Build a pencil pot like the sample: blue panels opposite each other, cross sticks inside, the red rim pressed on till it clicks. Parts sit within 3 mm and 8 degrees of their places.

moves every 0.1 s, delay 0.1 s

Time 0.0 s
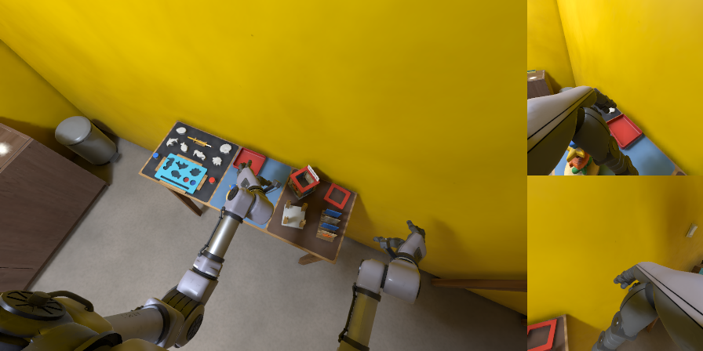C567 R609691277498587549593483534096t515488623i526605624m505606625r484606622l460602603e542652178 L500700334535580549574508433096t515512623i526395624m505394625r484394622l460398603e456651225

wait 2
Lr501511501l500502501
Lr504542494l505524507
Lr505563467l511553495
Lr504552447l512561467
Lr501524456l508540453
Lr500505478l502512464
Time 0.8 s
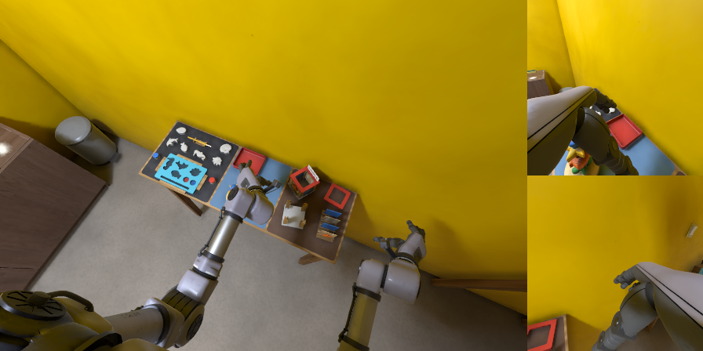C567 R609691277498587549593483534096t515488623i526605624m505606625r484606622l460602603e542652178 L500700334535580549574508433096t515512623i526395624m505394625r489460582l473459588e456651225

Lr500501493l499499484
Lr500500495l500499494
B500501498
B499502492
Ll500500499 B499504483
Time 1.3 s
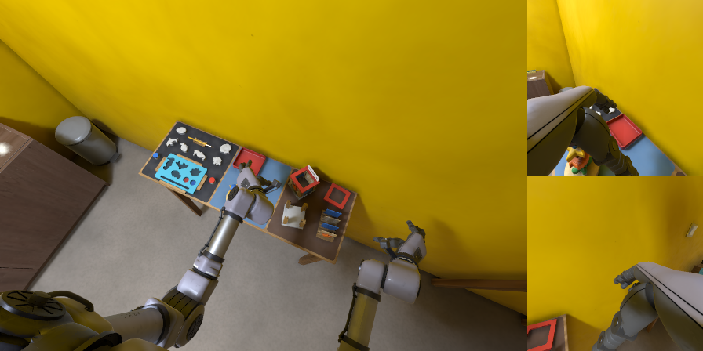C567 R609691277498587549593483533096t515488623i526605624m505606625r484606622l460602603e541652177 L500700334535580548574508433096t515512623i526395624m505394625r489460567l473463560e456651225

B498505474
B498507466
B497509459
B496512452
B496513446
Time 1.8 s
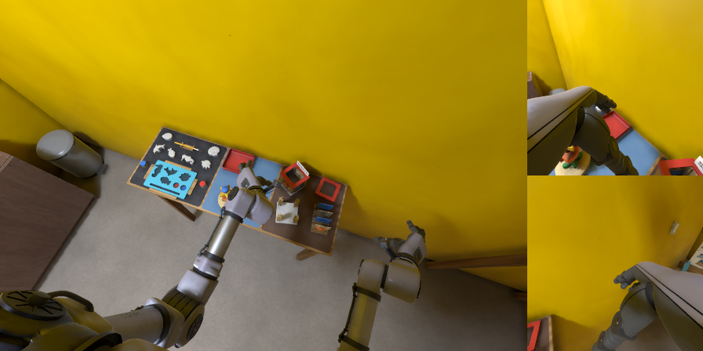C566 R606692282499587549594483531096t515488623i526605624m505606625r484606622l460602603e535654183 L499701341536580548572509431096t515512623i526395624m505394625r489460567l473462560e452652235

B496514438
B496516432
B495517429
B495518423
B495518419
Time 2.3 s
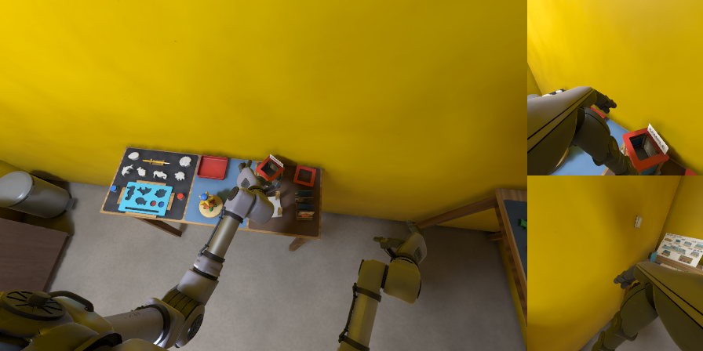C567 R604691270500587549594483528096t515488623i526605624m505606625r484606622l460602603e530653172 L499701332537580547570509429096t515512623i526395624m505394625r489460567l473462560e449652227

B495519418
B495520415
B495519417
B495519416
B495519416
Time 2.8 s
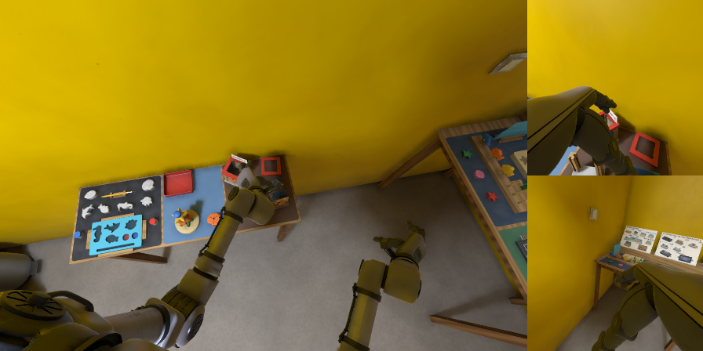C567 R607691274501587549595483528096t515488623i526605624m505606625r484606622l460602603e533653177 L502701337537580546570509429096t515512623i526395624m505394625r489460567l473462560e452651232

B495519419
B495519420
B495518424
B495517428
B496515433
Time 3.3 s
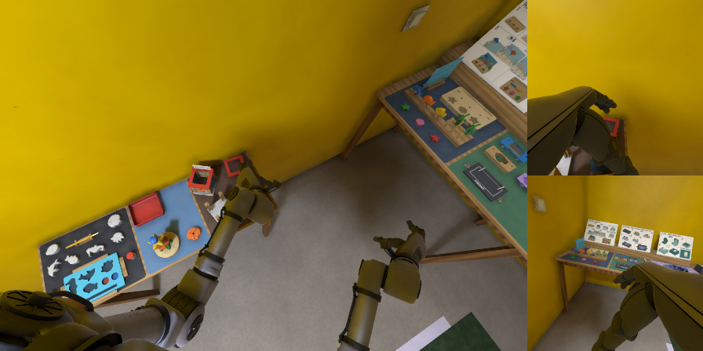C567 R607694273500587549594483529096t515488623i526605624m505606625r484606622l460602603e533655175 L501703334537580547571509430096t515512623i526395624m505394625r489460567l473462560e452654229

B496514439
B496512446
B497511453
B497510459
B498508467
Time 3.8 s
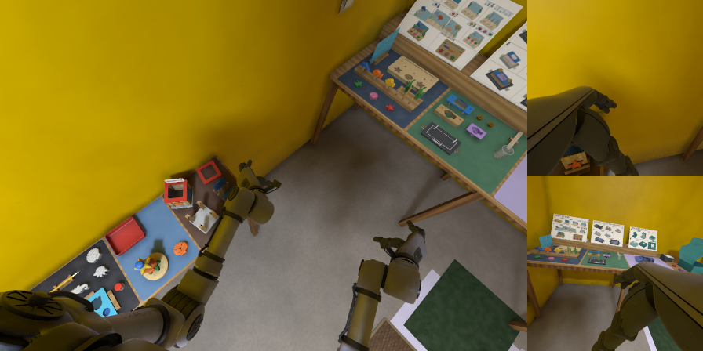C567 R605692278500587549594483530096t515488623i526605624m505606625r484606622l460602603e534653180 L499702338536580547572508431096t515512623i526395624m505394625r489460567l473462560e451652232

B498505475
B499503483
hold
hold
hold
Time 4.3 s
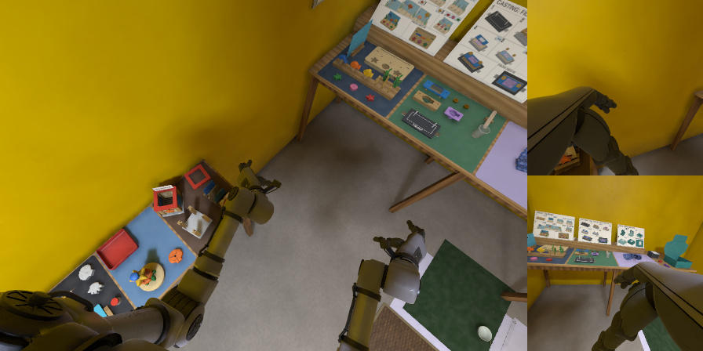C567 R603693288497587549592483535096t515488623i526605624m505606625r484606622l460602603e537655187 L494703343534580549575508434096t515512623i526395624m505394625r489460567l473462560e451653233

hold
hold
R500503500e500503500 L500503500e500503500
R500510500e500510500 L500510500e500510500
R500519500e500518500 L500519500e500518500
R500524500e500521500 L500524500e500521501
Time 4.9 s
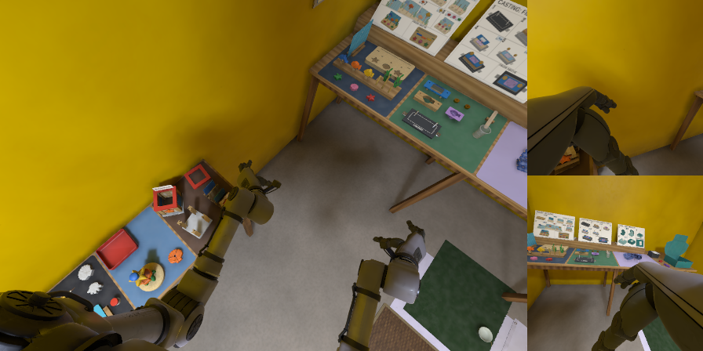C567 R603695288497587549592483535096t515488623i526605624m505606625r484606622l460602603e537658187 L494705343534580549575508434096t515512623i526395624m505394625r489460567l473462560e451656234

R500525500e500521500 L500525500e500521501
R500524500e500521500 L500524500e500521501
R500520500e500521500 L500520500e500521500
R500513500e500521500 L500513500e500521498
R500506500 L500506500
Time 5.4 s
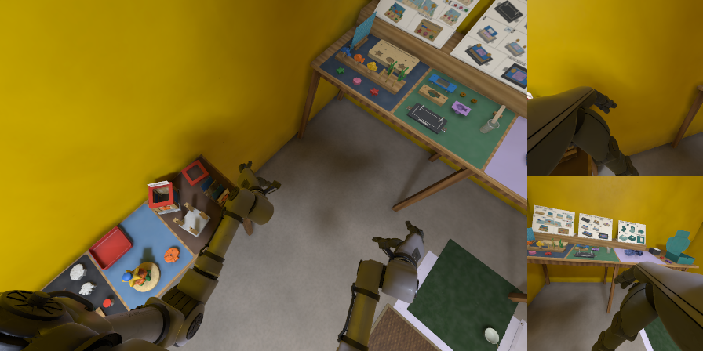C567 R603697283498587549592483534096t515488623i526605624m505606625r484606622l460602603e536658183 L494706338535580549574508434096t515512623i526395624m505394625r489460567l473462560e450657230

hold
hold
hold
hold
L498499502502500500500t500498501i500502501m500502500
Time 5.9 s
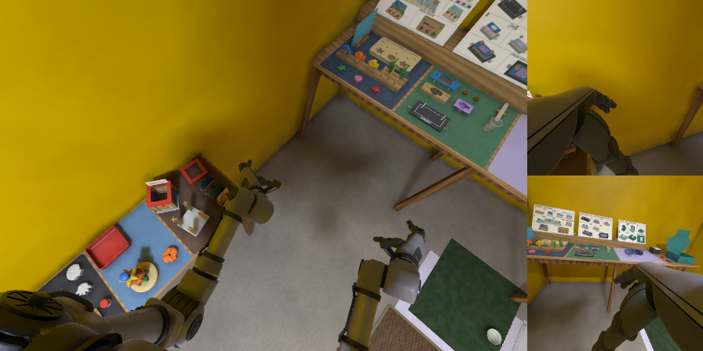C567 R604693277498587549593483534096t515488623i526605624m505606625r484606622l460602603e537655177 L495703332535580549574508433096t515512623i526395624m505394625r489460567l473462560e452654224

L496496506504501501500t500495501i499505501m500506500
L490492513511503502500t500491501i499509501m500509500
L485487522518506503500t500490501i499510500m500511500
L484481527525511504500t500489500i499510500m500511500
L487474528528517505500t500489500i499510500m500511500
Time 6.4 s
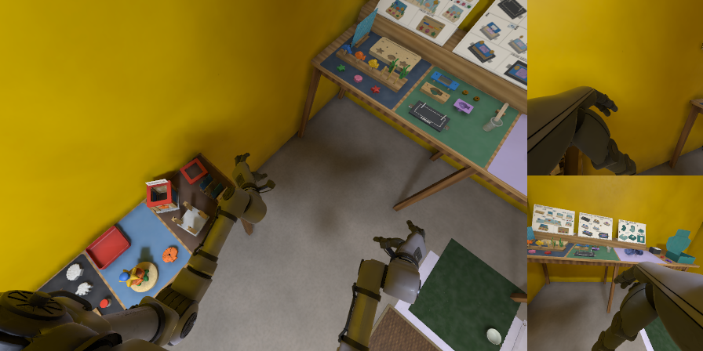C567 R604693277498587549593483534096t515488623i526605624m505606625r484606622l460602603e537655177 L490696342537567564567529432078t515500625i525407625m505406625r489460566l473462559e446654225

L495473522526522505500t500489500i499510500m500511500
L502476515522525506500t500489500i499511500m500511500
L508481508517525506500t500489500i499511500m500511500
L511484503512525506500t500489500i499511500m500511500
L513488499508523507500t500490500i499511500m500511500
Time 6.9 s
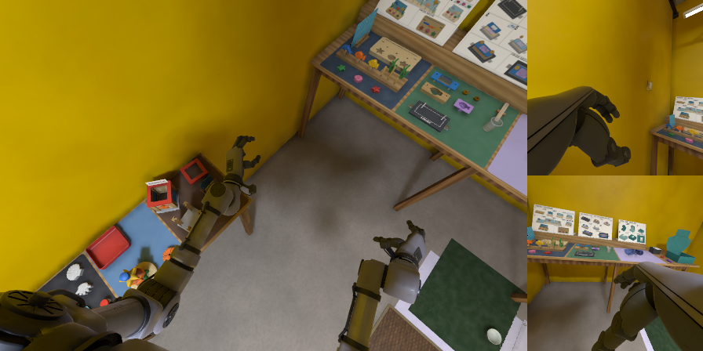C567 R604693277498587549593483534096t515488623i526605624m505606625r484606622l460602603e537655177 L492684349560548564530560426045t515484624i523424626m505423625r489460566l473462559e435655230

L513489498506523508500t500491500i499511500m500511500e492499510
L514491497503523510500t500490500i499511500m500512500
L514494496500523512500t500490500i499506500m500505500
L510497496497522515500t500494500i500505500m500505500
L506498498495521518500t500496500m500503500
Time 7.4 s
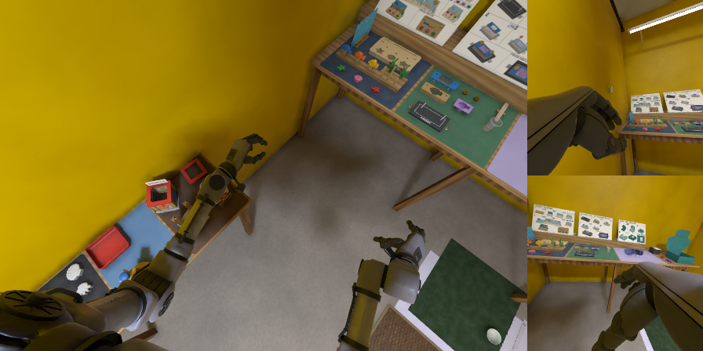C567 R604693277498587549593483534096t515488623i526605624m505606625r484606622l460602603e537655177 L499681346571560537485564425018t515470625i522437626m505436625r489460566l473462559e433654236

L500498502492517521500t500498499i500503499m500502499
L495498505489513524500t501490497i499506498m500506498r500500498l500500498
L486497509487506526500t499500500i500501500m500501500r500500499l500500501
L479496512486499526500t500495499i500502500m500503500r500500499l500500499
L473495514485491524500t500492498i500504499m500503499r500500497l500500498
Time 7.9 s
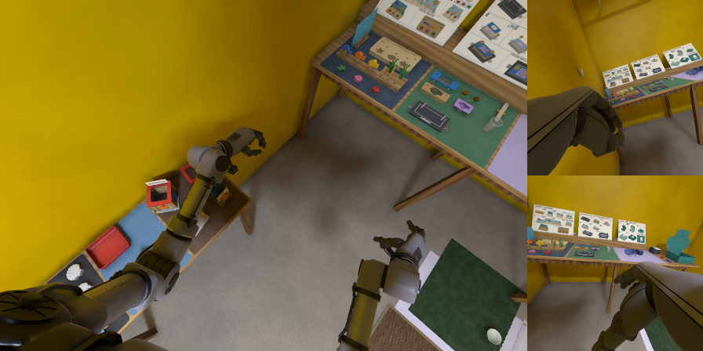C567 R604693277498587549593483534096t515488623i526605624m505606625r484606622l460602603e537655177 L493681349544589510450533420009t515465624i522441625m505441625r489460565l473463559e436652248

L470495514485484523500t500502501i500498500m500498500r500500501l500500501
L467497511485479522500m500497501l500500501
L466500508484475520500
L464506504484471520500
L464511499486468519500
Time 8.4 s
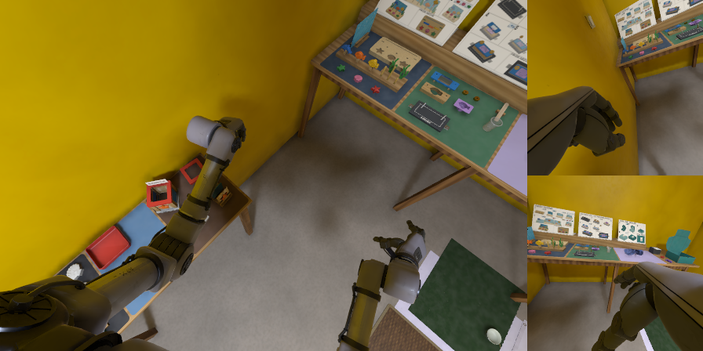C567 R604693277498587549593483534096t515488623i526605624m505606625r484606622l460602603e537655177 L474680353507599491482492402012t515467624i522439625m505439625r489460566l473462559e445648257

L465519492488467519500
L465525487489467520500
L465531482490468521500
L464535477492468523500
L464538472495472525500
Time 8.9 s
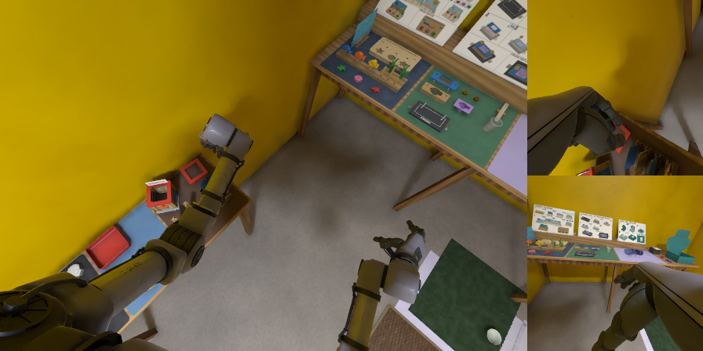C567 R604693277498587549593483534096t515488623i526605624m505606625r484606622l460602603e537655177 L454693345484594470546480414013t515467625i522439625m505439625r489460566l473462559e451646260

L467537470497476525500
L473532473498482521500
L480526479499487516500
L488519487500493510500
L494515493500497505500
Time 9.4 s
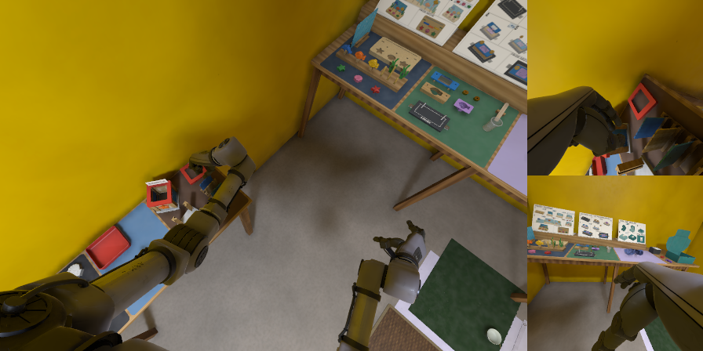C567 R604693277498587549593483534096t515488623i526605624m505606625r484606622l460602603e537655177 L440707333465584459574498433013t515467625i522439625m505439625r489460566l473462559e453646260

L498514497
L500512500
L500510500
L500508500
L500506500
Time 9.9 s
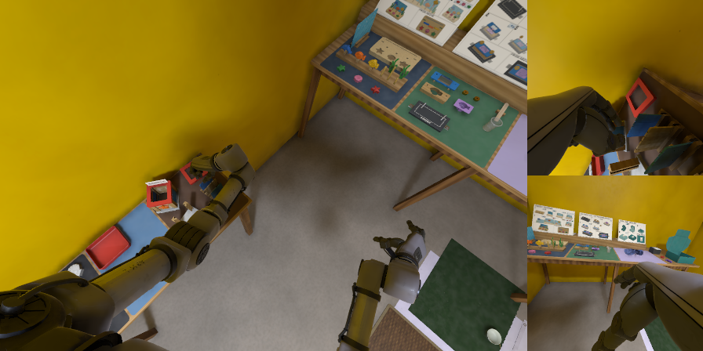C567 R604693277498587549593483534096t515488623i526605624m505606625r484606622l460602603e537655177 L440713332464584459575500433013t515467625i522439625m505439625r489460566l473462559e454645262

hold
hold
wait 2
L499502501
L499506501
L499511501
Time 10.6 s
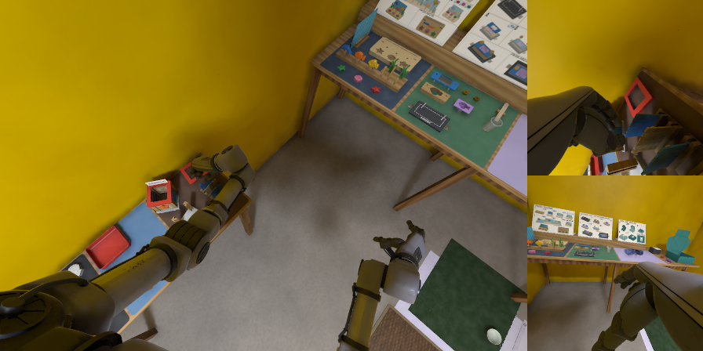C567 R604693277498587549593483534096t515488623i526605624m505606625r484606622l460602603e537655177 L440714333464584459575499433013t515467625i522439625m505439625r489460566l473462559e454645263

L499516501t500497500i500501500m500502500
L499517501t500494500i500504500m500505500
L500515500m500505500
L500509500501500500500t500494500i500505500m500505500
L500504500t500495500i500505500m500506500
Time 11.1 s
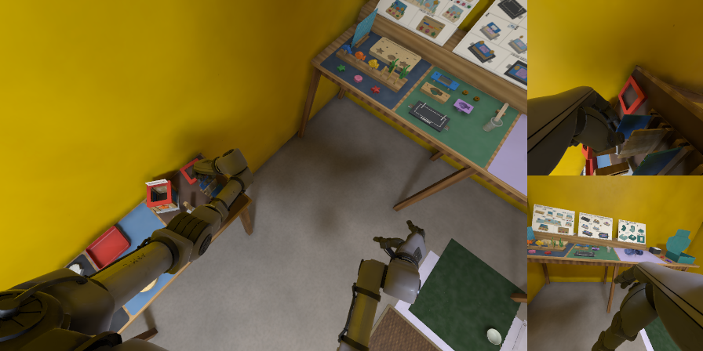C567 R604693277498587549593483534096t515488623i526605624m505606625r484606622l460602603e537655177 L439722333464584459575500433004t515462625i521442625m505444626r489460566l473462559e456642267

Lt500495500i500505500
Lt500496499i500501500m500502499
Lt501490496i500503498m500503497r500500498l500500499
Lt502484494i500505497m500505496r500500497l500500497
Lt502484494i499507497m500507496
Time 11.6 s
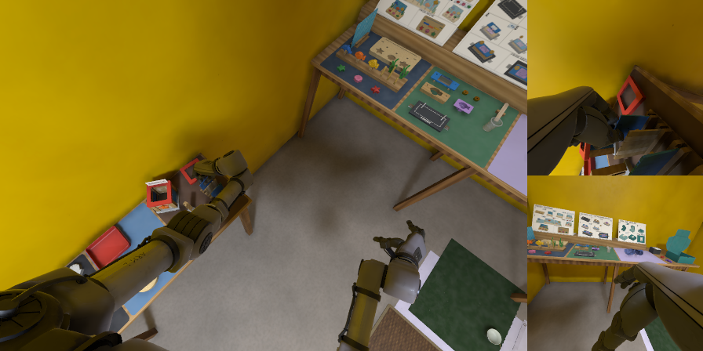C567 R604693277498587549593483534096t515488623i526605624m505606625r484606622l460602603e537655177 L439723333464584460575500433000t515460625i521444625m505446626r489460565l473462559e456642267

Lm500508496r500500497
L501498500r500500497l500500498
L500495500l500500498
L500489500r500500497l500500498
L500484500l500499498
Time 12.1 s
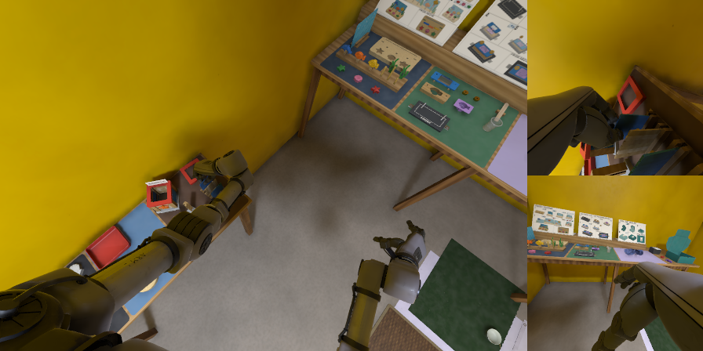C567 R604693277498587549593483534096t515488623i526605624m505606625r484606622l460602603e537655177 L439721333464584460575500433000t515459624i521444625m505446625r489460561l473462555e455643265

L500486500r500499497l500499498
L500490500
Lr500499498l500499498
hold
L500500500
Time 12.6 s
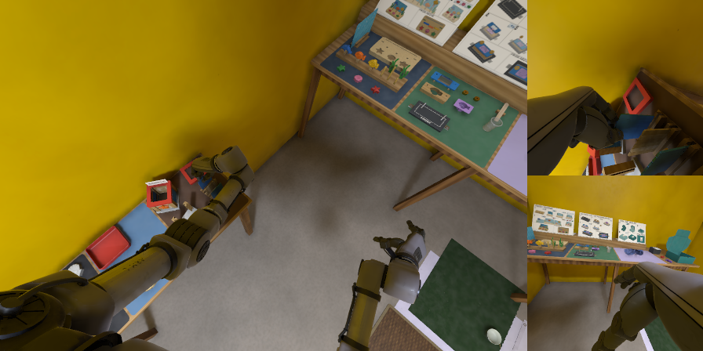C567 R604693277498587549593483534096t515488623i526605624m505606625r484606622l460602603e537655177 L439716333464584460575500433000t515459624i521444625m505446625r488459557l473461552e454645263

Lr500499499l500499499
L500499500
L500495500
L500490500
L500477500
L500465500
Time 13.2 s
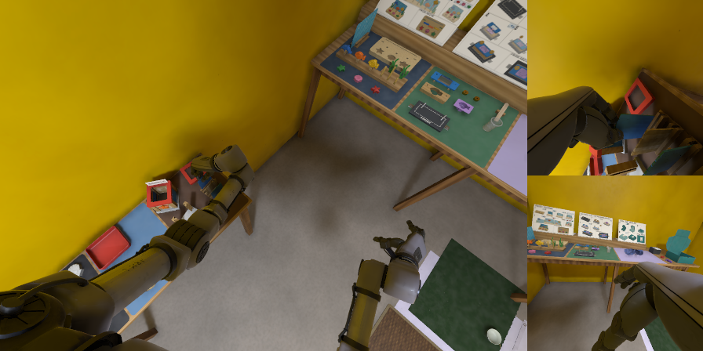C567 R604693277498587549593483534096t515488623i526605624m505606625r484606622l460602603e537655177 L439713333464584460575500433000t515459624i521444625m505446625r488458556l472460551e453646261

L499462497500502501500
L498467494499505501500
L496479484499514500500
L492490475499523500500
L488499462500532500500
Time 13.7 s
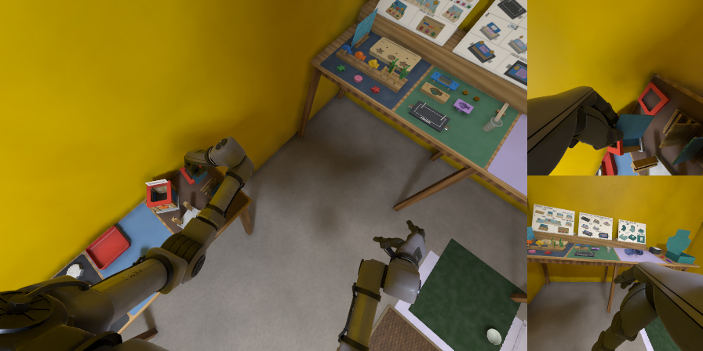C567 R604693277498587549593483534096t515488623i526605624m505606625r484606622l460602603e537655177 L438697331460584463568500427000t515459624i521444625m505446625r488458556l472460551e450650252

L486501455500539500500
L484501452500542500500
L482501451500544500500
L482500452500544499500
L482500452500543499500
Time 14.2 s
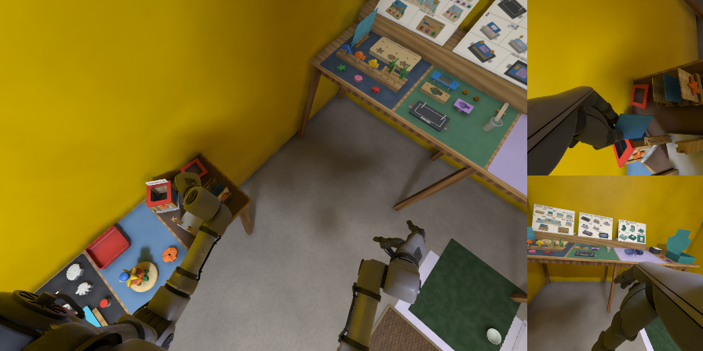C567 R604693277498587549593483534096t515488623i526605624m505606625r484606622l460602603e537655177 L430697307446584501497500400000t515459624i521444625m505446625r488458556l472460551e427651201

L483500457500539499500
L486501464500533499500
L490502476500523499500
L494503486500513499500
L498504494
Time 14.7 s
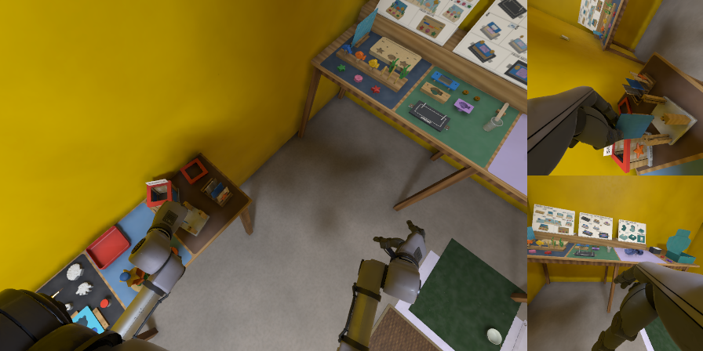C567 R604693277498587549593483534096t515488623i526605624m505606625r484606622l460602603e537655177 L423697290456585530444500417000t515459624i521444625m505446625r488458556l472460551e402635183

L500504498499502500500
L500504500
L500503500500500500500
L500502500
hold
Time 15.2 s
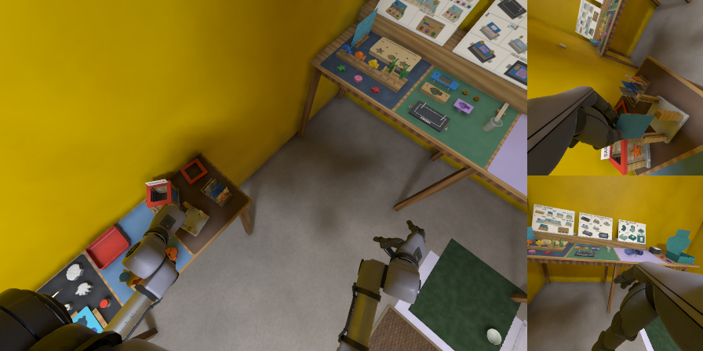C567 R604693277498587549593483534096t515488623i526605624m505606625r484606622l460602603e537655177 L423698289457585531441499419000t515459624i521444625m505446625r488458556l472460551e401635183

hold
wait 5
L499500500
hold
L498500500
L499501499
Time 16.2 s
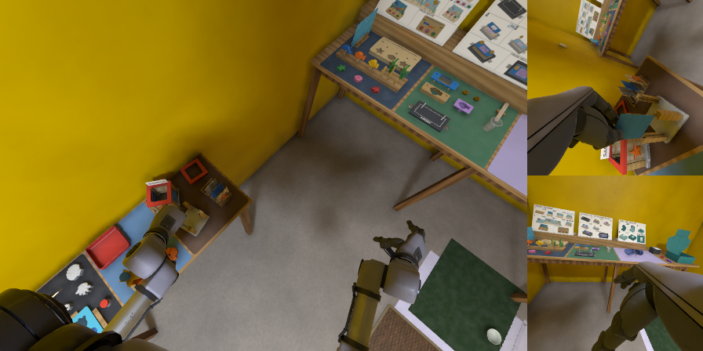C567 R604693277498587549593483534096t515488623i526605624m505606625r484606622l460602603e537655177 L422698289457585531441500419000t515459624i521444625m505446625r488458556l472460551e401635183

L499503499
L500504500
L500505501
L500506500
L500506500499500500500i499508497m500507497r500499500
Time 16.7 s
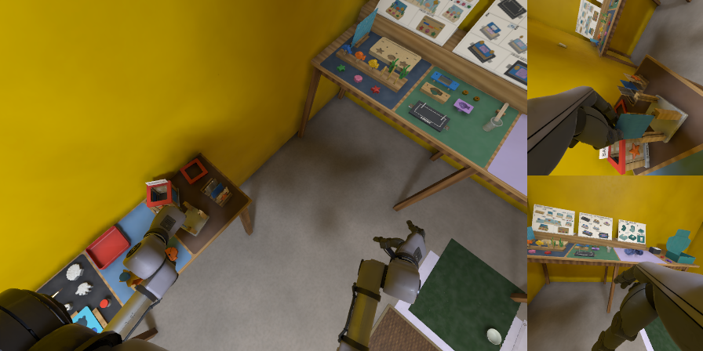C567 R604693277498587549593483534096t515488623i526605624m505606625r484606622l460602603e537655177 L422700289457585531441499419000t515459624i521444625m505446625r488458556l472460551e401635184

hold
L500502500
hold
hold
hold
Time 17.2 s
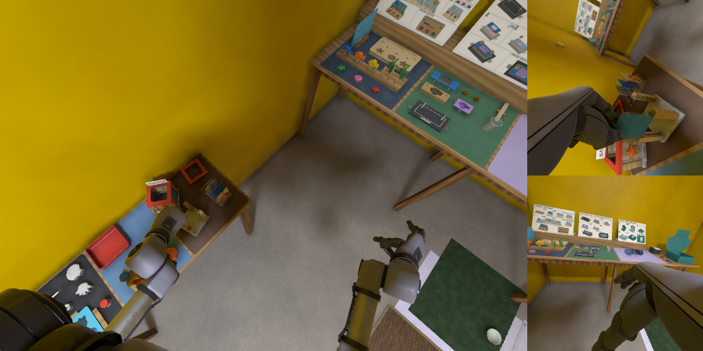C567 R604693277498587549593483534096t515488623i526605624m505606625r484606622l460602603e537655177 L422702289457585530441499419000t515459624i521444625m505446625r488457556l472460551e401635184

L500502500
L500505500
L500513500
L500520500
L500524500
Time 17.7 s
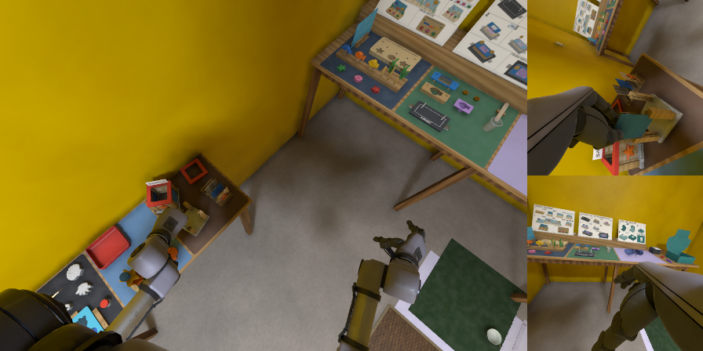C567 R604693277498587549593483534096t515488623i526605624m505606625r484606622l460602603e537655177 L422707289457585530441499419000t515459624i521444625m505446625r488457556l472460551e403637185

L500526500
L500525500
L500522500
L500515500
L500509500
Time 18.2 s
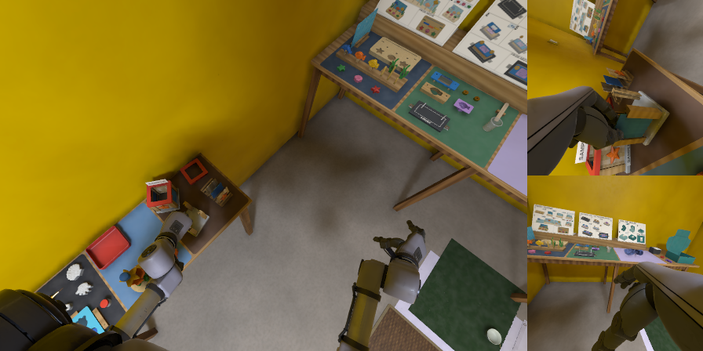C567 R604693277498587549593483534096t515488623i526605624m505606625r484606622l460602603e537655177 L422718289457585530441499419000t515459624i521444625m505446625r488457556l472460551e405639188

L500504500
hold
L500501500
hold
hold
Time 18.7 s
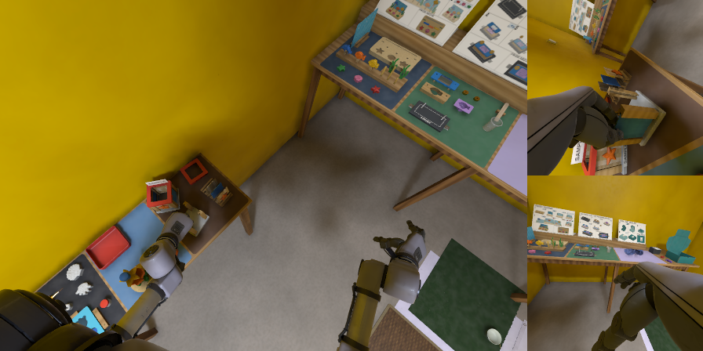C567 R604693277498587549593483534096t515488623i526605624m505606625r484606622l460602603e537655177 L422720289457585530441499419000t515460625i521444625m505445626r488457556l472460551e405640189

hold
Lt501493498i500504499m500503499
L500501500t499500500i500501500m500501500
Lt500501500i500499500m500499500
hold
L499499500t500500499i500499500m500499500
L499494500t500501500i500498500m500498500
L500485500t500505500i500495500m500495500
L501477500t500507500i501494500r500502504l500501504
L502478503500497500500t500505500i500496500r500503506
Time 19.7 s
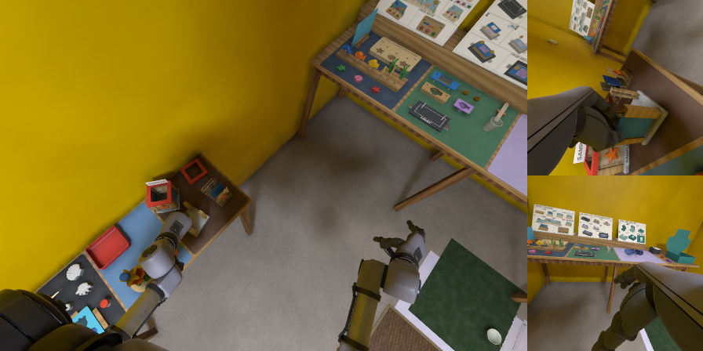C567 R604693277498587549593483534096t515488623i526605624m505606625r484606622l460602603e537655177 L422717289457585530441499419005t514463625i521441625m505443626r488457556l472460551e405639188

L504484507499493498500i500499500r500503507l500501504
L509492516498485495500i500502500r500501506l500501504
L513497525497476492500l500501504
L518499534497468489500i500501500l500501504
L521499538498464486500r500500501
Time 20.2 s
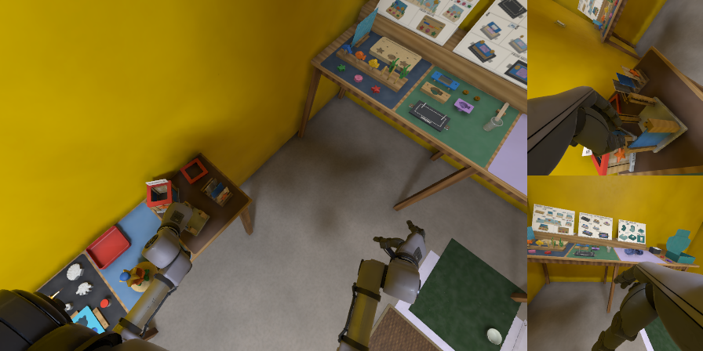C567 R604693277498587549593483534096t515488623i526605624m505606625r484606622l460602603e537655177 L426710296459590516465500406013t514468625i522439625m505439626r489460565l473462558e415646195

L522499540500461485500
L521499539501460486500
L521499539504460486500
L520498538506461487500
L519499534507463489500
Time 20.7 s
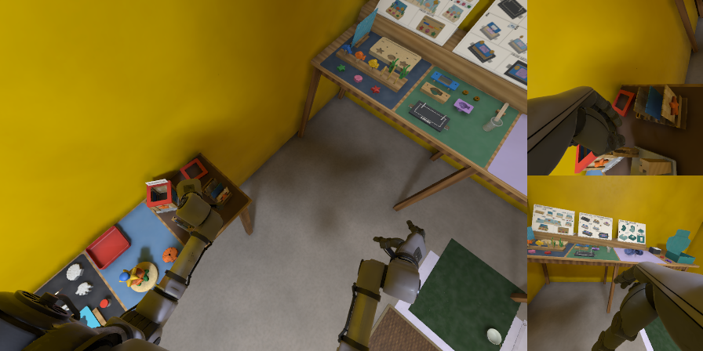C567 R604693277498587549593483534096t515488623i526605624m505606625r484606622l460602603e537655177 L438710316482598496535503407013t514468625i522439625m505439626r489460566l473462560e434655220

L518499532508466490500
L514500524507474493500
L509501515505483496500
L504503506503492498500
L501504502
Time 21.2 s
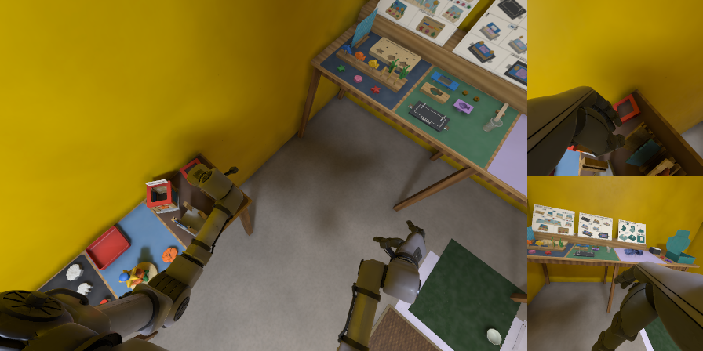C567 R604693277498587549593483534096t515488623i526605624m505606625r484606622l460602603e537655177 L446710329496600502575504434013t514468625i522439625m505439626r489460566l473462560e443654234

L500505501
L500504501500500500500
L500504500
hold
L499502499
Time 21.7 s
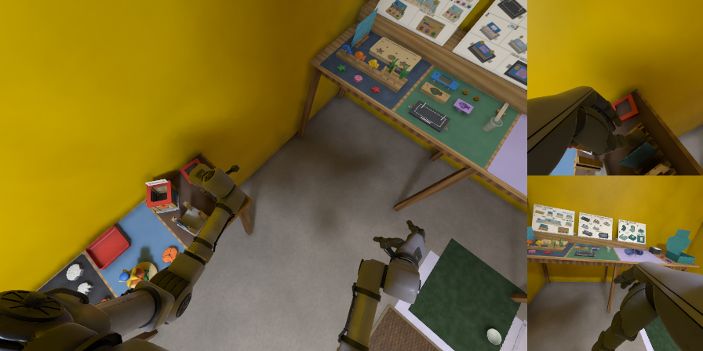C567 R604693277498587549593483534096t515488623i526605624m505606625r484606622l460602603e537655177 L446713330497600503576504435013t514468625i522439625m505439626r489460566l473462560e443654234

hold
hold
hold
L500502500
L500505500
L500511499
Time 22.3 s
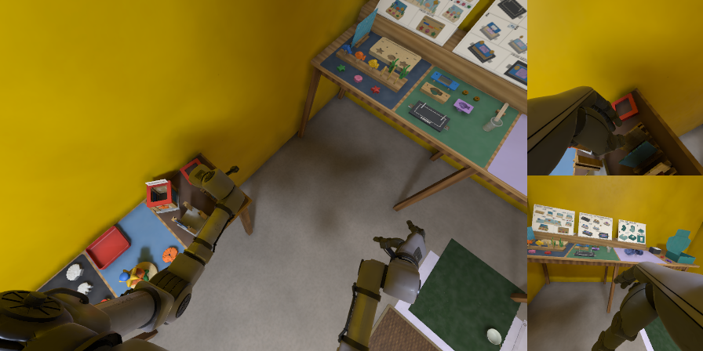C567 R604693277498587549593483534096t515488623i526605624m505606625r484606622l460602603e537655177 L446714329497600503576504435013t514468625i522439625m505439626r489460566l473462560e443654234

L500516499t501497500i500502500m500503500
L499518499t501494500i500505500m500506500
L500516500
L500510500t500494500i499506500m500506500
L500504500t500495500i499506500m500505500
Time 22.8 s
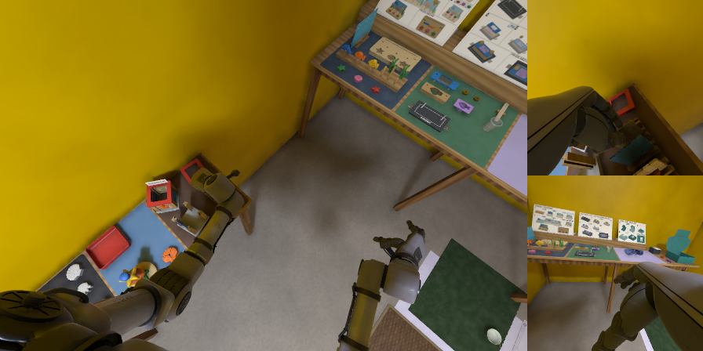C567 R604693277498587549593483534096t515488623i526605624m505606625r484606622l460602603e537655177 L446722329497600503576504435003t515463625i521443626m505445626r489460566l473462560e444654236

L500501500t500499500m500502499
Lt501493497i500502498m500503497l500500499
Lt501487495i500504497m500505496r500500497l500500497
Lt502484494i500505497m500507497
Li499507498m500507497r500500497
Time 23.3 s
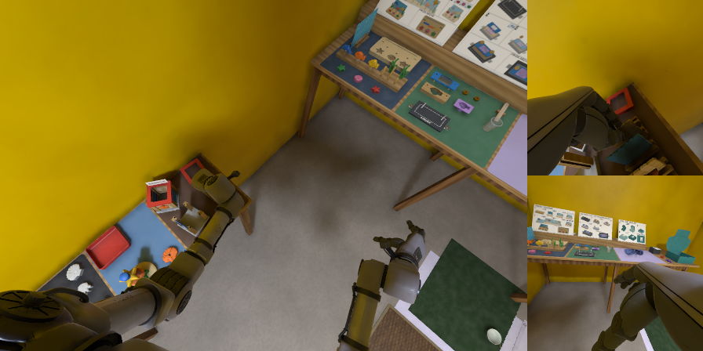C567 R604693277498587549593483534096t515488623i526605624m505606625r484606622l460602603e537655177 L446722329497600503576504435000t515460624i521445625m505446625r489460564l473462558e443654236

Li499507498r500500497l500500498
L500498500l500500498
L500496500r500500497l500500498
L500490500r500499497l500500498
L500484500
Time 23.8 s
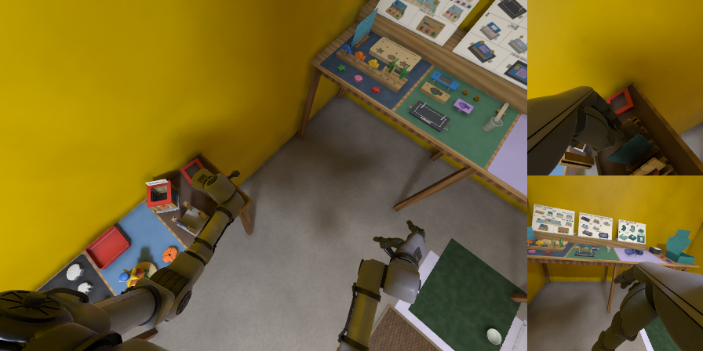C567 R604693277498587549593483534096t515488623i526605624m505606625r484606622l460602603e537655177 L446721329497600503576504435000t515460624i521446626m505447625r489460560l473462555e443654235

L500485500r500499497l500499498
L500490500
L500495500
Lr500499499l500499498
hold
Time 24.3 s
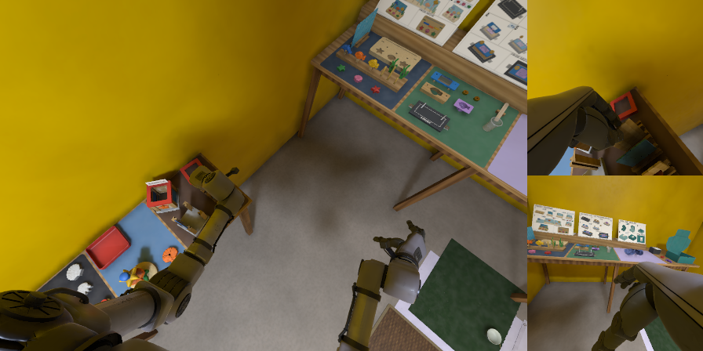C567 R604693277498587549593483534096t515488623i526605624m505606625r484606622l460602603e537655177 L446715329497600503576504435000t515460624i521445626m505447625r488459556l473461553e443654234

hold
L500496500
L500489500
L500476500
L500465500500501500500
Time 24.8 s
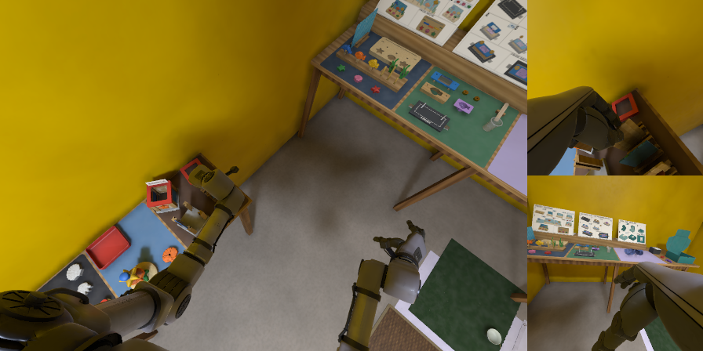C567 R604693277498587549593483534096t515488623i526605624m505606625r484606622l460602603e537655177 L446710329497600503576504435000t515460624i521445626m505447625r488458556l472461551e443654233

L500462500500503500500
L499467498500505500500
L496478495500513501500
L493490492500522501500
L489498489500532500500
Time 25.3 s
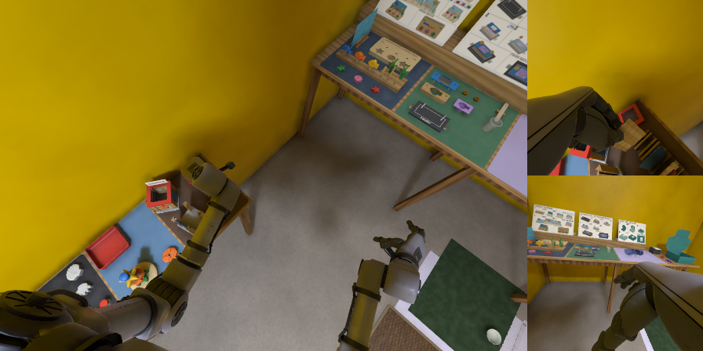C567 R604693277498587549593483534096t515488623i526605624m505606625r484606622l460602603e537655177 L445696327497600503561505421000t515460624i521445626m505447625r488458556l472461551e439655227

L488500488500538500500
L486500486500542500500
L487500486500543499500
L487500486500544499500
L486500486500543499500
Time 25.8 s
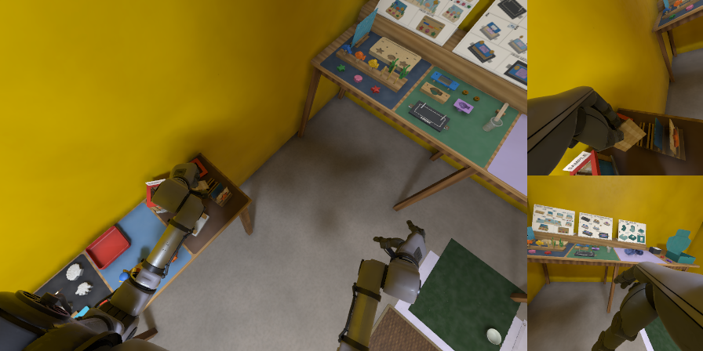C567 R604693277498587549593483534096t515488623i526605624m505606625r484606622l460602603e537655177 L438696320499600505492505400000t515460624i521445626m505447625r488458556l472461551e408650217

L486500486500544499500
L487500487500543499500
L487500487500543499500
L486500487499543499500
L485500487499544500500
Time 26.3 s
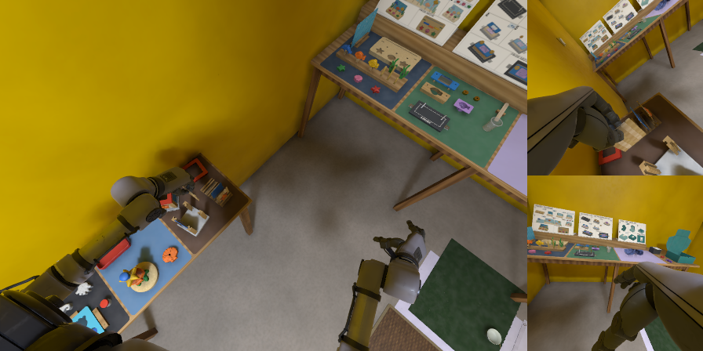C567 R604693277498587549593483534096t515488623i526605624m505606625r484606622l460602603e537655177 L432696313503600504428505431000t515460624i521445626m505447625r488458556l472461551e378633224

L485500487499544500500
L486500487499543499500
L487499487499543499500
L487498487499544499500
L488499488498542499500i499508497m500506498r500499500l500499500
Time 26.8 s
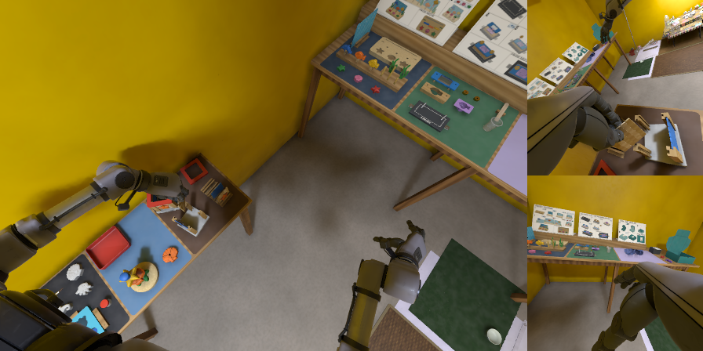C567 R604693277498587549593483534096t515488623i526605624m505606625r484606622l460602603e537655177 L425696305505600501401504511000t515460624i521445626m505447625r488458556l472461551e366616244

L489500489498537500500
L490500491499531500500
L492501493499522501500
L496502497499512501500
L498503499499505501500
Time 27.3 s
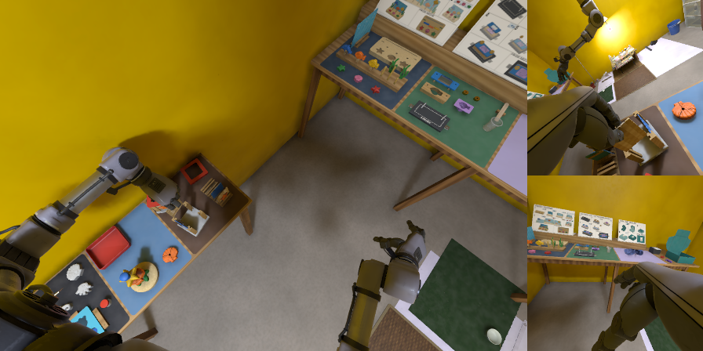C567 R604693277498587549593483534096t515488623i526605624m505606625r484606622l460602603e537655177 L421696301505600498418505556000t515460624i521446626m505447626r488457556l472460551e373624247

L499504500
L499504500
L500503500
hold
hold
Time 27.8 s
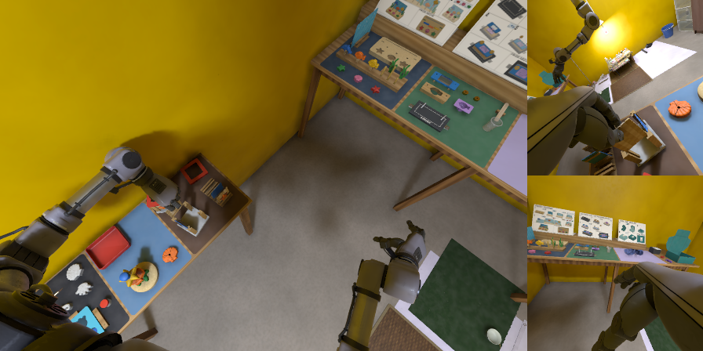C567 R604693277498587549593483534096t515488623i526605624m505606625r484606622l460602603e537655177 L420698301504600497418505557000t515460624i521446626m505447626r488457556l472460551e375626247

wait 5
L500500500500500499500
hold
L499500501501500498500
L499501501502501497500
hold
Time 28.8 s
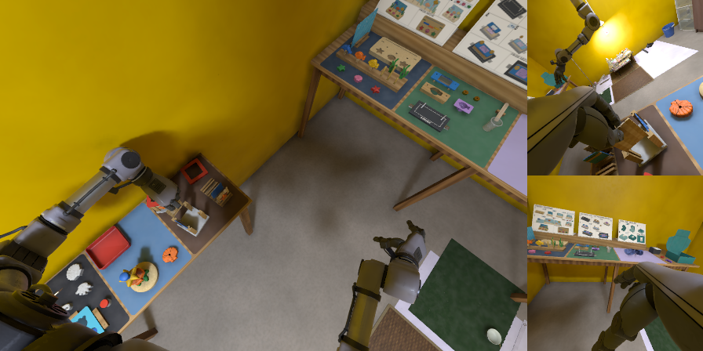C567 R604693277498587549593483534096t515488623i526605624m505606625r484606622l460602603e537655177 L420698301506600498418506557000t515460624i521446626m505447626r488457556l472460551e374625247

L500503500
L500504500
L500505500
L500506500
L500506500
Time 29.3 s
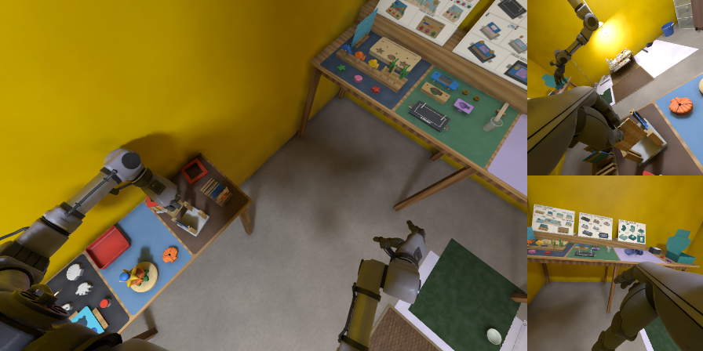C567 R604693277498587549593483534096t515488623i526605624m505606625r484606622l460602603e537655177 L420700301508600499419507558000t515460624i521446626m505447626r488457556l472460551e376627247

L500504500
L500502500
hold
hold
hold
L500502500
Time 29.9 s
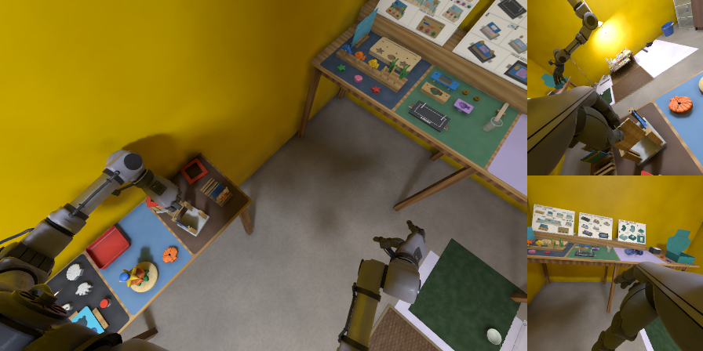C567 R604693277498587549593483534096t515488623i526605624m505606625r484606622l460602603e537655177 L420701301508600499419507558000t515460624i521446626m505447626r488457556l472460551e377628247

L500506500
L500513500
L500519501
L500525500
L500526500
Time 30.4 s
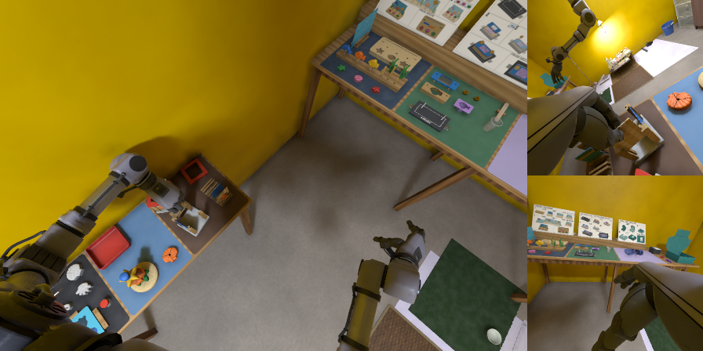C567 R604693277498587549593483534096t515488623i526605624m505606625r484606622l460602603e537655177 L420708301508600499419507558000t515460624i521446626m505447626r488457556l472460551e381631246

L500525499
L500521500
L500515500
L500508500
L500504500
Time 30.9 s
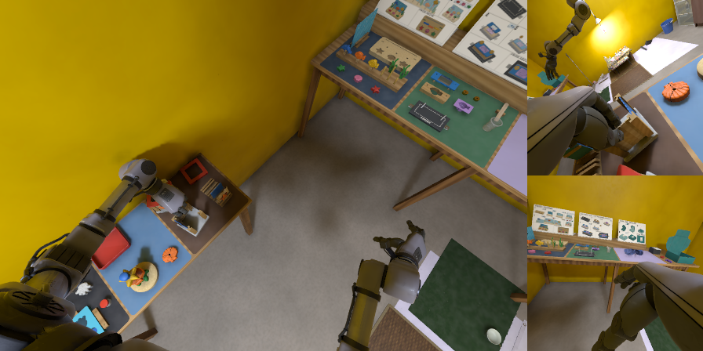C567 R604693277498587549593483534096t515488623i526605624m505606625r484606622l460602603e537655177 L420719301508600499419507558000t515460624i521446626m505447626r488457556l472460551e390638247

hold
hold
hold
hold
L500501500t501493498i500504498m500503498
Lt500501500i500501500m500501500
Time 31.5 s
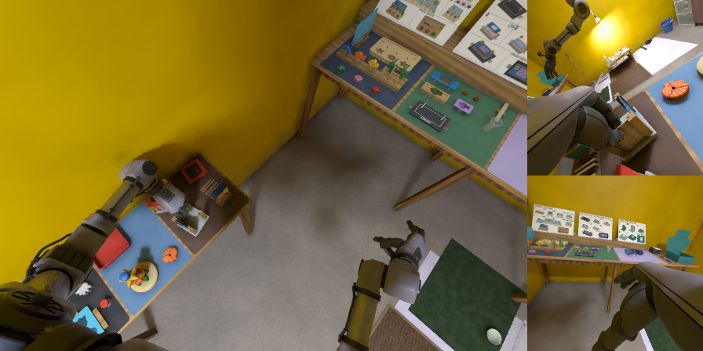C567 R604693277498587549593483534096t515488623i526605624m505606625r484606622l460602603e537655177 L420719301507600499419507558000t515461624i521446625m505447626r488457556l472460551e390639247

L500501500i500499500m500499500
Li500499500
L500499500t500500499i500499500m500498500
L500495500t500501500i500498500
L500485500t500505500i500495500m500495500
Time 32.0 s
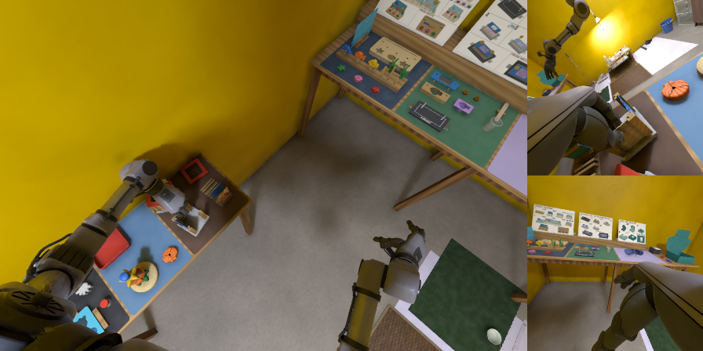C567 R604693277498587549593483534096t515488623i526605624m505606625r484606622l460602603e537655177 L420719301508600499419507558003t515463624i521444626m505445626r488457556l472460551e390638247

L500477501500500499500t500506500m500493499r500502504l500501504
L504479502502500498500t500504500m500495499r500503506l501503505
L511486505504501497500t500501500r500503507l501502506
L524494511508502495500r500501506l500501504
L536499518513502493500r500500504l500500503
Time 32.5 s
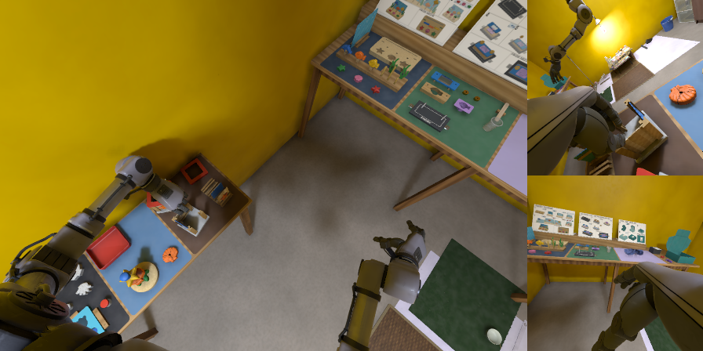C567 R604693277498587549593483534096t515488623i526605624m505606625r484606622l460602603e537655177 L425710304512599505420506560013t515467624i522439626m505439625r489460563l473462557e385635246

L547501523517503490500l500500502
L551501524518503489500r500500501
L552501525518503488500r500500501l500500501
L547501523517503489500
L535501518513502492500
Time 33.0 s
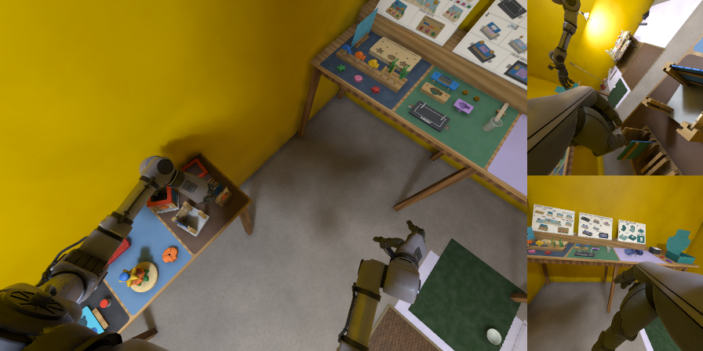C567 R604693277498587549593483534096t515488623i526605624m505606625r484606622l460602603e537655177 L452710317531589533424502565013t515467624i522439626m505439625r489460566l473462559e400644245

L524502513509502495500
L512503506505501497500
L505504502
L500505499
L500505500
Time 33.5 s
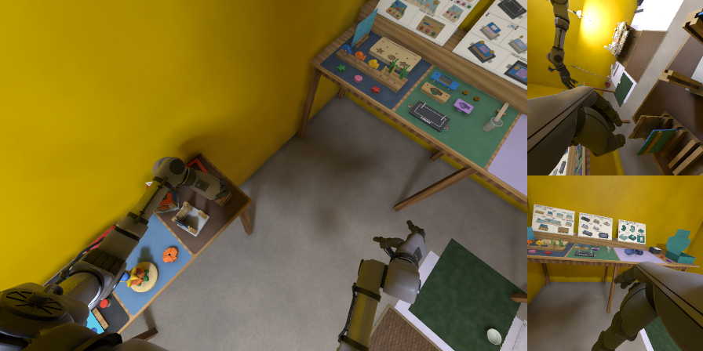C567 R604693277498587549593483534096t515488623i526605624m505606625r484606622l460602603e537655177 L459712321536584541425500567013t515467624i522439626m505439625r489460566l473462559e405647246

L500505500
L500504500
hold
L500501500
hold
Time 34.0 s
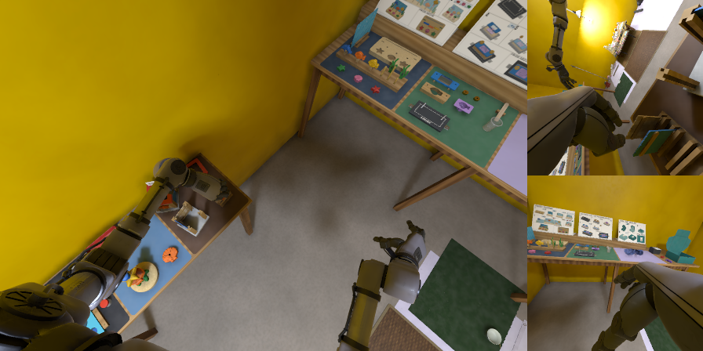C567 R604693277498587549593483534096t515488623i526605624m505606625r484606622l460602603e537655177 L459714321536584541425500567013t515467624i522439626m505439625r489460566l473462559e406647246

hold
hold
L499502501
L498505501
L499511501
L499516501t500498500i500503500m500501500
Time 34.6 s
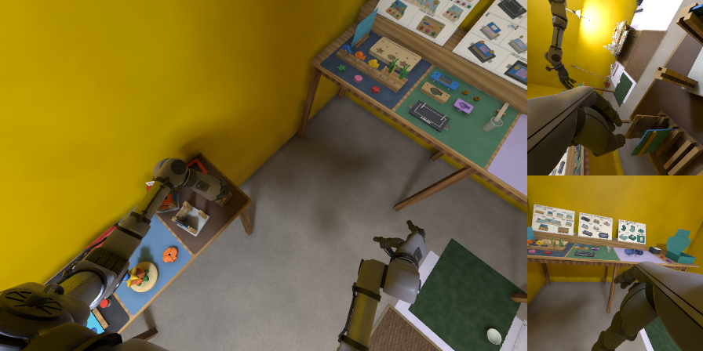C567 R604693277498587549593483534096t515488623i526605624m505606625r484606622l460602603e537655177 L458715321536584540425500567013t515467624i522439626m505439625r489460566l473462559e407647247

L500518501t500495500i499506500m500505500
L500516501
L500510500t500495500i499507499m500505500
L500504500t500495500i499506499m500505500
Lt499500500i500501500m500505500
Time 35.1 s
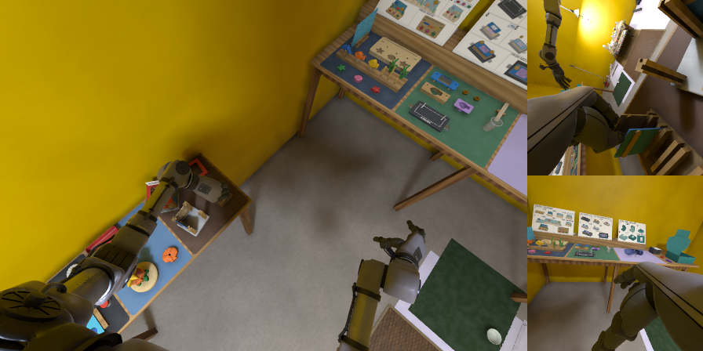C567 R604693277498587549593483534096t515488623i526605624m505606625r484606622l460602603e537655177 L458722322537584541425500567002t515463625i521445626m505444625r489460566l473462559e411648249

Lt500498499i500502499m500500499
Lt501492497i500504498m500501498r500500499l500500499
Lt502486495i499507497m500503497r500500497l500500497
Lt502485494i499508497m500506497
Lt502486495i499509497r500500497
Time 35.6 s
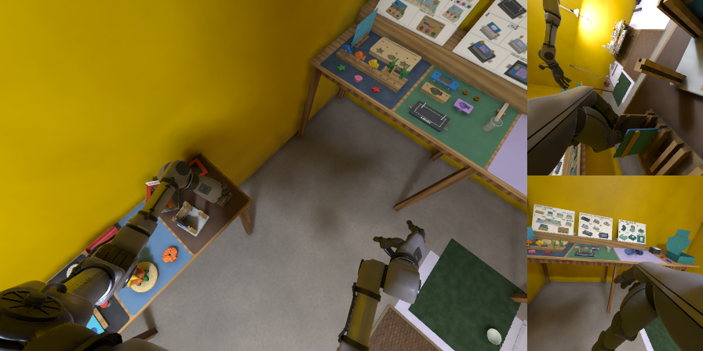C567 R604693277498587549593483534096t515488623i526605624m505606625r484606622l460602603e537655177 L458723322536584541425500567000t515461624i521446625m505446624r489460564l473462558e411648249

L500498500r500500497l500500498
L500496500m500505498l500500498
L500490500r500500497l500500498
L500484500r500499497l500499498
L499485500
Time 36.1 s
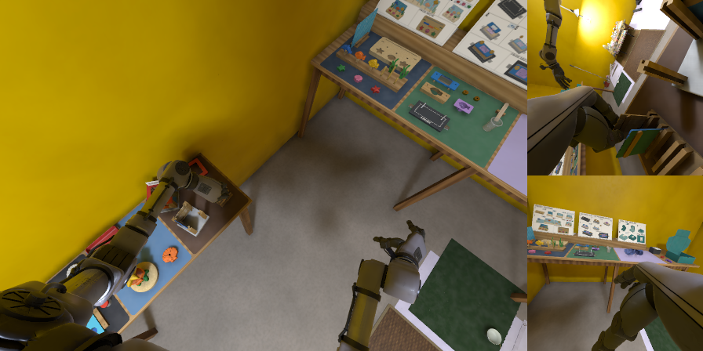C567 R604693277498587549593483534096t515488623i526605624m505606625r484606622l460602603e537655177 L458720322536584540425500567000t515461624i521446626m505447624r489460560l473462555e409648248

L499490500r500499497l500499498
L500495500
hold
Lr500499499l500499498
hold
L501499500
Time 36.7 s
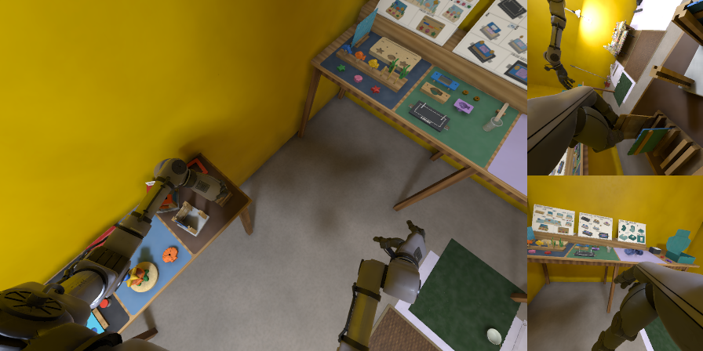C567 R604693277498587549593483534096t515488623i526605624m505606625r484606622l460602603e537655177 L458716322536584540425500567000t515461624i521446626m505447624r488458556l472460551e407647247

L501495500
L500489500
L499477500
L499466500
L498462497500499500500
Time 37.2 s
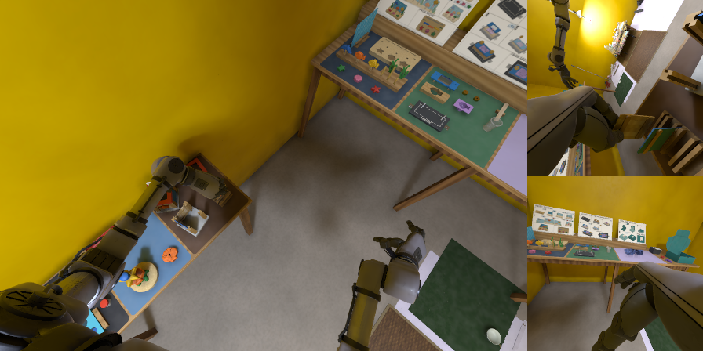C567 R604693277498587549593483534096t515488623i526605624m505606625r484606622l460602603e537655177 L458706322536584541425500566000t515461624i521446626m505447624r488458556l472460551e402645246

L495466494
L487478483500498500500
L479490473499497500500
L471498461498495499500
L467500456498495499500
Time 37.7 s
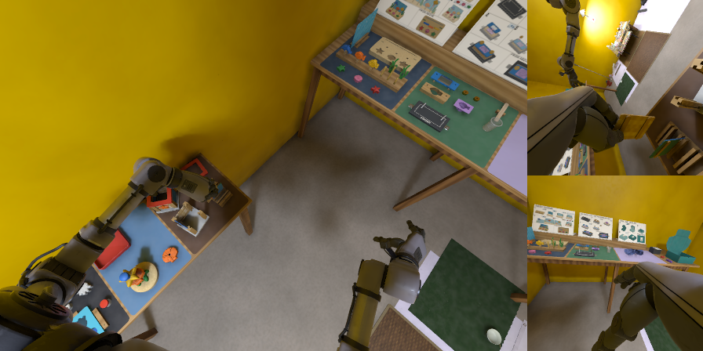C567 R604693277498587549593483534096t515488623i526605624m505606625r484606622l460602603e537655177 L450696311534584542422500562000t515461624i521446626m505447624r488458556l472460551e382635238

L467500456499495499500
L473500464499496499500
L481501474499497499500
L489502486499498500500
L496504494
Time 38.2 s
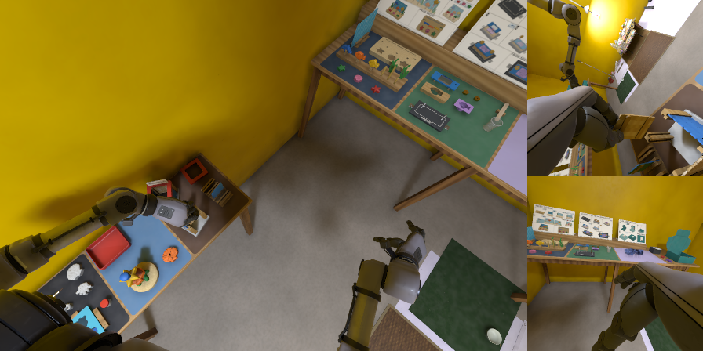C567 R604693277498587549593483534096t515488623i526605624m505606625r484606622l460602603e537655177 L437697294531585542418502557000t515461624i521446626m505447624r488458556l472460551e363613233

L499504498
L500504500
L500503501
hold
hold
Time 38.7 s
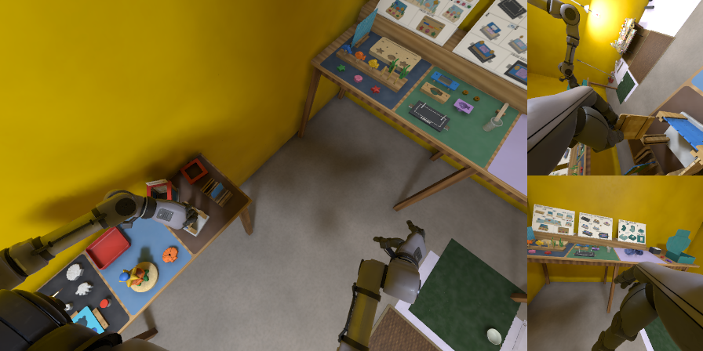C567 R604693277498587549593483534096t515488623i526605624m505606625r484606622l460602603e537655177 L437698293531585542418502557000t515461624i521446626m505447624r488458556l472460551e364615232

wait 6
L499500499
L499502499
L500503499501500499500
L501504500
L500505500500500500500
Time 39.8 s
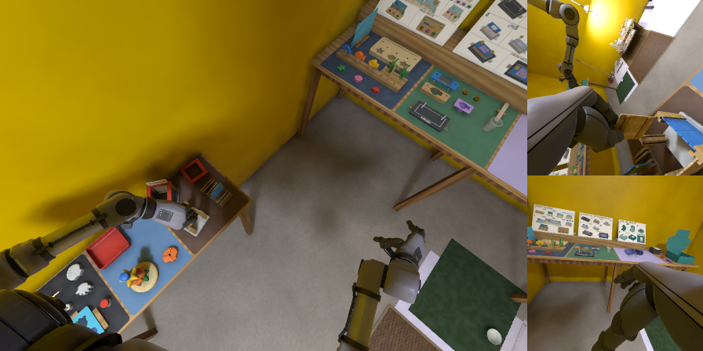C567 R604693277498587549593483534096t515488623i526605624m505606625r484606622l460602603e537655177 L437699293532585543418502557000t515461624i521446626m505447624r488458556l472460551e364616231

L500506500
L500506500
hold
L500501500
Lt502488496i499509496r500499500
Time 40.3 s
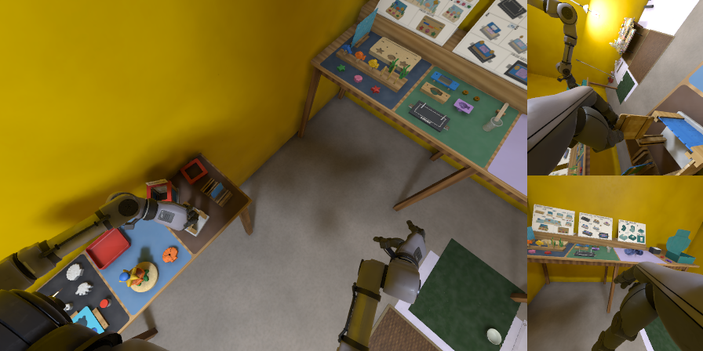C567 R604693277498587549593483534096t515488623i526605624m505606625r484606622l460602603e537655177 L437702293532585543418502557000t515461624i521446626m505447624r488458556l472460551e366618230

hold
L500500500
hold
L500501500
L500502500
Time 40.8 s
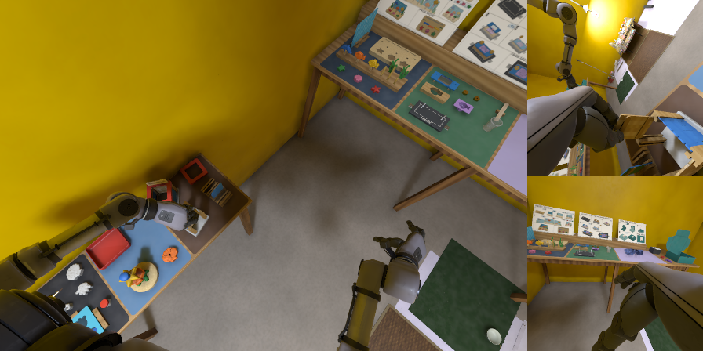C567 R604693277498587549593483534096t515488623i526605624m505606625r484606622l460602603e537655177 L437702293532585543418502557000t515461624i521447625m505447624r488457556l472460551e366619230

L500505500
L500512500
L500520500
L500525500
L500526500
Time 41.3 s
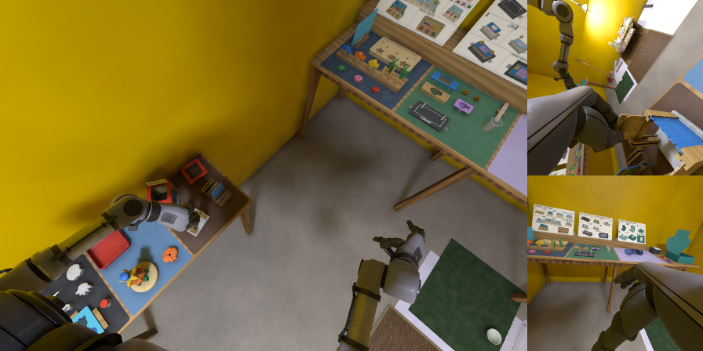C567 R604693277498587549593483534096t515488623i526605624m505606625r484606622l460602603e537655177 L437710293532585543418502557000t515461624i521447625m505447624r488457556l472460551e372626227

L500525500
L500521500
L500514500
L500508500
L499504500
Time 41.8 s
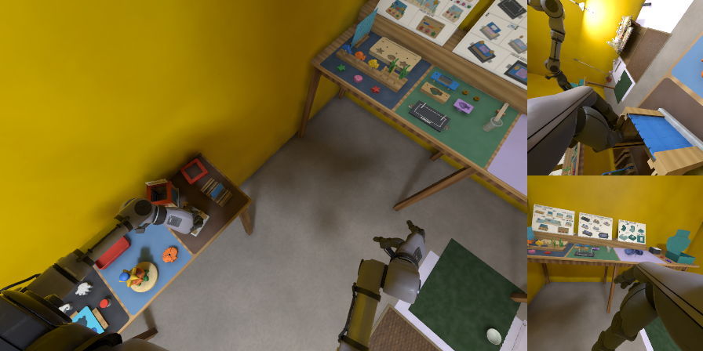C567 R604693277498587549593483534096t515488623i526605624m505606625r484606622l460602603e537655177 L437719293532585543418502557000t515461624i521447625m505447624r488457556l472460551e380634225

L500502500
hold
hold
hold
L500501500t501493498i500504499m500503499
Lt499500500i500501500m500501500
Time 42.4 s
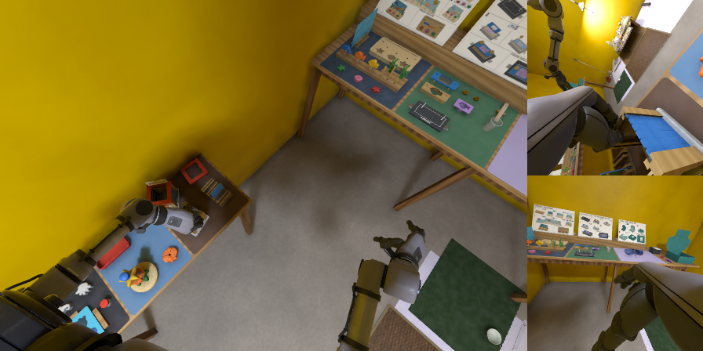C567 R604693277498587549593483534096t515488623i526605624m505606625r484606622l460602603e537655177 L437720293532585543418502557000t515461624i521447625m505447624r488457556l472460551e380634225

Lt500501500i500499500m500499500
hold
L500499500t500501500i500499500m500498500
L500496500i500499500
L499487500t500505500i500495500m500495500
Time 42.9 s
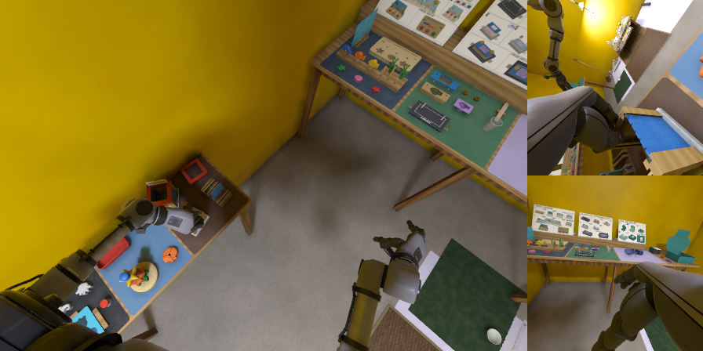C567 R604693277498587549593483534096t515488623i526605624m505606625r484606622l460602603e537655177 L437720293532585543418502557003t515463624i521445626m505445625r488457556l472460551e380634225

L500478501t500504500i501494500m500495500r500502504l500501504
L501478503r500501505
L504482508500501500500r500501505l500501504
L509490518501502500500r500501505l500501505
L514497531501503500500m500499501r500501504
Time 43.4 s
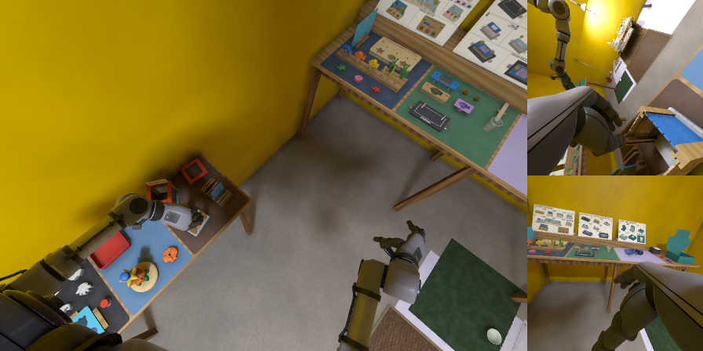C567 R604693277498587549593483534096t515488623i526605624m505606625r484606622l460602603e537655177 L438710297532585542418502558013t515467624i522439626m505440625r488458562l473462556e375630228

L520500543501504500500r500502504l500501504
L524500550501505500500
L523500549501505500500
L521500544501505500500
L515501531501504501500
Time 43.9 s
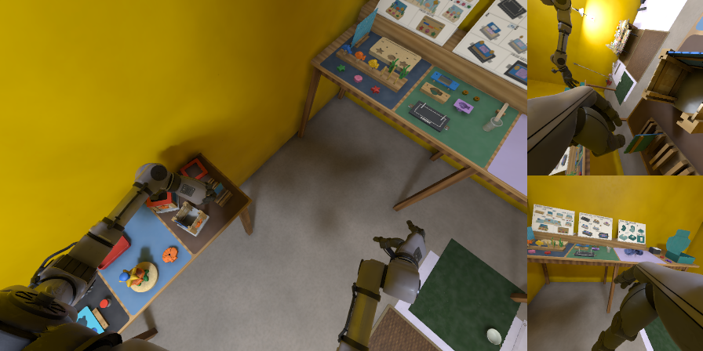C567 R604693277498587549593483534096t515488623i526605624m505606625r484606622l460602603e537655177 L449710321536584541424501565013t515467624i522439626m505439626r489460566l473462560e396643245

L510502520501502501500
L504503509
L501504503
L500506500
L500506500
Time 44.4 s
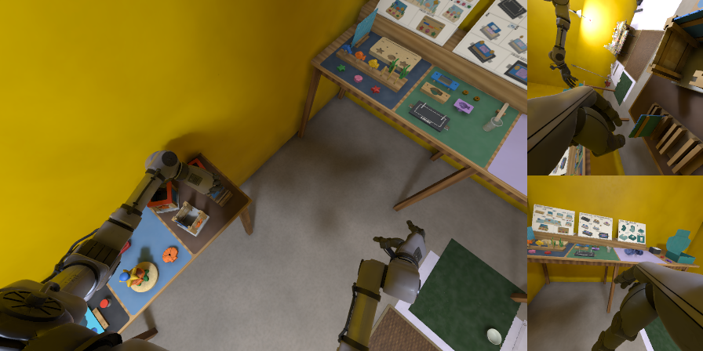C567 R604693277498587549593483534096t515488623i526605624m505606625r484606622l460602603e537655177 L452712326536584541425500566013t515467624i522439626m505439626r489460566l473462560e403644251

L500504500
L500503500
L500502500
hold
hold
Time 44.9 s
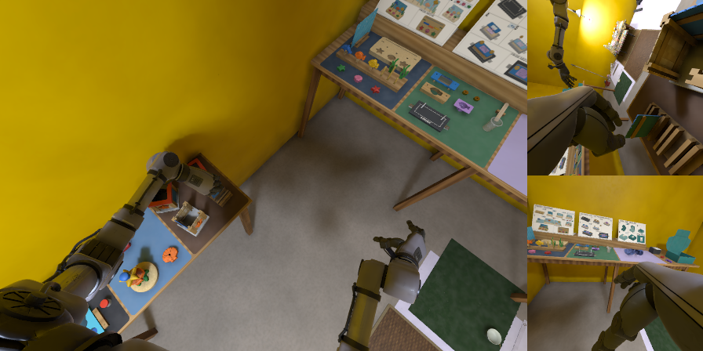C567 R604693277498587549593483534096t515488623i526605624m505606625r484606622l460602603e537655177 L452714326536584541425500566013t515467624i522439626m505439626r489460566l473462560e404645251

L500503500
L500506500
L500511500
L500516500
L500518500
L500516500t500498500i500503500m500503500
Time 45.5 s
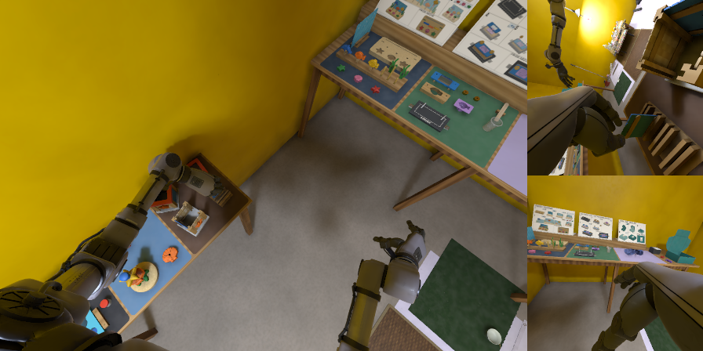C567 R604693277498587549593483534096t515488623i526605624m505606625r484606622l460602603e537655177 L452719326536584541425500566013t515467624i522439626m505439626r489460566l473462560e407646252

L499511500t500495500i499506500m500506500
L499505500t500495500
Lt500495500i499506500m500506500
L500500500t500495500i499506500m500506500
Lt500495500i500504500
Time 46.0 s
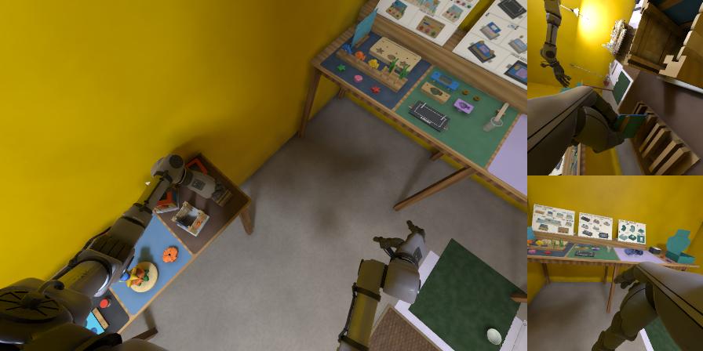C567 R604693277498587549593483534096t515488623i526605624m505606625r484606622l460602603e537655177 L452723326536584541425500566002t515463625i521445626m505446626r489460566l473462560e409646253

Lt501495498i500504498m500502498
Lt502489496i500506497m500504497r500499498l500500498
Lt502484493i500506496m500506495r500500497
L500499501i500505497m500505497l500500497
L500496500r500500497
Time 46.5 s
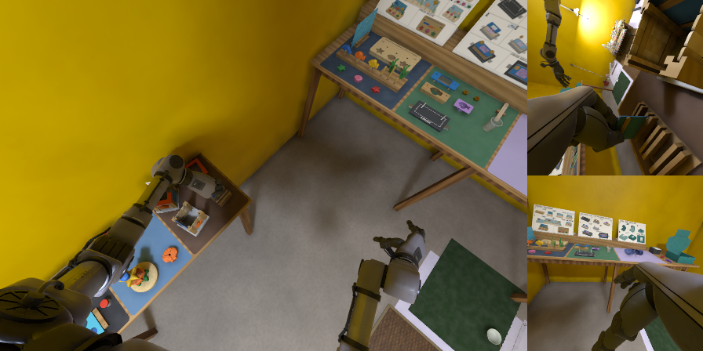C567 R604693277498587549593483534096t515488623i526605624m505606625r484606622l460602603e537655177 L452723326536584541425500566000t514462624i521447626m505448625r489460564l473462558e409646253

L500489500t502486495i499507497r500500497l500500498
L500484500l500500498
L500485500r500500497l500500498
L500490500
L500495500r500499497l500499498
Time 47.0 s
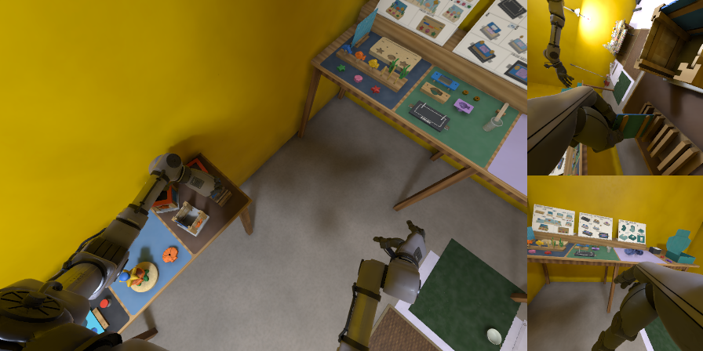C567 R604693277498587549593483534096t515488623i526605624m505606625r484606622l460602603e537655177 L452717326536584541425500566000t514461624i521446626m505447625r489460559l473462555e405645251

hold
hold
Lr500499499l500499498
hold
L500496500
L500490500i499508497r500499499l500499499
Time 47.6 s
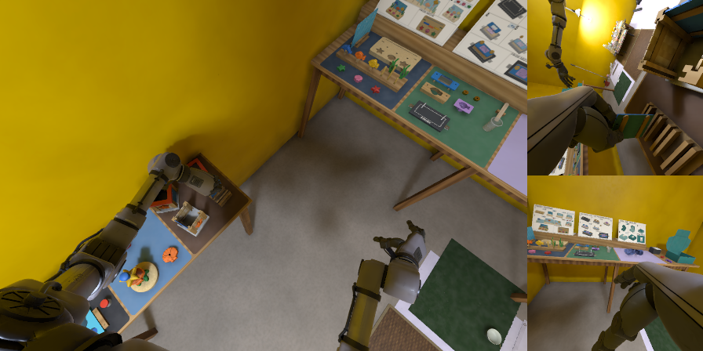C567 R604693277498587549593483534096t515488623i526605624m505606625r484606622l460602603e537655177 L452716326536584541425500566000t514461624i521446626m505447625r488458557l472461551e405645251

L500477500
L500466500
L499462499500499500500
L497465497500496500500
L495478493500488499500
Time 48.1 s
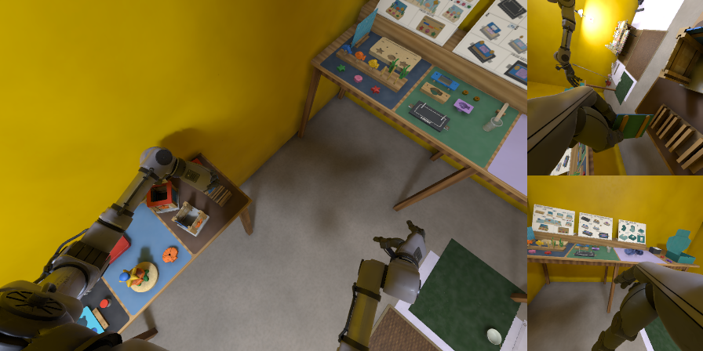C567 R604693277498587549593483534096t515488623i526605624m505606625r484606622l460602603e537655177 L452700326534584542423499564000t514461624i521446626m505447625r488458556l472460551e394641249

L492490490501479499500
L489498485501470499500
L487500482501463499500
L485501481501459499500
L485500481502458499500
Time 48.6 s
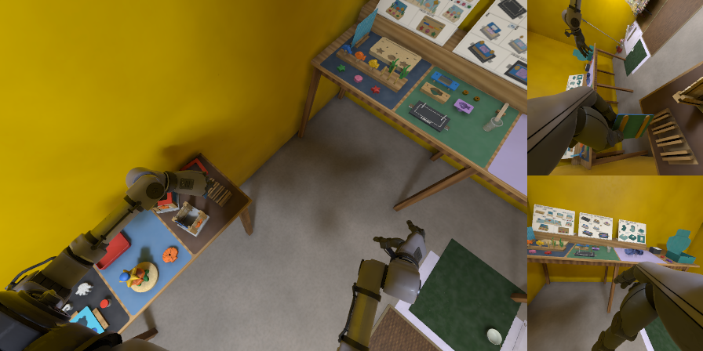C567 R604693277498587549593483534096t515488623i526605624m505606625r484606622l460602603e537655177 L444697319507584554401500513000t514461624i521446626m505447625r488458556l472460551e383637227

L485500482502458499500
L485500481502456500500
L485501482502457501500
L486501483502458501500
L487501486502463501500
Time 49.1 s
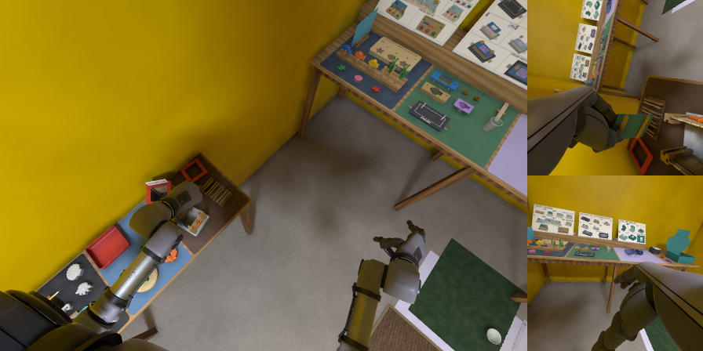C567 R604693277498587549593483534096t515488623i526605624m505606625r484606622l460602603e537655177 L435697309468583546419502441000t514461624i521446626m505447625r488458556l472460551e403644199

L489501489501471502500
L492502493501480502500
L496504496501489501500
L498504499500495501500
L499504500
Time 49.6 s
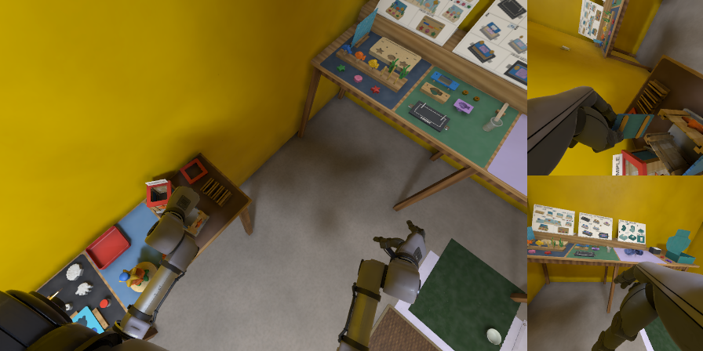C567 R604693277498587549593483534096t515488623i526605624m505606625r484606622l460602603e537655177 L431698305454582535442502419000t514461624i521446626m505447625r488458556l472460551e413646194

L500504500i499509496m500505498
hold
L500501500
hold
hold
hold
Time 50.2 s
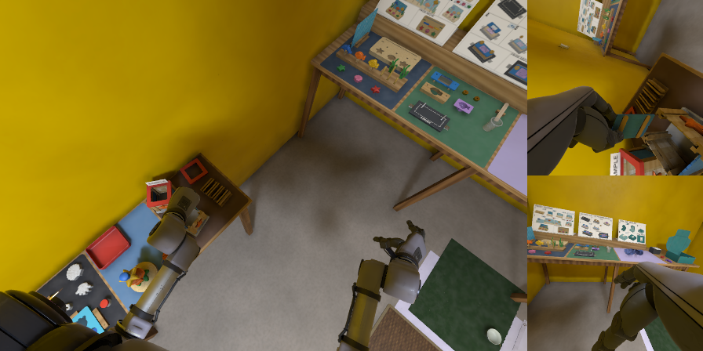C567 R604693277498587549593483534096t515488623i526605624m505606625r484606622l460602603e537655177 L431699305453582534442501418000t514461624i521446625m505447625r488458556l472460551e414646194

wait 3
L501501500501500501500
L502501499502499502500
L502502499502499502500
L501504499502499501500
L500505500
L500506500
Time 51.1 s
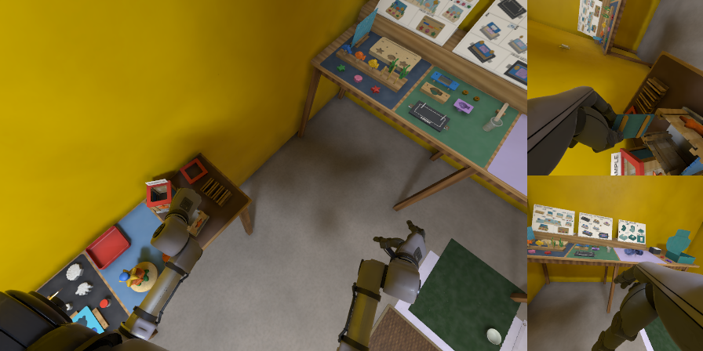C567 R604693277498587549593483534096t515488623i526605624m505606625r484606622l460602603e537655177 L431700305451579536443503418000t514461624i521446625m505447625r488458556l472460551e416646194

L500505500
L500505500
L500504500
hold
hold
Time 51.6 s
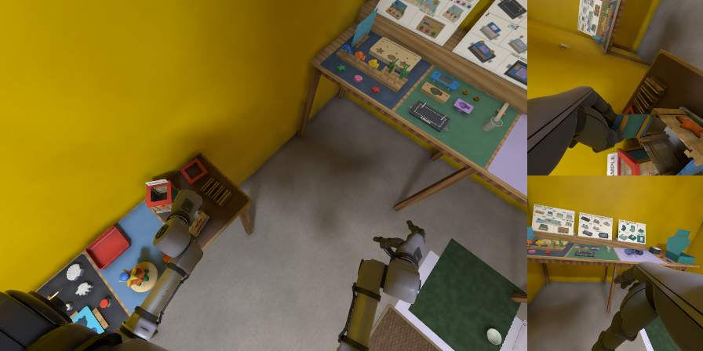C567 R604693277498587549593483534096t515488623i526605624m505606625r484606622l460602603e537655177 L431703305451579536443503418000t514461624i521446625m505447625r488458556l472460551e416646194

L500500500
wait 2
L500502500
L500506500
L500513500
L500520500
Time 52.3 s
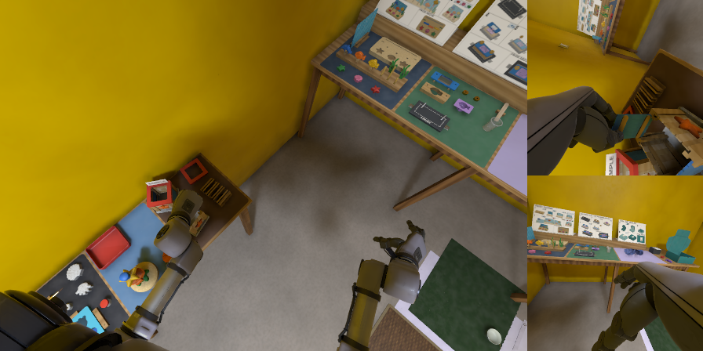C567 R604693277498587549593483534096t515488623i526605624m505606625r484606622l460602603e537655177 L431705305451579536443503418000t514461624i521446625m505447625r488458556l472460551e416647195

L500524500
L500526500
L500525500
L500521500
L500515500
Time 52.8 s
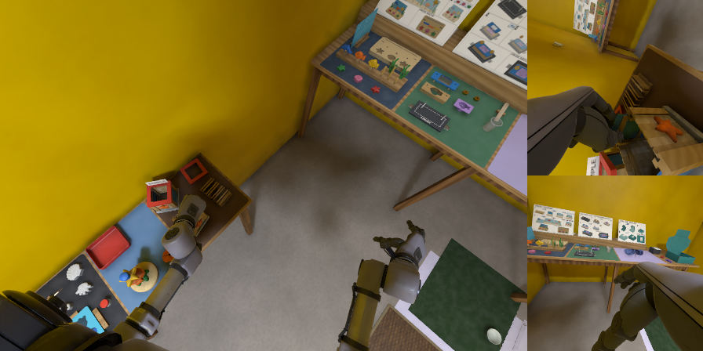C567 R604693277498587549593483534096t515488623i526605624m505606625r484606622l460602603e537655177 L431718305451579536443502418000t514461624i521446625m505447625r488458556l472460551e417648199

L500509500
L500505500
hold
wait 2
L499501500t501493498i500504499m500503499
Lt499500500i500501500m500501500
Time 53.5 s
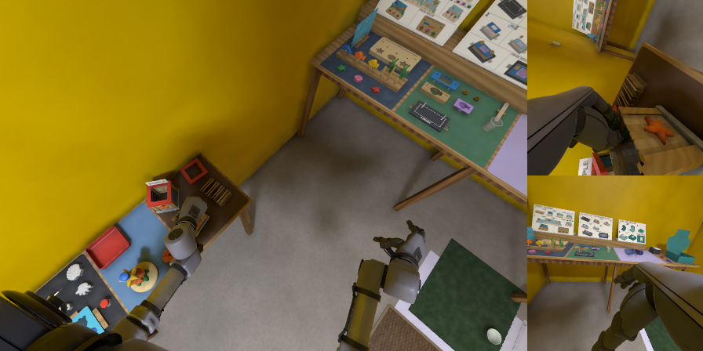C567 R604693277498587549593483534096t515488623i526605624m505606625r484606622l460602603e537655177 L431721305451579536443503418000t514461624i521446625m505447625r488458556l472460551e416649200

Lt500501500i500499500m500499500
hold
L500499500t500501500i500499500m500499500
L500496500t500499500i500501500m500501500
L500487500t500502500i500497500m500497500
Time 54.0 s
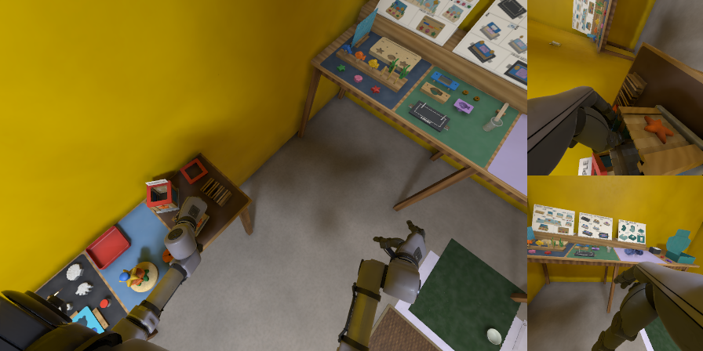C567 R604693277498587549593483534096t515488623i526605624m505606625r484606622l460602603e537655177 L431720305451579536443503418003t514463624i521445626m505445626r488458556l472460551e416648200

L500478500t501506500i501493500m500492500r500501502l500501502
L500476502499498500500t501511500i501490500m500489500r500501505l500501504
L500480505498496499500t501511500i501489500m500489500r500501506l500501505
L500489513497490495500t500507500r500501506l500501505
L499495522496482492500r500501505l500501504
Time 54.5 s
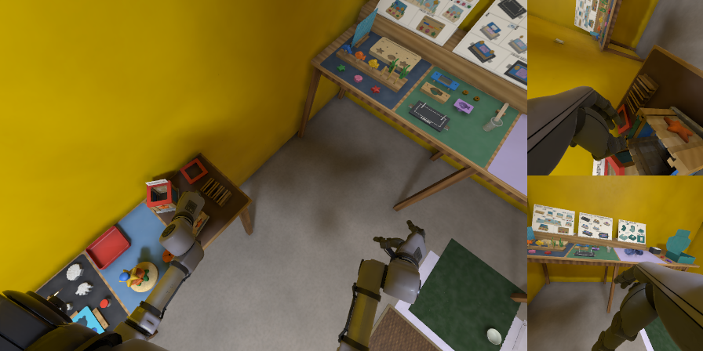C567 R604693277498587549593483534096t515488623i526605624m505606625r484606622l460602603e537655177 L431711307451582531449502414026t515474624i522433626m505433626r489459562l473461556e418649199

L498498533495474488500r500501504l500501503
L497498539495468484500l500501502
L496498542497465482500
L495499542499464481500l500500501
L495502542502463481500
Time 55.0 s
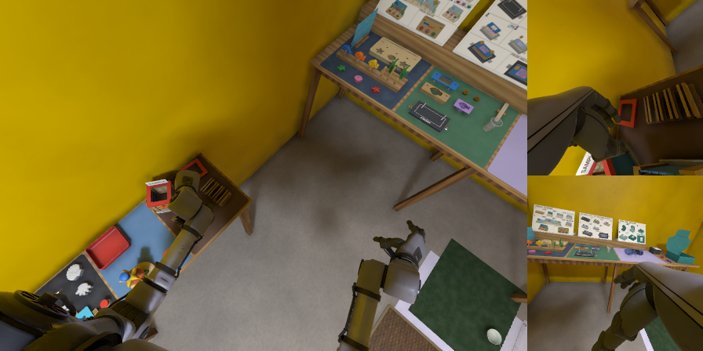C567 R604693277498587549593483534096t515488623i526605624m505606625r484606622l460602603e537655177 L430711323466594503497503400028t515475624i522432626m505432626r489460566l473463559e422653218

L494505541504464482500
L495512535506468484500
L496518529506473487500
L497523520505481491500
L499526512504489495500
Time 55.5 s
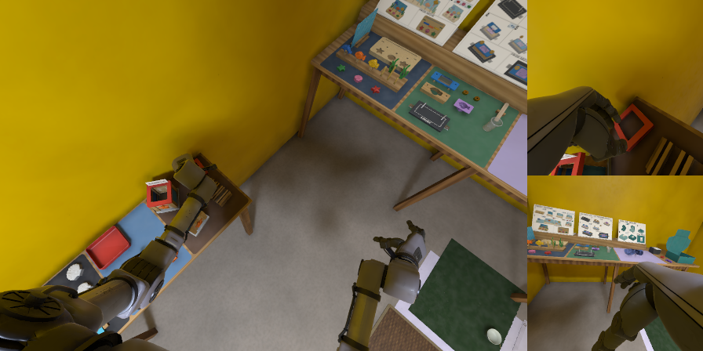C567 R604693277498587549593483534096t515488623i526605624m505606625r484606622l460602603e537655177 L429718343497600500555502417028t515475624i522432626m505432626r489460566l473462560e427653244

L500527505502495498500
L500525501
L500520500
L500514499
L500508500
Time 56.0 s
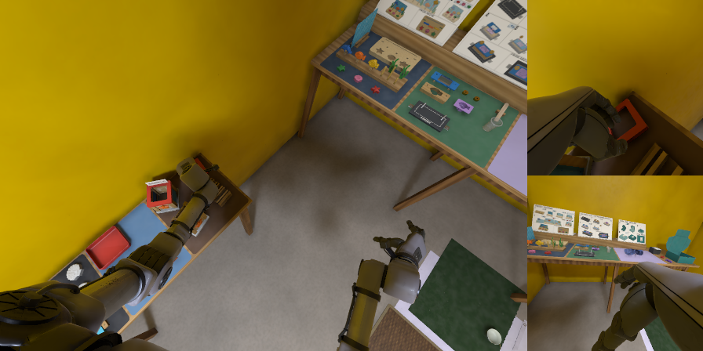C567 R604693277498587549593483534096t515488623i526605624m505606625r484606622l460602603e537655177 L429730344498600502559502419028t515475624i522432626m505432626r489460566l473462560e431652249

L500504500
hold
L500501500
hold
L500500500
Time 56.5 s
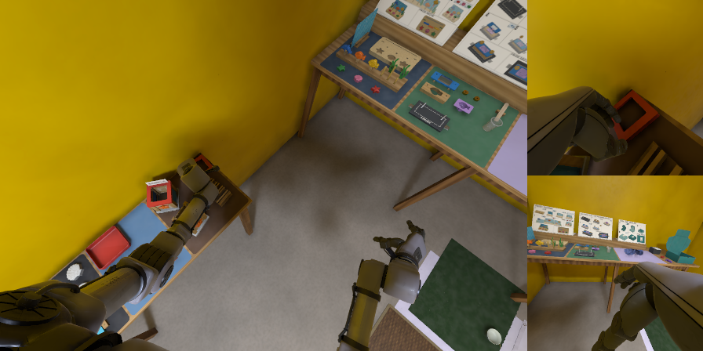C567 R604693277498587549593483534096t515488623i526605624m505606625r484606622l460602603e537655177 L429731344498600502559503419028t515475624i522432626m505432626r489460566l473462560e431652249

hold
L502500501500499500500
L505500504500498500500
L511499509501497500500
L515499512501496500500
L513500510500496500500
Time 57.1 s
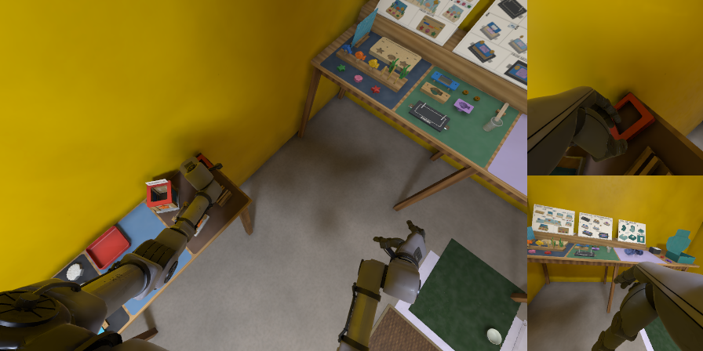C567 R604693277498587549593483534096t515488623i526605624m505606625r484606622l460602603e537655177 L433731347498600503562503422028t515475624i522432626m505432626r489460566l473462560e436651253

L508500507500497500500
hold
hold
hold
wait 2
L500502500
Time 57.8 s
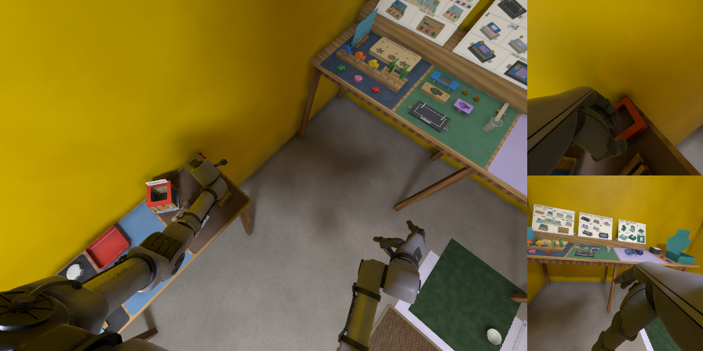C567 R604693277498587549593483534096t515488623i526605624m505606625r484606622l460602603e537655177 L435731349498600502564503424028t515475624i522432626m505432626r489460566l473462560e438650256

L500505500
L500510501
L500515500499500499500t500498500i500503500m500502500
L500514500t500495500i499506500m500506500
L500510500500500500500t500495500
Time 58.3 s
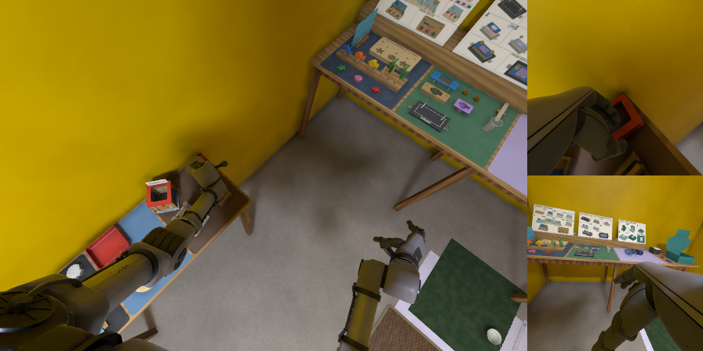C567 R604693277498587549593483534096t515488623i526605624m505606625r484606622l460602603e537655177 L435736349499600502565502424024t515473624i522434626m505434626r489460566l473462560e440648260

L500505500t500495500i499506500m500506500
Lt500496500i499506500m500506500
Lt500496500i499506500m500506500
Lt500496500i499507500m500506500
Lt500498499i500503499m500502499
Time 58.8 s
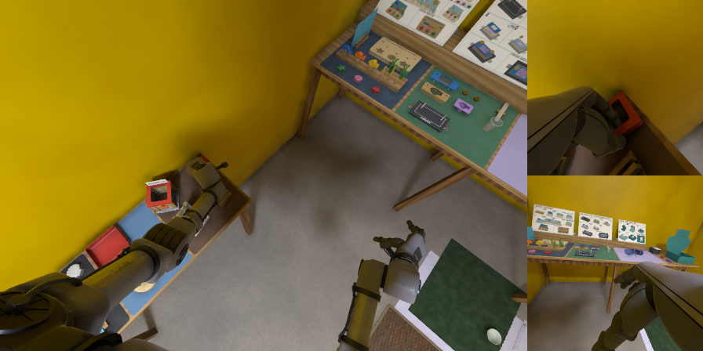C567 R604693277498587549593483534096t515488623i526605624m505606625r484606622l460602603e537655177 L435738349499600502564502424012t515469625i521442626m505442626r489460566l473462560e440648261

Lt501491497i500504498m500503498r500500499l500500499
L500499500t502486495i500506497m500505496r500500497l500500497
L500497500t502484495m500506497
L500491500i499508497m500507497r500500497
L500485500t501486496r500500497l500500498
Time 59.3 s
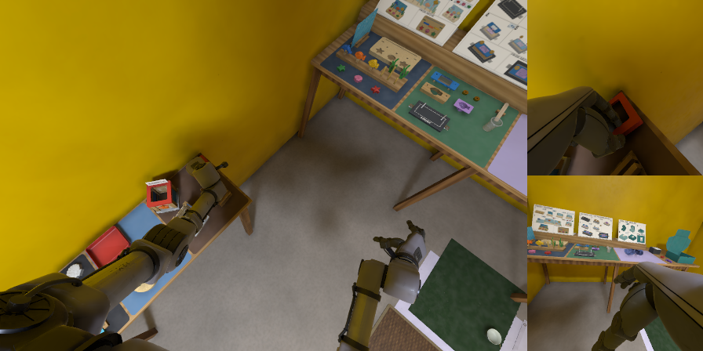C567 R604693277498587549593483534096t515488623i526605624m505606625r484606622l460602603e537655177 L435736349499600502564502424010t515467624i521442626m505442625r489460563l473462557e440648259

L500486500l500500498
L500490500r500500497l500500498
Lr500499497l500500498
hold
L500500500r500499498l500499498
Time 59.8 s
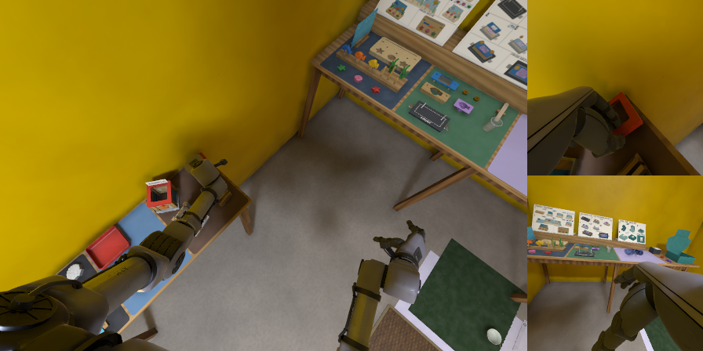C567 R604693277498587549593483534096t515488623i526605624m505606625r484606622l460602603e537655177 L435732349499600502564502424010t515468624i521442625m505443625r488459558l473462554e438649256

hold
L500499500
L500495500r500499499l500499498
L500489500
L499476501
L499464500
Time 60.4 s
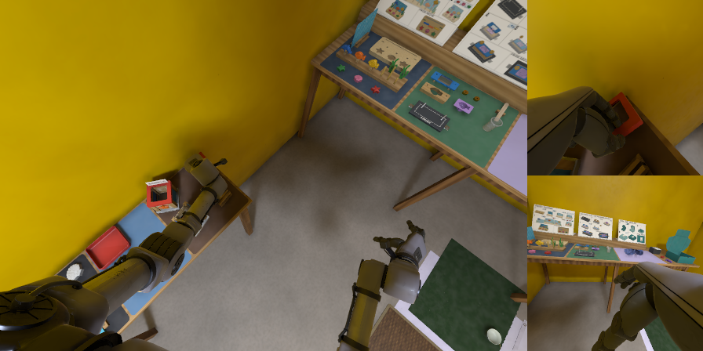C567 R604693277498587549593483534096t515488623i526605624m505606625r484606622l460602603e537655177 L435728349499600502564502424010t515468624i521442625m505443625r488458556l472461551e437650254

L499458498500501500500
L500460495500503500500
L498471485501509501500
L495485473501516501500
L491496456502524501500
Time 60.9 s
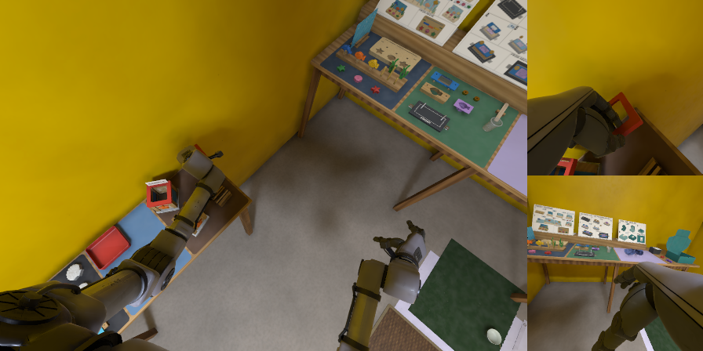C567 R604693277498587549593483534096t515488623i526605624m505606625r484606622l460602603e537655177 L434710345498600503557504418010t515468624i521442625m505443625r488458556l472461551e428653241

L489500444503531502500
L487502436503536501500
L487501433504539500500
L486500434504539500500
L487500435504537499500
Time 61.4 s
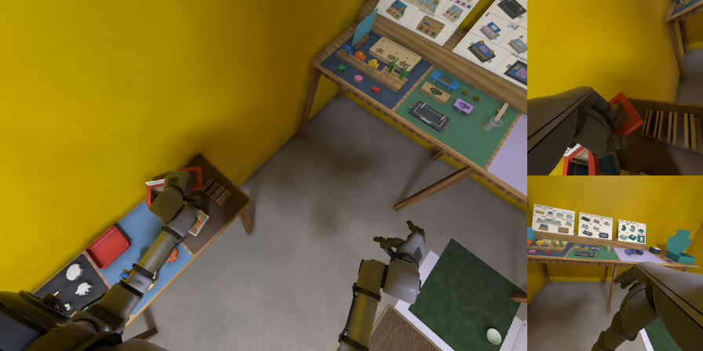C567 R604693277498587549593483534096t515488623i526605624m505606625r484606622l460602603e537655177 L428709314500599510500510401010t515468624i521442625m505443625r488458556l472461551e399644207

L488501441503534498500
L489501450503529498500
L493502466502521498500
L496503479501512499500
L498504490500506499500
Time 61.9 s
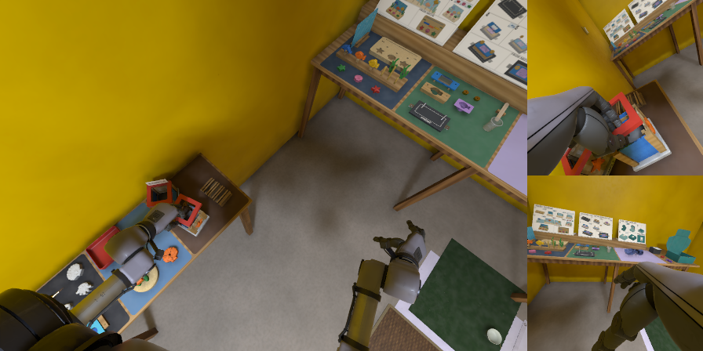C567 R604693277498587549593483534096t515488623i526605624m505606625r484606622l460602603e537655177 L424709289507599514452516414010t515468624i521442625m505443625r488458556l472461551e380627196

L498504496
L499504500
L500503501
hold
L500501500
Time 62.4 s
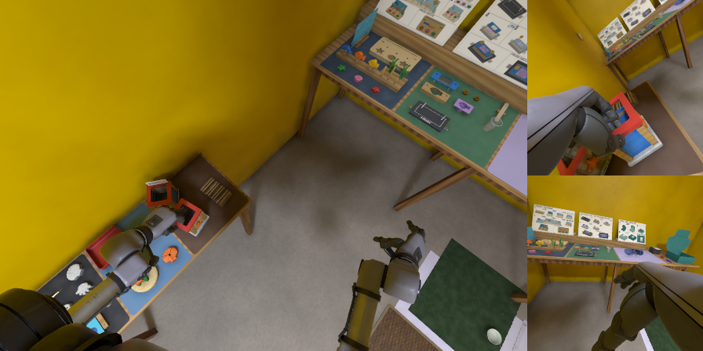C567 R604693277498587549593483534096t515488623i526605624m505606625r484606622l460602603e537655177 L423711287508599514449516415010t515468624i521442625m505443625r488458556l472461551e380627196

hold
hold
hold
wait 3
L499502500
L499504500
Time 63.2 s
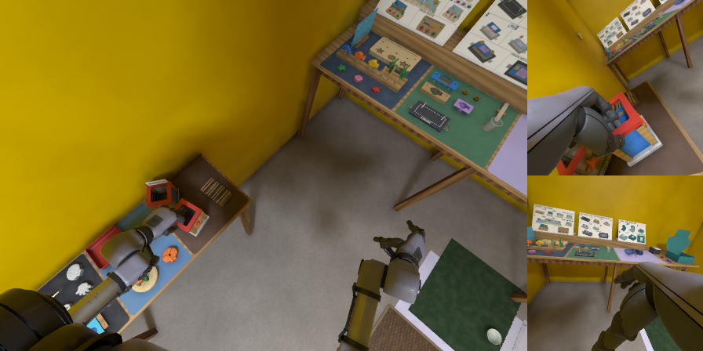C567 R604693277498587549593483534096t515488623i526605624m505606625r484606622l460602603e537655177 L423712287508599513449516415010t515468624i521442625m505443625r488458556l472461551e380627196

L500506500
L500507500
L500507500
L500504500
L500502500
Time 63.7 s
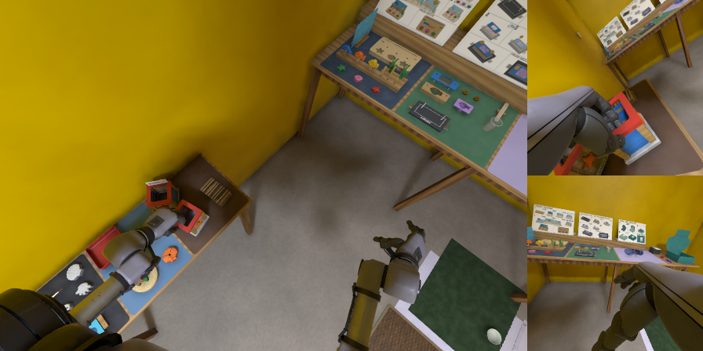C567 R604693277498587549593483534096t515488623i526605624m505606625r484606622l460602603e537655177 L423715287508599514449516415010t515468624i521442625m505443625r488458556l472461551e382629196

L500501501
L500501502
L501501502
L501500502
L501500502499500501500
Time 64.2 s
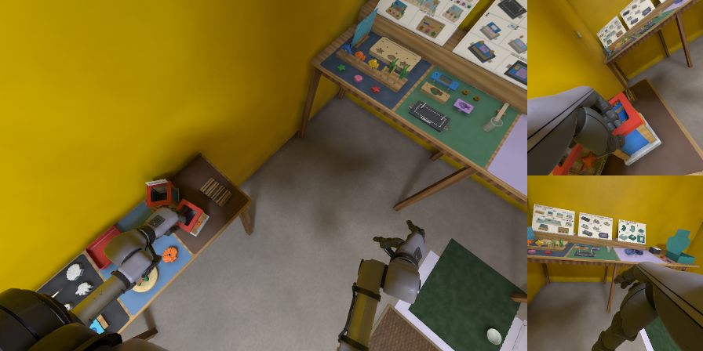C567 R604693277498587549593483534096t515488623i526605624m505606625r484606622l460602603e537655177 L423715288508599513449516415010t515468624i521442625m505443625r488458556l472461551e383630197

L501500502497500502500
L501500503495500503500
L502500503494500504500
L502500503494500503500
L502500501496500502500
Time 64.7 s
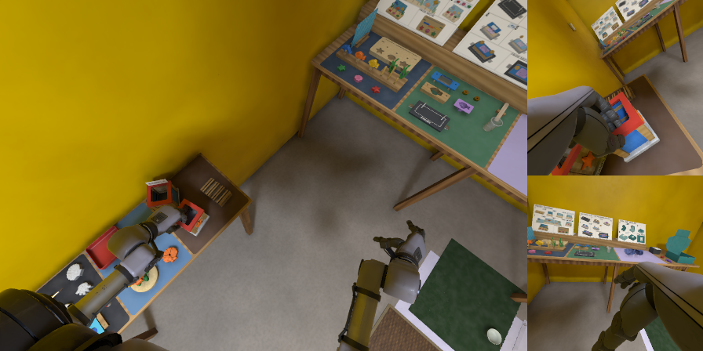C567 R604693277498587549593483534096t515488623i526605624m505606625r484606622l460602603e537655177 L424715289503600505448506414010t515468624i521442625m505443625r488458556l472461551e383631199

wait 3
Lt502489497i500506498m500505498l500499500
Lt501496499i500502499m500502499
Lt500501500i500499500m500499500l500501500
Ll500501500
Lt500501500i500499500m500499500
Li500499500m500499500
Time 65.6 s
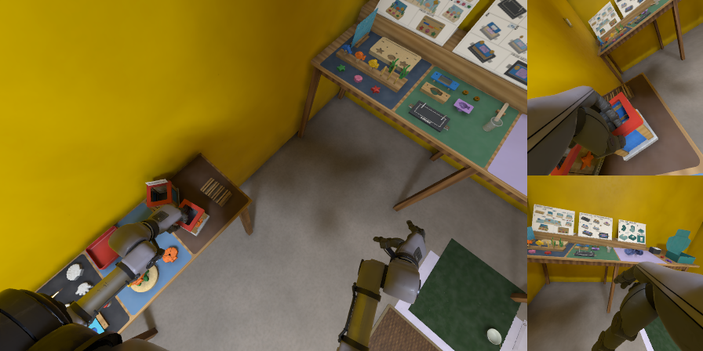C567 R604693277498587549593483534096t515488623i526605624m505606625r484606622l460602603e537655177 L424715289502600504448504414014t515470624i522441625m505441626r488458556l472461551e383632200

Lt500503500i500497500m500497500
Lt500505500i501494500m500494500r500501503l500501502
Lt500504500r500501505l500501504
Lt500501500r500502506l500500506
Lt500498500r500501506l500500506
L500497501r500501505l500501504
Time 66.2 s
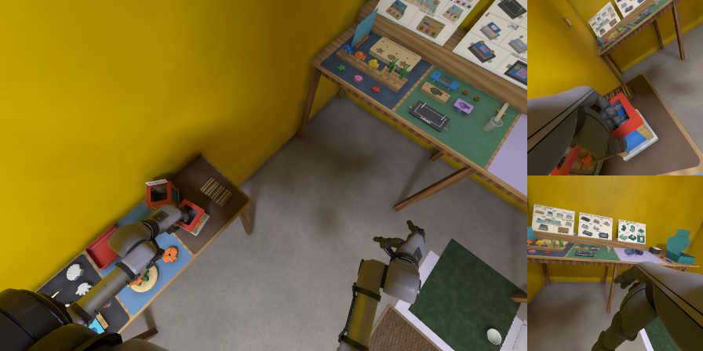C567 R604693277498587549593483534096t515488623i526605624m505606625r484606622l460602603e537655177 L424715289502600504448504414024t515474624i522435625m505435626r489459562l473462556e383632200

L500493501l500501503
L500491500
L500491500t500501500i500499500m500498500
L500495501499500500500t500505500i500495500m500495500
L501498503t500508500i501492500m500491500
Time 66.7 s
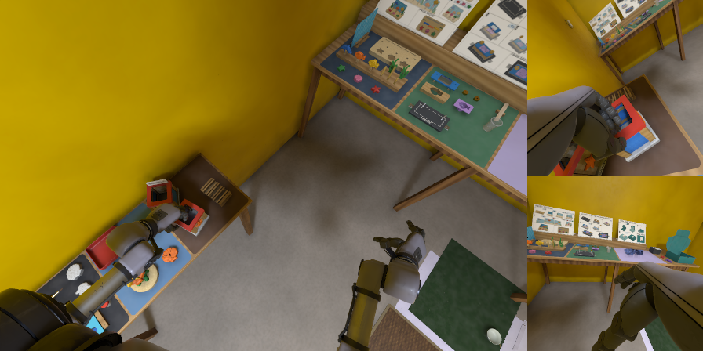C567 R604693277498587549593483534096t515488623i526605624m505606625r484606622l460602603e537655177 L424712289502600503448504414023t515472624i522434625m505434626r489460566l473462560e381630200

L504500506499500501500t500511500i501489500m500490500
L505500508t500511500i501489500m500489500
L506500510499499501500t500512500i501489500m500489500
L506500510t500509500i501492500m500491500
L506500510499499501500
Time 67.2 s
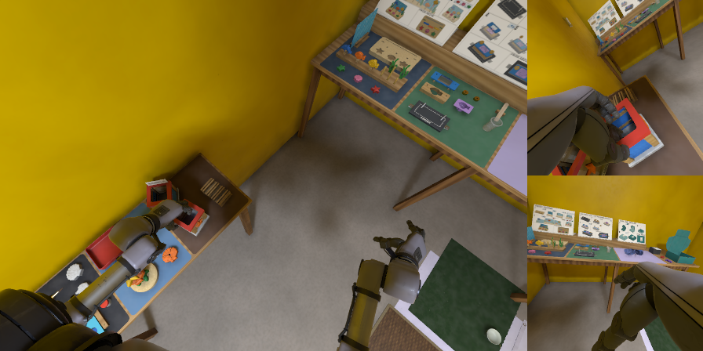C567 R604693277498587549593483534096t515488623i526605624m505606625r484606622l460602603e537655177 L426712293501600502449502414054t515488624i524418626m505418626r489460566l473462560e384633203

L505500509499499501500
L504500507499499500500i500499500
L503502504
L501503502
Lt500501500i500498500m500499500
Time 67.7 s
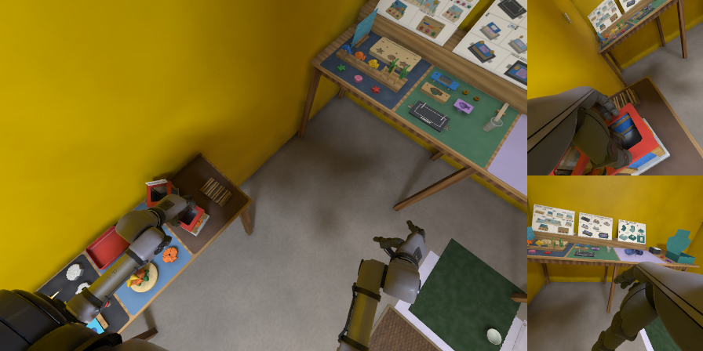C567 R604693277498587549593483534096t515488623i526605624m505606625r484606622l460602603e537655177 L428712296500600500450500413061t515492624i524415626m505415626r489460566l473462560e386636205

Lt500503500i500497500m500497500
hold
hold
L500501500
hold
L500502500
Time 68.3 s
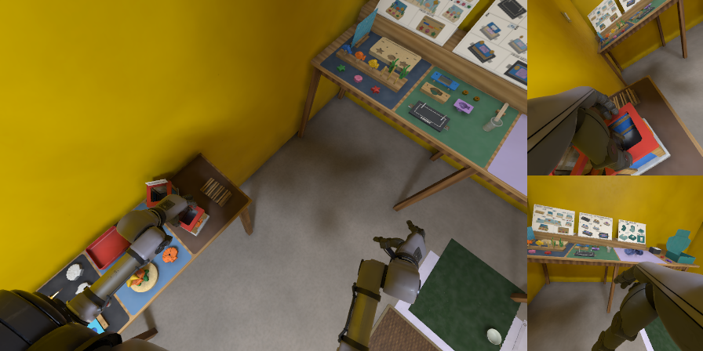C567 R604693277498587549593483534096t515488623i526605624m505606625r484606622l460602603e537655177 L428713297500600500450500413067t515494624i524412626m505412626r489460566l473462560e387637205

L500505500
L500508499
L500510499m500499500
L499512498t501499500i500499500
L499513498m500497501
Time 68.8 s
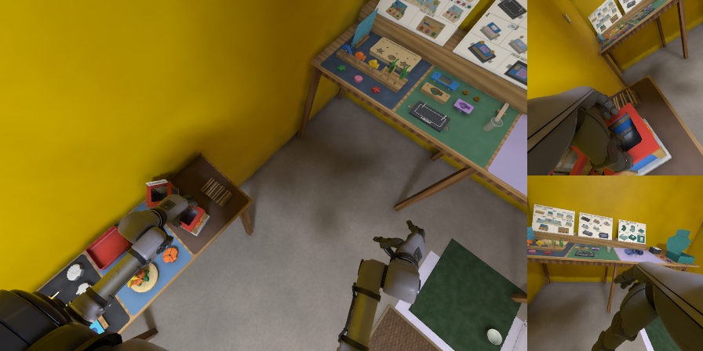C567 R604694277498587549593483534096t515488623i526605624m505606625r484606622l460602603e537655177 L429714297501600502450502413068t514497624i524414625m505414624r489460566l473462560e388637205

L499513497m500496501
L499513497t501497500i500497500m500495501
Lt501496500
Lt501495501i500496501m500494502
L499513497i500496501m500493502
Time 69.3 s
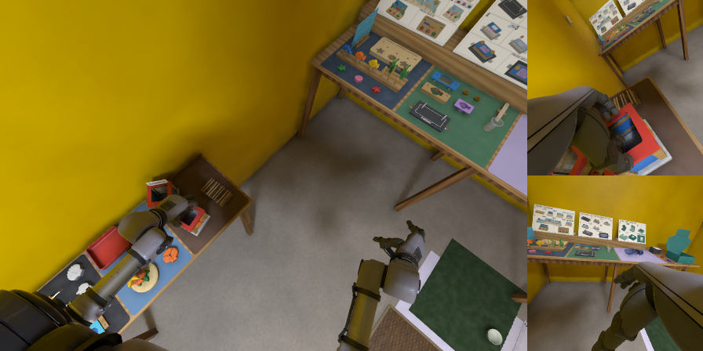C567 R604694277498587549593483534096t515488623i526605624m505606625r484606622l460602603e537655177 L429714297502600502450503414068t515497624i524413625m505414624r489460566l473462560e388637205

L499513497497499502500t501495501
L499510497t501495501i500495500m500492502
L499506498t501495501
L500503498m500492502
L500499499t501499500i501494499m500490501
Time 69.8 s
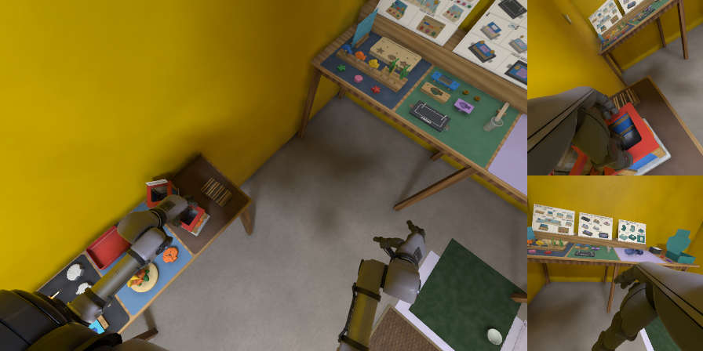C567 R604693277498587549593483534096t515488623i526605624m505606625r484606622l460602603e537655177 L428713297501600501450502413068t515494625i524409626m505412625r489460566l473462560e388637205

Lt501504500m500486501
Lt501510500i501494500m500484499
Lt500514500i501494501m500488499
Lt499511499i501493500m500497499
Lm500502500
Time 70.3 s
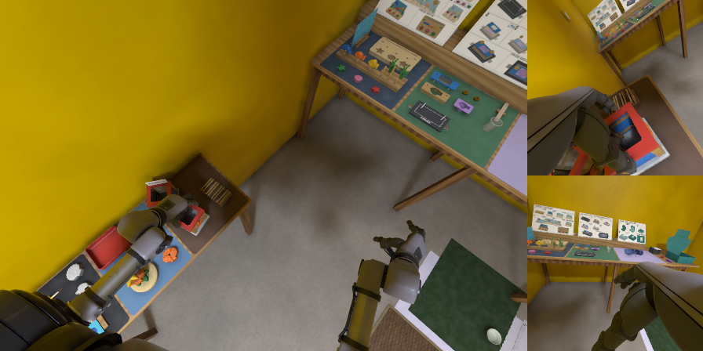C567 R604693277498587549593483534096t515488623i526605624m505606625r484606622l460602603e537655177 L428713296500600500450500413094t515506625i525400626m505393625r489460566l473462560e387637205

Lt500504499i500497500m500503500
L500503500t500503499i500497500m500501500
L500506500t500497500i500503500m500501500
L501508501t500493501i499506501m500505500
L501507501t500493501i500504500
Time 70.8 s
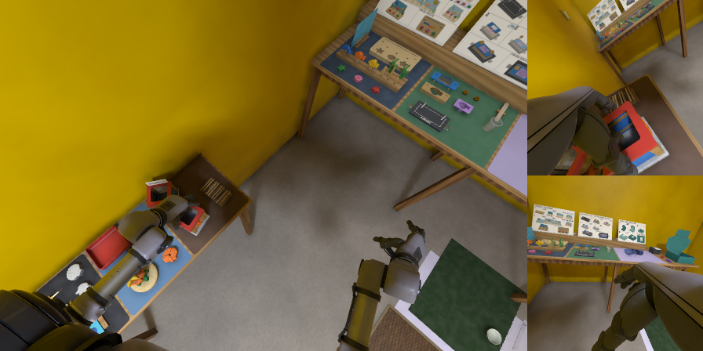C567 R604693277498587549593483534096t515488623i526605624m505606625r484606622l460602603e537655177 L428715297500600500450500413094t515508624i525399626m505397625r489460566l473462560e388637205

L500505500i500496499m500505500
Lt500499500m500501500
Lt500490502i500501500m500504500r500500499l500500499
Lt500481502i500507502m500509500r500500497l500500497
L500499500t501474502i499511503m500513501
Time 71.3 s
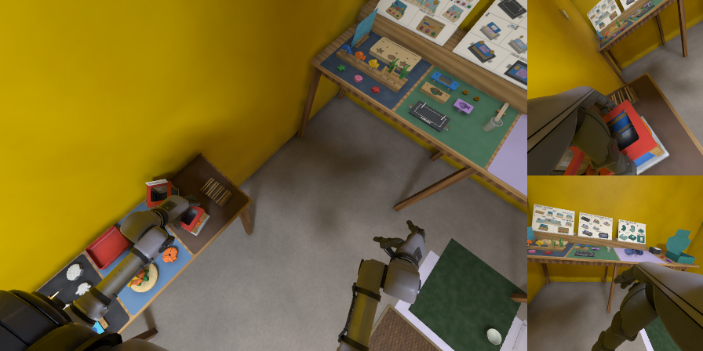C567 R604693277498587549593483534096t515488623i526605624m505606625r484606622l460602603e537655177 L428716297500600500450500413089t515504624i525399626m505401625r489460565l473462559e390638205

L500497500m500513500r500500497
L500493500t501476501m500514500r500500497l500500498
L500490500i499510502l500500498
L500491500r500500497l500500498
L500494501r500499497l500500498
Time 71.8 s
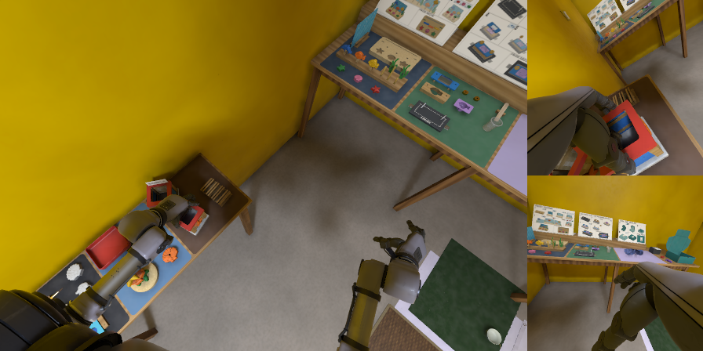C567 R604693277498587549593483534096t515488623i526605624m505606625r484606622l460602603e537655177 L428713297500600500450500413087t515503625i525400626m505401625r489460560l473462555e388637205

hold
Lr500499498l500499498
hold
L500499500r500499498l500499498
hold
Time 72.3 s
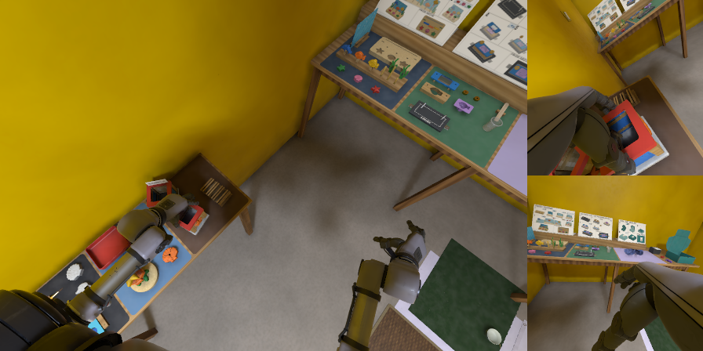C567 R604693277498587549593483534096t515488623i526605624m505606625r484606622l460602603e537655177 L428712297500600500450500413087t515503625i525400626m505401625r488459557l473461552e387637205

hold
Lr500499499l500499499
hold
hold
L500501500
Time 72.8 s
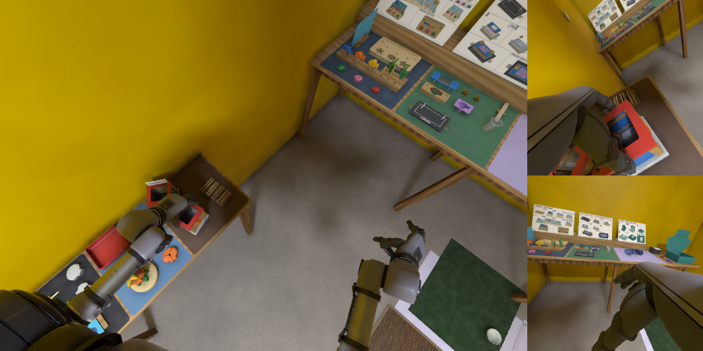C567 R604693277498587549593483534096t515488623i526605624m505606625r484606622l460602603e537655177 L428712297500600500450500413087t515503625i525400626m505401625r488457555l472460551e387637205

L500503500
L500506500
L500508500
L500507500
L500506500t501482501i500507502m500511500
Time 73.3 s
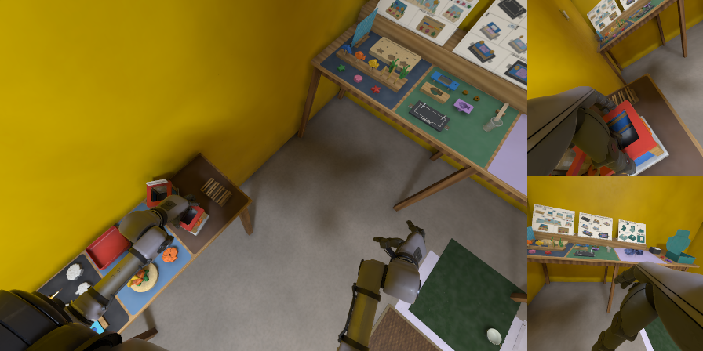C567 R604693277498587549593483534096t515488623i526605624m505606625r484606622l460602603e537655177 L428716297500600500450500413087t515503625i525400626m505401625r488457555l472460551e389638205

Lt500494501i500502501m500504500
Lt500500501i500499500m500499500
hold
Lt500499500i500499500m500498500
Lt500499500i500499500
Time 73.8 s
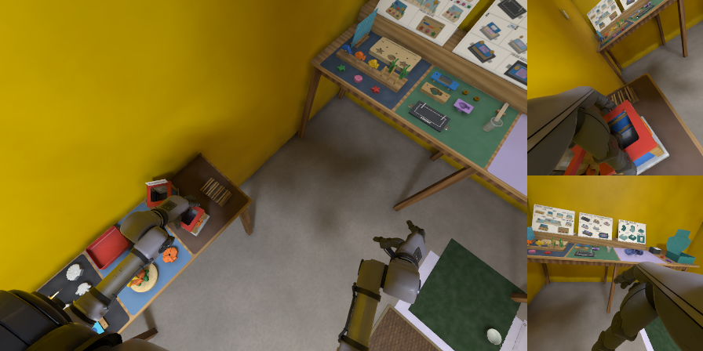C567 R604693277498587549593483534096t515488623i526605624m505606625r484606622l460602603e537655177 L428716297500600500450500413091t515506625i526398626m505399625r488457555l472460551e390638205

L500500500t500501499i500498499m500497500
L500497500t500503499m500497500
L500491500m500497500
L500479500
L500468500
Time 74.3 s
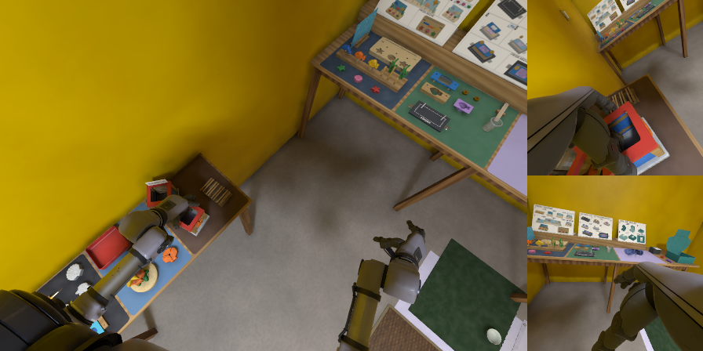C567 R604693277498587549593483534096t515488623i526605624m505606625r484606622l460602603e537655177 L428713297500600500450500413094t515508624i525400626m505396625r488457555l472460551e388638205

L499459500501500500500t500502500i500495499m500499500r500502505l500501504
L500455500502500500500t500503500r500501505l501502505
L500456499506500501500r500501505l500502507
L500461499509500501500r500501506
L500475498513500501500l500500503
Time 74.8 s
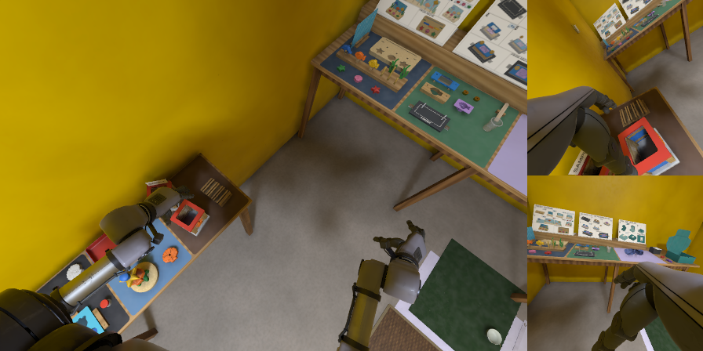C567 R604693277498587549593483534096t515488623i526605624m505606625r484606622l460602603e537655177 L428690297499600508451506413096t514511623i526396625m505395625r489459561l473463558e372623207

L500486498516500502500r500501504l500500502
L501496497516500502500t501501500r500500502
L501500497516500502500
L499502498515500502500
L500502498512500501500
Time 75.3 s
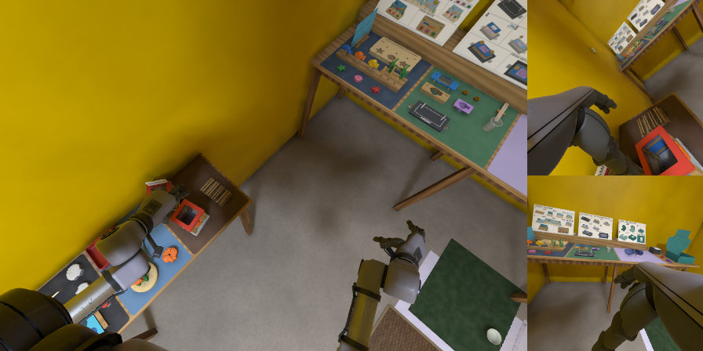C567 R604693277498587549593483534096t515488623i526605624m505606625r484606622l460602603e537655177 L428686297495594535450528418096t515512623i526395625m505395625r489460566l473463560e377623195

L501502498508501500500
L501501499504501500500
hold
hold
hold
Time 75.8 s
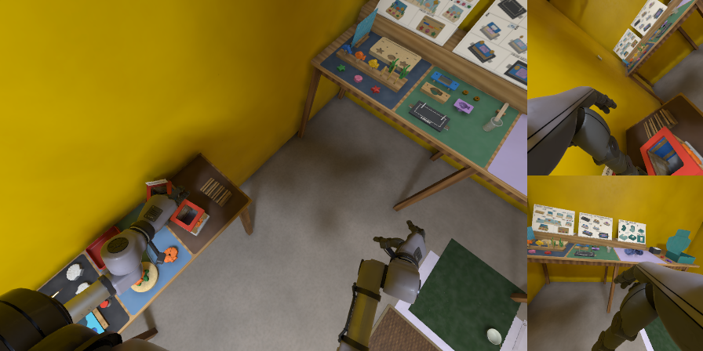C567 R604693277498587549593483534096t515488623i526605624m505606625r484606622l460602603e537655177 L428686296495591542449534421096t515512623i526395625m505395625r489460566l473463560e374621196

hold
hold
hold
hold
hold
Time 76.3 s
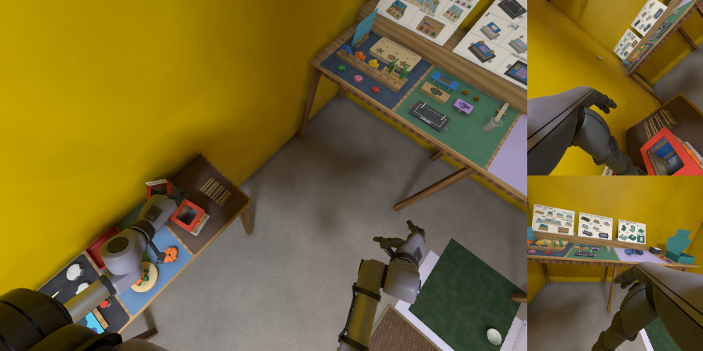C567 R604693277498587549593483534096t515488623i526605624m505606625r484606622l460602603e537655177 L428686296495591542449534421096t515512623i526395625m505395625r489460566l473463560e374621196

hold
hold
hold
hold
hold
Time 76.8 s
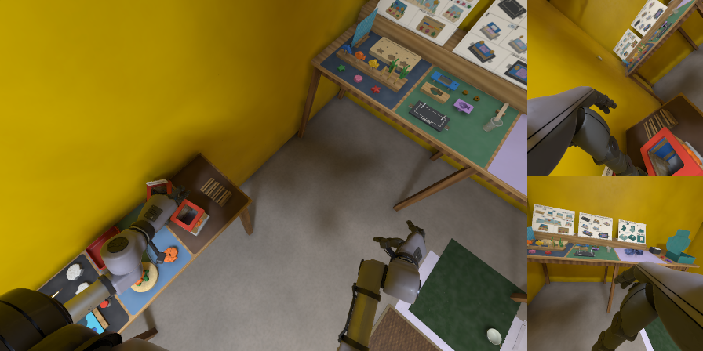C567 R604693277498587549593483534096t515488623i526605624m505606625r484606622l460602603e537655177 L428686296495591542449534421096t515512623i526395625m505395625r489460566l473463560e374621196

done
